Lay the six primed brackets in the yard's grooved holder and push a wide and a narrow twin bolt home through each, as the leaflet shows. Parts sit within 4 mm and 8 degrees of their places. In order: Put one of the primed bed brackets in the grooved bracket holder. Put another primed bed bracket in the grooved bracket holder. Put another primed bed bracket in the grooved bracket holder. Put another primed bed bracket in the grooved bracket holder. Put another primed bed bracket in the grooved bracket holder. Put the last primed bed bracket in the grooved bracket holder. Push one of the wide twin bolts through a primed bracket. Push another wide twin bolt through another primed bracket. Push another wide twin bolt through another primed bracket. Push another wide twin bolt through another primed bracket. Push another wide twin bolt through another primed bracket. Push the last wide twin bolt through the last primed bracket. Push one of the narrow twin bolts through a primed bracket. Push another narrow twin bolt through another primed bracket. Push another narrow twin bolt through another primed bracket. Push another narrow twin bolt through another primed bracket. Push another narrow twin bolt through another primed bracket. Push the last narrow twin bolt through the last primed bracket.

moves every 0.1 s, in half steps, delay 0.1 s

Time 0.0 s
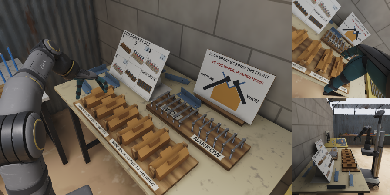C538 R447615410500600500588500547081t513490603i518589604m503589605e438572317

hold
R502496500
R502486500e500484500
R500470500e500466500
R500452498e500452500
R500440498e500450500
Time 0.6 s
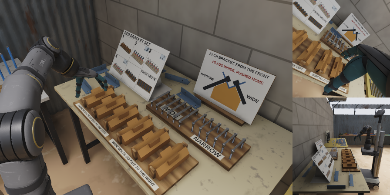C538 R447612410500600500588500547081t513490603i518589604m503589605e438569317

R502440500e500450500
R502446500e500450500
R502450500e500450500
R502450498e500450500
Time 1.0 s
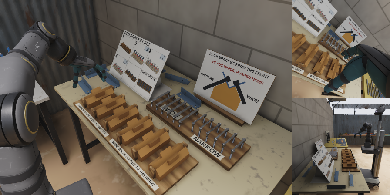C538 R447602410500600500588500547081t513490603i518589604m503589605e438560317

R502450498e500450500
R500452498e500450500
R500454500e500450500
R502460500e500450500
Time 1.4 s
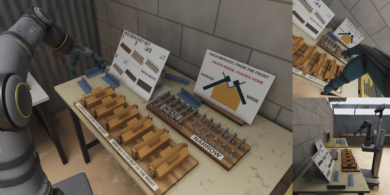C538 R447592410500600500588500547081t513490603i518589604m503589605e438551317

R502474500e500458500
hold
hold
hold
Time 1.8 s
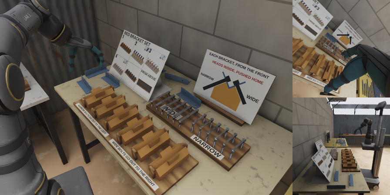C538 R447587410500600500588500547081t513490603i518589604m503589605e438543317

hold
hold
hold
hold
Ri501500500m501500500
Ri502500500m502500500
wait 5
B501501500
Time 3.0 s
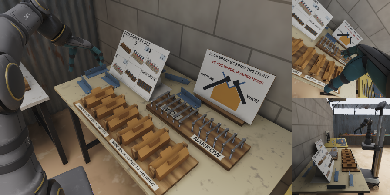C538 R447587410500600500588500547081t513490603i520589604m505589605e438543317

B507504502
B515509505
B523515508
B530520510
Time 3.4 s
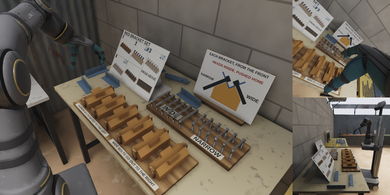C538 R449587414500600500588500548081t513490603i520589604m505589605e440543320

B537524512
B544528514
B549531515
B553534517
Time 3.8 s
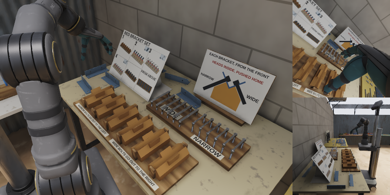C538 R454587432500600500586500551081t513490603i520589604m505589605e448543336

B557537518
B559539519
B560539519
B559538519
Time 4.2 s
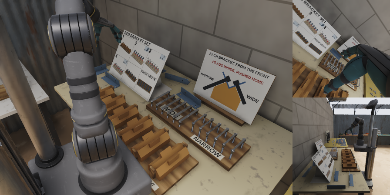C538 R460587458500600500583500555081t513490603i520589604m505589605e459543362

B558537518
B555536518
B551533517
B547530515
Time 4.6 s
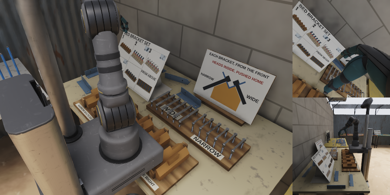C538 R465587485500600500580500560081t513490603i520589604m505589605e469543389

B541526513
B534522511
B527517508
B519512506
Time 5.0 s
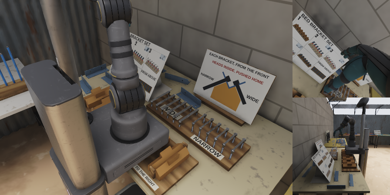C538 R467587503500600500578500563081t513490603i520589604m505589605e475543409

B511507503
hold
hold
hold
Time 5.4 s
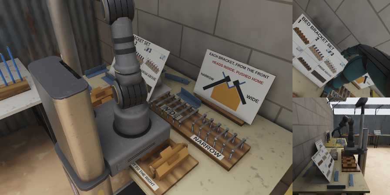C538 R468587508500600500578500563081t513490603i520589604m505589605e477543415

hold
hold
R493526512t500504501i500492501m500495500
R482556527t500510501i500487501m500489500
R469592546t500511501i500486501m500488500
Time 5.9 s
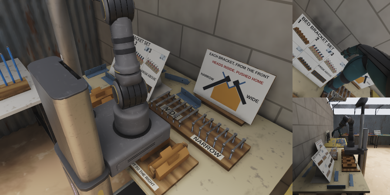C538 R468588508500600500578500563081t513490603i520587605m505589605e477543416

R462616558t500513500i500489500m500488500
R458630564t500511500i500489500m500488500
R456634565t500512500i500489500m500488500
R456636565t500513500i500489500m500488500
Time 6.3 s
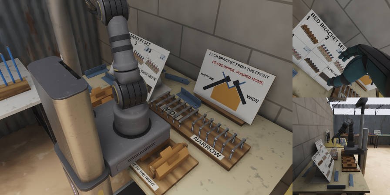C538 R461607518500600499578500563055t513505605i520571606m505574605e472548427

R456636565t500511500i500488500m500488500
R456638565t500510500i500488500m500488500
R458638564t500510500i500494500m500489500
R460640562t500509500i500495500m500495500
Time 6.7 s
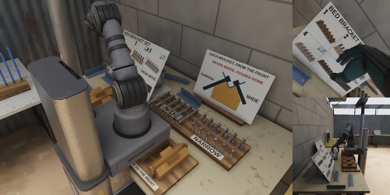C538 R453632530501600499578500563028t513518605i520557606m505559605e464560442

R462640558t500504500m500496500
R467642550m500499500
R474638538t500504499i500497499m500497499
R485618523t500502500i500500499m500499500
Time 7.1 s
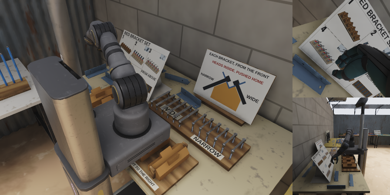C538 R446657540501600499578500563015t513525605i520552606m505553606e457582455

R493590512
R498552504i500501500m500501500
hold
hold
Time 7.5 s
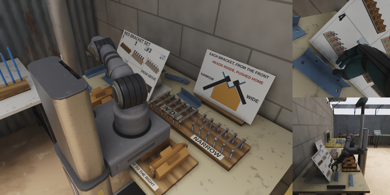C538 R444675543500600499578500563013t513527605i520552605m505552605e455597459

hold
hold
R504514500
R504526500500498500500
R504534500
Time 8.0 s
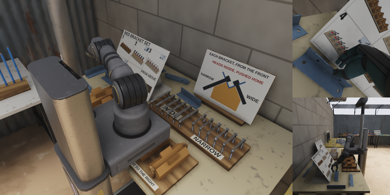C538 R444676544500600500577500563013t513527605i520552605m505552605e455598459

R502528500t500504500i500498500m500498500
R502518500t500506500i500496500m500495500
Rt500506500
Rt500506500i500496500m500495500
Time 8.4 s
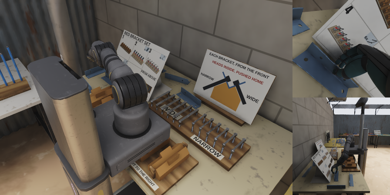C538 R444681544500600500577500564009t513529605i520550605m505551605e455602459

Rt500501499i500496500m500495500
R502502500t500500499i500496500m500495500
Ri500495500m500495500
Rt500505499i500500499m500500499
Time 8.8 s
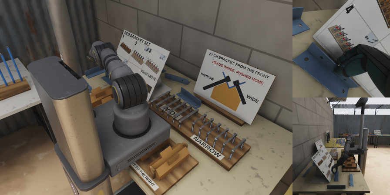C538 R444681544500600500577500564002t513531605i520546605m505545605e455602459

R500498498t501510498i499499499m500499499
R500488498t501514496i499498498m500497497
R502474500
R502454500i499495498m499494497
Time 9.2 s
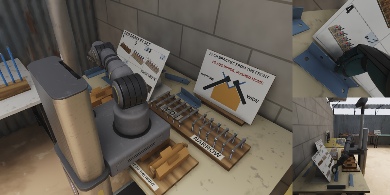C538 R444681544500600500577500564000t513533605i520545605m506545605e455602459

R500440496500498502500
R501424484498490504500
R502418466496480506500
R506422442492464507500
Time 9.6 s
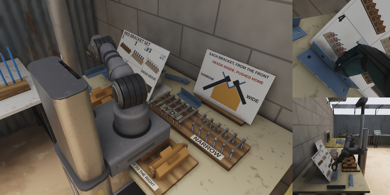C538 R444672543499600500576501565000t513534605i520545605m505545605e455592458

R505434420487452509500
R506448408483442511500
R506458402481440511500
R504466402479438509500
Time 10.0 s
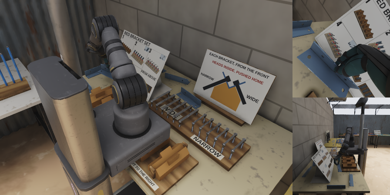C538 R445659530495600493555509583000t513533605i520545605m505544605e462569449

R504470402478436507500
R504472402476436504500
R504474402476436502500
R502474404476436501500
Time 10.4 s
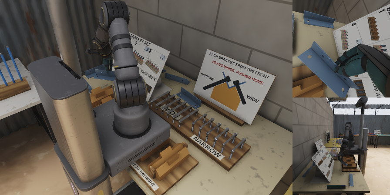C538 R445654512496597478518522596000t513533605i520545605m505544605e473555440

R500476404476436501500
R500478404476436499500
R500482402476436495500
R500492402476436493500
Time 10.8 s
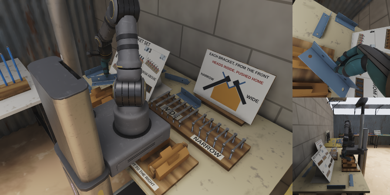C538 R445649494508594466481535592000t513533605i520545605m505544605e481549432

R498504406477438491500
R499524424480448493500
R499542444486462493500
R500558468492478496500
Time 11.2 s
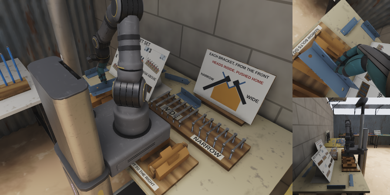C538 R446649477528588461451548573000t513533605i520545605m505545605e483547427

R499560484
R500542496
R500520498
R500504500
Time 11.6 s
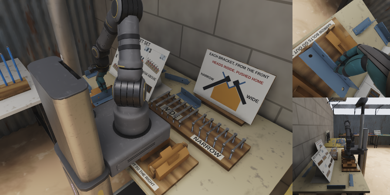C538 R446659472533586461445551566000t513533605i520545605m505545605e483550433

hold
Rt499511496
hold
R502506502498496504500
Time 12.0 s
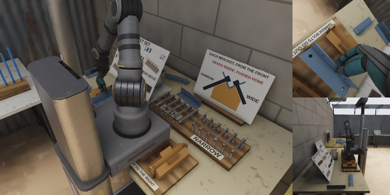C538 R446660472533586461445551566000t513533605i520545605m505545605e482550433

R502514502498492506500
R502522502496492508500
R500526500498494506500
R500526500
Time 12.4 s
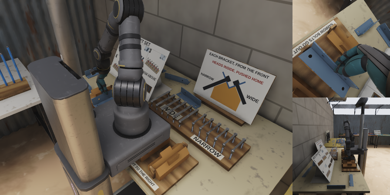C538 R446662473532586461442551564000t513533605i520545605m505545605e484552436

R502522500500498500500t500508497i499497499m500496498
R504514498t500503499i500499499m500499499
Rt500499500i500501500m500501500
R502500496t500498500i500501500m500501500
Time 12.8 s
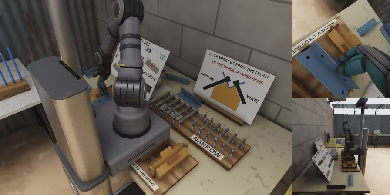C538 R446666473531586461440550562000t512534604i520546605m505545605e484554439

R504500494t500497500i500502500m500501500
Rt500497500i500502500m500502500
Rt500494500i500505500m500505500
R502500498i500506500m500506500
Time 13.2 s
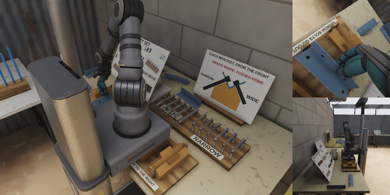C538 R446666473532586461440550562004t512531604i520548605m505547605e484553438

Ri500506500m500506500
Ri500506501m500506500
Ri501506501m500505501
hold
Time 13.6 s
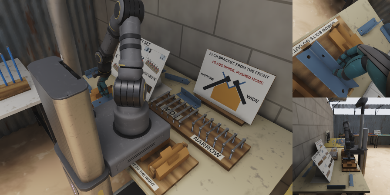C538 R446666472532586461440550562013t512526604i519551604m505552604e484553438

R500498502
R496486508i501506502
R491468511
R493448514i500500501m500499500
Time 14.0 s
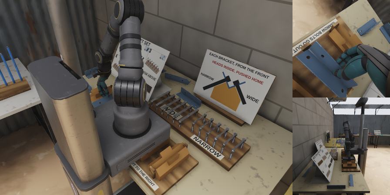C538 R446665473532586461440550562017t512526604i520557605m505555605e484553438

R503436512500504502500i500495500m500497500
R531434514498510506500i500494499
R565440516495518510500
R601454518493528512500
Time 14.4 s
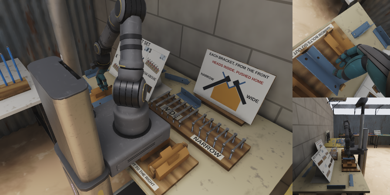C538 R447655475530587460441550564015t512526604i520554606m505553605e486549432

R625470518495534514500m500499500
R637484517495538516500
R643490515499540518500
R643494513501540516500
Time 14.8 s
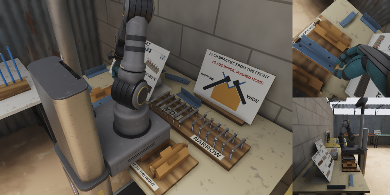C538 R467648478513587453450547573014t512526604i520552605m505552605e493546424

R642496511503540516500
R642500511503540514500
R641502515505540514500
R639504517505540514500
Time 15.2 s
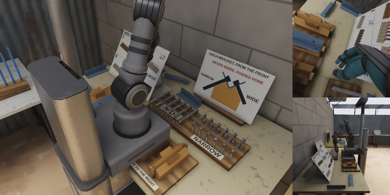C538 R492647480491588454466541585013t512526604i520552605m505552605e501547420

R637504523507542514500
R632506534507542512500e570536502
R625508550507542510500
R612512573507540508500
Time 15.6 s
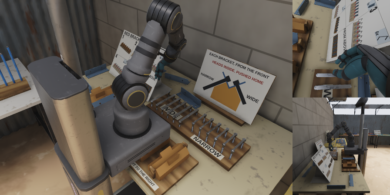C538 R516647485472588462486535592013t512526604i520552605m505552605e513552420

R598514592507540508500
R581518611506536506500
R569522621506534506500
R556528628506534502500
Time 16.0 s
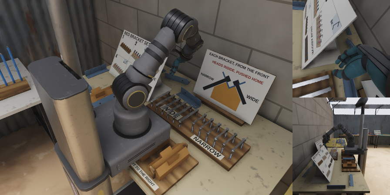C538 R535649500458587474507531595013t512526604i520552605m505552605e524563427

R546534629508536500500
R534544628510536497500
R524558622510536493500
R513576605511532491500
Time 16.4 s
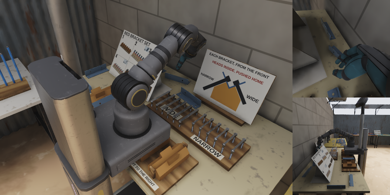C538 R545655524453587487527529592013t512526604i520552605m505552605e527579441

R505588582511526489500
R499588552508516493500
R496574526504508494500
R497546510
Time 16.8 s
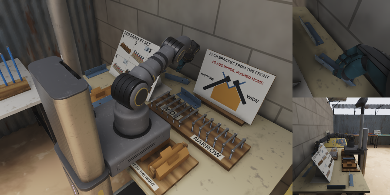C538 R547670539456590499543522587013t512526604i520552605m505552605e524596451

R498520504502502498500
hold
hold
hold
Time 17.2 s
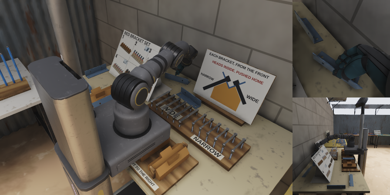C538 R547676541457590500545521587013t512526604i520552605m505552605e523600452

R500514500
R502526500
R502534500
R502530500t500503500i500497500m500497500
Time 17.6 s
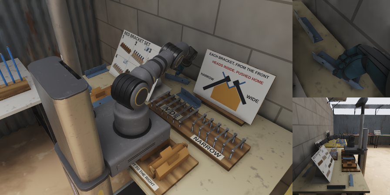C538 R547678541457590500545521587013t512526604i520552605m505552605e523602452

Rt500505500i500495500m500495500
R500510498m500495500
Rt500505500i500495500m500495500
Rt500505500i500495500m500495500
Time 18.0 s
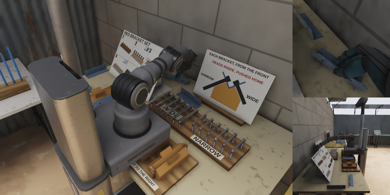C538 R547682541457590501545521587006t513530604i520548605m505548606e523605453

Ri500495500m500495500
R500500500t500503499i499499499m500499499
Rt501507497i498498498m500497497
R500498500t501511495i498497497m500496496
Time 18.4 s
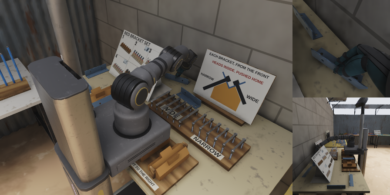C538 R547682541457590501545521587001t513531605i521545606m505545606e523605453

R500486500
R500468500i499496499m499495498
R500446498t501509497i499495499
R502428494500502500500
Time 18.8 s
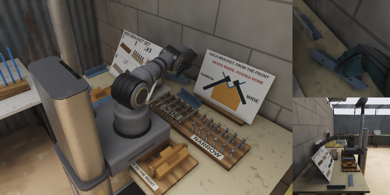C538 R547680541457590501545521587000t513534603i520546605m506545605e523603453

R502406474498512502500i499494498
R501394450494524504500
R501394422494536504500
R502408402494544504500
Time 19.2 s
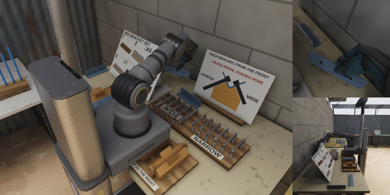C538 R547664537457590503550522583000t512534604i520546605m505545605e523586449

R509426386494550502500
R518442379496552500500
R532454378498552500500
R542464380498548498500
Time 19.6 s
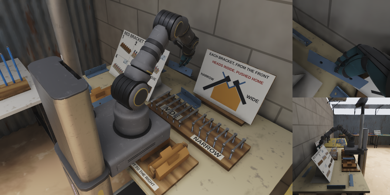C538 R548650518458590513572524564000t512534604i520545605m505545605e516562436

R544474401498540498500
R535482426498530498500
R523490457498518500500
hold
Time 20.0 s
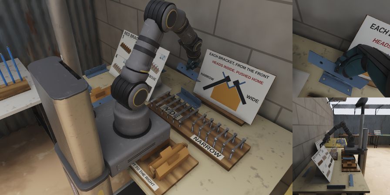C538 R555644500464590524587523543000t512534604i520545605m505545605e509552426

hold
R500500500
hold
Rt500507498m500494497
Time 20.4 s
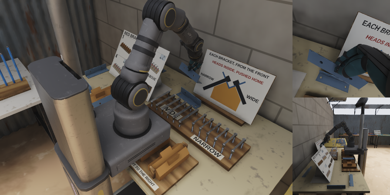C538 R556644498465590524589524540000t512534604i520545605m505545605e508552425

B494499500
B483497500
B471495500
B460492501
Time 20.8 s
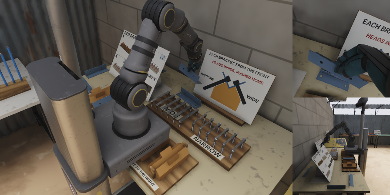C538 R555644496465590524588524540000t512533604i520545605m505545605e506552423

B450491501
B442489501
B437488501
B435488501
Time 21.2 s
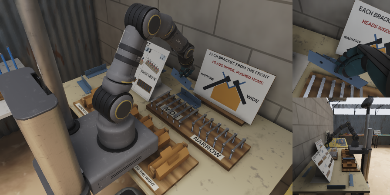C538 R541644481465590524588524540000t512533604i520545605m505545605e493552408

B435488501
B437488501
B441489501
B448491501
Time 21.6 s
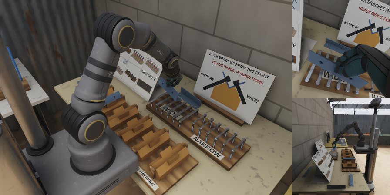C538 R523644459465590524588524540000t512533604i520545605m505545605e475552387

B458493501
B469494500
B480496500
hold
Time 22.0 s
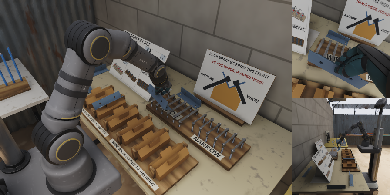C538 R510644445465591524588524541000t512533604i520545605m505545605e463552372

hold
hold
hold
R498498500
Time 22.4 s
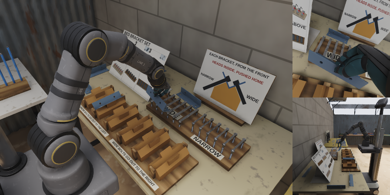C538 R509644444465590524588524540000t512533604i520545605m505545605e461552371

R490492503496508498500
R476484506492518498500
R453466511488530495500
R437452514486542495500
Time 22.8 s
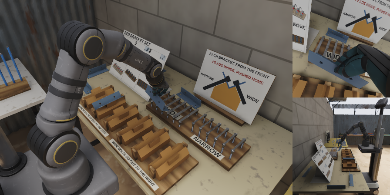C538 R507643444466591523590524536000t512533604i520545605m505545605e458551372

R427450515489550489500
R425460513491552483500
R425488509494554470500
R427514507495552458500t501508497i499496499
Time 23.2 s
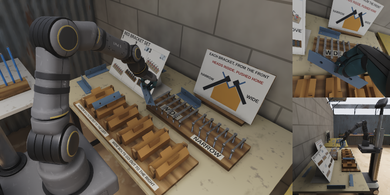C538 R496635447478594525598521508000t512533604i520545605m505545605e443548373

R431536508495550448500
R437548510494548441500
R441556510492548441500
R441558510488548441500
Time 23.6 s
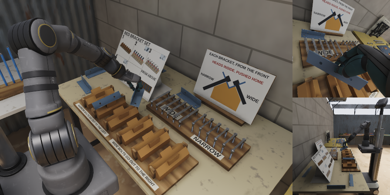C538 R484640448513596523597492476000t512533604i520545606m505545605e426554382

R437552510485550445500
R433544510485550451500
R429526510490550465500
R433512508493546478500
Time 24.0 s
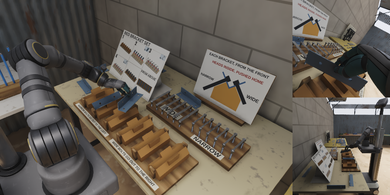C538 R474649450551586505576458450000t512533604i520545606m505544605e411576397

R446514505497536488500
R462530504499526492500
R480546501
R494552500500506500500
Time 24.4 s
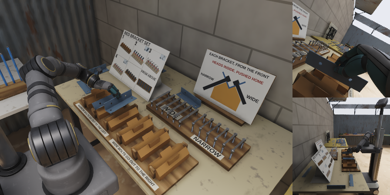C538 R463652451559580489557449436000t512533604i520545606m505544605e411591404

R500538498
hold
R502504500500500500500
hold
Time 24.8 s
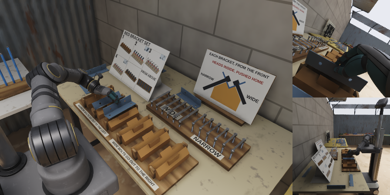C538 R462660451559580487555448434000t512533604i520545606m505544605e412597405

hold
R500512500500504500500
R500526500500508498500
R502534500
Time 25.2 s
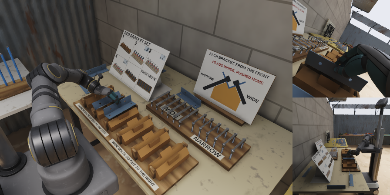C538 R463660451559579487554448434000t512533604i520545606m505544605e412598406

R502534498502504500500t501506498i500496498m500496498
R502522498t500502499i500499499m500499499
Rt500499500i500501500m500501500
R504500498500500500500t500499500i500503501m500501500
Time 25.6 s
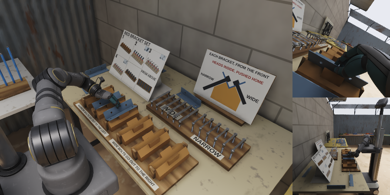C538 R463666451559579485552449432000t512532604i520544605m505544605e414603407

Rt500498500i500503501m500502500
Rt500497500i500504500m500503500
R502500498t501495500i499506500m500506500
Rt501494500i500505499
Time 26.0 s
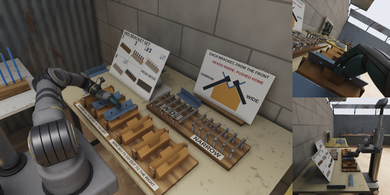C538 R463666451559579485552448432004t512531604i520548606m505547605e414603407

Rt501493501i500503500
Rt501493501m500502500
Rt501493501
R500498500t501492502
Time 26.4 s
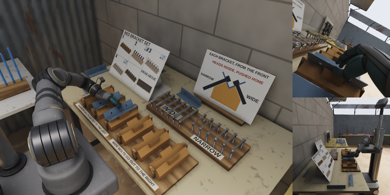C538 R463666451559579485552448432011t512529603i520552605m505552605e414603407

R498484506t501492502
R494466508
R491454511t500504500
R491452509t499506499
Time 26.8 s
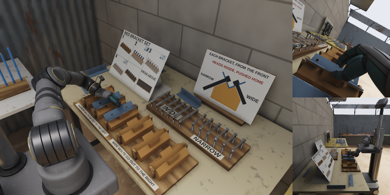C538 R462663452559579485552449432019t513521605i520552606m505552605e414602407

R496468506
hold
hold
hold
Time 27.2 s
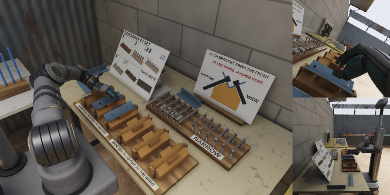C538 R461657453559579485552449432014t513526604i520552606m505552605e413598406

R502500498
hold
B502503500
B506511500
B512521500
B518532500
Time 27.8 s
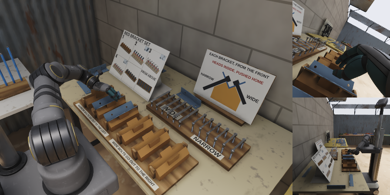C538 R461656454559579485552449432014t513526604i520552606m505552605e413598408

B524541500
B528548500
B531553500
B533557500
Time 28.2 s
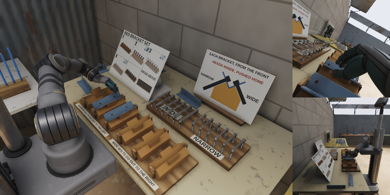C538 R458657473559579485552449432013t513526604i520552606m505552605e410598427

B534558500
B533557499
B531553499
B527547500
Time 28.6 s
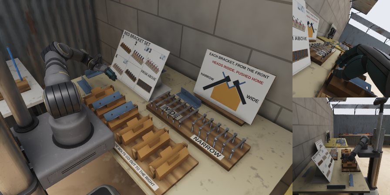C538 R453657501559579485552448432013t513526604i520552606m505552605e405598454

B523540500
B518531500
B512521500
B506510500
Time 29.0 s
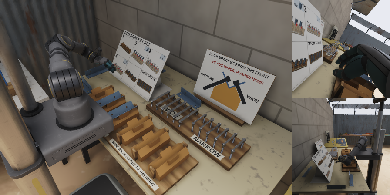C538 R450657521559579485552448432013t513526604i520552606m505552605e402598474

hold
hold
hold
hold
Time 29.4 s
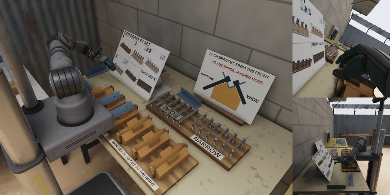C538 R450657523559579485552449432013t513526604i520552606m505552605e402598477

R523494489500494506500
R545488479499486510500
R576478465501478518500
R595474454501472522500
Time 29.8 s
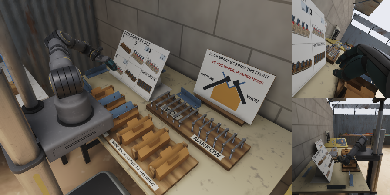C538 R453656522557581487555450434013t513526604i520552606m505552605e401594476

R608472447498468528500
R612470445496468528500
R614472445496468530500
R616472445494468530500
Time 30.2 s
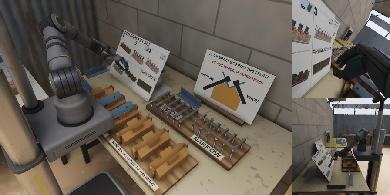C538 R471651514546589496574460446013t512526604i520552606m505552605e404575469

R616474445494468530500
R616474447494468528500
R617476451492468528500
R619480453492466528500
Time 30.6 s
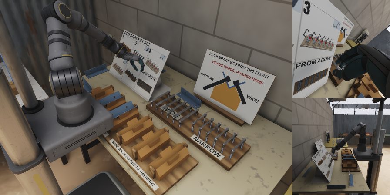C538 R491647504528596500589474464013t512526604i520552606m505552605e415561462

R621484457490466527500
R621490463490464525500
R622498474491462523500
R621506482493458520500
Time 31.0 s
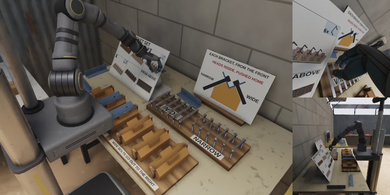C538 R512644496511599499598489485013t512526604i520552606m505552605e431556456

R621518490495454518500
R617528493499452514500
R614540497501450510500
R608548499504450506500
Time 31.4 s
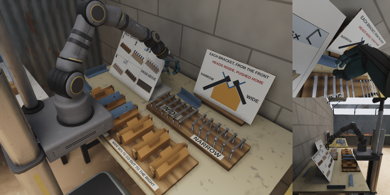C538 R534646493500600495599501513013t512526604i520552606m505552605e452559452

R602562500506450502500
R594574502508454500500
R578592503508462499500
R560600504506470496500
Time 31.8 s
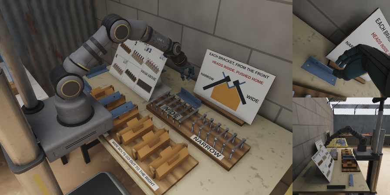C538 R553656493499600497590503543013t512526604i520552606m505552605e473571443

R534596504504482498500
R514580505504490498500
R502550504
hold
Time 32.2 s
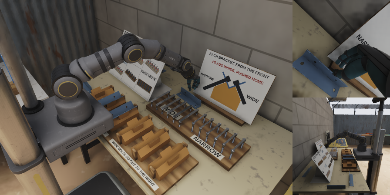C538 R561672493500600499584500555013t512526604i520552606m505552605e483587439

hold
hold
R498502502
hold
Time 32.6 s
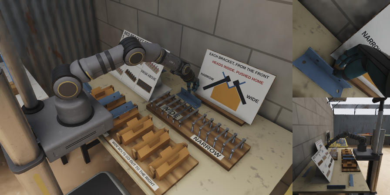C538 R561675493501600500583499556013t512526604i520552606m505552605e484589439

R498502502
R498502502
hold
hold
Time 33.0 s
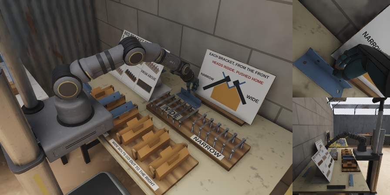C538 R561675494501600500583499556013t512526604i520552606m505552605e484589439

R500502500
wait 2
R502514498500502500500
R502526498
R502534498
R502530498t500502500i500497500m500497500
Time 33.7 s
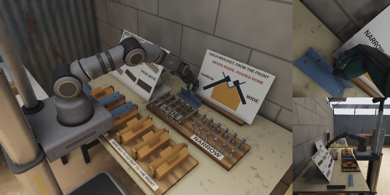C538 R561677494500600500584500555013t512526604i520552606m505552605e484591440

R500520500t500504500i500494500m500495500
R500510500
Rt500504500i500494500m500495500
Rt500504500i500494499m500495500
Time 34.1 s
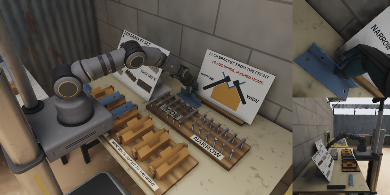C538 R561681493500600500584500555006t513529604i520548606m505548605e485593440

Rt500504500m500495500
Rt500504500i500498499m500496500
Rt500503499i500497499m500499499
R500498500t501507497i499496498m499497497
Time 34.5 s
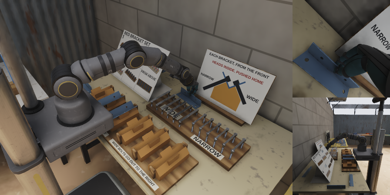C538 R561681493501600500584499555000t513532605i520545606m506544606e485593440

R500488500t501511496i498494498m499495497
R500472500t501510496i498494498
R500452500
R498438496500498502500
R489422483496490508500
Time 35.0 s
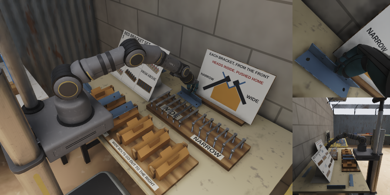C538 R561677493501600500584499555000t513532604i520544605m505544605e484591440

R478414467491482513500
R465420448483470521500
R454434433476460529500
R447450425470452532500
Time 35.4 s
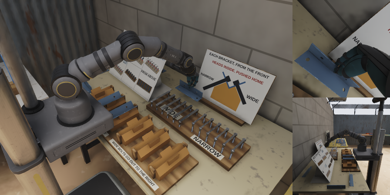C538 R557663488494600495578508562000t513532604i520543605m505544605e483581433

R443460420466450534500
R441470420462450532500
R439478418460450528500
R437480418460448524500
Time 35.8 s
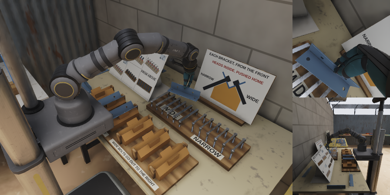C538 R547655474480594471552535578000t513532604i520543605m505544605e482577425

R433484414463448520500e483468479
R432484410467446514500
R428484407473444508500
R426484403482444505500
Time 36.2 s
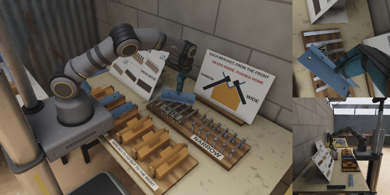C538 R535652457484582445521557579000t513532604i520543605m505544605e479570422

R424484401492444503500
R422486399500444504500
R422486397508442504500
R422488397514442507500
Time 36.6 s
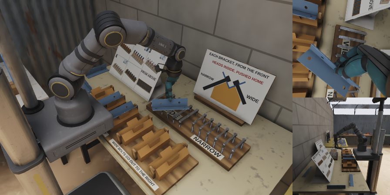C538 R522649440504578438492563578000t513532604i520543605m505544605e468557413

R422492397518444507500
R422500399516446507500e418464463
R424510403514448507500
R433526420508454502500
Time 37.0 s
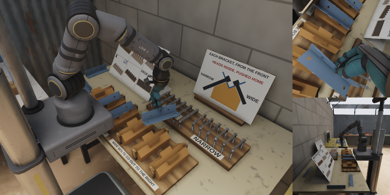C538 R509647422522584450463554575000t513532604i520543605m505544605e452548404

R446542440504466498500
R466556466502480498500
R483558485
R496542496
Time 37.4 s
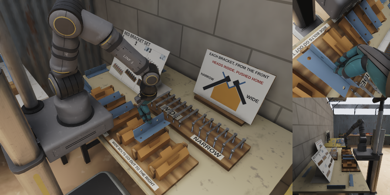C538 R498654410532586460446551567000t513532604i520543605m505544605e445546402

R498520502498500500500
hold
hold
hold
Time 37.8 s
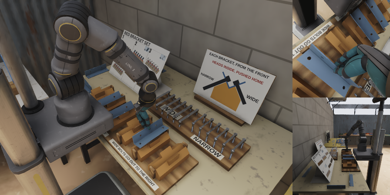C538 R498660409533586460445551566000t513532604i520543605m505544605e449548399

hold
hold
R502498498
hold
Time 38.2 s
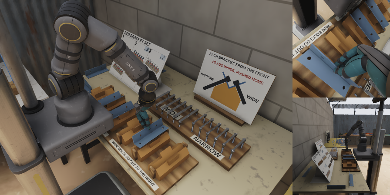C538 R498660409533586460445552566000t513532604i520543605m505544605e449548399

hold
hold
R502514500502502500500
R502530500504502502500
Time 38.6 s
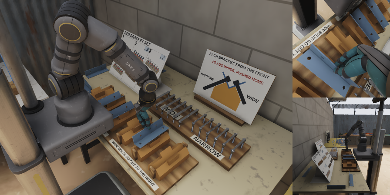C538 R498659409533586460445552566000t513532604i520543605m505544605e449548399

R502538500
R502534500t501509497i499496499m500498499
R502520500t500503499i500499499m500499499
R504508498t500499500i500501500m500501500
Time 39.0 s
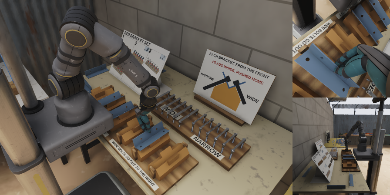C538 R498665409531587461445550567000t513532604i520544606m505544605e453551396

R504500496t500497500
Ri499501500m500501500
Rt500496500i499502499m500502499
Rt500495500i500507499m500506499
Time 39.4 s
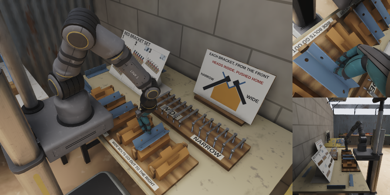C538 R499666409532587461445550567003t513530604i520546606m505546606e454552395

Rt500497500i500507499m500506499
Ri500506499m500505499
R500500500i500505500m500504500
hold
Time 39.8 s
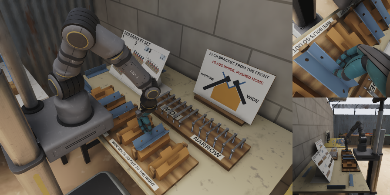C538 R499666408532587461446550567013t512527604i520551604m505552604e454552395

Ri501503501
Rm500500501
Ri500498501
R498494504
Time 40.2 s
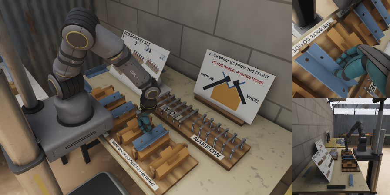C538 R499666409532587461445550567016t513526604i520555605m505554605e454552395

R494478508i500497500m500499501
R491460511
R491446515500502502500m500498500
R490448531503500508500
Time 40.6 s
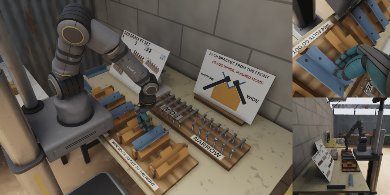C538 R498661410532587461446550567014t513526604i520552605m505553606e451550397

R486456557505500518500
R477474585508500525500
R465488610512502527500
R452500623516502525500
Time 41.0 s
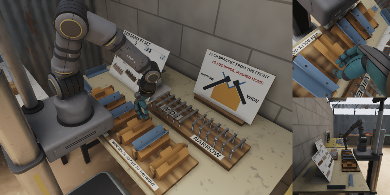C538 R494654422522591464441542569013t513526604i520552605m505553606e448547402

R444506629519502521500
R438510628521500519500e536518500
R434510628521500517500e540520502
R432508626521502515500
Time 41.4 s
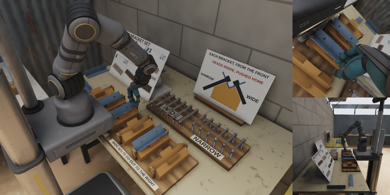C538 R483655445509596475437525573013t513526604i520552605m505553606e453549403

R430508626521502513500
R430508628519502513500
R428508628519502511500
R428506630517502509500
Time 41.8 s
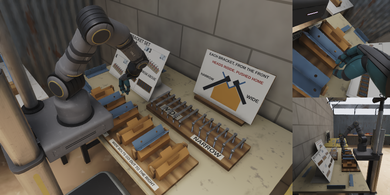C538 R471656469501599486436511576013t513526604i520552605m505553606e461553406

R426506630516500507500
R428506632514500507500
R426506632512500505500
R426506632510502503500
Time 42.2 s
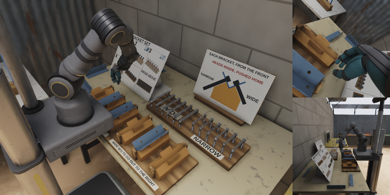C538 R457657493496600494436502576013t513526604i520552605m505553606e469558417

R426506632508500500500
R426506634506500498500
R426506634506500496500
R424506633
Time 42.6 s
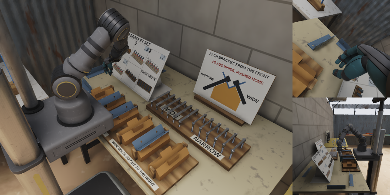C538 R444657517495600498435499576013t513526604i520552605m505553606e470563435

R424506633502500494500
R426508634
R425510636502500494500
R428516634
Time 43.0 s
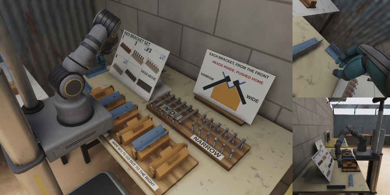C538 R430658541498600498435500576013t513526604i520552605m505553606e461569456

R428524634502500494500
R434540620
R446556601504502496500
R464568568506502498500
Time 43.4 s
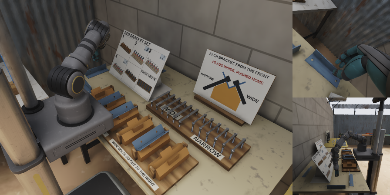C538 R417663565500600497435502576013t513526604i520552605m505553606e446584474

R482570537
R495558514504500498500
R502534504
hold
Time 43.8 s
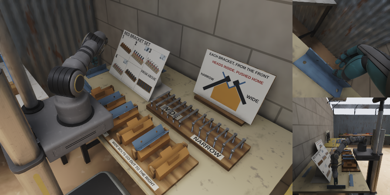C538 R413675571500600499435500576013t513526604i520552605m505553606e439600480

hold
R502502500
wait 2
R500512500500502500500
R500526500500504500500
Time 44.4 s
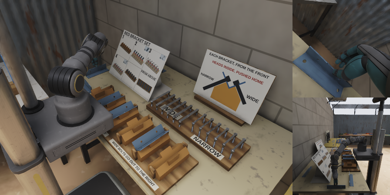C538 R413675572500600500435500576013t513526604i520552605m505553606e438601480

R500534500
R502530500t500501500i500497500m500496499
R500520500t500503500i500495500m500494499
Rm500494500
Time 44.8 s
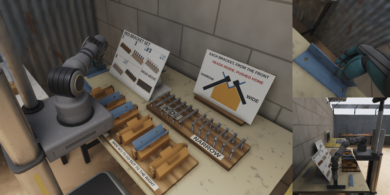C538 R413680572500600500436500577013t513527604i520552605m505552606e438605481

R500502498t500503500i500495500m500495500
Rt500503500i500495500m500495500
Rt500503501i500495500m500499500
Rt500503501i499499500
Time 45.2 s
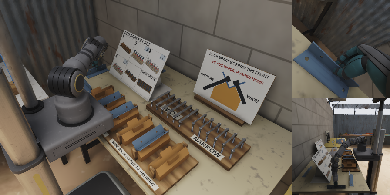C538 R413681572500600500436500577004t513530604i521546606m505546606e438606481

Rt500504500
Rt500503499i499497499m500498499
Rt500506497i499494498m500495498
Rt501509496i499492497m500494497
Rt501510496
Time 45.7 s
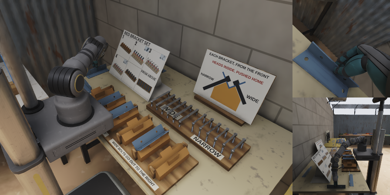C538 R413681572500600500436500577000t513532604i520544606m506544605e438606481

Ri498494498
hold
R500498500
R500486500
R500472500
R502450500
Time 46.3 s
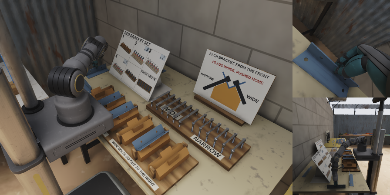C538 R413680572500600500436500577000t513532604i520543606m506544605e438605481

R502436494
R506420472496500498500
R509412444490500493500
R516416411485500489500
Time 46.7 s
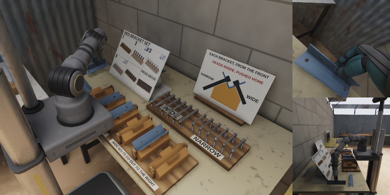C538 R414669569501600499436502577000t513532604i520543606m506544605e440596479

R521428385481500485500
R526444367479500483500
R527454359477500483500
R527460359477500483500
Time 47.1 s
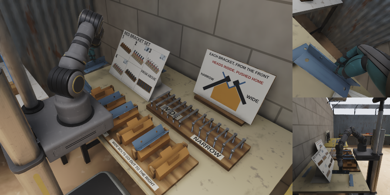C538 R417656548510599489437515576000t513532604i520543606m506544605e442572469

R527464359475500480500
R527470357475500480500
R527476355475500480500
R529484358475500482500
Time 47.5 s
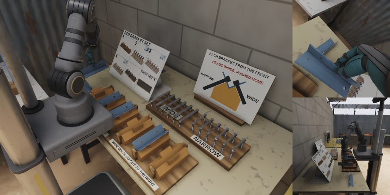C538 R422650522522594475440533573000t513532604i520543606m506544605e440555454

R527496363475500482500
R523518385479500485500
R517538413483500487500
R511554449
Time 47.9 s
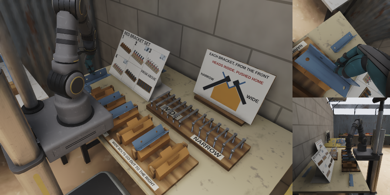C538 R427650499531588464445548568000t513532604i520543606m506544605e434547440

R503560476
R500544492
hold
hold
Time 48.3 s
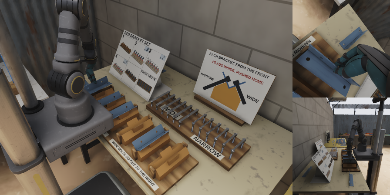C538 R428660494533586461446551567000t513532604i520543606m506544605e435548444

hold
R502508502500504502500t501511496i499496498m499496499
R504516502500506504500
R504524502502508504500
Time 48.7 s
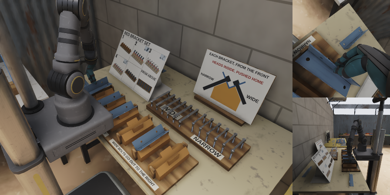C538 R428661494532586460446551567000t513532604i520543605m506544605e436549444

R504526500
R502524498
R502522498t500508497i499496499m500497499
R504514496t500502499i500498499m500499499
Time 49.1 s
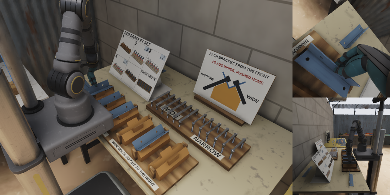C538 R428665494529587460447550569000t513533604i520544605m505544605e437551447

Rt500499501i500500499m500500499
R504500496t500497501i500501500m500501500
Rt500497500i500502500m500501500
Rt500497500i500502500m500502500
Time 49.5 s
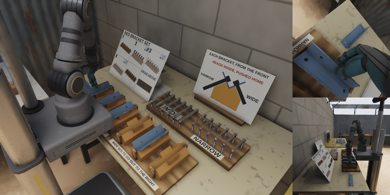C538 R429666494529587460447550569003t512531605i520546606m506546606e438551448

Rt500495499i500505499m500506499
Rt500497500i500506499m499507499
Ri500506499m499507500
Ri499506500m499505500
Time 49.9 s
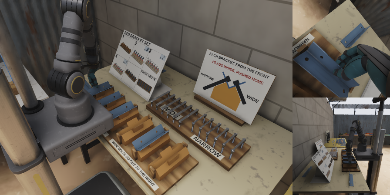C538 R429666494529587460447550569011t512527604i520550604m505551604e438551448

Rm500504501
Ri500504501
Ri500500501
Ri501498501
R498494500i500497500m501502502
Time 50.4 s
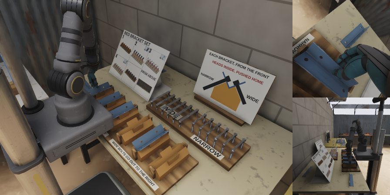C538 R429666494529587460447550569015t512526604i520555605m505553604e438551448

R494478506500502502500
R491462509m501500502
R491450511i500499500m500498500
R496456508m500497499
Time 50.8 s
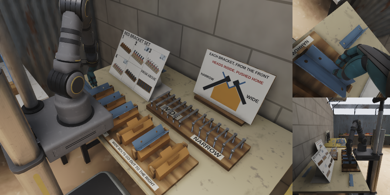C538 R428663495529587460448549570015t512526604i520552605m506555606e437550446

R498472504
hold
hold
hold
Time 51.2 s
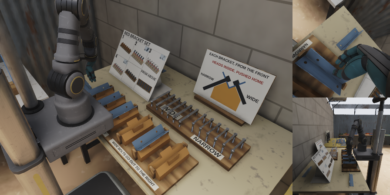C538 R427657496528587460448549570013t512526604i520552605m506552605e435548443

R495500510502512502500
R489500521506528502500
R480500537512548503500
R475500547516562503500
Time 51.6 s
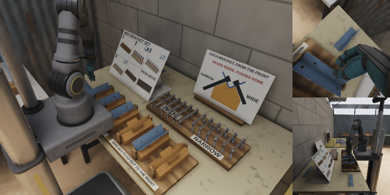C538 R426657498523588459455547576013t512526604i520552605m506552605e435548443

R471500554520570503500
R469500554520574501500
R469502554520574499500
R467502554520574497500
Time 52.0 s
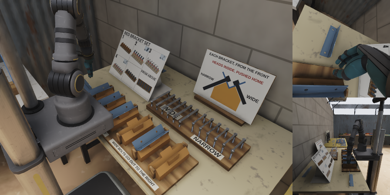C538 R420657508505593463492537592013t512526604i520552605m506552605e430548445

R467502554522574495500
R467504552522574493500
R467510550525574490500
R467516550525574488500
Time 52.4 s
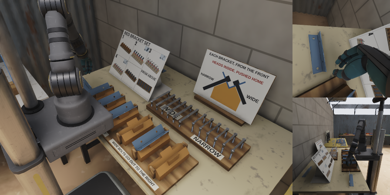C538 R413657518493597476537525590013t512526604i520552605m506552605e419550448

R467524548527572484500e389550519
R469534546527568484500e388566523
R474552538523556483500
R480566529517542487500
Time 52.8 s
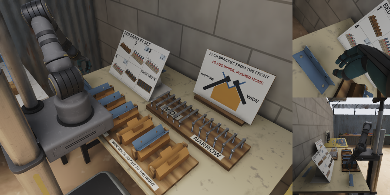C538 R407662527495600494574508567013t512526604i520552605m506552605e400558453

R489570515509526491500
R496564506
R500542500
hold
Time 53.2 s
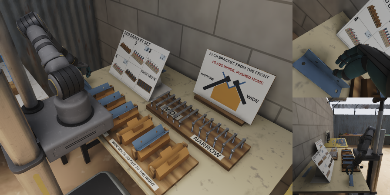C538 R405674531500600499583500555013t512526604i520552605m506552605e389571458

hold
hold
hold
R502514500
R504526498
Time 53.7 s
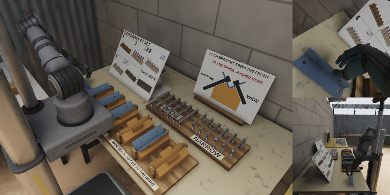C538 R405675530500600500583500556013t512526604i520552605m506552605e388573458

R504534498
R502530498t500502500i500497500m500497500
R502520500t500504500i500495500m500495500
Rt500504500i500495500m500495500
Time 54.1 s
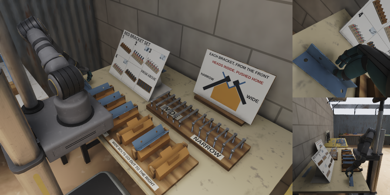C538 R405680530500600500583500556013t512527604i520552605m506552605e387576460

Rt500504500i500495500m500495500
Rt500504500i500495500m500495500
Rt500504500i500495500m500495500
Rt500501500i500497500m500499500
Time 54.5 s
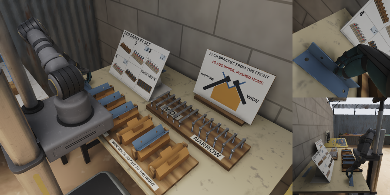C538 R406682530500600500583500556002t513531604i520546606m506546606e387577460

Rt501504498i499498498m499498498
R500498498t501509496i499497497m499496497
R500488500t501511496i499496498m499495497
R500472500
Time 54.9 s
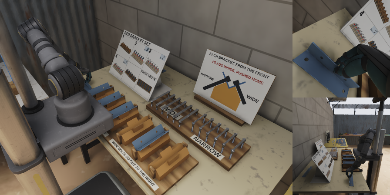C538 R406682530500600500583500556000t513532604i520544605m505544605e387577460

R502454500t501509497
R504440496500498500500i498495498
R513422489498492502500
R525410480494482506500
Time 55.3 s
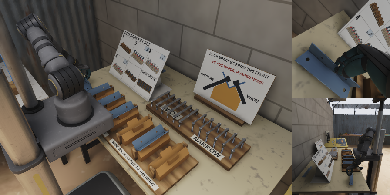C538 R406675530500600500583500556000t513532604i520544605m505544605e389572458

R542410465489468509500
R557418453485458511500
R568434444481452513500
R572446438481448511500
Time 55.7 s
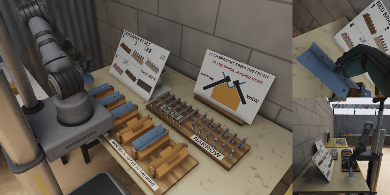C538 R412659525496600494572507569000t513532604i519544605m505544605e400557450

R576458435481446511500
R578468431481446509500
R581478429484446507500
R579484427486446507500
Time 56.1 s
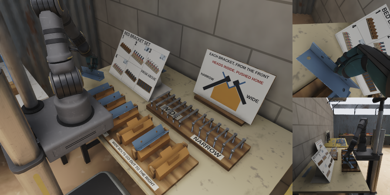C538 R425651512493598481545520587000t513532604i519544605m505544605e419546440

R577488427488446507500
R573492428488448507500t500510496m500497498
R562494442490456505500
R545496457494466504500
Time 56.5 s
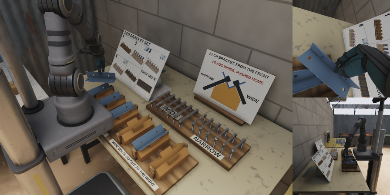C538 R439648499497596472513529595000t513532604i519544605m505544605e428543430

R526498476496480502500
hold
hold
hold
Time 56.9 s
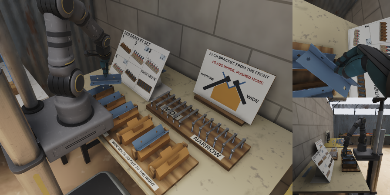C538 R445648493500595469498531595000t512532604i519544605m505545605e429543428

hold
hold
R502500498
hold
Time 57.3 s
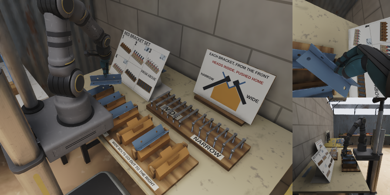C538 R445648493500595468498532595000t512532604i519544605m505545605e429543428

hold
hold
hold
B496492500
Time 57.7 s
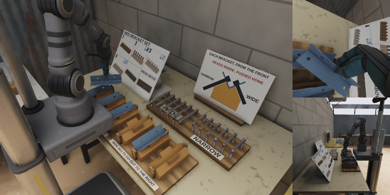C538 R445648492500595468498532595000t512532604i519544605m505545605e429543428

B490479500
B484465500
B479455500
B476449501
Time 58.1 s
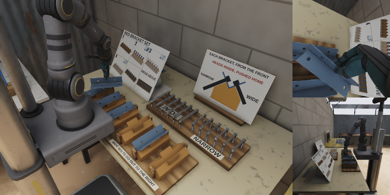C538 R447648484501595468498532595000t512532604i519544605m505545605e431543419

B476449501
B478454500
R502500502 B483464500
B489477500
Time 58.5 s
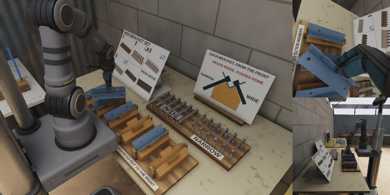C538 R453648462500595468498532595000t512532604i519544605m505545605e437543397

hold
hold
hold
hold
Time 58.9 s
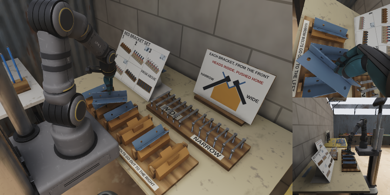C538 R454648456500595468498532595000t512532604i519544605m505545605e438543391

R513498491498492502500
R527500482494482504500
R550500467486468505500
R567502454482456505500
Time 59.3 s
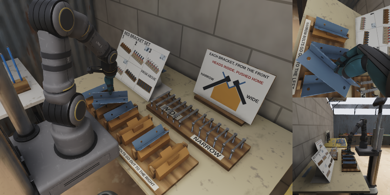C538 R456648454501594467493533594000t512532604i519544605m505545605e439543391

R578502443478448503500
R580504437478444499500
R575508429480444493500
R567512426487446489500
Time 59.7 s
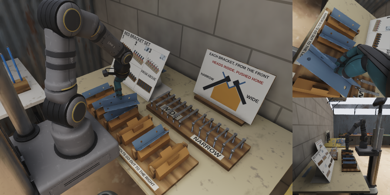C538 R469648444511590457465544583000t512532604i519544605m505545605e443544395

R548524431493456486500
R531536446499468486500
R516550467501482490500
R507554484
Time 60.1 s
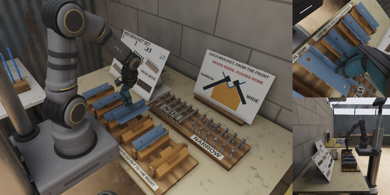C538 R480652432530586459447551568000t512532604i519544605m505545605e445544394

R500540496
hold
hold
hold
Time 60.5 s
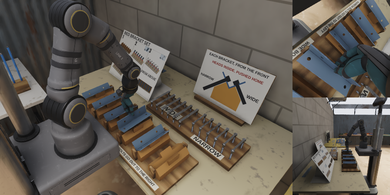C538 R480660430533586460446552566000t512532604i519544605m506545605e447545398

hold
hold
R504508500502502502500
R504516500504506504500
R504524500504506504500
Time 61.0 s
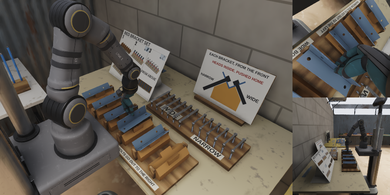C538 R481660430532586460446551567000t512532604i519544605m506545605e448546398

R502526498
R502526498502502502500
R502522498t500507498i500497499m500497500
R502514498t500502500i500499500m500499500
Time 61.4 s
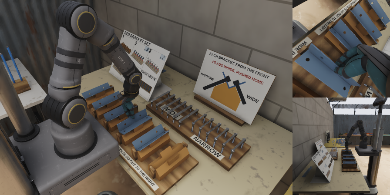C538 R481665430529587461447549569000t512533604i519544605m506545605e451547401

R502506498t500499500i500501500m500500499
Rt500498500m500501499
R504500496t500497500i499501499m500501499
Rt500496500i499502499m500502499
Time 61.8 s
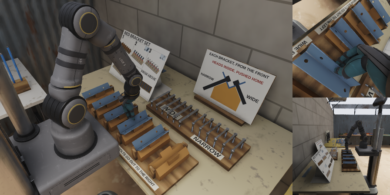C538 R481666430529587461447549569002t512532604i520546606m506547605e452548402

Rt500496500i500503499m500503499
Rt500498500i500503500
Rm499502500
R500500500
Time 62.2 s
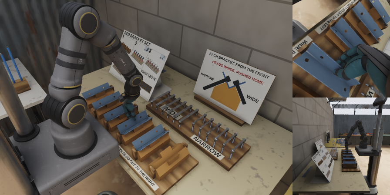C538 R481666430529587461447549569009t512528604i519550605m506550604e452548402

hold
hold
R496486504
R493470510
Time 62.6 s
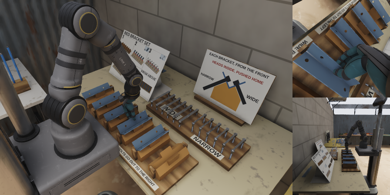C538 R481666430529587461447549569010t512528604i519550605m505551605e452548402

R493452512i500499500m501499500
R499444514i499500500
R521442521500506504500t500499500i500501500m501500500
R546444533500510506500i501501500m500501500
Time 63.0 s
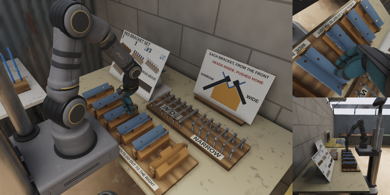C538 R481657432529587461447548569010t512528604i519551605m506551605e448545397

R581456545503518508500i501501500
R605470553508522506500t501499500
R621484556512524507500
R625492556512526505500e563546554
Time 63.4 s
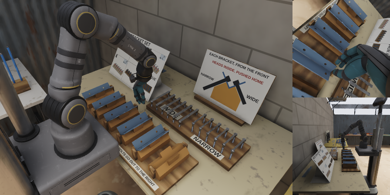C538 R495649440520590461453544576012t512527604i520552605m506552605e452547400

R627498554514526505500
R627502554514526503500
R627504554516526501500
R627506554514526501500
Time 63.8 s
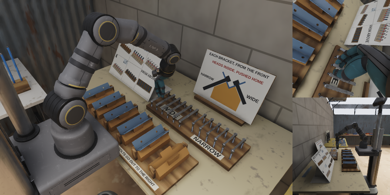C538 R518649450511593465465537586013t513527604i520552605m506552605e464557409

R623506552514524499500
R619506550514524499500
R598506540514520499500
R574506531510516499500
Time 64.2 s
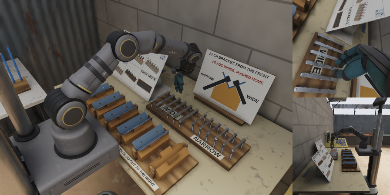C538 R540649460505596471479529593013t513527604i520552605m506552605e478572414

R541504517
R517502509
hold
hold
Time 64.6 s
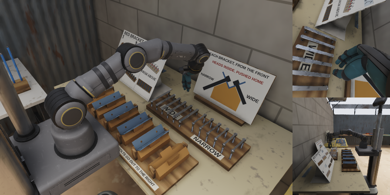C538 R547650463504596474484526595013t513527604i520552605m506552605e485583414

R500500500502500500500
hold
R500500496
R501496476
R505488452
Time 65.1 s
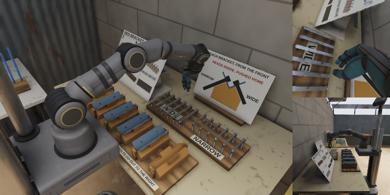C538 R547650463504597475484526595013t513527604i520552605m506552605e485583414

R507478420
R508472404
R506474408
R504480430
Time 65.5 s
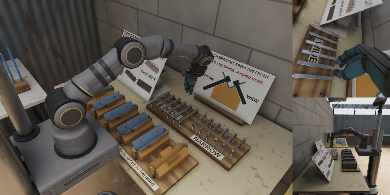C538 R548646451505597475484525595013t513527604i520552605m506552605e483575409

R502490460
hold
hold
hold
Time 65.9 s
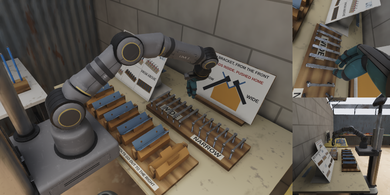C538 R548644441505597475484525595013t513527604i520552605m506552605e483570405

hold
B503504500
B510510500
B517518500
B524525500
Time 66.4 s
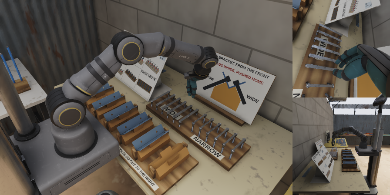C538 R549644443504597475484525595013t513527604i520552605m506552605e483570407

B529531500
B535537500
B540542500
B544546500
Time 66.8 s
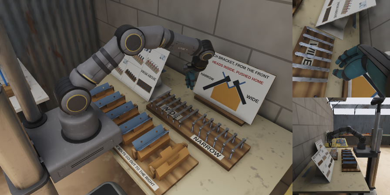C538 R550644461504597475484525595013t513527604i520552605m506552605e484570424

B546548500
B547550500
B548551500
B548551500
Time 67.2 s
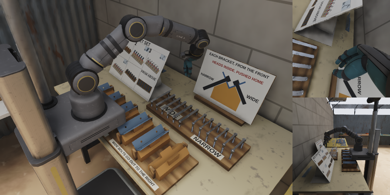C538 R552644489504597475484526595013t513527604i520552605m506552605e486570452

B547549500
B544546500
B540543500
B535538500
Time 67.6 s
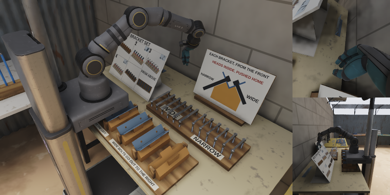C538 R554644517504597475484526595013t513527604i520552605m506552605e488570480

B530532500
B524525500
B518518500
B511511500
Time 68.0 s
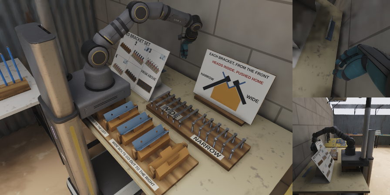C538 R555644537504597475484526595013t513527604i520552605m506552605e489570500

hold
hold
hold
hold
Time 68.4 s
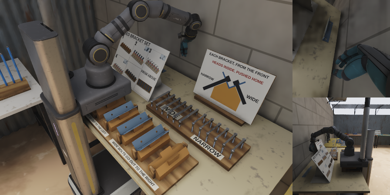C538 R555644540504597475484526595013t513527604i520552605m506552605e489570504

R487504511498484500500
R475508522496468498500
R458514537492446496500
R447518547490432493500
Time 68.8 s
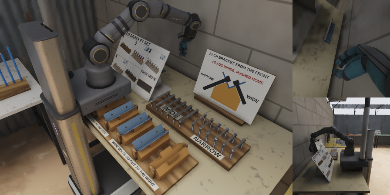C538 R553644542507596474476527593013t513527604i520552605m506552605e489571504

R441520550490424493500
R438522554493420492500
R439522552495420492500
R439522552495420492500
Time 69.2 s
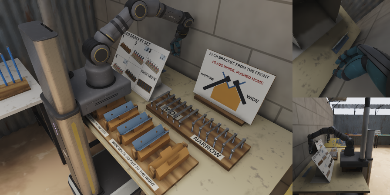C538 R544648551523594476439533572013t513527604i520552605m506552605e486571509

R439522552495420492500
R441522552497420492500
R442522555496420494500
R444524555496420496500
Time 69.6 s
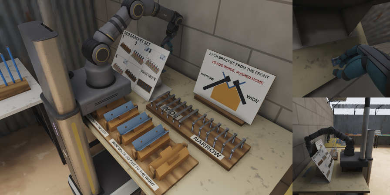C538 R533651561538592489414539532013t513527604i520552605m506552605e482571515

R446526555496420496500
R449528553498420496500e476516535
R449534551500422496500
R449544549500424496500
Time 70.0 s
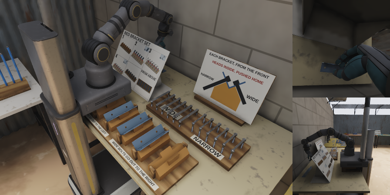C538 R523656572541591508410542485013t513527604i520552605m506552605e479574521

R455560541500434496500
R464572534500448498500
R479576521500468498500
R489570509500484500500
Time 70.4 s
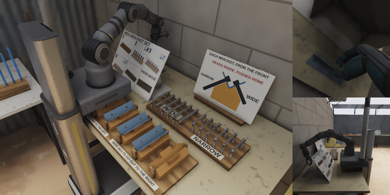C538 R515666580536590525426544449013t513527604i520552605m506552605e476579526

R498546502
R500522500
hold
hold
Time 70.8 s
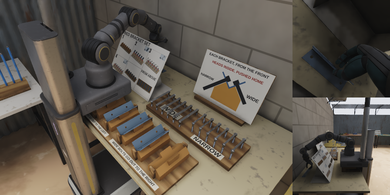C538 R514675582534590527430544444013t513527604i520552605m506552605e477585529

hold
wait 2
R500514500
R500526502
R500534502
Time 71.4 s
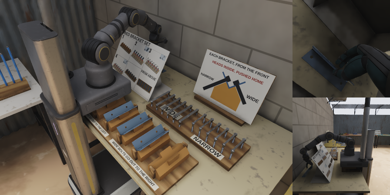C538 R514677582534590527430544444013t513527604i520552605m506552605e477585529

R500530500t500501501i500497500m500498501
R500518500t500503501i500495500m500496501
Rt500504500m500496500
Rt500506500i500495500m500494500
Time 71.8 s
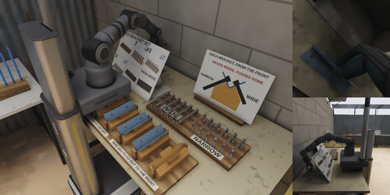C538 R514681582534590527430544444009t513528605i520549605m506550606e478589530

Rt500506500i500495500m500494500
Rm500495500
Rt500503499i500498499m499498499
Rt501507497i499497498m499497498
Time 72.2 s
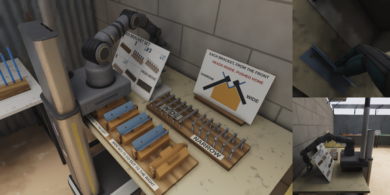C538 R513681582534590527430544444002t513531606i520546606m506546606e478589530

Rt501511495i499495497m499496496
Rt501512495m500495497
Ri499494498m500494497
hold
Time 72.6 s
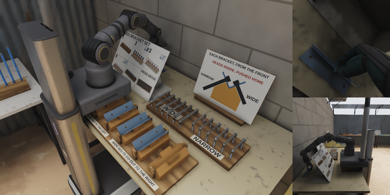C538 R513681582534590527430544444000t513533604i520545605m506546605e478589530

Rt501510497
R500486498
R500470498
R502450498502502498500
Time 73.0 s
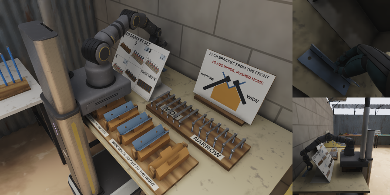C538 R513680582534590527430544444000t513533604i521545605m506545605e478588529

R502436494
R513420477498510500500
R527412456496516504500
R545414429496526506500
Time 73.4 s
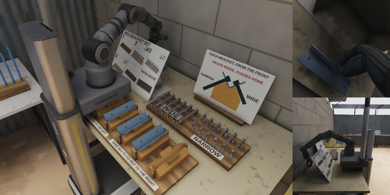C538 R515668580536590526428544446000t513533604i521545605m506545605e477581527

R554424407496530508500e511448453
R561434394495534510500
R565442390495534512500
R567448388495534512500
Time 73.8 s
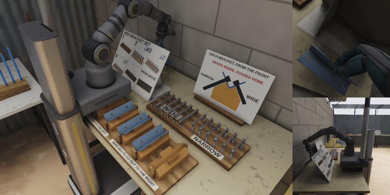C538 R524654563535592517417539460000t513533604i521545605m506545605e478571518

R565452386497534512500
R563454384499534512500
R561456382499536512500
R559458381499536510500
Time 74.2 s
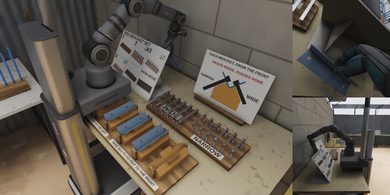C538 R536645542530595509407532479000t513533604i521545605m506545605e483566508

R554460379501536510500
R546464377502538506500
R532470374502540504500
R508482376500542498500
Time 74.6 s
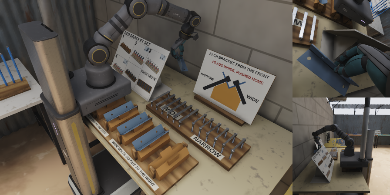C538 R545639519526596503404526502000t513533604i521545605m506545605e487565498

R479492380499544492500e459446457
R448506395495546484500
R426518409491546477500
R409528424488544475500
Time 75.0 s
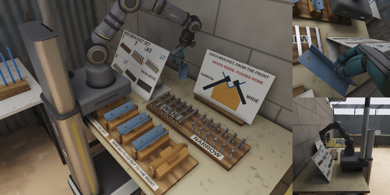C538 R541638498532594493410533528000t513533604i521545605m506545605e481556490

R406530436485540477500
R417528451485532483500
R438522466489524487500
R465512482492514494500
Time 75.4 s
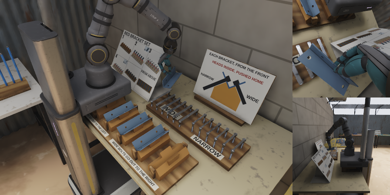C538 R525643486542588477424548545000t513533604i521545605m506545605e464546484

R484504493
hold
hold
R500500500
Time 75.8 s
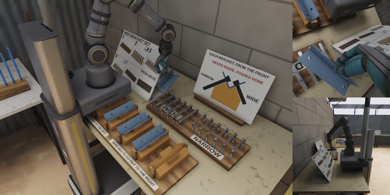C538 R522644485542587473427550547000t513533604i521545605m506545605e460544483

hold
Rt502511496 B497496500
B490490500
B483482500
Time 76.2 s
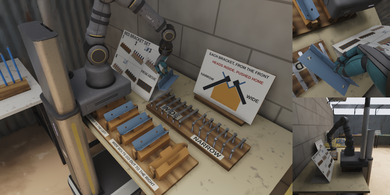C538 R522644484542587473427550547000t513533604i521545605m506545605e460544482

B476475500
B470469500
B465463500
B461458500
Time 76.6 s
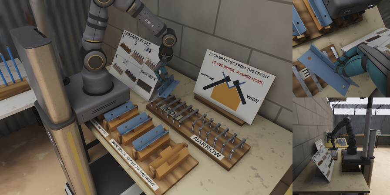C538 R521644468542587473427550547000t513533604i521545605m506545605e459544469

B457454500
B453452500
B452450500
B451449500
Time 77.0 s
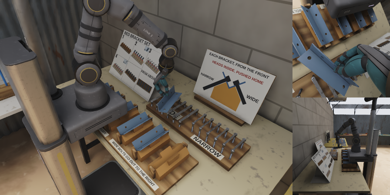C538 R519644441542587473427550547000t513533604i521545605m506545605e457544443

B452449501
B454451501
B457454500
B460458500
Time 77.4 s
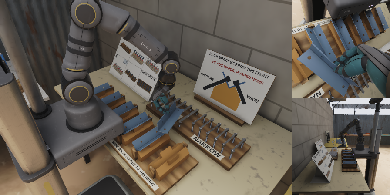C538 R517644412542587473427550547000t513533604i521545605m506545605e455544414

B464463500
B470469500
B477475500
B483482500
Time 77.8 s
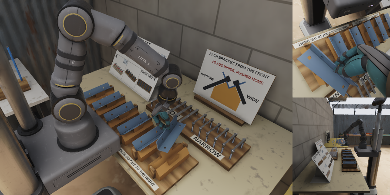C538 R515644391542587473427550547000t513533604i521545605m506545605e454544392

B490490500
hold
hold
hold
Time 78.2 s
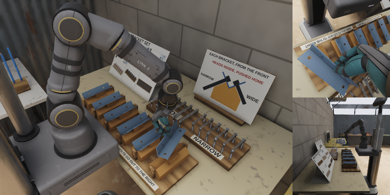C538 R515644386542587473427550547000t513533604i521545605m506545605e453544385

hold
R500504502500508500500
R502510504500520498500
R503522508498534498500
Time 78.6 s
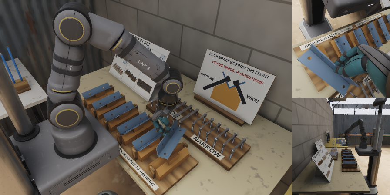C538 R515644387541587472428550549000t513533604i521545605m506545605e454544385

R503532510498542498500
R503546508498538498500
R502556506498528498500
R500558502500516498500
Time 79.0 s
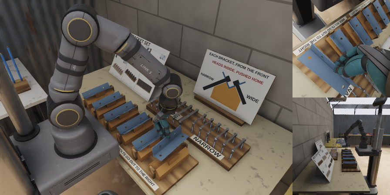C538 R516651388535586462442551564000t513533604i521545605m506545605e457546387

R500552502
R500532500
R500514500
hold
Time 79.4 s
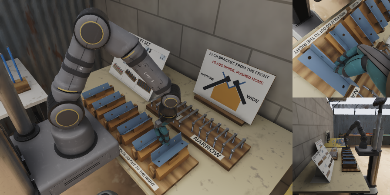C538 R516659388533586461446551566000t513533604i521545605m506545605e463549389

hold
hold
R500514500
R500528500500502498500
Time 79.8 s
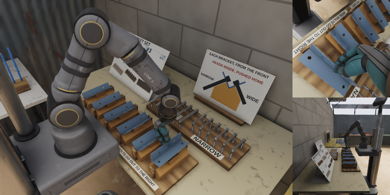C538 R516660388533586461446551566000t513533604i521545605m506545605e463549389

R500536502
R500532500t501508497i498495498m499497498
R500522498t500503499i499498499m500499499
R504510496t500499500i500501500m500501500
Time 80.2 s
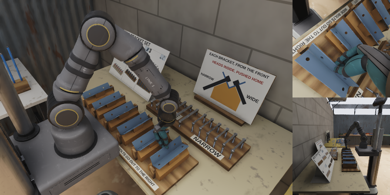C538 R515665388534586461447552567000t513534604i520545605m506546605e467551390

Rt500497501
R502498498i500501500m500501500
Rt500496500i500502499m500502499
R502500498t500495499i500505499m500505499
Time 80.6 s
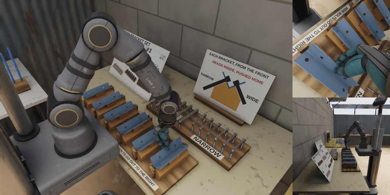C538 R516666388534585461447552567004t513531605i521548606m506548606e468551390

Rt500496500i500505499
Ri499504500m499504500
R500500500i499503500m499501500
Ri499502500
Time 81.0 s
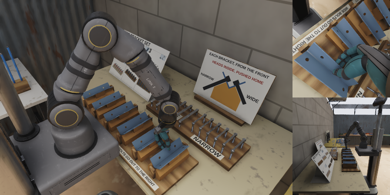C538 R516666388534585461447552567014t513527605i520553605m506553605e468551390

Ri499500500m500499500
Rm500498500
R498492502i500498501
R494478508
R491462513m500497500
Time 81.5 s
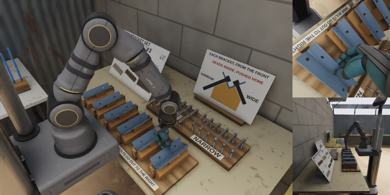C538 R516665388534585461447552567015t513527605i519554605m505554606e467551390

R489448515
R488442529498498498500m500499500
R489442555492496496500m500501500
R487456585487492491500
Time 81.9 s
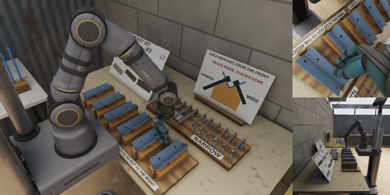C538 R514657391534585461447552567012t513527605i520553606m505551606e460547389

R485474613483488485500
R484492629481486483500
R485504637479486481500
R485514637479486481500
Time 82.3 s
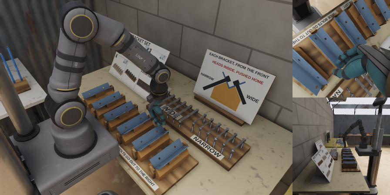C538 R512650409544578455447563557013t513527605i520552606m505552606e454546393

R485518637479484479500
R486520635481484477500
R486522635481484477500e490548596
R486524633483486477500e484558599
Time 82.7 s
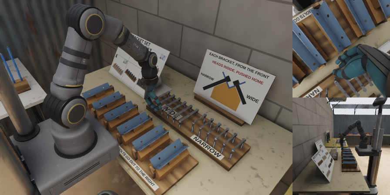C538 R510653434558565450451576543013t513527605i520552606m505552606e455551408

R488526633483484477500
R488528633483484477500
R490532632484484475500
R492538630484484475500
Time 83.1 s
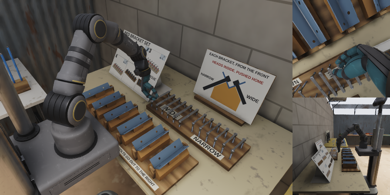C538 R508656459570550449460587529013t513527605i520552606m505552606e452563426

R498546626486484475500
R503556606487486479500
R511564575491488483500
R518564537495492488500
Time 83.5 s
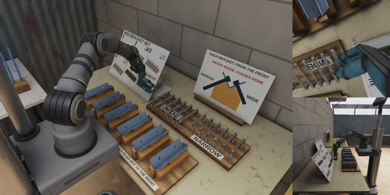C538 R507664482581533452471594517013t513527605i520552606m505552606e450586440

R524560505498494494500
R523546489
R515526489
R506510494
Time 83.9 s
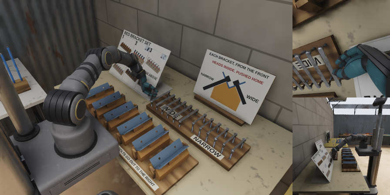C538 R511674486585527454476596513013t513527605i520552606m506552606e452600443

hold
hold
R511504489
R519504481
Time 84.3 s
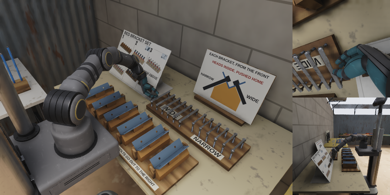C538 R511675485585528455476596513013t513527605i520552606m506552605e452600443

R524504475
R519502479t500504500i500495500m500497500
R511502485t500506500i500493500m500494500
Ri500493500
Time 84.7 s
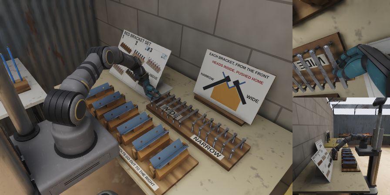C538 R515676482585528455476596513012t513527605i520552606m505552606e453597442

Rt500506499i500492499m500494499
Rt500501499i500495499
Rt500506498i499497498m500498499
R500496500t501511496i498495497m499497498
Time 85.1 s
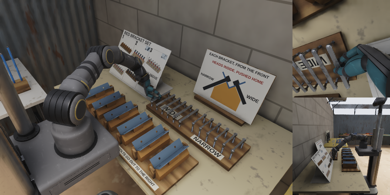C538 R515676481585528454476596513001t513531605i520545606m506545605e453597442

R502482500t501515494i498494497m499495497
R500466500t501513495
R498448500i499493497
R494434504500502500500m500494497
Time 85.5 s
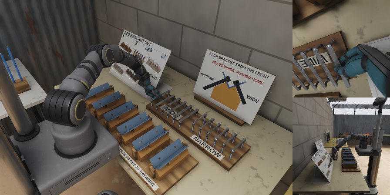C538 R515673481585528454476596513000t513534604i520545605m505546605e453595442

R488424507502512500500
R477422511506524498500
R463432510512544499500
R453446507516562497500
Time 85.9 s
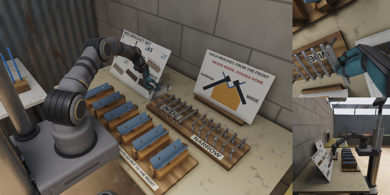C538 R513660482582528450477596516000t513534604i520544605m506546605e452588440

R446464505518574495500
R444476503518578493500
R442482500519580491500
R440486498519580491500
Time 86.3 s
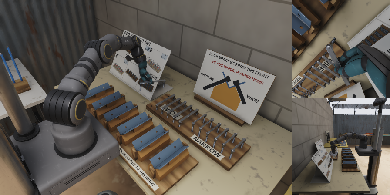C538 R503652482556534424490594534000t513534604i520544605m506546605e452591441

R438490498517580489500
R436492498515578487500
R434492502513578487500
R434492504511578487500
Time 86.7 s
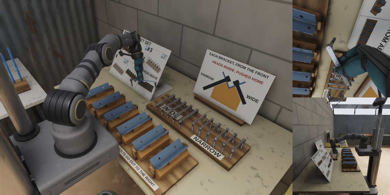C538 R490650482516540410517589543000t513534604i520544605m506546605e453594442

R433494510509578489500
R433494512507578488500t502511496i498494498m499493496
R431494516505578488500
R429492516505578488500
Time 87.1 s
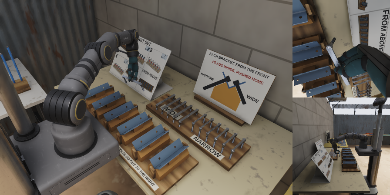C538 R476649484475546415543584533000t513534604i520544605m506546605e452592442

R429494520507576486500
R429494522507576486500
R427494521507574484500
R425494521507574482500
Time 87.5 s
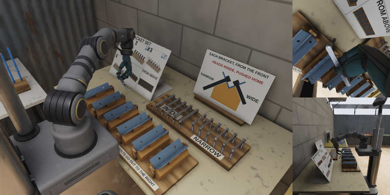C538 R462648488443552437561579511000t513534604i520544605m505545605e449586440

R421496521507572480500
R419498521505572480500e445452483
R419500521503572478500
R419502519501572476500
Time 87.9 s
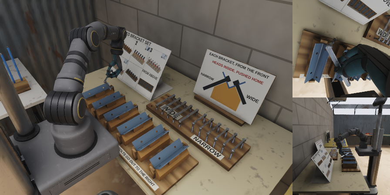C538 R447648494428562470568571484000t513534604i520544605m505545605e441576438

R419508517499572476500
R423516511497568478500
R436532500495558482500
R457544489495546486500
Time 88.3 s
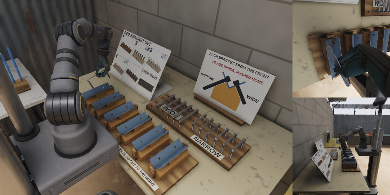C538 R432649498431573502564561453000t513534604i520544605m505545604e431571435

R479552479497528492500
R499550476498514496500
R507536480
hold
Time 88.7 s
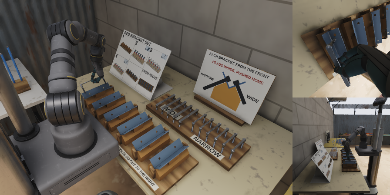C538 R427658496438577515556556439000t513534604i520544605m505545604e426571434

hold
hold
hold
R504502500498500498500
R508506502
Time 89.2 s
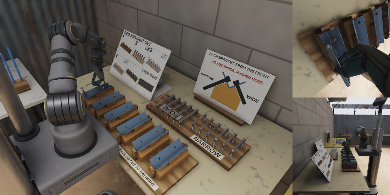C538 R427660495438577515556556438000t513534604i520544605m505545604e426571434

R510508503
R510510503498500500500
R510510503
R510510501498500498500
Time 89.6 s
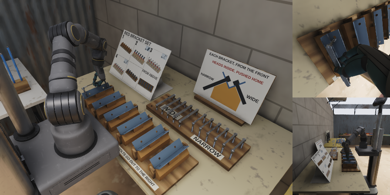C538 R429662495439578514556554438000t513534604i520544605m505545604e426572435

R508508499
R506506494
R506508492
R506508492
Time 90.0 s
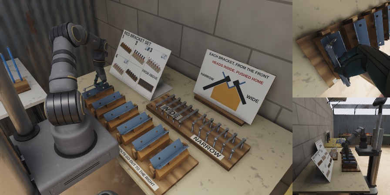C538 R430663495440579513557554437000t513534604i520544605m505545604e427573436

R506508494
hold
R502502496
hold
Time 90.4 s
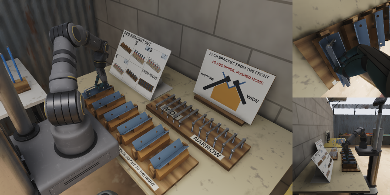C538 R431664494440579513557554437000t513534604i520544605m505545604e427573436

hold
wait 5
R502502496496498494500
R504506494495494488500
R506508492493492484500
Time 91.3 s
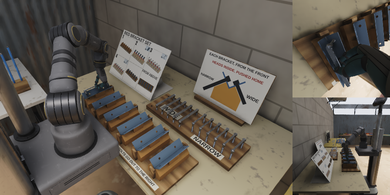C538 R431665493441580512558552437000t513534604i520544605m505545605e427573436

R506510492491492483500
R506510492491492483500
R506510492491492481500
R506510492493492482500
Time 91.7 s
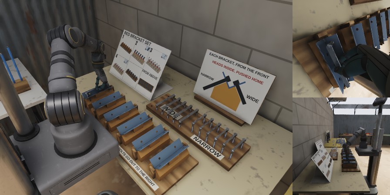C538 R432667492450586505566542438000t513534604i520544605m505545605e424576437

R504508494493492484500t502509497i499494498m500495498
R504506496t501503499i500498499m500498499
Rt500499500i500501500m500501500
R502500498500500498500t500499500
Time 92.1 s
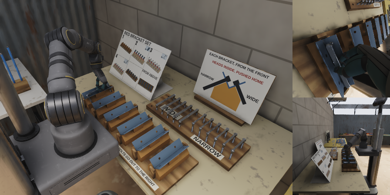C538 R433668491457590499572534439000t513533604i521544605m506545605e421578437

R502500498t500499500i500502500m500503500
Rt500499500i500502500
hold
Rt500500499m500503500
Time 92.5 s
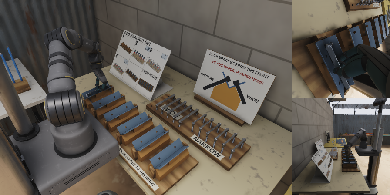C538 R433668491458591499572533439003t513530604i520547605m505546604e420578437

R502500494502504496500m500504500
R501494480516530475500
R500484466529552454500t500499501i500497500m500504502
R494478474523548455500t500501500i499498499m500503502
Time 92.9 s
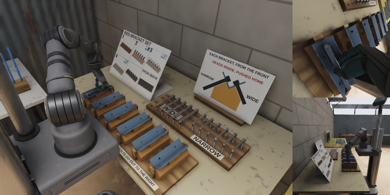C538 R433667490467594508569530434004t513530604i520547606m505545603e418577436

R486478495508526470500t500506498i499496498m500501501
R481486519495508486500t501512496i498494498m500495498
R478494525493500492500t501512496m500494498
R481506523494500496500t500497502i501502501m500500501
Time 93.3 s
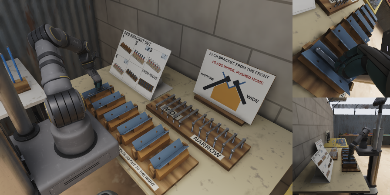C538 R431664490486598517562522425000t513536602i519543604m505545604e410574431

R487516515t500498503i501498501m500498502
R498518504t500499502
R506512492t500503501m500497501
R513508487t500505499i499496499m500498499
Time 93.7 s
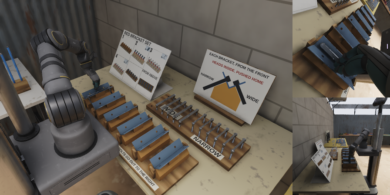C538 R429666492488598515562519424000t513534605i520543606m505543605e410579434

R515508483t501509497i499496498m500497498
R515512481
R515514481
R513514483t501516495
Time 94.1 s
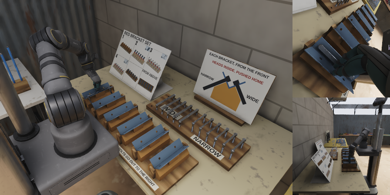C538 R431666490487598516562521425002t512525607i519538604m505540604e410577433

Rt501516495m500499499
Rt501511496i499498499m500499499
Rt501512496i499497499m500499500
Rt501512496i498496499m500498500
R502498500t501513495
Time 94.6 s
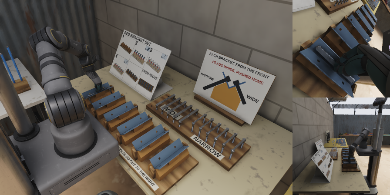C538 R432668488488598515562519424000t513535605i520540605m505539603e410577433

R496484508t501514495i498495498m499497499
R489466517m499498499
R487444519500496500500t501508496i500499499m500501499
R493432516502490502500t501498499i501508501m500507501
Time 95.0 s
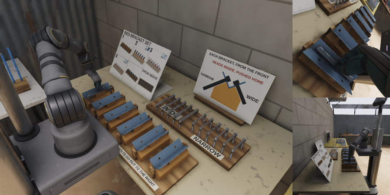C538 R431664490488598515562519424000t513536604i519541605m505540604e410576433

R511432509506476504500t500491500i500508500m501511501
R530444504509458509500i500510501m500510502
R546462499511440515500i500506500
R558478496511428519500
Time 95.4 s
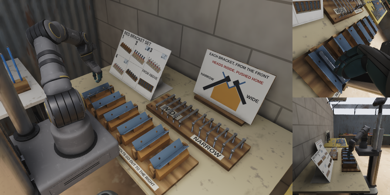C538 R433653492481597516574525438009t513529604i520550606m505550605e412569429

R566490494511424521500t500498500m500501500
R568498494509422523500
R568504494505422522500
R568506494502422524500
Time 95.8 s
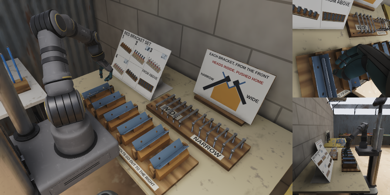C538 R444651491462592508590539480013t513527604i520552605m505552605e420560423

R566508494501422524500
R566510494497422524500
R566510496495422524500
R566510496491422523500
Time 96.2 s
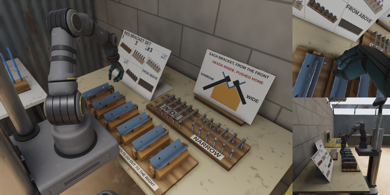C538 R456652489450585485582552523013t513527604i520552605m505552605e433558423

R564510494489422523500e564540530
R563510494487420521500
R560512496485420519500
R560512496481422515500
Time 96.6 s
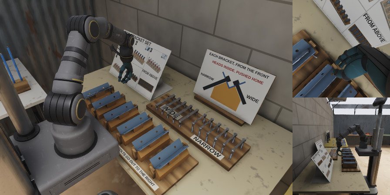C538 R467653487454576454554565553013t513526604i520552605m505552605e446564428

R558514496479422513500
R559512494477422511500
R559512494477422509500
R557512492478422505500
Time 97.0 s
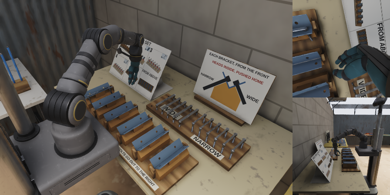C538 R479655486478565427519576562013t513526604i520552605m505552605e455577435

R555514491476422501500
R555514489476422499500
R557516490474422494500
R557516490476422493500
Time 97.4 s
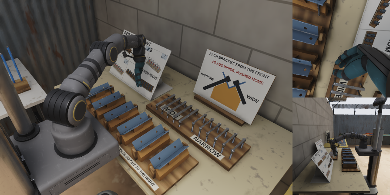C538 R490657484517553417489585552013t513526604i520552605m505552605e458591439

R557518488479422489500
R557520488479424487500
R561528486481426485500
R563538486483428485500
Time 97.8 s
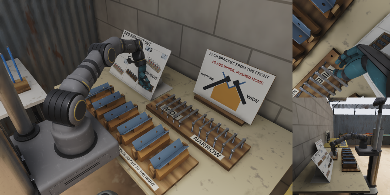C538 R502660482558539429475592530013t513526604i520552605m505552605e455593441

R565552486489440485500
R561564486493454488500
R549566481497472492500
R535558478
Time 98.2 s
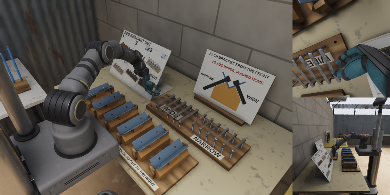C538 R515669480583528451475596514013t513526604i520552605m505552605e453591441

R519538483
hold
hold
R500500498
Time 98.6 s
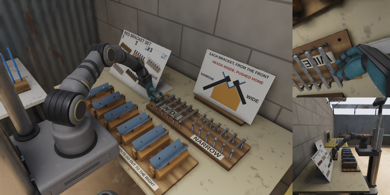C538 R518675478585527454476596513013t513526604i520552605m505552605e455594441

hold
hold
R507502490
R515502481
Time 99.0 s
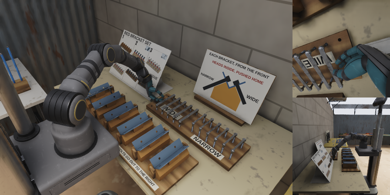C538 R518675477584528454476596513013t513526604i520552605m505552605e455594441

R520502475
R519500477t500502500i500497500m500497500
R513500487t500504500i500495500m500495500
Rt500504500i500495500m500495500
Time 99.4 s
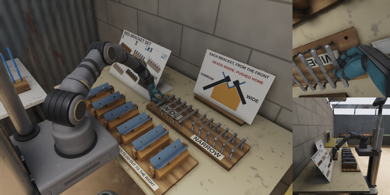C538 R521675473584528454476596513011t513527604i520551605m505551605e456592440

Rt500504500i500494500m500494500
Rt500504500i500494500m500494500
Rt500504500i500500499m500500499
Rt500504500m500501499
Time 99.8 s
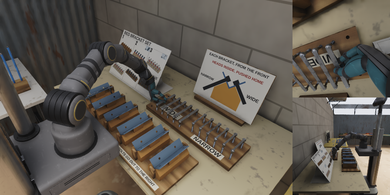C538 R522675473584528454476596513001t513531604i521545606m505545606e456592440

Rt500503499i499496499m500496498
R500498500t501506497i498492498m499492497
R500484500t501510495i497488496m499490496
R500466500t501512495i498491496
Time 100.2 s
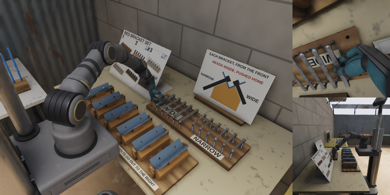C538 R522675473584528454476596513000t513532604i520544606m505544605e456592440

R498448500i499493497m500494497
R494438504i499494498
R486430507502510500500
R477426511504522502500
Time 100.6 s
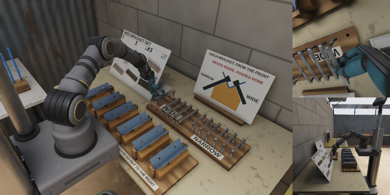C538 R521665474584528454476596513000t512532604i521543605m506544605e455586439

R463434514508542504500
R451446513512560505500
R443464512516572505500
R441474512518576505500
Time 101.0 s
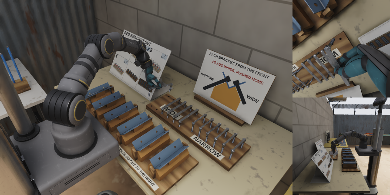C538 R513654476568533434479594525000t512532604i520543605m506544605e455584438

R441484510518578503500
R443488508518580501500
R443492506516580497500
R444494504516580495500
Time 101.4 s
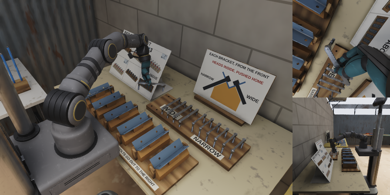C538 R501651477530543415494590543000t512532604i520543605m506544605e457588439

R442494502516578493500t503513495
R442492502516578493500
R442492502517578491500
R440494500515578489500e473444484
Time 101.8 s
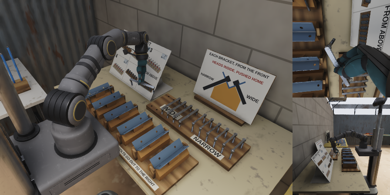C538 R489650478489551415521585548000t513532604i520543605m506544605e457585438

R440494500513578487500
R440494500509578485500
R440494498507578484500
R438494498505578484500
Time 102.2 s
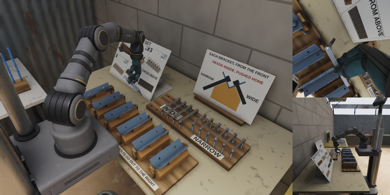C538 R477649479455559433550578536000t513533604i520543605m506544605e452575435

R436494498505578482500
R436494498501578482500
R436494496499578482500
R436496496497578482500
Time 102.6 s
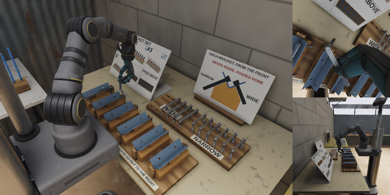C538 R464648479436567462570571507000t513533604i520543605m506544605e444566430

R434498496495578484500
R434500494491578485500
R436508490489576485500
R441516486489574487500
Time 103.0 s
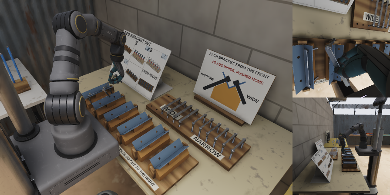C538 R452648480432573493571563469000t513533604i520543605m506544605e436560426

R451532479489562489500
R470544472490548493500
R490552467494530496500
R502550470
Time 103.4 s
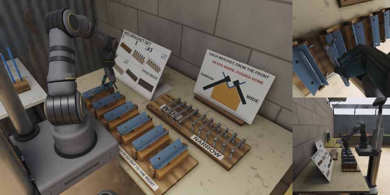C538 R444655476438577512558556441000t513533604i520543605m506544605e431559424

R505534478
R505516490
hold
hold
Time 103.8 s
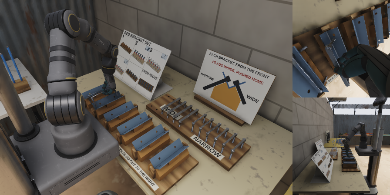C538 R444660473439578514556556439000t513533604i520543605m506544605e431559425

hold
R504502500498500500500
R508506500496502500500
R512508501
R512510503496502500500e497512514
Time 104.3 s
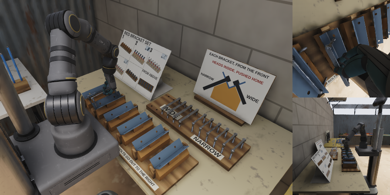C538 R445661473439578514556554437000t513533604i520543605m506544605e431560425

R512508503e497512512
R510508501496502500500
R510508499
R508508497
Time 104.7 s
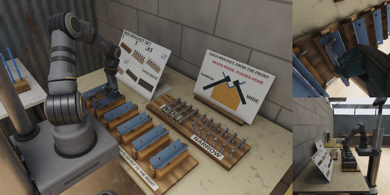C538 R447662474439578512555553436000t513533604i520543605m506544605e431562428

R506508494
R504508492
R506508492
R506508494
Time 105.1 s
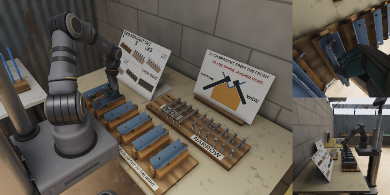C538 R448664473439578512555553436000t513533604i520543605m506544605e431563428

hold
hold
hold
R502502496498496494500
R504506494495492488500
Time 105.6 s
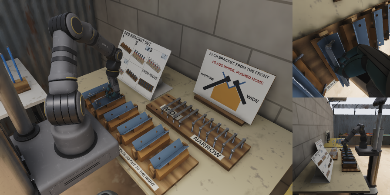C538 R449665472439578512555553436000t513533604i520543605m506544605e432563428

R504508492493490484500
R504510494493490484500
R504508494493492482500
R504510494493492482500
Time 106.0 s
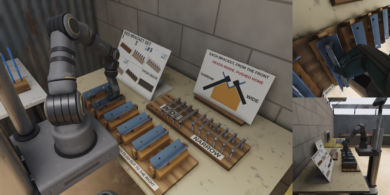C538 R449666471446584507563546437000t513533604i520543606m506544605e429564429

R506508492493492482500
R506508492495492484500t501510496i499496498m499495498
R504506494497494490500t500503499i500499499m500498499
Rt500499500i500501500m500500499
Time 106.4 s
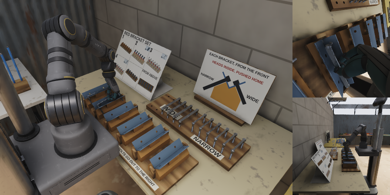C538 R450668470455589500570536439000t513532604i521543606m506544606e425565430

Rt500499500i500501500m500501499
Rt500498500i500502500m500502500
Rt500498500i500503500m500503500
Rm500504500
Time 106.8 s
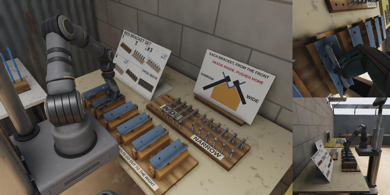C538 R451668470457590499572534439002t513530604i521544605m506545605e424565430

hold
R502500496502506496500m500505501
R499494482516530473500t500501500
R498486468529552452500t500502500i499496500m500502502
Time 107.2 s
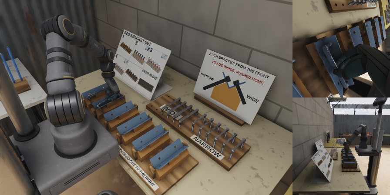C538 R451668470458591500572533439005t513529604i521547605m506544604e424565430

R490480475523546455500t500504500i499495500m500499502
R486478497508526470500m500498502
R483484519495508486500t500504500m500496500
R478494527493502492500t500504500
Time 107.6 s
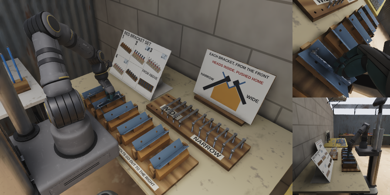C538 R450665467483597519562525426000t513532604i520543606m506544606e415561423

R481508523494500496500
R487518517t500501500i500498500
R498518504t500504499i499496499m499497499
R506512492t501509497i498494498m499494498
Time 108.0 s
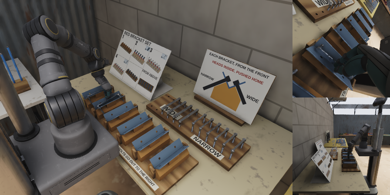C538 R447665471488598515562519424000t513534604i520543606m506543605e412565425

R511508485t501513494i498494497m499493496
R515508481t501509497i499496498m500496498
R517512479t501509497i500498499m500499499
R517514479
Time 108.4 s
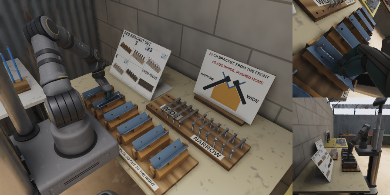C538 R448666470487598516562520424000t513529605i519538604m505537603e412565425

R513514483t501515496
hold
Ri500501500
Rt501522495
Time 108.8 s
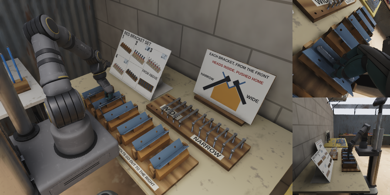C538 R449667468487598517562521425004t512521607i519537604m505538603e413564425

Rt502523494i499500500
Rt501514495m500499499
Rt501512495i499496499
R498492504t501513495m500498499
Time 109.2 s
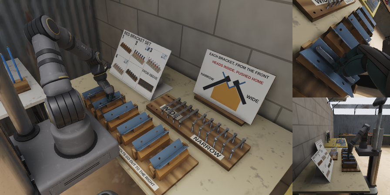C538 R450668467487598515562520424000t513534604i519540605m505538603e413565425

R489474513i499495498m500497499
R487452519500498500500t501511496i499496498m500498499
R489436517500494500500t501503498i501505501m500504500
R503432514504482504500t500495500i501510501m501510501
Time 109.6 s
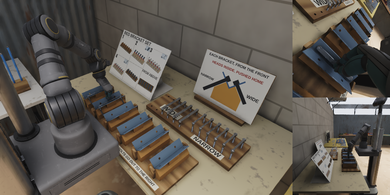C538 R448664469487598515562520424000t513534604i519540605m506539604e413563424

R519438513507464508500t500492501i501510501m500512502
R537456510511444515500t499492501i500508500
R554476509511428519500
R562490508511420521500
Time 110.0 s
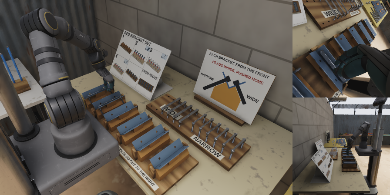C538 R450653472480597516575525439009t513529605i521550606m506550605e417556418

R564500506511418523500
R564506506506418524500
R566510506504418526500
R566512508500418526500
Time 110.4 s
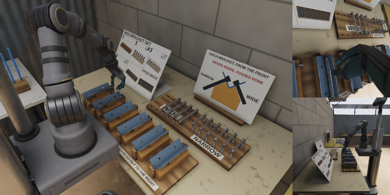C538 R461652473460592506590540484012t513527605i520552605m506552606e428552415

R564512508498418526500
R562514510494418526500
R560514510491416523500
R560514510487416523500
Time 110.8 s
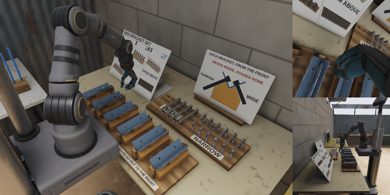C538 R472653474449584480579555528013t513527605i520552605m506552606e442555419

R558514510485416521500
R558514510483418519500
R556516509481418517500
R554514507477418513500
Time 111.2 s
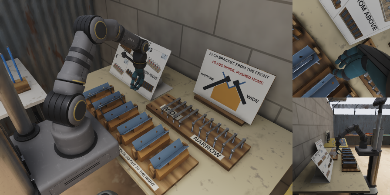C538 R483655474458574447547568556013t512527605i520552605m506552606e454565426

R552516507475418508500
R550514507476418506500
R552514507476418502500
R550514505474418500500
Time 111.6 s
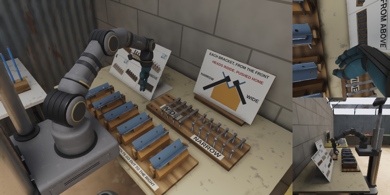C538 R494658475488561422511579560013t512527605i520552605m506552606e461580434

R550516503474418496500
R550518501474418492500
R552518499477418489500
R552522497479418487500e469494510
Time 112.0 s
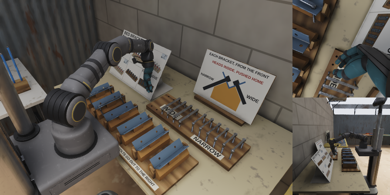C538 R504660475531548418484588545013t512527605i520552605m506552606e461591438

R555528491479418485500
R555538485483426483500
R556550477487436485500
R550558471493454490500
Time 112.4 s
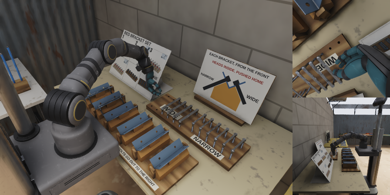C538 R516664475572533438475594521013t512527605i520552605m506552606e456590439

R540560468496474494500
R526546474
R513528485
R504510492
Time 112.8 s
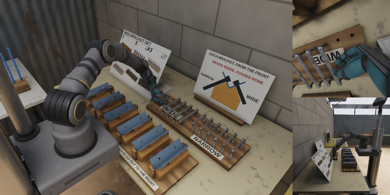C538 R524674470584527454476596512013t512527605i520552605m506552606e456590440

hold
hold
R500500500
R504500496
R513500487502498500500
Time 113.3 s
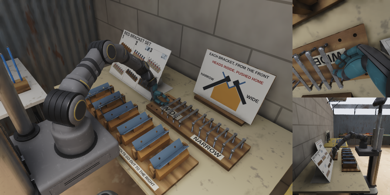C538 R524675470584527454476596513013t512527605i520552605m506552606e456590440

R517500479
R519500477
R515502481t500506500i500495500m500494500
hold
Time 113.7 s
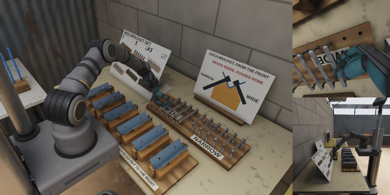C538 R527675467585527455476596513013t512527605i520552605m506552606e457589439

Ri500494500m500494500
Rt500505500i500494500m500494500
Rt500505500i500494500m500499499
Rt500502499i499498499m499497498
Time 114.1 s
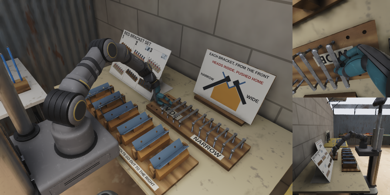C538 R528675465585528455476596513002t513532605i521546606m506546606e457588439

R500490500t501506497i498496498m499496497
R500474500t501512495i498494497m499493497
R500454500t502516494i499495497
R496440502i499496497
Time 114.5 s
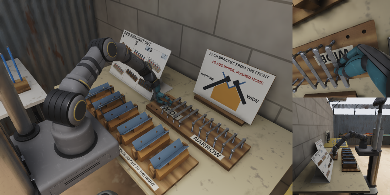C538 R528674466585527455476596513000t512532605i520543606m505544605e457587438

R490430505500508502500
R479424509504520502500
R469428508508538504500t502513495
R458440505512558505500
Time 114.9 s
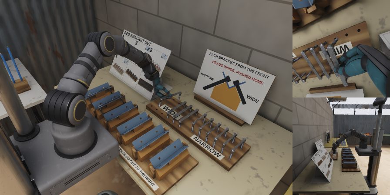C538 R526662466582529451476596515000t512534604i520544605m505545606e456580436

R452456503514574507500
R448472501518582505500
R448482499518584503500
R448488497518584501500
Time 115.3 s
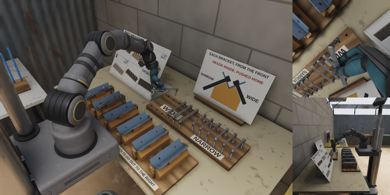C538 R517652466556536425483593532000t512534604i520545605m505545606e457580435

R448490495518584497500
R448490495520584495500
R446492493518586493500
R448492491517584491500
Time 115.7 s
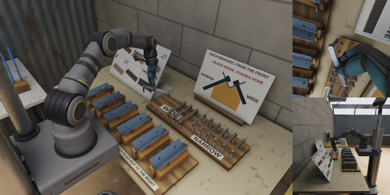C538 R506650465512546412505588547000t512534604i520545605m505545606e459579434

R449494489515584489500
R447492489513584487500e471454482
R445494489513584485500
R445494489509584483500
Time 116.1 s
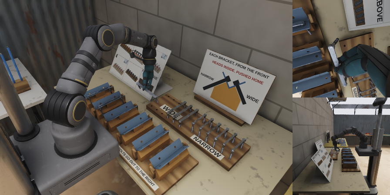C538 R494649464471555422536582545000t512534604i520545605m505545606e456572431

R445494487507584482500
R445494485505584482500
R443494484501582482500
R441494484499582482500
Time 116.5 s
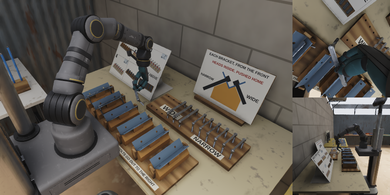C538 R483649463442564449563574521000t512534604i520545605m505545606e449563426

R441496484495582482500
R441498482493584482500
R441502480491584483500
R441510478489582485500
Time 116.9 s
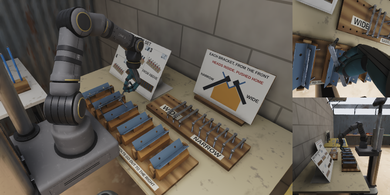C538 R472648461432571482573566483000t512534604i520545605m505545606e441556420

R450522473489574487500
R462538466489562491500
R480548463490544493500
R496554464494524498500
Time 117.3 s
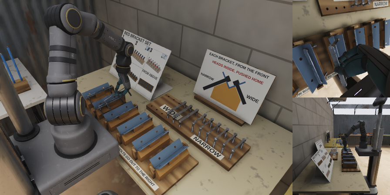C538 R462652457436576509562558447000t512534604i520545605m505545606e436552416

R506546472498510498500
R507528482
hold
hold
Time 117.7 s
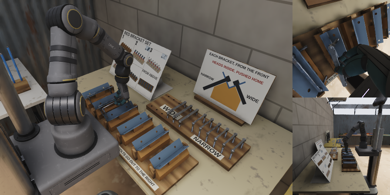C538 R462660452439578514556556439000t512534604i520545605m505545606e436554418

hold
R504500502498498502500
R508504504498496506500
R512508505497492510500e507518522
R514510503495490510500
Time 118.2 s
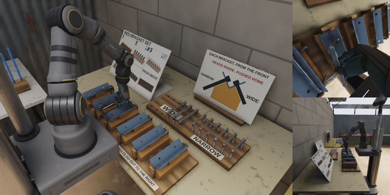C538 R462660452438577513556556439000t512534604i520545605m505545606e437554419

R514508505495490510500
R512508505495492510500
R510508501498494508500
R508508497
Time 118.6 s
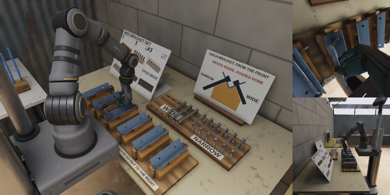C538 R464662453432573507556558440000t512534604i520545605m505545606e438558423

R506508494
R504508494
R504508494
R506508494
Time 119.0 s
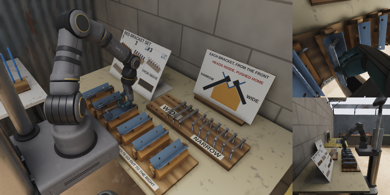C538 R466663452431572506556558441000t512534604i520545605m505545606e440559424

R504506494
hold
hold
hold
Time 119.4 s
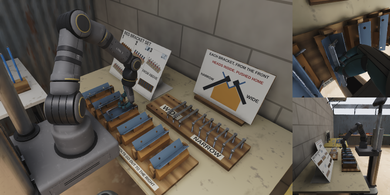C538 R466664451431572506556558441000t512534604i520545605m505545606e440559425

R502504498498500494500
R504506496497498486500
R504508494497498480500
R504508492497498480500
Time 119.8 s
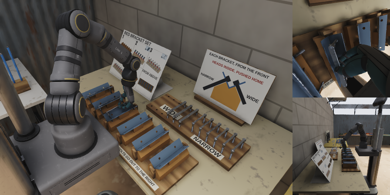C538 R467665451433574505558556441000t512534604i520545605m505545606e439559425

R504508492495498480500
R502508492495498480500t501512495m499493496
R504506494495498478500
R504506494495500478500
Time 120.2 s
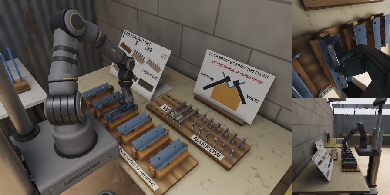C538 R467666450444583502565546440000t512534604i520545605m505545606e435559425

R504508494495500480500
R502508494495500482500t501509497i499496499m500494498
R502506496497500488500t500503499i500499499m500498499
Rt500499500i500501500m500501500
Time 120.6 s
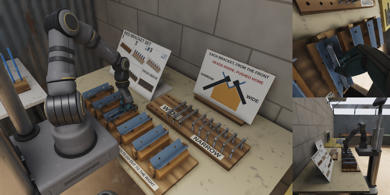C538 R468668449455589500571536439000t511534604i520545605m504545606e430560425

Rt500499500
Rt500499500i500502500m500503500
Rt500499500i500502500m500504500
Ri500502500
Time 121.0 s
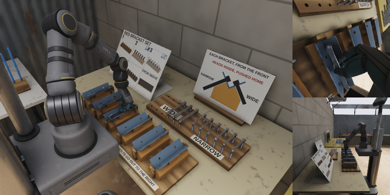C538 R468668449457590499572533439002t511531604i520546605m504545605e429560425

Rt501500499m500505501
R502500494504504496500
R499494480518530475500m500506502
R496486468529552454500t501502500i500498500m501504501
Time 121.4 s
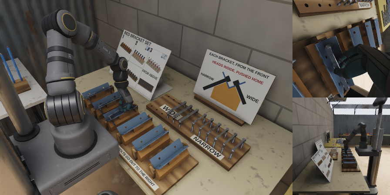C538 R468668449458591500572533439004t512530604i520548605m504545604e428560425

R490482475523548455500t501503501i500495500m501503501
R484480497506526470500
R481486519495508486500t500503500i500495500
R478494525491500491500t500504500i500498500
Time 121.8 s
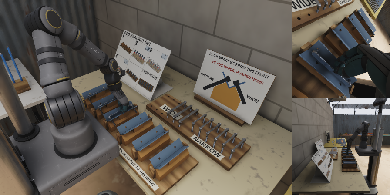C538 R468665446484597519562525425001t513532604i520545605m505548605e419556418

R481506523t500505498i499497499m500497499
R487516515t501510497i498495498m500494498
R498518504t502513495i498493497m499493497
R506514492500500500500
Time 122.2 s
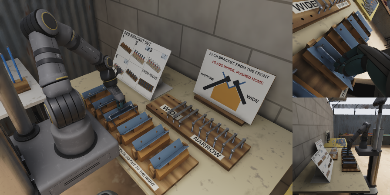C538 R464665450487598515562519424000t512536604i520542605m505546604e415559420

R511508487t502510496
R513508483m500496498
R515508485
R513510487
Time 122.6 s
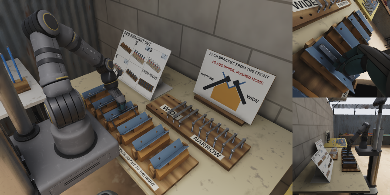C538 R466667448487598515562519424000t512539603i521541605m505544604e416559421

R509506491
hold
R502504496m500499500
hold
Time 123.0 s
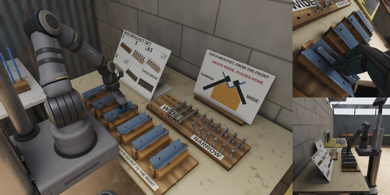C538 R467668446487598515562520424000t513538603i521541605m505541602e416559421

hold
R494486508
R487466515i498495498
R487444521502498500500t501505498i499498499m500501500
R493432518502490502500t501495500i500505500m500505501
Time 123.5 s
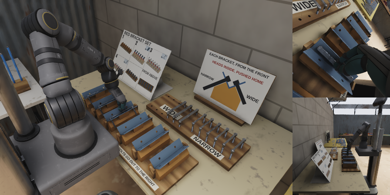C538 R466664448487598515562519424000t513538603i521541605m505543604e416558419

R509436517506472506500t500489501i500509500m500508501
R523448517509454511500t500489501i500510500
R539466518511436517500i499507501
R549484519511426521500
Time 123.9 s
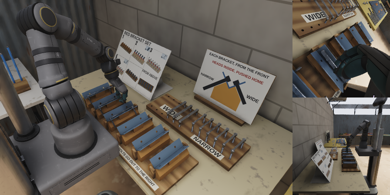C538 R467653451480597516575526439009t513529604i521550605m505551605e419551410

R555498519511420523500
R557504518509418523500
R557508518506416524500
R555510517502416526500
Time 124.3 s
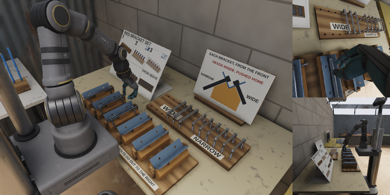C538 R476652454460592506590540483012t513527604i520552606m505551605e431548408

R555512519498416526500
R553512519496418526500
R551514521492418526500
R551514521491418523500
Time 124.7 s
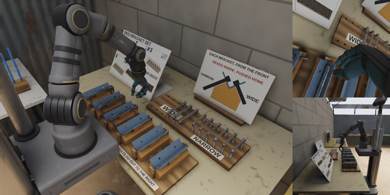C538 R486654457449584480579555528012t513527604i520552606m505551605e443551413

R549514521487416521500
R549514519485416521500
R547516519481416517500
R545516519479418515500e539572549
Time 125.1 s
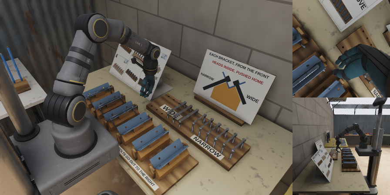C538 R495656460457573447547568556012t513527604i520552606m505551605e455561422

R543514519477418511500
R543514519475418508500
R543514519476418504500
R541516517474418500500
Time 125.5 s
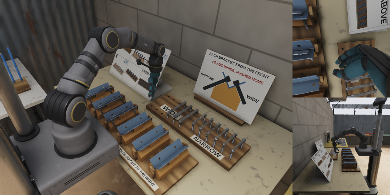C538 R504658463487561422510579561012t513527604i520552606m505551605e461574430

R541516515474418496500
R541516513474418494500
R541518513477418491500
R542520509477418489500
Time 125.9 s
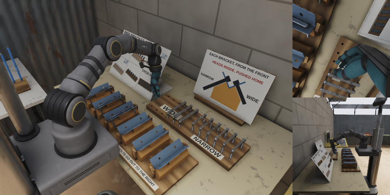C538 R513660465531548418483588545012t513527604i520552606m505551605e462584435

R544526505479418485500
R548532497481420483500
R549544489487430485500
R547554481491444487500
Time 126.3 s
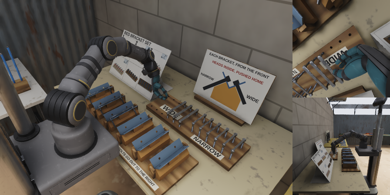C538 R523665466572533439475594521012t513527604i520552606m505551605e458585437

R542560475495466492500
R532556472
R517538479500496498500
hold
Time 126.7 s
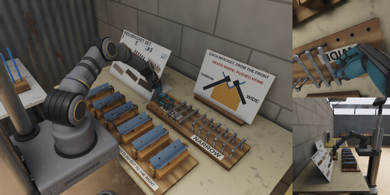C538 R530674463584527454476596513012t513527604i520552606m505551605e457587438

hold
hold
hold
R509500491
R515500481
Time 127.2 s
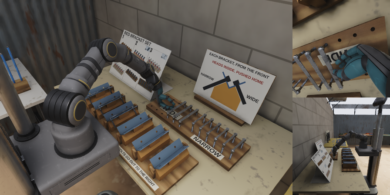C538 R531675462584527454476596513012t513527604i520552606m505551605e458588438

R519500477
R517502479500498500500t500502500i500496499m500498500
R511502487t500504500i500494499m500496500
hold
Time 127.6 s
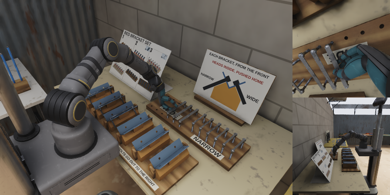C538 R534675458585527454476596513010t513528604i520550605m505551605e459587438

R502500498t500504500i500496500m501496500
Rt500504500i500496500m501496500
Rt500504500i500498500m500496500
Rt500504500i500501500m500495500
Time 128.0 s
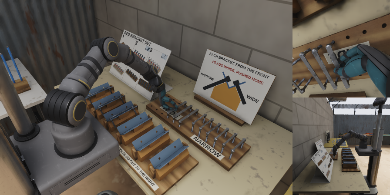C538 R534675458585527455476596513002t513532604i520546606m506546605e459587437

Rt500502499i500498499m499499499
Rt501507497i499495498m499497498
Rt501512495i498492497m499494496
hold
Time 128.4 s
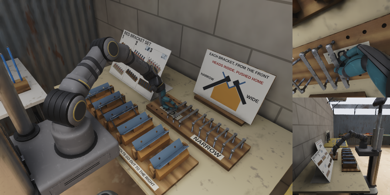C538 R534675458585527455476596513000t513533604i520545605m505545605e459587437

hold
R500498500
R500484500
R500466500
R498448502
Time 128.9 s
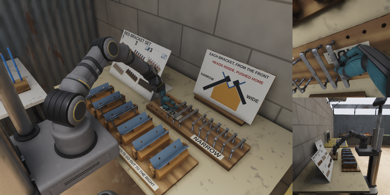C538 R534675458585527455476596513000t513534604i519545605m505545605e459586437

R496436504502502500500
R488428503502514502500
R480424503506528504500e489468489
R468434500510548505500e496484496
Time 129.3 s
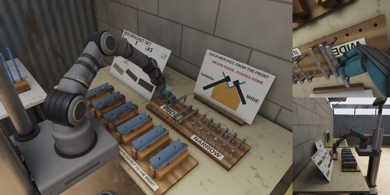C538 R533664458584528453476596514000t512534604i519545605m505545605e458579435

R460448498514566505500
R458464491516578505500
R459474487518582505500
R459482485518584503500
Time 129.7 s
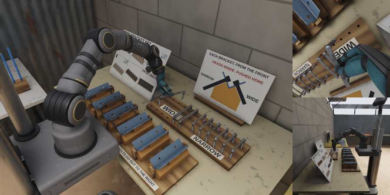C538 R526653457561535429481594530000t512534604i519545605m505545605e458577433

R459486483518586499500
R459490483518586497500
R459492481518586493500
R459492479519584491500
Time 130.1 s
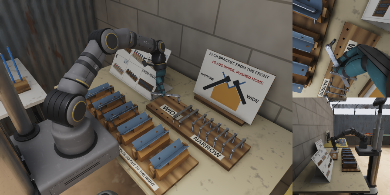C538 R517651454518545412501589546000t512534604i519545605m505545605e461576432

R457492477517584489500
R457492475515584489500
R455494475513584487500
R455494475511584485500
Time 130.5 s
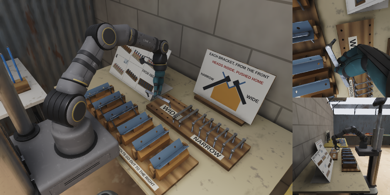C538 R507650450475554420532583546000t512534604i519545605m505545605e459570428

R453494475507584482500e463458478
R453492475505584482500e459458477
R454494473503584482500
R454494473501584482500
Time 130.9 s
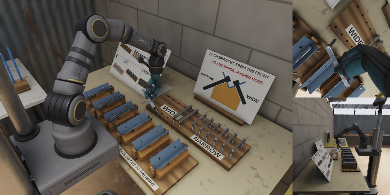C538 R498649447445563445561575525000t512534604i519545605m505545605e453562424

R452496471497584482500
R450498471493582482500
R450500469491582483500
R452506467489582485500
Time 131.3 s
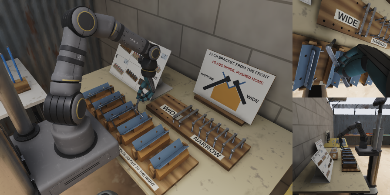C538 R488648443432570479573567489000t512534604i519545605m505545605e446554418

R454514463489580485500
R465530458489570489500
R477544454489554491500
R495554458492534496500
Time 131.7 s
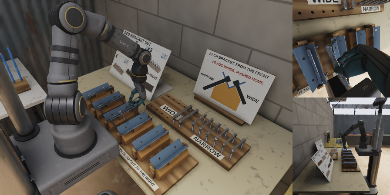C538 R480651437435576508563559450000t512534604i519545605m505545605e440550412

R504552466
R507536478
Re501510514
R502504496
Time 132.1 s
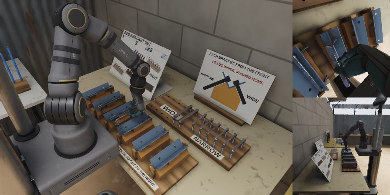C538 R479660431438577515556556439000t512534604i519545605m505545605e441552416

hold
hold
R502500500
R504502502
R508506504
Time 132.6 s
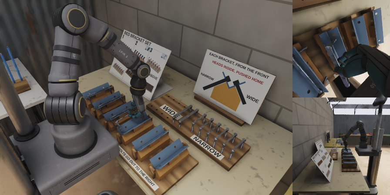C538 R480660431439578515556556439000t512534604i519545605m505545605e441553417

R512508505498498500500
R512508505
R512506505t500511496m500493496
R510506503500498498500
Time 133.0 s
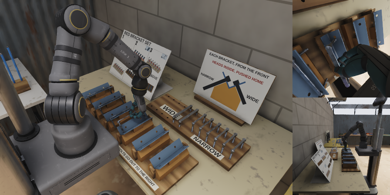C538 R481661432438578513556555439000t512534604i519545605m505545605e442554419

R508508499
R506508494
R506508492i500495499
R506508492
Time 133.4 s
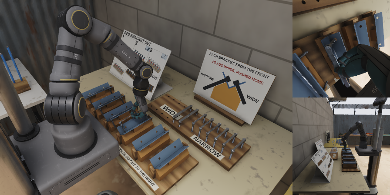C538 R483662432439578513558555439000t512534604i519544605m506545605e443555420

R506508492
R500500500
hold
hold
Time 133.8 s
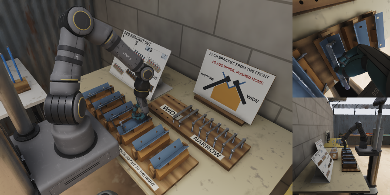C538 R484663431439578513557555439000t513533604i521545606m506544604e443556420

hold
R500500500
Rt500512495i498494497m499495497
hold
R502500500
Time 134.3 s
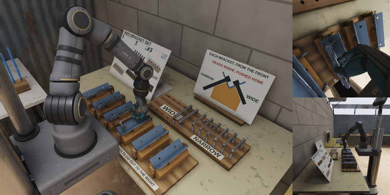C538 R483663431439578513558555439000t513533604i520544606m506544604e443556420

R502498504
R500492508502498498500
R491488509504496496500
R480486501t501511496
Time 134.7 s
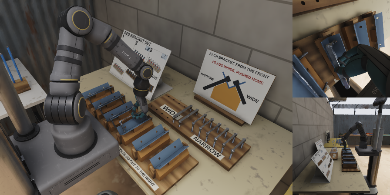C538 R483662432439578513558555440000t513534604i520545605m506545604e443555420

R472488492
R479492491500498500500
hold
hold
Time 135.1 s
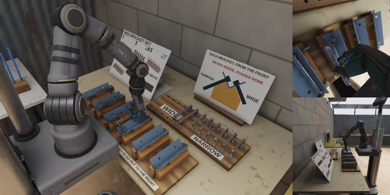C538 R479660431440579513560555441000t512534604i520544605m506546605e440552416

hold
hold
R504504500498502502500
R508506500496504502500
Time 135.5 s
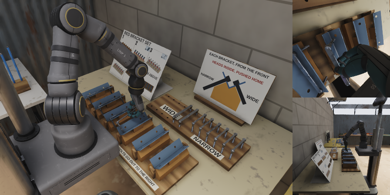C538 R479660431440579513560555442000t512534604i520544605m506546605e440552415

R512508501494506504500
R512508501496508504500
R512508501496508504500
R512508499
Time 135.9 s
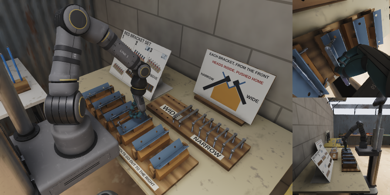C538 R481661431439578513556554438000t512534604i520544605m506546605e441554418

R510508497
R508508495498500500500
R506508494
R506508494
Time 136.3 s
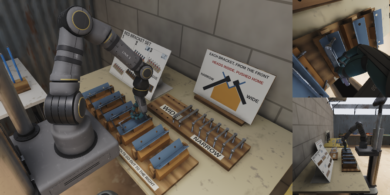C538 R482663431439578512555554436000t512534604i520544605m506546605e443556420

R504508494
R504506494
hold
hold
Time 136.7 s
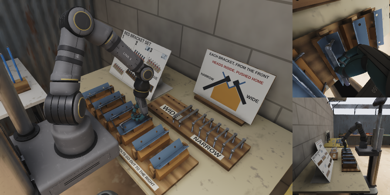C538 R483664430439578512555553436000t512534604i520544605m506546605e443557421

hold
R502504498498498494500t503511496m498493497
R504508494495494488500
R504510492493492484500
R506510492493490482500
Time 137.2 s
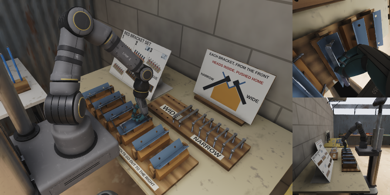C538 R483665429441580511558551436000t513534604i520544605m505545605e442557421

R506510492493490482500
R504510492493490482500
R504510492493492482500
R504510494493492482500t501508497i499496498m500495497
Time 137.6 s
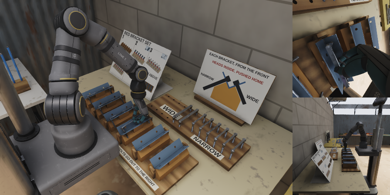C538 R485667428450587503567541438000t513534604i520544605m505545605e438557423

R504508496t500503499i500499499m500498499
Rt500499500i500501500m500501500
Rt500499500i500501500
R502500498t500498500i500502500m500503500
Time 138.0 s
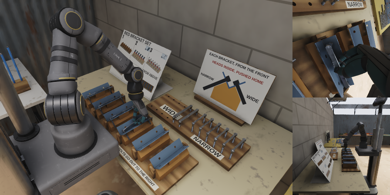C538 R485668427457590499572534439000t512533604i520545605m505545605e435558424

hold
R502500496502504496500
R499494482518530473500t501500500m500503501
R496486470529552454500t500502500i500498500m501503501
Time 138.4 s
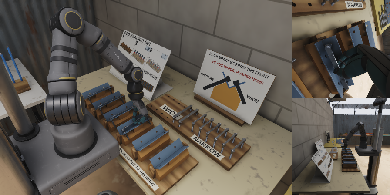C538 R485668427458591499572533439003t512530604i520547605m505545604e434558424

R489480477523548455500t500504500i500496500m501503501
R484480497508526470500
R481486519495508484500t500504500i500496500
R478494525491500491500t500504500
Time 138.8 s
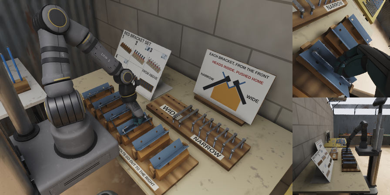C538 R485665424484597519562525425000t513533604i520544605m505548605e424555418

R482506525t500503499i499499499m500498499
R487516517t501508497i498496498m499495498
R498518504t502512495i498494498m499492498
R506514492i498494498m499494498
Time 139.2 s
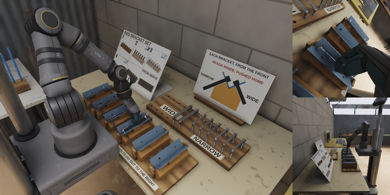C538 R482665428488598515563519425000t512536604i520543605m505546604e418558420

R511508485t502510496
R513508483
R513508485
R513510487i499494498
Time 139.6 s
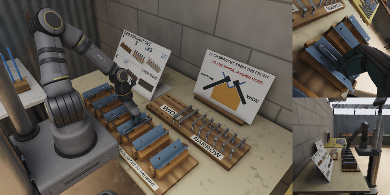C538 R483667427487598515563519425000t512538603i519542605m504543604e420558421

R509506491
R504504494
hold
hold
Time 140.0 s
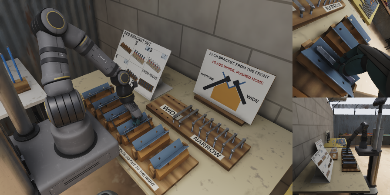C538 R484668425487598515563519425000t513538603i520541605m504541603e421558422

R494486508
R489466515
R487446521500498500500t501505498i499498499m500501500
R495440524498494502500t501495500i500506500m501505501
R510450531498478508500t500489501i500510500m501508501
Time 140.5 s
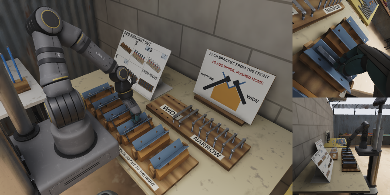C538 R483663427487598515563519425000t512538603i520542605m504543604e418556418

R526464540497458514500t500489501i500510500m501507501
R539482543501440518500i500506500
R546494539505428520500t500496501
R548502533509420523500
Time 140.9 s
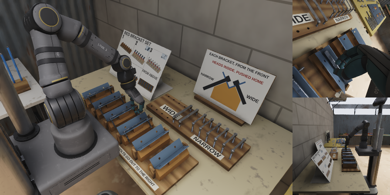C538 R486655433478597510577524440011t512528604i520551605m505551605e422552414

R546504529508418525500
R546506529508418527500
R546506529504418526500
R544508527502418526500
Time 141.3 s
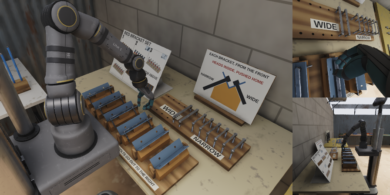C538 R494655439461592498591539485013t512526605i520552605m505552605e437550412

R542510527498418526500
R542510527494418528500
R540510529490416527500
R538510528488416525500e558550538
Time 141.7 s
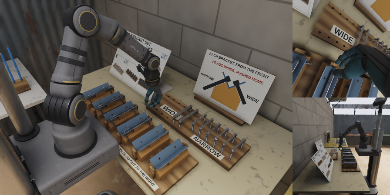C538 R501657443453584474579554530013t512526605i520552605m505552605e451554415

R536512528485418523500
R536512528483418519500
R534512528479418517500
R534510528477418513500
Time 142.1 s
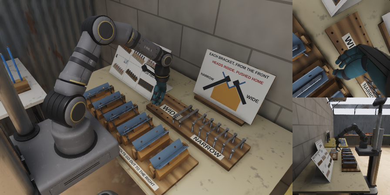C538 R509658447463573443546568557013t512526605i520552605m505552605e461563421

R532512528475418510500
R532512526474418506500
R531512524474418502500
R531512524474418498500
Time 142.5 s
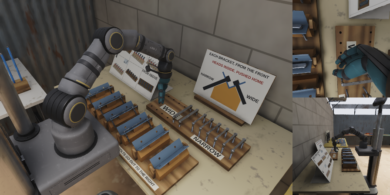C538 R516659452494561421508579560013t512526605i520552605m505552605e466575428

R531512522474418496500
R531516520474418492500
R533518518475418488500
R535524512477418485500
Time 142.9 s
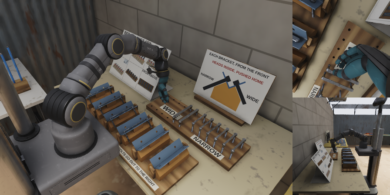C538 R523661456537547420482588543013t512526605i520552605m505552605e465581432

R538530506479422485500
R538542496485432485500
R541552487489446487500
R536558476495466492500
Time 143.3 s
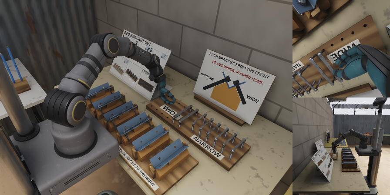C538 R531666458575532443475595520013t512526605i520552605m505552605e460582435

R530554474e503528510
R517536481500496498500
hold
hold
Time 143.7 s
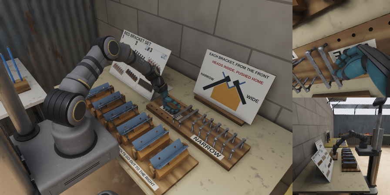C538 R537675454584528454476596513013t512526605i520552605m505552605e460586437

hold
R509502489
R515502481
R522502475
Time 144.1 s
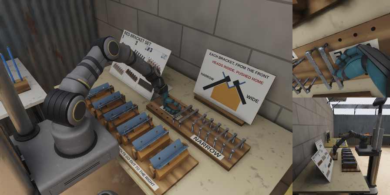C538 R538675453584527454476596513013t512526605i520552605m505552605e460586437

R519502479t500504500i500498500m500498500
R513502485t500507500i500496500m500495500
hold
Rt500506500i500496500m500495500
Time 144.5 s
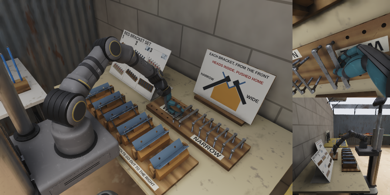C538 R541676450584527454476596513006t512530605i520549605m506549605e462586436

R500500500t500503500i500496500m500495500
Rt500500499i500496500m500495500
Ri500495500m500500499
Rt501507498i499499499m500498498
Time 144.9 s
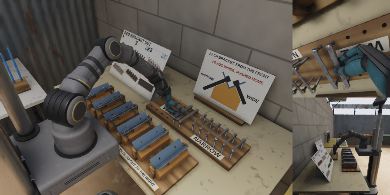C538 R541676450584527454476596513001t512532605i520546606m506545606e462586436

R500498500t501513497i499498499m499496498
R500484500t502517494i498496497m499493497
R500466500i498494497
R498448502t502513495i498493497m499491496
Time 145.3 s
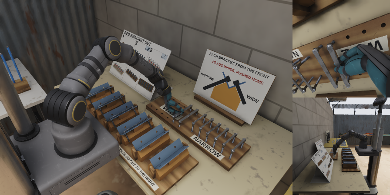C538 R541674450584527454476596513000t513535604i520546605m505546606e462585436

R496436504
R490428503502512502500i499492497
R482426499506526502500t501513495
R474434492510548505500
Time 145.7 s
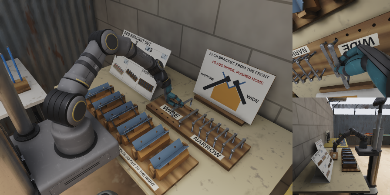C538 R539662450583528451476596515000t513535604i520546605m505545606e460578433

R469446486514566507500
R467462482516578507500
R467474478518582505500
R468484474518584501500
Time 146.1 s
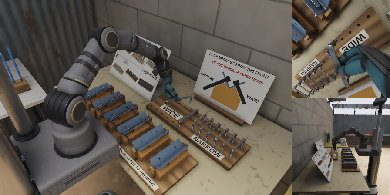C538 R533653447556536426482593532000t512535604i520546605m505545606e461574430

R470488472520586499500
R470490470518586497500
R468492468518586495500
R468492466517584491500
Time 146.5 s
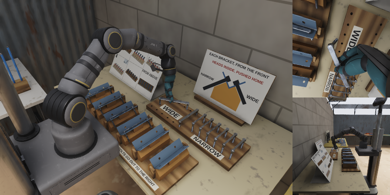C538 R525651442512546412505588547000t512535604i520546605m505545606e465574428

R468492466517584489500
R468492466515584487500e487468481
R466492464513584487500
R466494464511584485500
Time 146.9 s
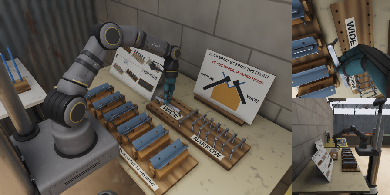C538 R518650436470556422536582545000t512535604i520546605m505545606e464569424

R464494462509584483500
R464494462505584482500
R462492462503584482500
R462494460499582482500
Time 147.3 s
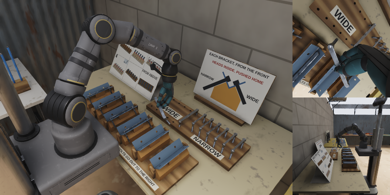C538 R510649430442564450563574522000t512535604i520546605m505545606e460561420

R460496459497582482500
R461498457493584482500e459470481
R461500457491584483500
R463506454489582483500
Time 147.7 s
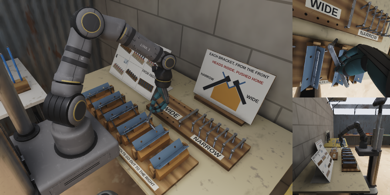C538 R503648424432571483573566483000t512535604i520546605m505545606e453555415

R465514452489578487500t501513496m500491495
R473530448489568489500
R483544449490554493500
R497554454492534496500
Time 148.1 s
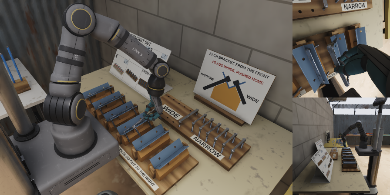C538 R497652416436576510561558446000t512534605i520545605m506545606e448552412

R506552460
R507536476
hold
R502504498
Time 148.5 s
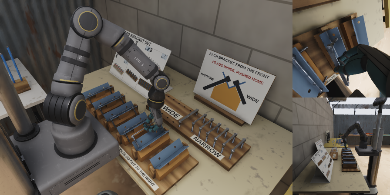C538 R497660410438577515556556438000t512534605i520545605m506545605e452555416

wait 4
R500500502
Rt501514494i498495498
hold
hold
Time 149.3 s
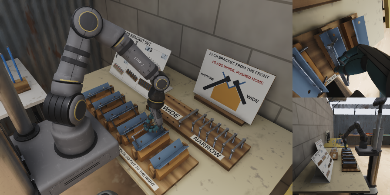C538 R497660410438577514556556439000t512534605i520545605m506545605e452555416

hold
R502502500
R506504502502500504500
R508508502504500506500
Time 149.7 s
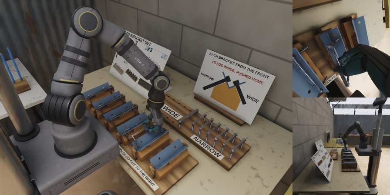C538 R497660410438577514556556439000t512534605i519545605m506545605e452555416

R510510503503498508500
R512508505503498508500
R512508505503498508500
R512508503504498506500
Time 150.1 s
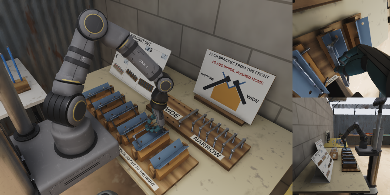C538 R499661411434574515553560440000t512534605i519545605m506545605e456557417

R508508499
R506508494
R506508492
R506508492
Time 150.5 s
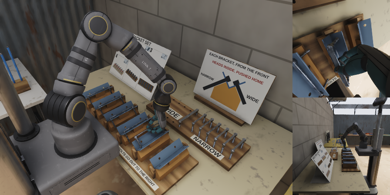C538 R500663410433572516553562442000t512534605i519545605m506545605e459559418

R506508494
hold
R502504498
hold
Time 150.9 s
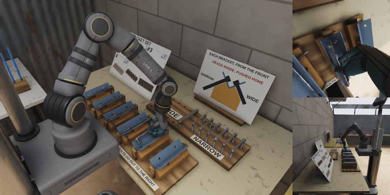C538 R501664409433572516553562442000t512534605i519545605m506545605e460560418

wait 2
R502504498496498494500
R502506496493498488500
R502506494491496481500t501513495i500495498m498491494
R504506494491496479500
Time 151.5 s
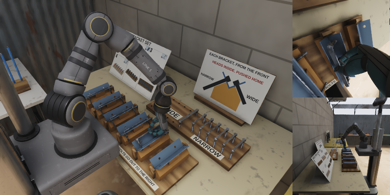C538 R501665409435575514555559441000t512534605i519545605m506545605e459560418

R504508494491494479500
R504508494489494479500
R504508492489494481500
R504508494489496481500
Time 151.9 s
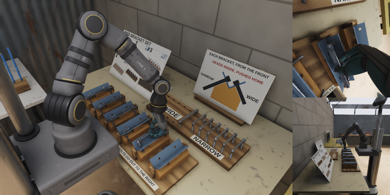C538 R502666408445583507564548440000t512534605i520545605m506545605e454559420

R504508494489496481500
R502508494491496481500t501510497i499496499m499493497
R502504496495498488500t500503499i500499500m500497499
R502502498t500499500i500501500m500501500
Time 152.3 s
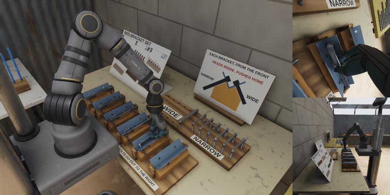C538 R503668407455589501570536439000t512534605i520546605m505546605e449560423

Rt500499500
Rt500499500i500502500m500503500
Rt500499500i500503500m500504500
Rt500498499
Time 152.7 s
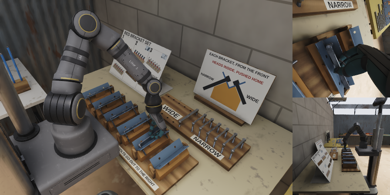C538 R503668406457590500571534439002t512532605i521547605m505546605e448560424

Ri500501500m500505500
R502502498500500500500i500499500m500506501
Ri500499500
R502500494502504496500m501508502
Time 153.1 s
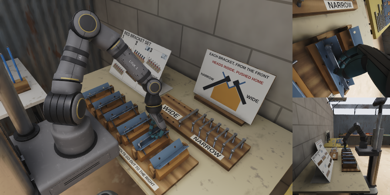C538 R503668407457590500572533439005t512530604i521549605m505546603e448560424

R499494480518528475500
R496486468529552454500t501502500i499497500m501504502
R490480475523548455500t501504500i499495500m500500502
R486480497508526470500m500499502
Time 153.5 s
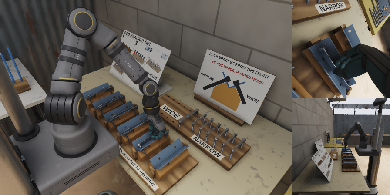C538 R504667405471595512566529431005t512530604i520548605m506546603e445557421

R481486519495508486500t500504500i500495500m500496500
R478494525491502491500t500504500i500497500m500495500e440522528
R481508523i500499500m500498500
R487518517t500504499i499497499m499498499
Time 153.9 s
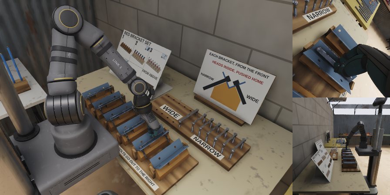C538 R501664406487598516562521424000t513534604i520543606m506545605e434557422

R498518504t501509497i499494498m499495498
R506512492t502514494i498493497m499493497
R511508487
R513508485
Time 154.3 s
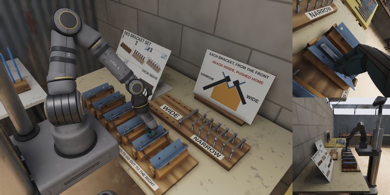C538 R500666407488598515562519424000t512536604i520541605m505542605e433559425

R513508485
R513508485
R509508491
hold
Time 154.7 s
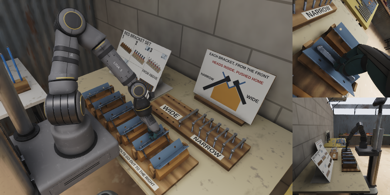C538 R502668404487598515562519424000t512538603i520541605m505541604e437559425

hold
hold
R494484508
R487466517
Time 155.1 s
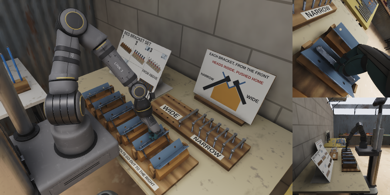C538 R502668404488598515562519424000t513537604i520541605m505539604e438559425

R487448521500498500500t501506498i499498499m500500499
R495442522500492504500t501497500i501505500m501506500
R512452531499478510500t500490501i501510501m501510501
R528470540499462518500t500490501i501509500m500509501
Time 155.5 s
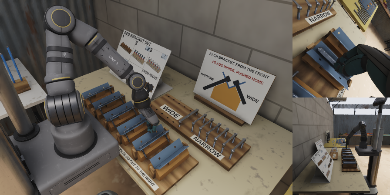C538 R501659408486598515564520426000t513536603i520544605m505544604e430556422

R539488547501444522500i500507500m500506501
R543496547504432524500
R541502545506422524500
R539504543508418525500
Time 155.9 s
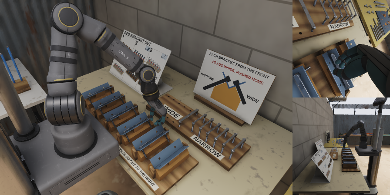C538 R507656416468595507582531452012t513527604i520552605m505552605e437553417

R538506540508418525500
R536506540506418526500
R534508538502418526500
R532510540500416526500
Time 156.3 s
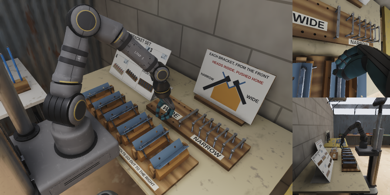C538 R513657423454588490589546500012t513527604i520552605m505552605e451552412

R530510540496416526500
R528510540492418526500
R526510540489418523500
R526510540487418523500e540552533
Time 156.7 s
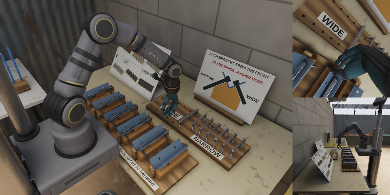C538 R518658429453579461569561540012t513527604i520552605m505552605e462558414

R526510540483418521500
R524510540481418517500
R524510540479418513500
R522510537477418511500
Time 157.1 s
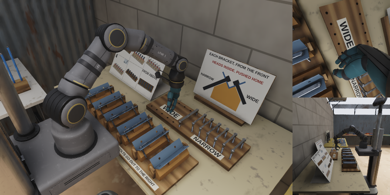C538 R523659436472568433533573560012t513527604i520552605m505552605e469568420

R520510537475416508500
R520510535474416504500
R520510535474418500500
R520512533474418496500
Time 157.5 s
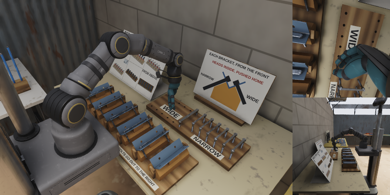C538 R529660442509555417497583555012t513527604i520552605m505552605e471577425

R520514531474418492500
R520516529475416488500
R525524524477418487500
R529530518481420485500
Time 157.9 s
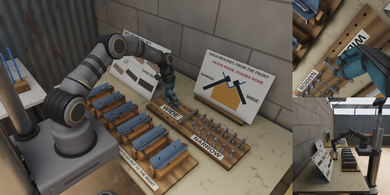C538 R534662448554541426477591534012t513527604i520552605m505552605e467580430

R532542504485432485500
R532552494489446487500
R531558482495466492500
R527552478
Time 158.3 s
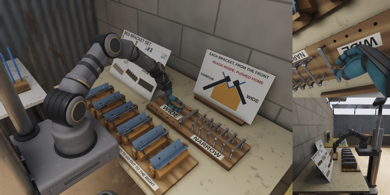C538 R541670449582529451475596515012t513527604i520552605m505552605e462581434

R517534481500494498500e504520506
R507518490e498512506
R500504498500500500500
hold
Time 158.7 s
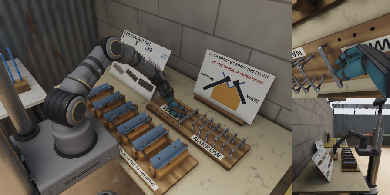C538 R543675447585527455476596513012t513527604i520552605m505552605e463585435

hold
R509502489
R515502481
R520500475
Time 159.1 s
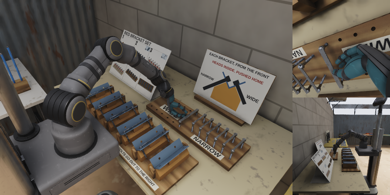C538 R544675446585527454476596513012t513527604i520552605m505552605e463585435

R517500479t500503500i500497500m500497500
R511500485t500505500i500495500m500495500
Rt500505500i500495500m500495500
Rt500505500i500495500m500494500
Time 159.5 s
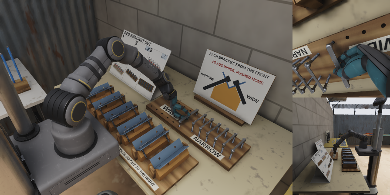C538 R547675442585528454476596513006t513530605i520549605m505549606e465585434

Rt500505500i500495500m500494500
Rt500505500i500494500m500499500
Rt500502499i499498499m500498498
Rt501508497i498496498m499496497
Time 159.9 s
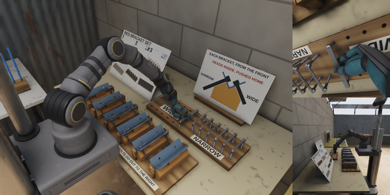C538 R547675442585528454476596513000t513533605i521546606m506546606e465585434

R500498500t501513494i497494496m499493496
R500484500t502515494
R500466500t502516494i499494497m500493498
R498448502i499493497m500492497
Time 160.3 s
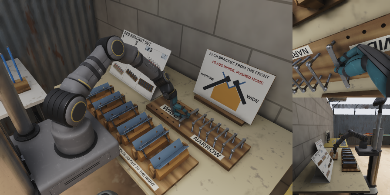C538 R547674442585527454476596513000t512534604i519545605m505545605e465584433

R496436504500502500500i499492497
R490428501502512502500
R486426497506526502500
R483434487510548505500
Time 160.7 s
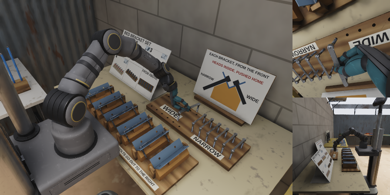C538 R546662442583528451476596515000t513534604i521545605m506545606e463577431

R479448477514566507500
R478464469516578507500
R476474464518584503500
R478482463518586501500t502513495m498490495
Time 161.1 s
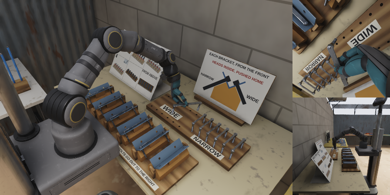C538 R541653438556536426482593532000t513534604i521545605m506545606e465573427

R479486459520586499500
R481490457520584497500
R479492455518584495500
R479492455517584491500e509488483
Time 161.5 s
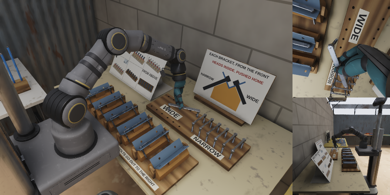C538 R535651430512547412505588547000t513534604i521545605m505545606e469573424

R479494453515584489500e503482482
R477494452515584487500e497476480
R477494452513584487500
R475494450511584485500
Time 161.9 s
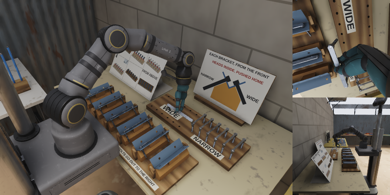C538 R530650422470556422536582545000t513534604i521545605m505545606e470570421

R475494450507584482500
R473494448505582482500
R473494448503582482500
R473494448501582482500
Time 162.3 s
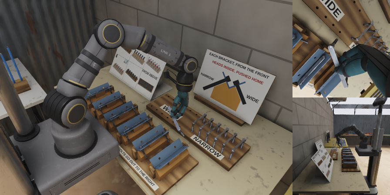C538 R524649413442564449563574521000t513534604i521545605m505545606e468564416

R471494448497584482500
R471498448495584482500
R471500446491584483500e474480496
R471506444489582483500e478488503
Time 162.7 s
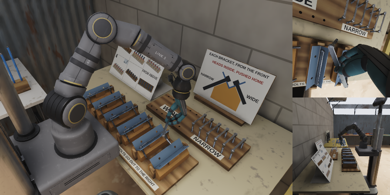C538 R518648405432571483573566483000t513534604i521545605m505545606e464558413

R474514440487578485500
R482530439489568489500
R492544439490554493500
R501554448494532496500
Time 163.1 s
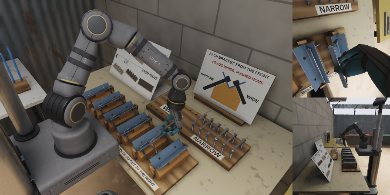C538 R514652395436576510561558446000t513534604i521545605m505545606e461557413

R506552460496516498500
R507536476
hold
hold
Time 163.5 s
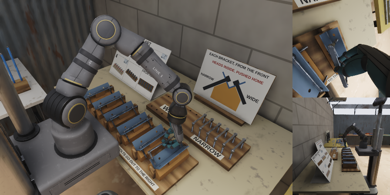C538 R515660389439577515555556438000t513534604i521545605m505545606e467561414

R500500500
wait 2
R504502502498496502500
R508506504498492502500
R512508507498490504500
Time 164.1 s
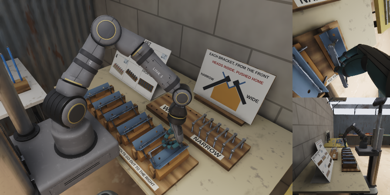C538 R515660389438577514556556439000t513534604i521545605m505545606e467562414

R512508505498490504500
R512508505498490504500
R512508505498490502500
R510508501
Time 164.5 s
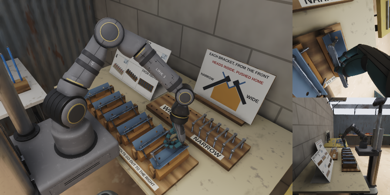C538 R517661389436576509558556441000t513534604i521545605m505545606e469564415

R506508496
R504508494
R504508494
R506508494
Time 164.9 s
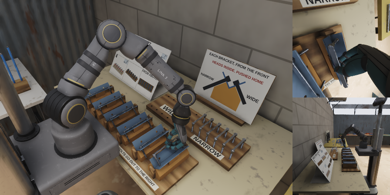C538 R518663389435576507560556443000t513534604i521545605m505545606e470565416

R506508494t501514495i497492497
hold
hold
hold
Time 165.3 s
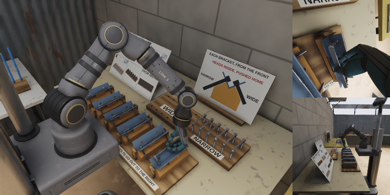C538 R519664388435576507560556443000t512534604i520544605m505544606e472566415

R500502496498500494500
R502506494495500486500
R504508492493498480500
R504510492493498480500
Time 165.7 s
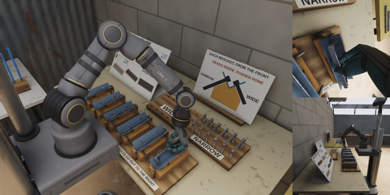C538 R519665387440579506563552442000t512534605i519544605m505544606e471566416

R504510492493498480500
R504510492493500480500
R504510492491500477500
R504510492493500480500t501511496i499495498m500493497
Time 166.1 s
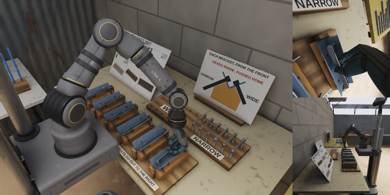C538 R520667386450587502569541440000t512534605i519544605m505545606e468565418

Rt500504499i500498499m500498499
R502502498498500494500t500499500i500501500m500501500
Rt500499500i500501500
Rt501498500i500502500m500502500
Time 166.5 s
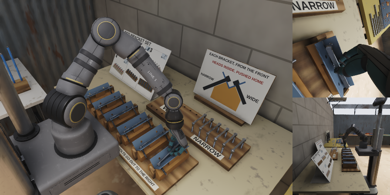C538 R521668385457590499572534439001t511532605i520545606m505546607e465565420

Rt501498500i500503500m500502500
Rt501497500i500503500m499504500
Rm499504500
Rt500499500m499505500
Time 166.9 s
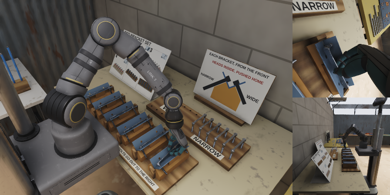C538 R521668385457590499572534439005t512529605i520548605m504546606e465565420

hold
R500500496502504496500m500506501
R499494480516530475500
R496488468529552454500t500505500i500497500m502501501
R490482473523548453500t500507500i500494500m501498501
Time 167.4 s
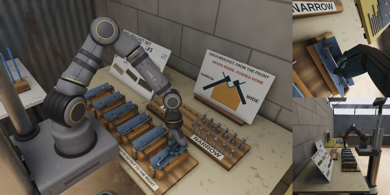C538 R521667385462592504571532437007t512529605i520549606m504547604e464563419

R484480495508526470500
R481484519495508486500t500505499i500495499m500495500
R478494527491502491500t501504499m500499499
R481508523t501508497i499496498m500497498
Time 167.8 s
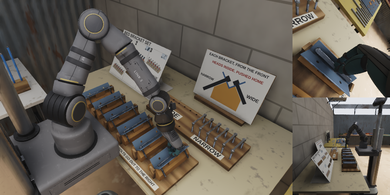C538 R520664383485597518562523425000t512535605i520544606m505545605e457557416

R485516517t502513495i498494498m500495497
R496518504t502514494i498493497m500494497
R506512494
R513508487
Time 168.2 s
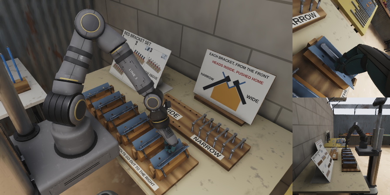C538 R517666387488598515562519424000t513538604i520543605m506543604e454559420

R515508485
R513510483
R511510485
R509506491
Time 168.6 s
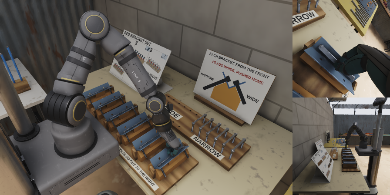C538 R519667384487598515562519424000t513539603i520542605m506543604e458560419

R504504496i498494498
Rt501512495i498494498
hold
hold
R494486508
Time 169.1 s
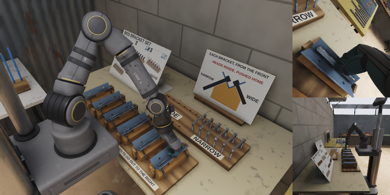C538 R520668383487598515562519424000t513538604i520542605m505541603e459560418

R487466517500498500500m499498499
R487442523502496502500t501507497i499498498m500500499
R493434524502490504500t501496500i500505500m500505501
R508442531505474512500t500489501i501509500m500508501
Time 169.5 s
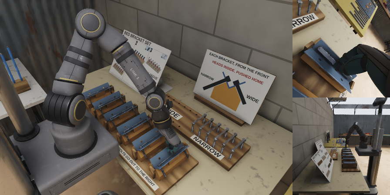C538 R518662385487598515563519425000t512538604i520542605m505543604e453557419

R520456539509456519500t500489501i501508500m500508501
R531474544512438525500i500506500e530474442
R535488546514428527500e550486445
R539498549514422529500e561502460
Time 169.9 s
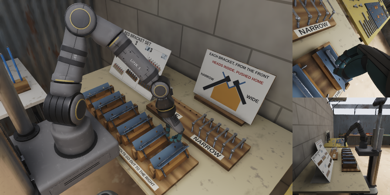C538 R520653392474595515577530443010t512528604i520551605m505551605e451552411

R539504551512420531500
R537508550508418533500
R535512552504418532500
R533514552500418532500
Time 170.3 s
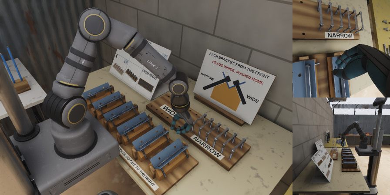C538 R526653400451587502587549488013t513527604i520552605m505552605e463554406

R531514552496420532500
R531514552492420530500
R529516552488420529500
R527516554484418527500
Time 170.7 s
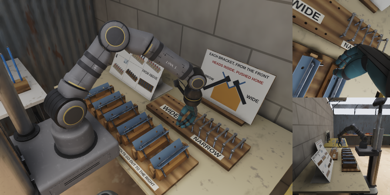C538 R532655409441576471570565528013t513527604i520552605m505552605e474564409

R525516554480418525500
R525514554477420521500
R523514554475420516500
R521514553473420514500
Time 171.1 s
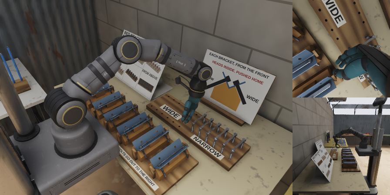C538 R537657417454561435538579548013t513527604i520552605m505552605e482577415

R519512551471418510500
R517510551470418506500
R515508553470418502500
R511508553470418498500
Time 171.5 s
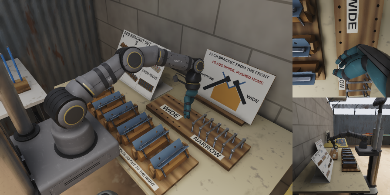C538 R542658426491545411507589544013t513527604i520552605m505552605e482590422

R511508551470418496500e447508549
R513512545472418492500
R518520539475420488500
R521532523479432487500
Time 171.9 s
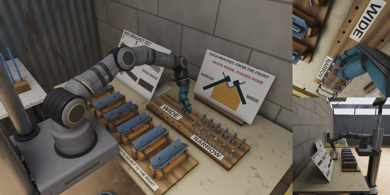C538 R546659435539527412490596525013t513527604i520552605m505552605e474592430

R526544508485446489500
R527554490492468494500
R525554480496484496500
R517538481
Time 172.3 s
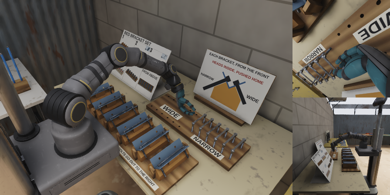C538 R552666438569515429490599510013t513527604i520552605m505552605e468593435

hold
hold
hold
hold
hold
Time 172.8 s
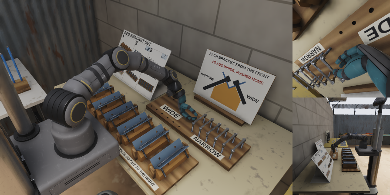C538 R554671436571513431491599510013t513527604i520552605m505552605e469596435

R507500490
R515500483
R519500477
R517502479t500503500i500498500m500497500
R511502485t500505500i500496500m500495500
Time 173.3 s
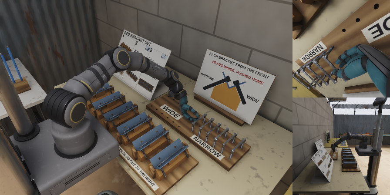C538 R556671434571514431490599510013t513527604i520552605m505552605e470596434

Rt500505500i500496500
R502500498t500505500i500496500m500495500
Rt500505500i500495500m500495500
Rt500505500m500495500
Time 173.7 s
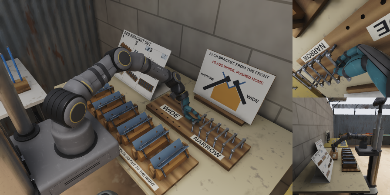C538 R557671432571513431491599510004t513532605i520548605m505548605e471596433

Rt500500499i500495500m500500499
Rt500504498i499498499m500497498
R500498500t501510496i499497498m499495497
R500484500t502515494i498495497m499493497
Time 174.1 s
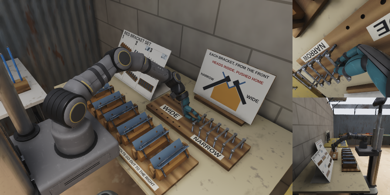C538 R557671432571514431490599510001t513532605i520545606m506546605e471596433

R500466500
R498446502
R492432505t501512496i499494498
R471424514504500504500
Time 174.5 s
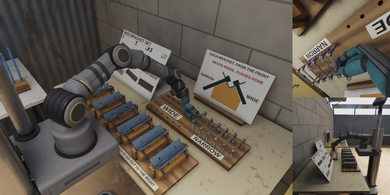C538 R557665432571514431491599510000t513535604i519546605m505546605e470592433

R446422525508500506500
R414432537513500513500
R387446543519502515500
R371464546521502519500e431418478
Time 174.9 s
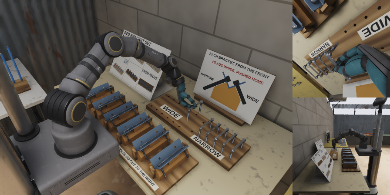C538 R549652436571519432487598514000t513535604i520546605m505546605e463578431

R365474548523502519500
R363482548523500521500
R363486548523500521500
R363490548523500521500
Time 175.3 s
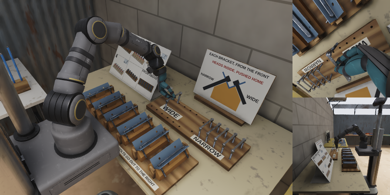C538 R525647445568537436476593528000t513535604i520546605m505546605e451564427

R363490548523502521500
R363492548523502521500
R363492546523500521500
R363494546525500522500
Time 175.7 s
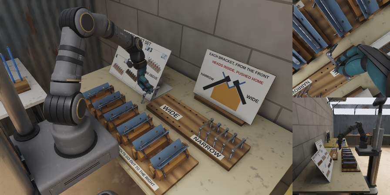C538 R500645454562554443464584540000t513535604i520546605m505546606e444555419

R363494548525500522500
R365496550523500521500
R365498550523500521500i498493497m500492496
R365506550523498521500
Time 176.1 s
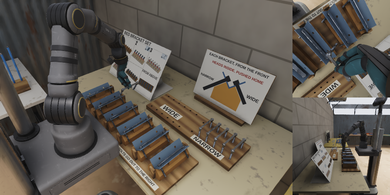C538 R474644463555569453454572552000t513535604i520546605m505546606e438550413

R368514554523498519500e472500498
R378530557521498517500e473510518
R394544560517500515500e476522535
R427554552511500511500
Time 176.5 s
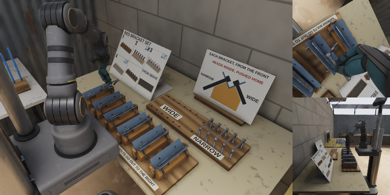C538 R450647474547581464446559560000t513535604i519546605m507546605e434550413

R457556541
R482540525
hold
hold
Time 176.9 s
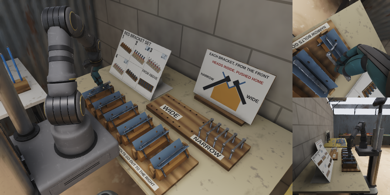C538 R440656482543584467443554563000t513535604i519546605m507546605e431555420

hold
hold
R496502498
R492504498502500498500
R490506497
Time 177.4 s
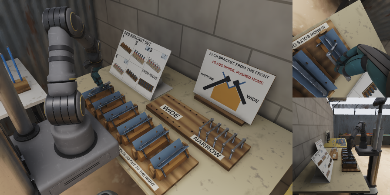C538 R440656482543584468443553563000t513535604i519546605m507546605e431556421

R490508497502502496500
R490508495500502496500
R490508497
R492508501500500498500
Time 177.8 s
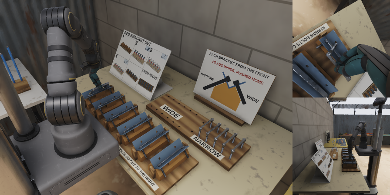C538 R438658482544584468445554564000t513535604i519546605m507546605e430556421

R494508506
R496508506
R496508506
R496508504
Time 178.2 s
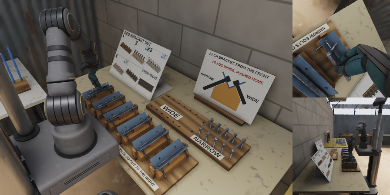C538 R436659482545583468445554564000t513535604i519546605m507546605e429557422

R496506504
hold
hold
hold
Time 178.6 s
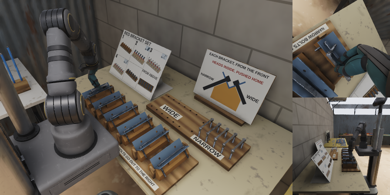C538 R436660483545583468445554564000t513535604i519546605m507546605e428557423

R498506504504500504500
R493512510507500510500
R491518511509500515500
R491520513509500515500
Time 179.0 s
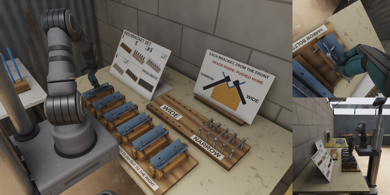C538 R435662484542586470444551565000t513535604i519546605m507546605e429558423

R491520513511500515500
R491518513511500515500i500494498m498491496
R491518513511500515500
R491516511509500513500t501509497i500496499m498493497
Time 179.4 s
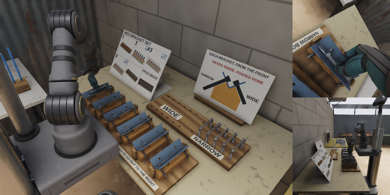C538 R433665487534591476439541568000t513535604i520546605m506546606e433559424

R496512508505500508500t500503499i499498499m500498498
R498504504t500499500i499500500m501500500
Rt500499500i499501500m501501500
R500500500t500498500i499502500m501502500
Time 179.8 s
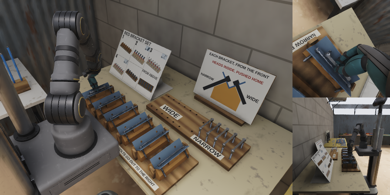C538 R431667488530593479438536569001t513533605i520547606m507547606e436560426

Rt500498500i500502500m500502499
Rt500498500i499502499m500502499
Rm500503500
Ri499500500m500503500
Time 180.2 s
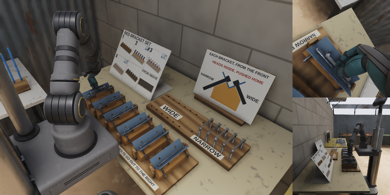C538 R431667488530593479438536569004t512531605i519549605m507548605e436560426

Ri500499500m501504500
R500500502500502502500
R497496512497508510500m501504501
R495492522497514518500t500503500i501498500m499503501
R501490514501512518500t500505500i501496500m499502501
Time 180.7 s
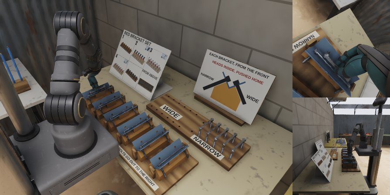C538 R431667489526594477438534571005t512531605i519548605m507548604e437560426

R508490500505508514500t500505500
R511498489507502508500t500504500i500495500m499501501
R509508491t500502499i500499500m499499500
R502518498t501507498i499497499m499496499
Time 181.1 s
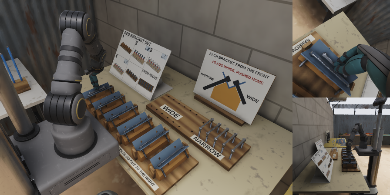C538 R432665490517596479439527574000t512536605i520544605m506550605e441560425

R496518504t501512496i499495498m500493498
R496514506t502513495i498494498m500493498
Rt502512495m500497499
Rt502512495i499495498m500498499
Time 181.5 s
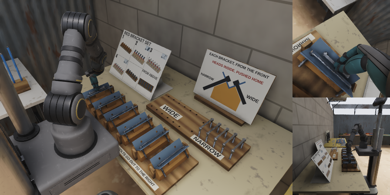C538 R431668490517596480439527574000t512538604i519542605m505543603e442561426

Ri499495498
hold
R500504498
R507494490506500504500
R513478483509500511500
R519452477509500509500t501506497i499498499m500501500
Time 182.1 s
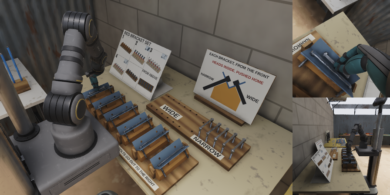C538 R432667490516597482438524575000t512539604i520542605m505544603e443561426

R525434478t501495500i500504500m500504501
R542430473496500496500t500488501i501510501m500507502
R568436466487500489500t500488501i501508500
R595454456479498483500t500491501i500506500
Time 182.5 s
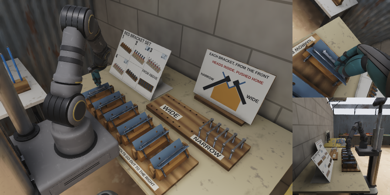C538 R437656485514598484438522575003t512533604i520548606m505549605e446554417

R615472451473496478500m500502500
R626490448469496476500e502500502
R629500448469498476500
R627508450470498474500
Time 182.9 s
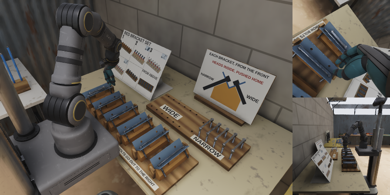C538 R458651476527591469441541569013t512527605i520552605m505552605e446551413

R629510450470498472500
R629512450470496472500
R629512448470496472500
R629514448470496472500
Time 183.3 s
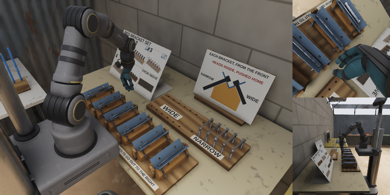C538 R482652466541579454448562559013t512527605i520552605m505552605e448554416

R629514448470496472500
R629516448470496472500
R629516448472496472500
R629516448472496472500
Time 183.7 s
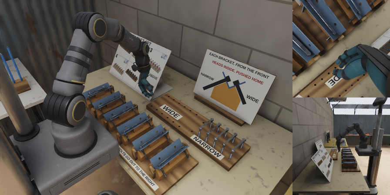C538 R505653456554561442458579544013t512527605i520552605m505552605e453560421

R629518448472496470500
R627520448472496470500e528560536
R627522448474496470500e530566534
R628526446474494472500
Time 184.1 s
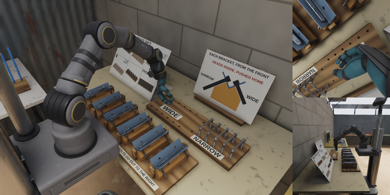C538 R529656446563540434472592529013t512527605i520552605m505552605e459569427

R628532442474494474500
R620548439477496477500
R606560440483496481500
R579564449489496487500
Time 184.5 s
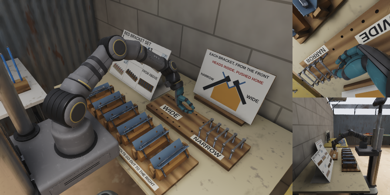C538 R551662435569519430486598513013t512527605i520552605m505552605e468583431

R551560461
R525540478498498496500
hold
hold
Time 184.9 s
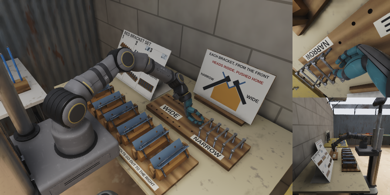C538 R560670428570514430490599510013t512527605i520552605m505552605e474594431

R500502500
hold
R500502498
R507502490
R515502483
R519502477
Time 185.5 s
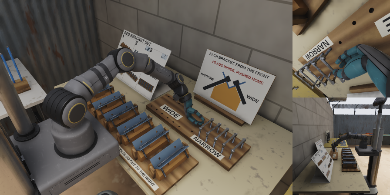C538 R560671428571514431490599510013t512527605i520552605m505552605e474595431

R519500479t500504500i500497500m500497500
R511500487t500506500i500495500m500495500
Rm500495500
Rt500505500i500495500m500495500
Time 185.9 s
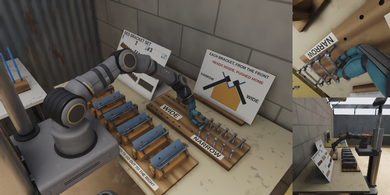C538 R563671424571514431490599510008t512529605i520550605m505550605e476595429

Rt500505500i500495500m500495500
Rt500505500i500495500m500495500
Rt500504499i500499499m500498499
Rt501509496i499497498m500497497
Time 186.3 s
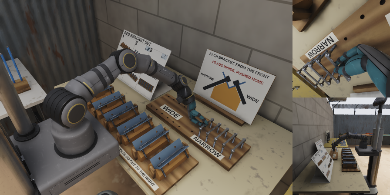C538 R563671424571514431490599510000t512533605i520546606m505546606e476595429

Rt502514494i498495497m499495496
Rm499494496
Rt502513495i498493498m499493497
hold
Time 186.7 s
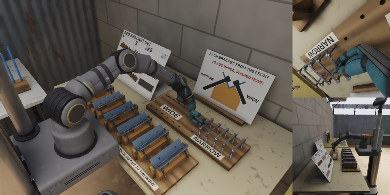C538 R563671424571514431490599510000t513534604i519545605m505545605e476595429

R502500500
R502484500
R500466500
R498444502
R492432505
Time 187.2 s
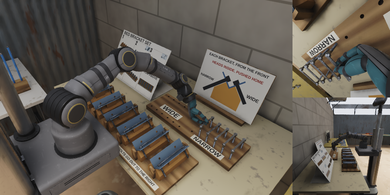C538 R564667424571514431490599510000t513534604i519545606m505545605e476593429

R471424512504500504500
R445422521509500509500
R412432531515500513500
R385446537521500517500
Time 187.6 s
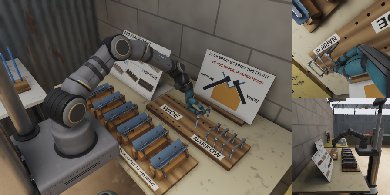C538 R557653427571519432487598513000t513534604i519545606m505545605e471581428

R369462538523502521500
R363472538525502524500
R363480538525502524500e440430460
R361484539525502524500t501513495i499493497
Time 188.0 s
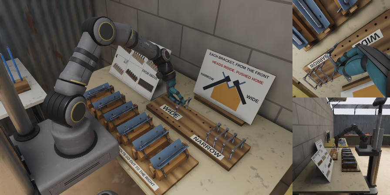C538 R534647434567537436475593527000t513534604i519545606m505545605e460564422

R361490537524502526500
R361492537524500526500
R362494535526500526500
R362494535527500524500
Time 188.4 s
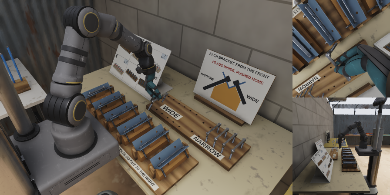C538 R509645442561556443462583541000t512534604i520545605m505545605e450553414

R362498535525500524500
R364502536525500524500
R363506538525500524500
R365512540527500524500
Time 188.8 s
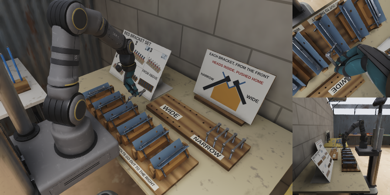C538 R483645449552572454451569553000t512534604i520545605m505545605e444547405

R375526542525500520500
R393542543521500517500
R425552539515500511500
R456552535
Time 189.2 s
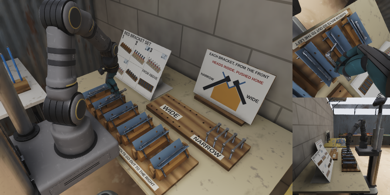C538 R461651457544583465444555562000t512534604i520545605m505545605e440545402

R481538523
hold
R498506502
hold
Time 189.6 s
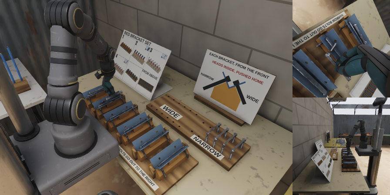C538 R457657461543584467443553563000t512534604i520545605m505545605e440548408

hold
hold
R496502498
R492504498500502500500
R488506497500504498500
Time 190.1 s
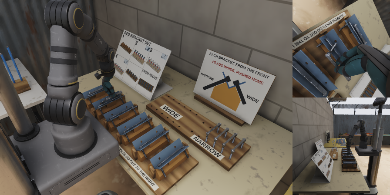C538 R457657461543584467443553563000t512534604i520545605m505545605e440548408

R488506497500504498500
R490506497500504498500
R492506501500504498500
R494508504
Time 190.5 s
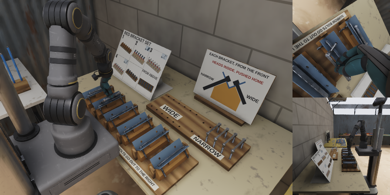C538 R455658460543584466446554564000t512534604i520545605m505545605e439548408

R496508506
R496508506
R496508506
R496508506
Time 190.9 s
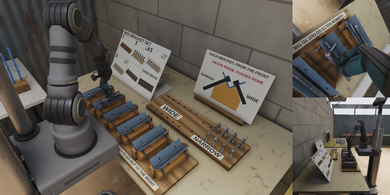C538 R454659461543583466447554565000t512534604i520545605m505545605e439549410

hold
hold
hold
R498506504504498504500
R494514508507498508500
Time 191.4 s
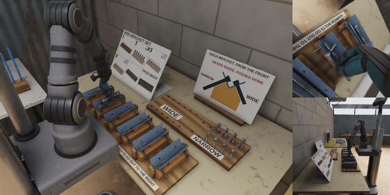C538 R453660462543583466447554565000t512534604i520545605m505545605e439549411

R489518511509498513500
R489518511511498513500
R489518513511498513500
R491520513511498513500
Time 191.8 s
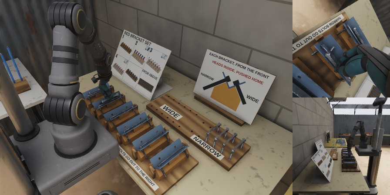C538 R451663464538588471443547567000t512534604i520545605m505545605e441550412

R491520513511498513500e521510511
R491516511509498513500t501509497i499495498m500494497
R494510508507498508500t500503499i500498499m500498499
Rt500499500i500501500m500501500
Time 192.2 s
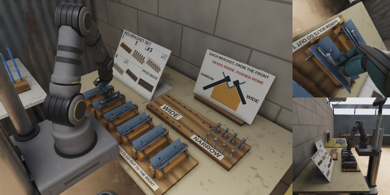C538 R449666466532592477438538569000t512534604i520545605m505545606e445551414

Rt500499500i500501500m500501500
Rt500498500i499502500m500502500
Rt500498500i500502500m500502500
Rt500498500
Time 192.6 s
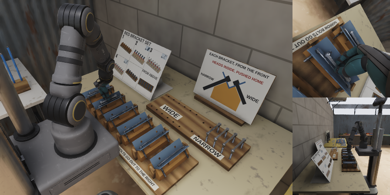C538 R449667467530593479437536569003t512532605i520548606m505548606e446552414

Ri500501500
hold
Rm499501499
R500500502500502502500
R497496512497508510500
R497492522495514518500t501503500i500496500m501501500
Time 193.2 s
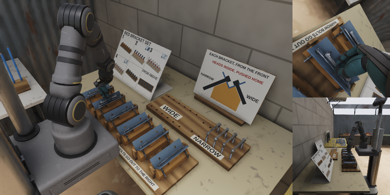C538 R449667467529593479438536570006t512531605i520549606m504549605e446552414

R501490514499512518500t501505500i500494500
R508492499505506514500t501505500i500493500
R511498489507502508500t500502499i500497499m501499500
R509508489t501506498i499496498m500496499
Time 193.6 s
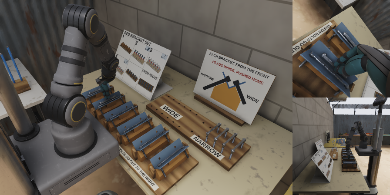C538 R449665469519596478439529573000t513535605i520544606m505550605e449552414

R502518498t501510496i499495497m500493498
R496520504t501513495i498494497m499493497
R496514506
Rt502510496
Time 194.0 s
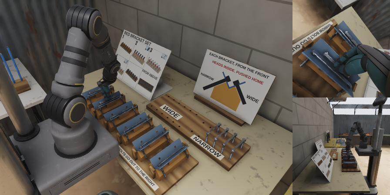C538 R449668469518596479439528574000t512538603i520543605m505543603e452553414

R500504502
Rm500499500
hold
R502502500
R508492493506500504500
R515476485511500509500t502510496
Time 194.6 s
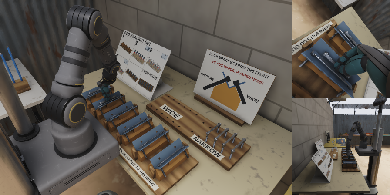C538 R449668469517596479438527574000t512538603i519542604m505543603e452554414

R521452479511500509500t502505498i500498499m500500499
R523434479t501495500i501504500m501504500
R542430477496500496500t501489501i501508500m501507501
R566436470487500489500t500488502i501508501m501507502
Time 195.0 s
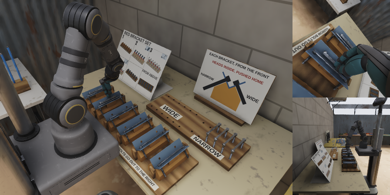C538 R452659466514598485437520575000t513537603i520545605m505546604e453550406

R594454464477498483500i500506501
R615474461469496476500t500496501
R627492460468496472500
R629502460466498472500
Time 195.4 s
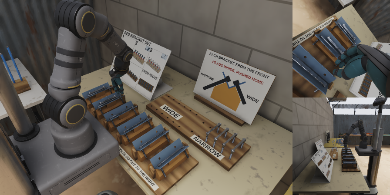C538 R470651459525593472439537570013t512527605i520552606m506552605e450547401

R629508460466498470500
R629510460466496470500
R631514460468496468500
R631516460468496468500
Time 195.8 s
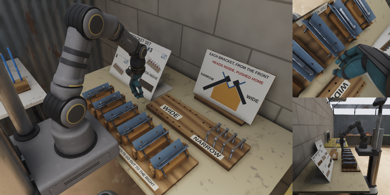C538 R493651451540580455447561559013t513527605i520552606m506552606e454550406

R629516460468496468500
R629516460468496468500
R629518458468496468500
R631520458468496468500e529558552
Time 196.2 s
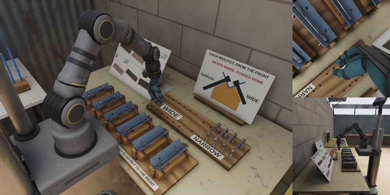C538 R517653443554560442459580544013t513527605i520552606m506552606e460557414

R631522458468496468500
R629524458470494468500
R629528456470494470500
R627536452472494470500
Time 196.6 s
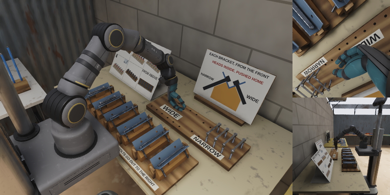C538 R541656434565537433474593526013t513527605i520552606m506552606e467568422

R619550449476496474500
R608562447479496477500
R581566453487496485500
R552560463
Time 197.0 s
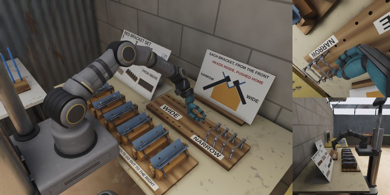C538 R562664425570516430488599512013t513527605i520552606m506552606e476585426

R525540480
R509520491
hold
hold
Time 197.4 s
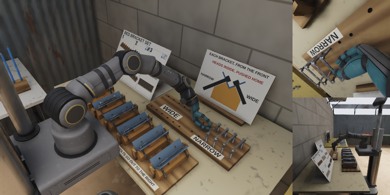C538 R567670421571514431490599510013t513527605i520552606m506552606e480594425

hold
R509502491
R515502481500500498500
R519502477
R517500479t500504500i500496500m500496500
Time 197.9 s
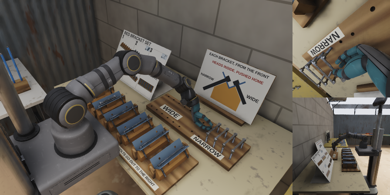C538 R568671419571514431490599510013t513527605i520552606m506552606e481594425

R511500487t500507500i500494500m500494500
Ri500494500
Rt500506500i500493500m500494500
Rt500503499i500496499m500498499
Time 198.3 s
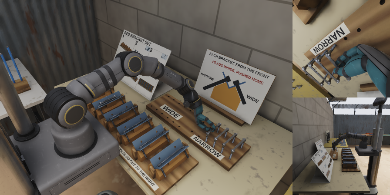C538 R570671417571513431491599510003t513532605i520547606m506548606e482594424

Rt500506498i499497498m499497498
R500498500t501511496i498495497m499495497
R500484500t502514494i498494496m499494497
R500466500
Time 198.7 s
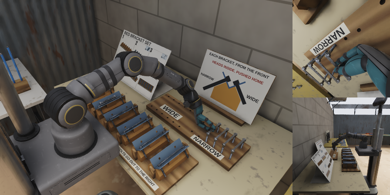C538 R570670417571514431491599510000t512534605i520545606m505546605e482594424

R498446502t502513495i498492497m500493497
R492432505500500502500
R469422512504500506500
R443420518509502511500
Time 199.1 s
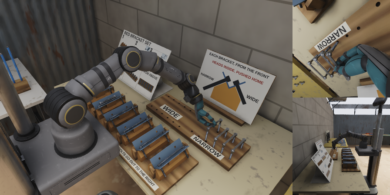C538 R569662417571514431491599510000t513535604i520546605m506546605e480588423

R408432522517502517500
R384446525521502523500
R368462526524502528500
R362472525526502528500
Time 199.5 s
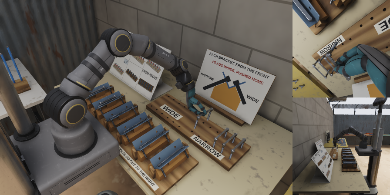C538 R555650421569526433482596519000t513535604i519545605m506546605e471570419

R362482525528502530500
R362486525528502530500
R362492523528502530500
R360494521528502530500
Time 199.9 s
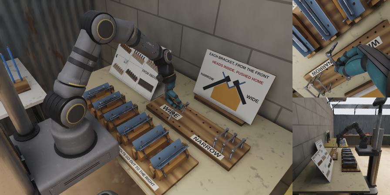C538 R530646426562549439466587535000t513535604i519545605m506546605e461555410

R360498521528502528500
R360502521528502528500
R360508521528500526500
R364514524531500524500
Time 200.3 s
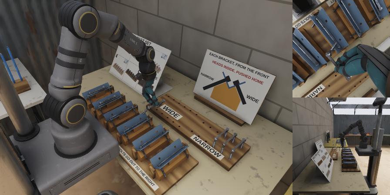C538 R504646431553569450452573549000t513535604i519545605m506546605e451547400

R374524524529500520500
R392536525527500514500
R424546527520498507500i499493497m498492496
R456550527
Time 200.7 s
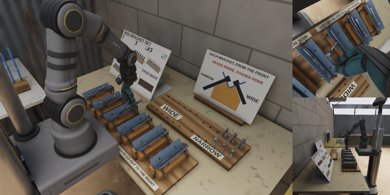C538 R481650436544582464445557561000t513535604i519545605m506546605e444543393

R481536521
R493518510
hold
R500502500
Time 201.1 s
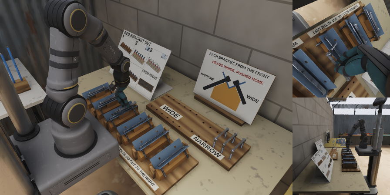C538 R475657440544584467443554563000t513535604i520545605m504546605e445544396

hold
hold
R496502498502500500500
R492504496502500498500
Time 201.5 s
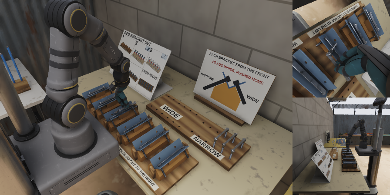C538 R475657440543584468443553563000t513535604i520545605m504546605e446544396

R488504495502500496500
R488504495502500496500
R488506495502500496500
R490506495502498498500
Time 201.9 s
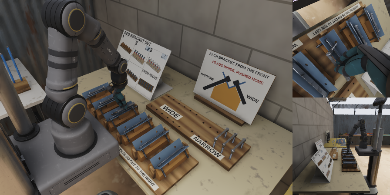C538 R473657439545584469445554564000t513535604i520545605m504546605e444544396

R492506501502498498500t501512495
R494508504
R496510506
R496508506
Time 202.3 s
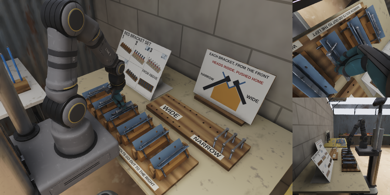C538 R471659439546583470445554564000t512535604i520545605m504546605e444544396

R496508506
R496506504
hold
R500502502
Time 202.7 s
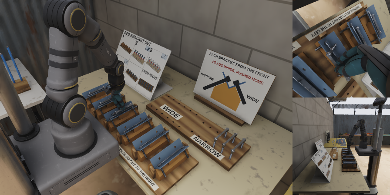C538 R471660440546583470445554564000t512535604i520545605m504546605e445544397

hold
hold
hold
R496506504504500506500
R493514510505502510500
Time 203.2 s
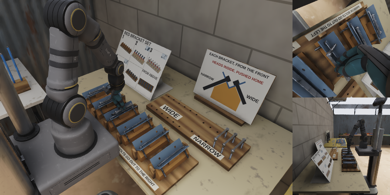C538 R471660440546584470445553564000t512535604i520545605m504546605e445544397

R491518513507502514500
R491518515509502515500
R491518513509500515500
R489518513509500515500
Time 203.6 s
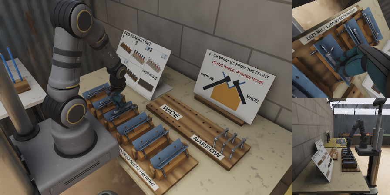C538 R469663443539588474441546567000t512535604i520545605m504546605e448546399

R489518513509502515500e523510511
R491518511509502513500t501509497i499495498m500494497e521510509
R496512508505502508500t500503499i500498499m500498499
R498506504t500499500i500501500m500501500
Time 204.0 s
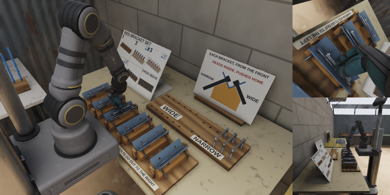C538 R467667445531593478438537569000t512534604i520545605m504546605e452547401

Rt500499500i500501500m500501500
Rt500498500i500502500m500502500
Rt500498500i500502500
hold
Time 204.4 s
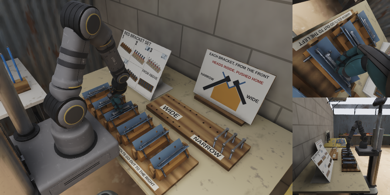C538 R466667446530593478438536570004t512532604i521548605m504548606e453548402

Rm500501500
R500500502500500502500
R497496512497508510500m499501499
R495492522497514518500t501502500i499496500m501500499
R499488514501512518500t501504500i499494500m501500500
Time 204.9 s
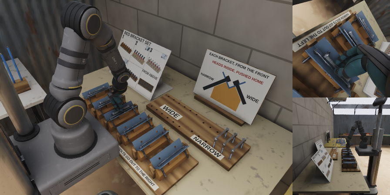C538 R466666447526594477439534571005t512531604i521549606m504547605e454548402

R506490498507506514500t501504500i500494500m501502501
R511498489t501504500i500495499
R509510491t501502499m500498499
R502518498t501507497i499496498m500495498
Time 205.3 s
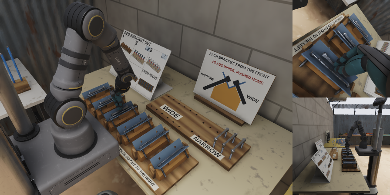C538 R466665447518596479439528574000t513535604i520543606m505549605e456548401

R498520504t501511496i498494498m500493498
R496514506t501512496i498494498m500494498
hold
Ri498494497
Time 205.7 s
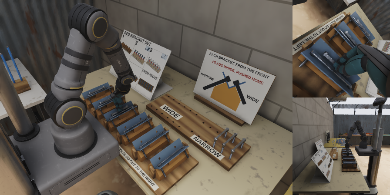C538 R466668447518596479439527574000t512537604i520541605m505542603e458550402

Rt502511495m500498499
hold
R500502498500500502500i498494498
R507490490506500506500
R515476483511500511500t502511496i498494498
R519452479511500509500t501505498i499497499m499500500
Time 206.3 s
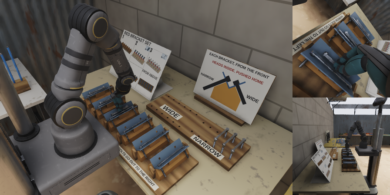C538 R466667447516597480439526575000t512538603i520542605m505543603e458550401

R523436479t501496500i500505500m500505501
R543432483492498498500t500489501i501508500m500508501
R569442480483496491500i500506499
R600462478473496482500i500507500m500505501
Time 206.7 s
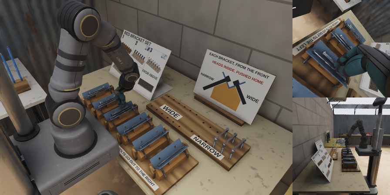C538 R471657444513598484438521576000t512535603i520545605m505547604e453546394

R618480475467496476500
R626494474464496470500
R628504474462494468500
R628508474462494466500
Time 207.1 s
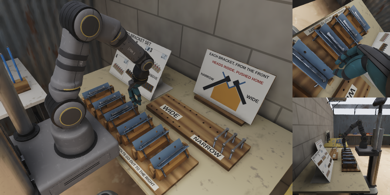C538 R491652439526591467440542568012t512527604i520551605m505552605e456547396

R628512474464494466500
R628514474464496464500
R628516474466496464500
R628518472466494464500
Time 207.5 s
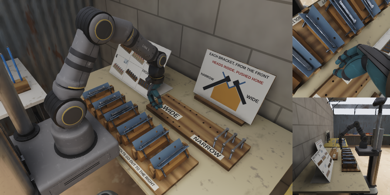C538 R514653433544574449449567554012t512527604i520552605m505552605e463553404

R628520472466494464500
R628522470466494464500
R628524472466494464500
R628530468466494464500
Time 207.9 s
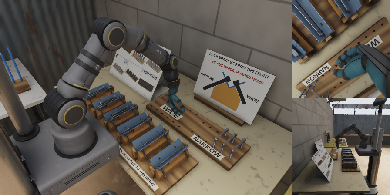C538 R538655427559550437465586536012t512527604i520552605m505552605e470563413

R626538466468494466500
R619552459472494468500
R607564455478494475500
R579568459487496483500
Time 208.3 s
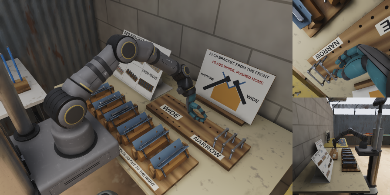C538 R561660420568523430483597516012t512527604i520552605m505552605e478580421

R550562465
R523542477
hold
R502508498500498500500
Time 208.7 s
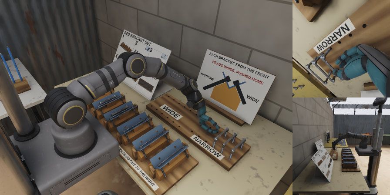C538 R573670413570514430490599510012t512527604i520552605m505552605e484594420

hold
hold
R506502492
R515502483
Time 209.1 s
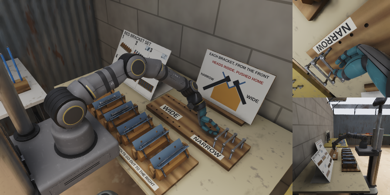C538 R573671413571514431490599510012t512527604i520552605m505552605e485595420

R519502477
R517502479
R511502487
hold
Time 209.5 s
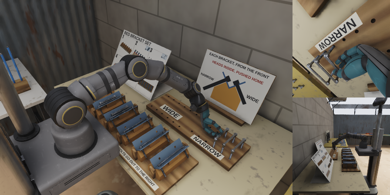C538 R576671410571514431490599510012t512527604i520552605m505552605e486595419

hold
Rt500503500i500497500m500497500
Rt500505500i500495500m500495500
Ri500495500m500495500
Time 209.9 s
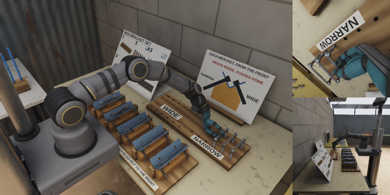C538 R576671409571514431490599510010t512528604i520550605m505551605e487596418

Rt500504500i500494500m500495500
Rt500504500i500494500m500495500
Rt500504500m500495500
Rt500502499i499497499m500499499
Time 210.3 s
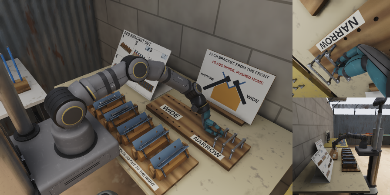C538 R576671409571514431490599510001t513532605i520545606m505545606e487596418

Rt501508497i499496498m500497498
Rt502513495i498494497m499495496
Rt502514494i499495497
Rt502516494i499494497m499494497
Rm500494498
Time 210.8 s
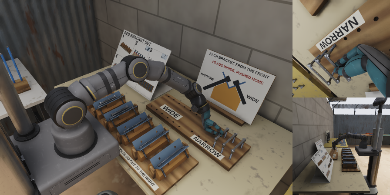C538 R576671409571514431490599510000t512532604i520543606m505544605e487596418

R500498500t502515495
R500484500
R500468500
R498450502
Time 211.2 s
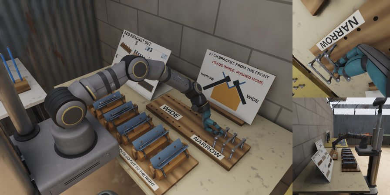C538 R577669409571514431490599510000t512532605i520542606m505543605e487595418

R494440504
R478428507502500502500
R459424507508500506500
R429430508515500515500
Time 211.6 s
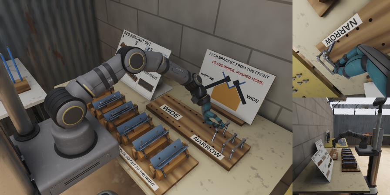C538 R574658410571515431489599511000t512532605i520541605m506544606e484587418

R404442504523502521500
R384456503526502526500
R376468502528502528500
R374478500528500530500
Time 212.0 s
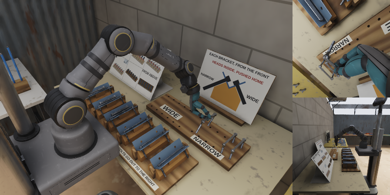C538 R557648411568533435477594524000t512532605i520541605m506544606e475567412

R374484500530500530500
R374488498530502530500
R374492500532502530500
R374496500530502530500t504516494i498496498
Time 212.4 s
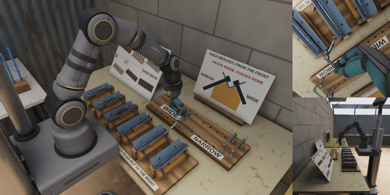C538 R533646412560556443461583541000t512532605i520541605m506544606e464552401

R374500502530500530500
R373506504530500528500
R377514506530500526500
R389526513529500520500
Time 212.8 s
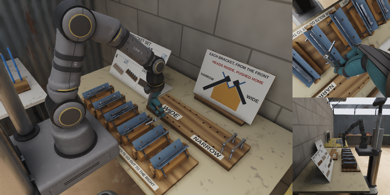C538 R510646413549575456449566555000t512532605i519542605m506544606e452545391

R405538520523500515500
R434548526515500509500
R462550526
R485536517
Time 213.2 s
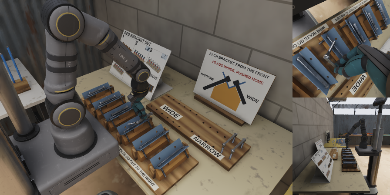C538 R494654417543584467444554563000t512532605i519542605m506544606e446543387

hold
hold
R500500500
hold
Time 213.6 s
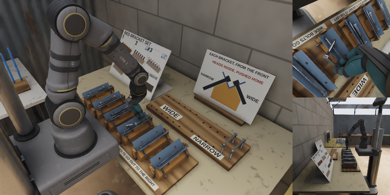C538 R493657418543584467443553563000t512532605i519542605m506544606e449544389

hold
R496502500500504494500
R492504500501508490500
R486506499501512486500
R486508499501512484500
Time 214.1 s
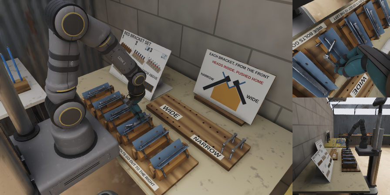C538 R492657418545583466448555565000t512532605i519542605m506544606e448543389

R486508499501512484500
R488506501501512484500i500497499m499493496
R490506503
R492508503
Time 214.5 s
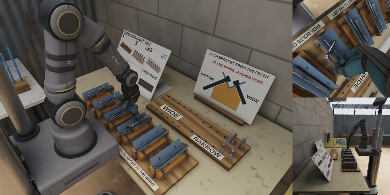C538 R489658418550578463459560569000t512532605i520542605m505544606e445543389

R494510506
R496510506
R496508506
R496508506
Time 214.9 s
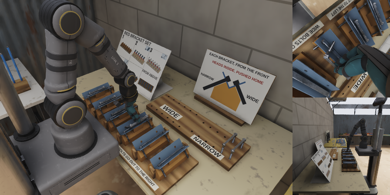C538 R488660419551577462460560569000t512532605i520542606m505544606e445543389

hold
hold
hold
R498504502504498504500
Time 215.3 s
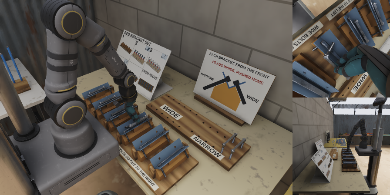C538 R488660420551577462459560569000t513533605i520542606m505544606e446543390

R498508506505496510500
R496510508507494514500
R496512508507492514500
R496512508507492514500t504516494i498495498
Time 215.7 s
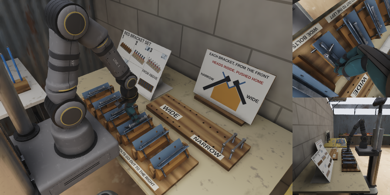C538 R487662421547582466454555570000t513533605i521543606m505544606e447543391

R494512508507492514500
R494510508507494514500
R494510508507494516500
R496510508507494516500
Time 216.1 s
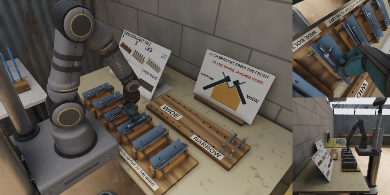C538 R485664422541587472446548570000t513533605i520543606m505544605e451544391

R495512510509494517500
R496512508509494515500
R494510508507494514500t502512496i499496499m500495498
R496506506t501504499i500499500m500498499e512506507
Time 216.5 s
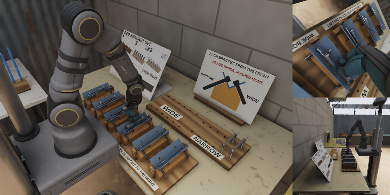C538 R484666424533592478439539570000t513532605i520543606m505544605e456546391

Rt500499500i500501500m500501500
Rt500499500
Rt500498499i500501500m500502499
Rt500498500i500504501m500503500
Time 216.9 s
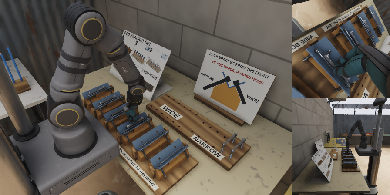C538 R484667425531593479437536569002t512530605i520543606m505545606e458547392

Rt501497500i500509502m500504500
Rt501497500i500510501
Rt500499500i500509501
Rt500501500i500502500
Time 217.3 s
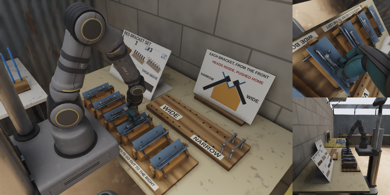C538 R484667425531593479437536569009t513527605i519549607m506549606e458547392

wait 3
Ri501504500m499501500
Ri501504500
Ri501505500
Ri501505499
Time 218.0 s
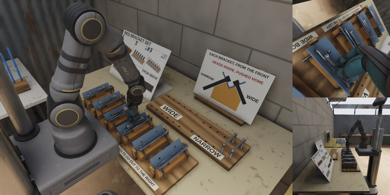C538 R484667425531593479437536569007t513528605i519547607m505549605e458547392

Ri500503500
Ri500500499m501502500
Ri500499500
R500500502500502502500i500498500
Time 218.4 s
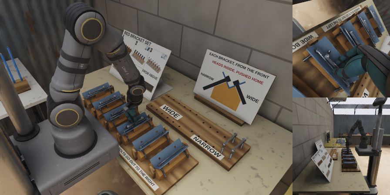C538 R484667425531593479437536569009t513528605i520550607m505549605e458547392

R495498510497508510500
R493494518497514518500t500504500i500493499m500499501
R499490512499512518500t500507500i500493499m500497501
R508490499505506514500m500496501
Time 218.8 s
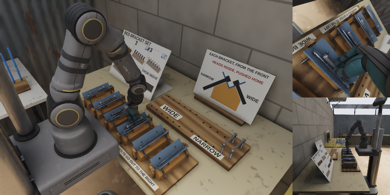C538 R483666426525594477439534571007t513529605i520548607m505549605e459547392

R511498489507502508500t500506500m500494500
R509510491t500503499i500498499m500498499
R502518498t500507497i499496498m500497498
R496520506t500509497i499495498m500497498
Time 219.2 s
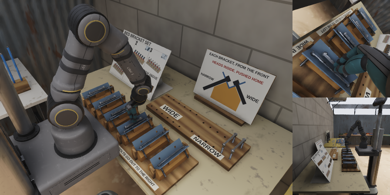C538 R484665426518596479439527574000t513535605i520543606m505544606e461548391

Rt501515494i498493497m499494497
R496506504
hold
Rt502513495
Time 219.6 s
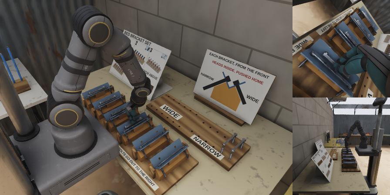C538 R483668426518596479439527574000t512538604i520541605m505542604e463549392

hold
R502502498
R508492493506500504500
R515478485511500511500t502512495
R519456481511500511500t501506497i499498499m500499499
R521440481t501496499i500505500m501505500
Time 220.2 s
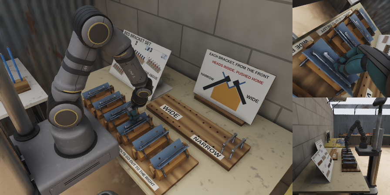C538 R484666425515597482438523575000t512538604i520541605m505542604e463549390

R533434484496500498500t500489501i501509501m501509501
R553440485487498491500t500489501i500509500
R579456487477498483500
R601472488469496476500
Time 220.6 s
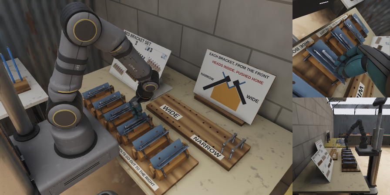C538 R490655422515597482438523575006t512531604i521549606m505550605e456545387

R613488491464496470500m500501500
R617500491462496468500
R617508493462496466500
R617512493462496464500
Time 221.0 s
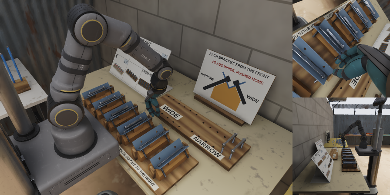C538 R510651419531588463442548566013t512527605i520552605m506552605e461548391

R617516493464496464500
R617518493464494464500
R617520491464494464500
R617522489464494464500
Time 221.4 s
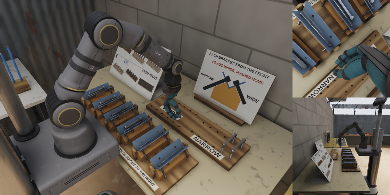C538 R532653417549569446453573550013t512527605i520552605m506552605e469555400

R617524489464494464500
R617528487464494464500
R615532485466494464500
R613540481468496466500
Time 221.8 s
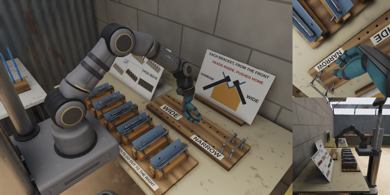C538 R554656414562543435470590530013t512527605i520552605m506552605e477567411

R608552475472496470500
R596564470477496477500
R570566468487496485500
R542560471495496492500
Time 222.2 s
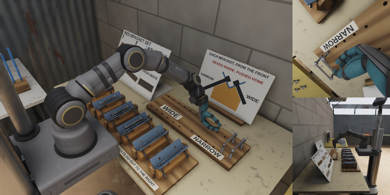C538 R574663409569518430487598512013t512527605i520552605m506552605e485587417

R519540479
hold
hold
hold
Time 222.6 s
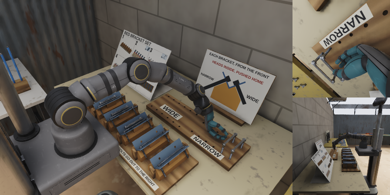C538 R579670405571514431490599510013t512527605i520552605m506552605e488596416

R500502500
R502502498
R509502491
R515500483
R517500479
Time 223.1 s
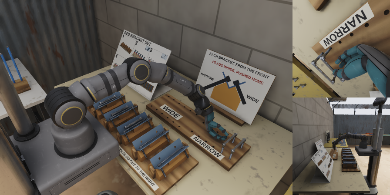C538 R580671405571514431490599510013t512527605i520552605m506552605e488597416

R515502479t500503500i500497500m500497500
R511502485t500506500i500495500m500495500
Ri500495500
Rt500505500i500495500m500495500
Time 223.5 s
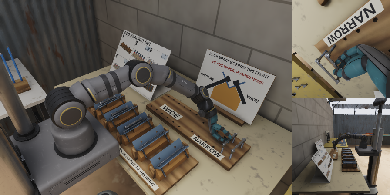C538 R583671401571514431490599510009t512529605i520550605m506550605e490598414

Rt500505500i500495500m500495500
Rt500505500i500494500m500495500
Rt500503499i499498499m500499499
Rt501509496i498496497m499497497
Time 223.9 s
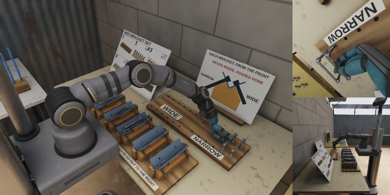C538 R583671401571514431490599510000t513533605i521546606m506546606e490598413

Rt502514494i498494496m499495496
Rt502514494m499494497
Rt502514495i498493497m500493497
hold
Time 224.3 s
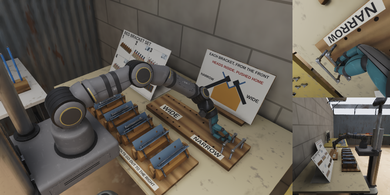C538 R583671401571514431490599510000t513535604i520545605m505546605e490598413

R500498500t501513495
R500484500
R500468500
R498448502
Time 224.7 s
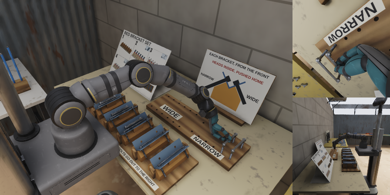C538 R583670401571514431490599510000t513535604i519546605m506546605e490597413

R494436504
R478426505504502504500
R456422501511502511500
R426428493521502519500
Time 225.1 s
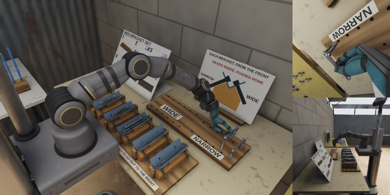C538 R581659402571515431490599510000t512535604i519546605m506546605e488588413

R401440486528500526500
R385456479532500530500
R379468476534500532500
R377478474536502532500
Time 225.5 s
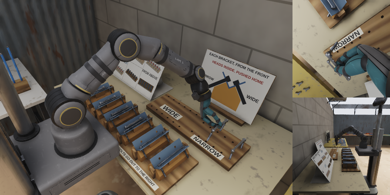C538 R565648400568535435476594526000t512535604i519545605m506546605e479566406

R375484474536500534500
R375490474536500534500
R375496474536500532500
R375504478534500532500
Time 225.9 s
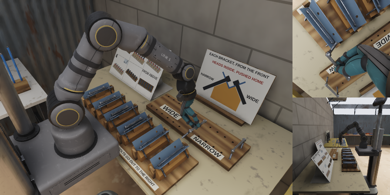C538 R542645396558561446459579545000t512535604i519545605m506546605e467551392

R377512482534498530500
R388526495530498526500
R403540506525500518500
R433550518515500511500
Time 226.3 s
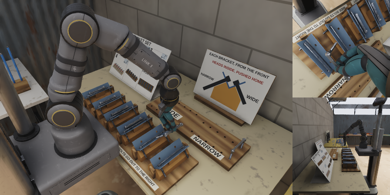C538 R520648394547580462446560559000t512535604i519545605m506546605e456545384

R461550522508500506500
R483534517t502512495i499493497m498492496
R493516510
R498504502
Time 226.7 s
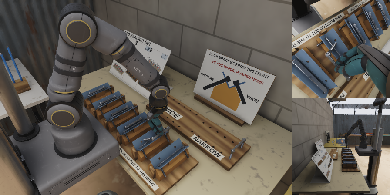C538 R510656397543584467443553563000t512535604i519545605m506546605e456545384

hold
hold
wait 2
R496504500502500498500
R492506498502500496500
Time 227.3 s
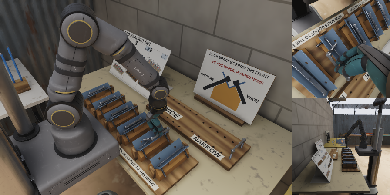C538 R510657397543584467443553563000t512535604i520545605m505546605e457545384

R488506497502500494500
R488506495500500494500
R488506497500500494500
R490508499
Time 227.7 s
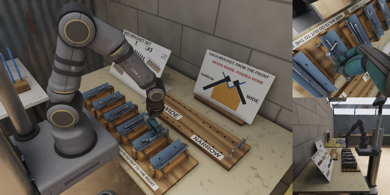C538 R508657397545583468445554563000t512535604i520545605m505546605e455545384

R492508503
R496508506
R496508506
R496508506
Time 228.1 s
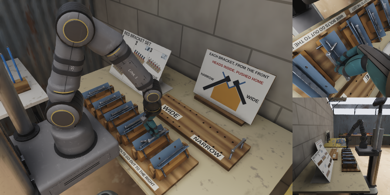C538 R507659397547583468446555563000t512535604i520545605m505546605e454544384

R496508506
hold
R498504502
hold
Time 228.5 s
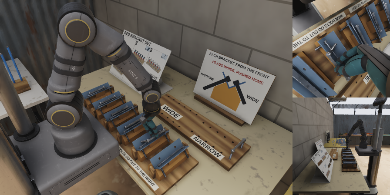C538 R506660398546583468446555563000t512535604i520545605m505546605e455545384

hold
hold
R498506504504500504500
R493514510507500510500
R491518513509500515500
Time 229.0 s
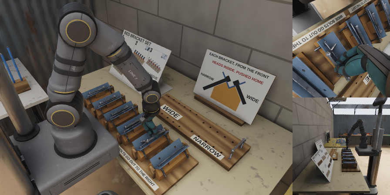C538 R506661399545584469445553564000t512535604i520545605m505546605e455545384

R491518515511500515500
R491518513511500515500
R489518513511502515500t501512496
R489518513509500515500
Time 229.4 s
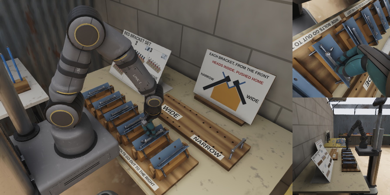C538 R504664401537589475440544567000t512535604i520545605m505546605e460547384

R491518513509500513500t501509497i499495498m500494497e524512503
R493512510505500508500t500503499i500498500m500498499
Rt501500500i500501500m500501500
Rt500499500i500501500
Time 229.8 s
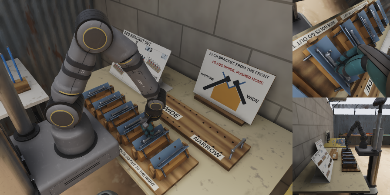C538 R502667404531593479438537569000t512534604i520546606m505547606e465549384

Rt500498500i500502500m500501500
Rt500498499i500502499m500501499
Rt500498499m500501499
hold
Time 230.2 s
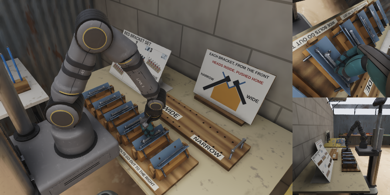C538 R502667404531593479438536569004t512532604i520548605m505548606e465549384

R500500502500502502500t500499500m499501499
R497496512497508510500m499501500
R495492520497514518500t501500501i500499501m500501500
R499490512501512518500t501503501i500497501m501502501
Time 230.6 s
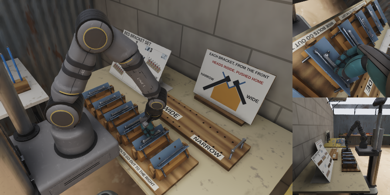C538 R501666405527594477439535571005t512531604i520549605m504548604e465549384

R506492498505506514500m501502501
R511500489507502508500t500505500i500501499
R509510491t500502499i499497499m500499500
R502516498t500506498i499495499m500496499
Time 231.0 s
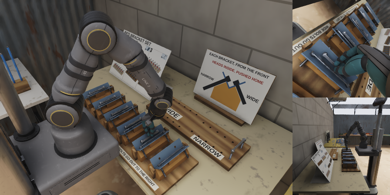C538 R502665405518596479439528574002t513534605i520547605m505550605e467550384

R498518506t501509496i499493498m500494497
R496514506t501511495i499493497m500494497
hold
Ri499495498
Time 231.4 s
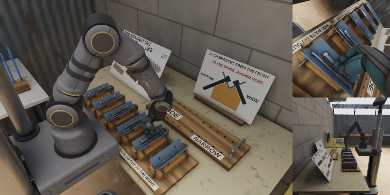C538 R502668405518596479439527575000t513538603i520543604m505543602e469551384

hold
Ri498496499
R500502500
R504492492506500504500
R513478485509500509500
R517456479509500509500t501504499i500499499m500501501
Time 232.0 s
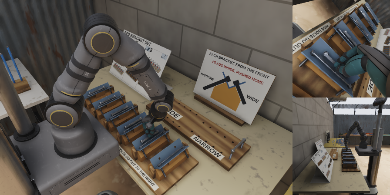C538 R502667405516597481439525575000t512538602i519543605m505545603e469551384

R521438481t501495501i500504500m500504502
R533432488494498496500t500489502i501508500m500507502
R555438493485498487500t500489502
R580456501473496478500i500506501
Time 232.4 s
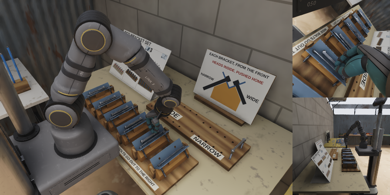C538 R507656402516597482438523575004t513533604i520548605m505549605e465549382

R600474506464496470500
R610492509458496465500
R614502511458496463500
R614510511458496461500
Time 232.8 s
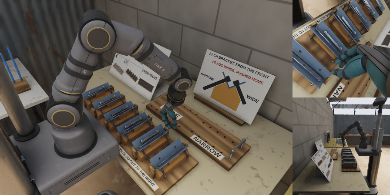C538 R525651402533587462443550565013t512527605i520552606m506552605e466550386

R613516513458496461500
R613520513458494459500
R614522511458494459500
R614526509460494459500
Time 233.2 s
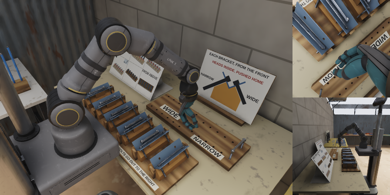C538 R547653403552564444456576547013t512527605i520552606m506552605e474557396

R614528507460494459500
R614536503460494461500
R614542499462494462500
R607554489468494466500
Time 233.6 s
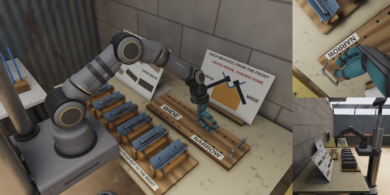C538 R568657403565535433475594525013t512527605i520552606m506552605e482572409

R595564482474496472500
R570568474485496483500
R544562473493498492500
R521540479
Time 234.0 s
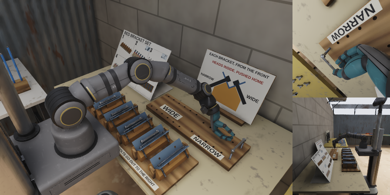C538 R584667400570515430489599510013t512527605i520552606m506552605e490595413

hold
hold
hold
R507502490500498500500
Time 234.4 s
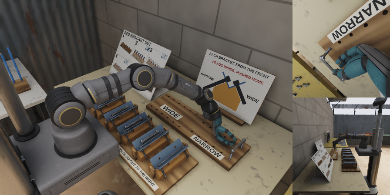C538 R586670398570514430490599510013t512527605i520552606m506552605e491600412

R515502481
R520502475
R517502477t500504500i500496500m500497500
R511502487t500506500i500494500m500495500
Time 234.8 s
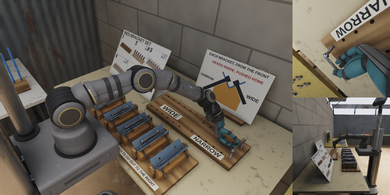C538 R588670395571514431490599510013t512527605i520552606m506552605e492601410

Rt500506500i500494500m500495500
Rt500506500i500493500m500495500
Rt500506500i500494500m500495500
Rt500502500i500496499
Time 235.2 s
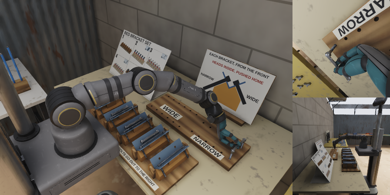C538 R589671393571514431490599510001t513533605i520546607m506547606e493602409

R500498500t501506497i499496498m500498498
R500484500t501512495i498494497m499496497
R500468500t502516493i498493497m499495496
R498452502t502514494
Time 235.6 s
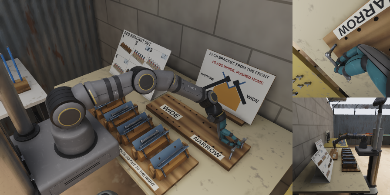C538 R589669393571514431490599510000t513534604i520545606m505546605e493602409

R494440504i498492497m500494497
R482432501504500502500t502513495
R466426492509502509500m499493497
R441430478519502515500
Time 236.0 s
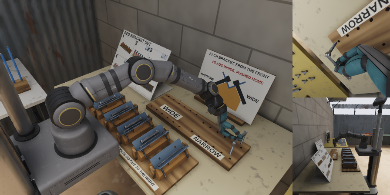C538 R587658394571515431489599511000t513535604i520545606m506546605e491592410

R418440465527502524500
R401456456532500528500
R393466451534500530500
R393476451536500532500
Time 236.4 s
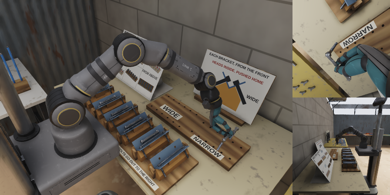C538 R572648388567536436476593527000t512535604i520545606m505546605e484570403

R393482449538500532500
R393488449538498532500
R393492449538498532500
R391500453538498534500
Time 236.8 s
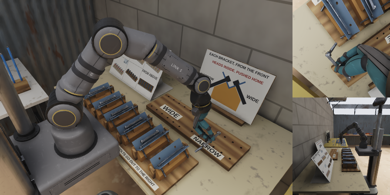C538 R552646379559562448459578547000t512535604i520545606m505546605e474555388

R394510457536498532500
R405526474530498528500
R424540491525498522500
R449550509515500515500
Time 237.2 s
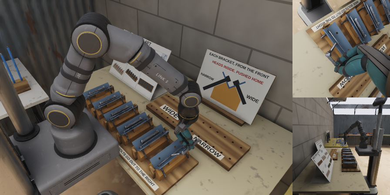C538 R533649373547581463446559560000t512535604i520545606m505546605e465549378

R469550518
R485534515
hold
R500504502
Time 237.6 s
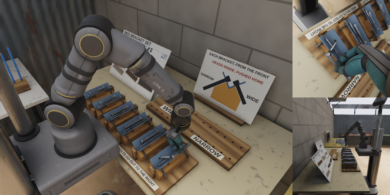C538 R528656376543584467443553563000t512535604i520545606m505546605e467550376

hold
hold
hold
R496502498502502500500
R492504498502502498500
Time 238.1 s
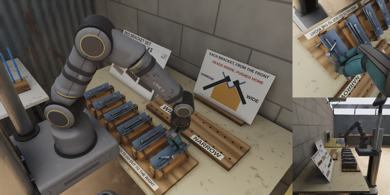C538 R528657376543584467443553563000t512535604i520545606m505546605e467550377

R488506497502504498500t501513495
R488506497502504498500
R490506497502504498500
R492508500
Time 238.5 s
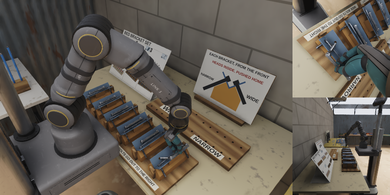C538 R526658376543584467445553565000t512535604i520545606m505546605e466550376

R494508504
R496508506
R496508508
R496508508
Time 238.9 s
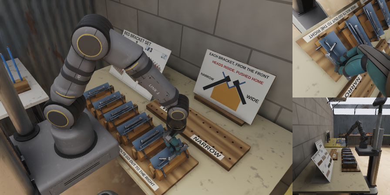C538 R525659376543584468446553565000t512535604i520545606m505546605e466550376

R496508506
hold
hold
hold
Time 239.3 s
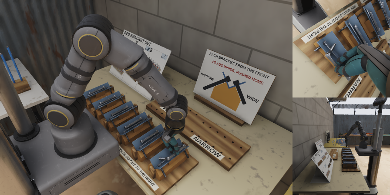C538 R524660377543584468446553565000t512535604i520545606m505546605e466550376

R496506506504500504500e506504506
R491512511507498508500
R489518513509498513500
R489520513509498513500
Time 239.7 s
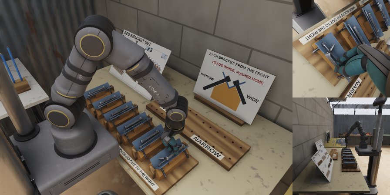C538 R523661378541586470444549567000t512535604i520545606m505546605e467550377

R491520513509498513500
R489520515509498513500
R489518513509498511500t502512496i498491497m500492496
R489516511507498510500t502509497i499493498m500494497
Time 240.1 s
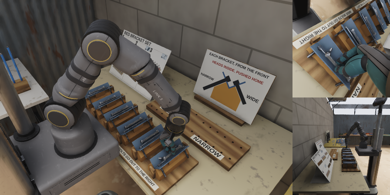C538 R521665381534591476439541568000t512535604i520545606m505546605e471553376

R494512508t501503499i500498499m500498499
Rt500500499i500501500m500501500
R500502502502500502500t500499500i500502500m500502500
Rt500499500i500502500m500502500
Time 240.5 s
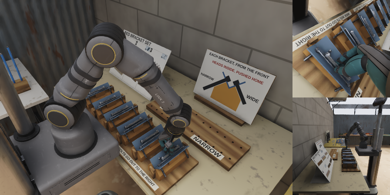C538 R519667382531593478438537569001t512533604i520546606m505547606e473554375

R500500500t500498500i500502500m499502500
Rt500498500i499502500m499502500
hold
Rm500502500
hold
R500500504m500502500
R495496514498508508500
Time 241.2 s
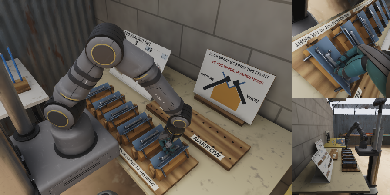C538 R519667382530593479437536569006t512531604i519549606m504550605e473554375

R493492522495514516500t501502500i501495499m501501500
R499490514499514518500t501504500i501492499m501501500
R506490498505508514500t501504500
R511498489507502508500t500504500
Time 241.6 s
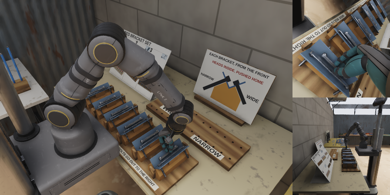C538 R518666385522595476439533572003t512532604i520546606m505550605e474555377

R509508491t500501499i499498499m500499500
R502518498t501506498i499496499m500496499
R496520504t502511496i498494498m500494498
R494514506t502512495i498493497m500494497
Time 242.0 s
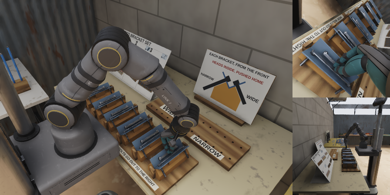C538 R520666384518596479439528574000t512535604i520542605m505549605e476557375

hold
Rt502510496m500498500
Rm500499500
hold
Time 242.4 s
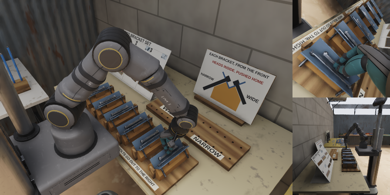C538 R519668384518596479439528574000t512538603i520541605m505543603e477557375

R500502498500500502500
R506490492506500506500
R513474485511500511500
R517450485t501505498i499498499m500499500
R514434497t501498500i500502500m500502501
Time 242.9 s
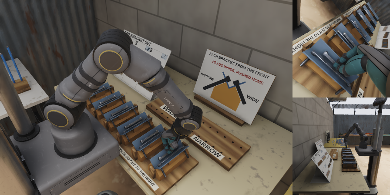C538 R520665383514598483438522575000t512539603i520541605m505544603e477558374

R504422526496500496500t500488502i500510501m500509502
R496418558489500491500t500482501i500516500m500514501
R489416579485500489500t500478501i501520500m500518501
R489418587483500487500t500479500i500520500m500519500
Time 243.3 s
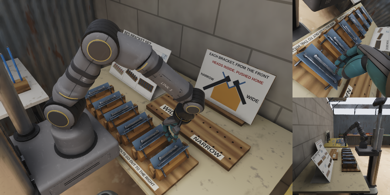C538 R521650388517596480439526574014t512526604i520552606m505554605e471553376

R489428577487500489500t500480500i499520500m500519500
R492444562489500491500t500480500i499520500m500518500
R496468536t501482500i499519499m500518500
R499486516498500498500t500484498m500515500
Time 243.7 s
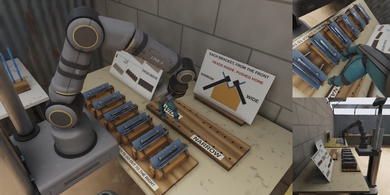C538 R519638401523593472441537572063t512502605i520577606m505577605e461547382

R500498502t500490498i500507499
Ri500504499
hold
R500502500
Ri500501500
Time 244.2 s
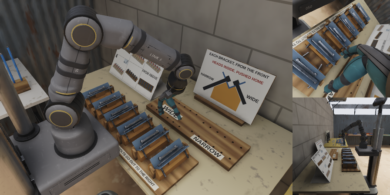C538 R519637402524593471441537572081t512489603i520589604m506589605e459546382

hold
R500502500
hold
hold
hold
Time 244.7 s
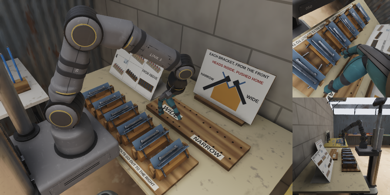C538 R519637402524593471441537572081t512489603i520589604m506589605e459546382

hold
hold
hold
hold
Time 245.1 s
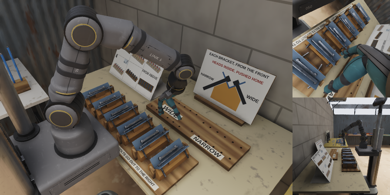C538 R519637402524593471441537572081t512489603i520589604m506589605e459546382

hold
hold
hold
hold
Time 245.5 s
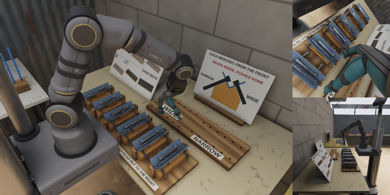C538 R519637402524593472441537572081t512489603i520589604m506589605e459546382

done
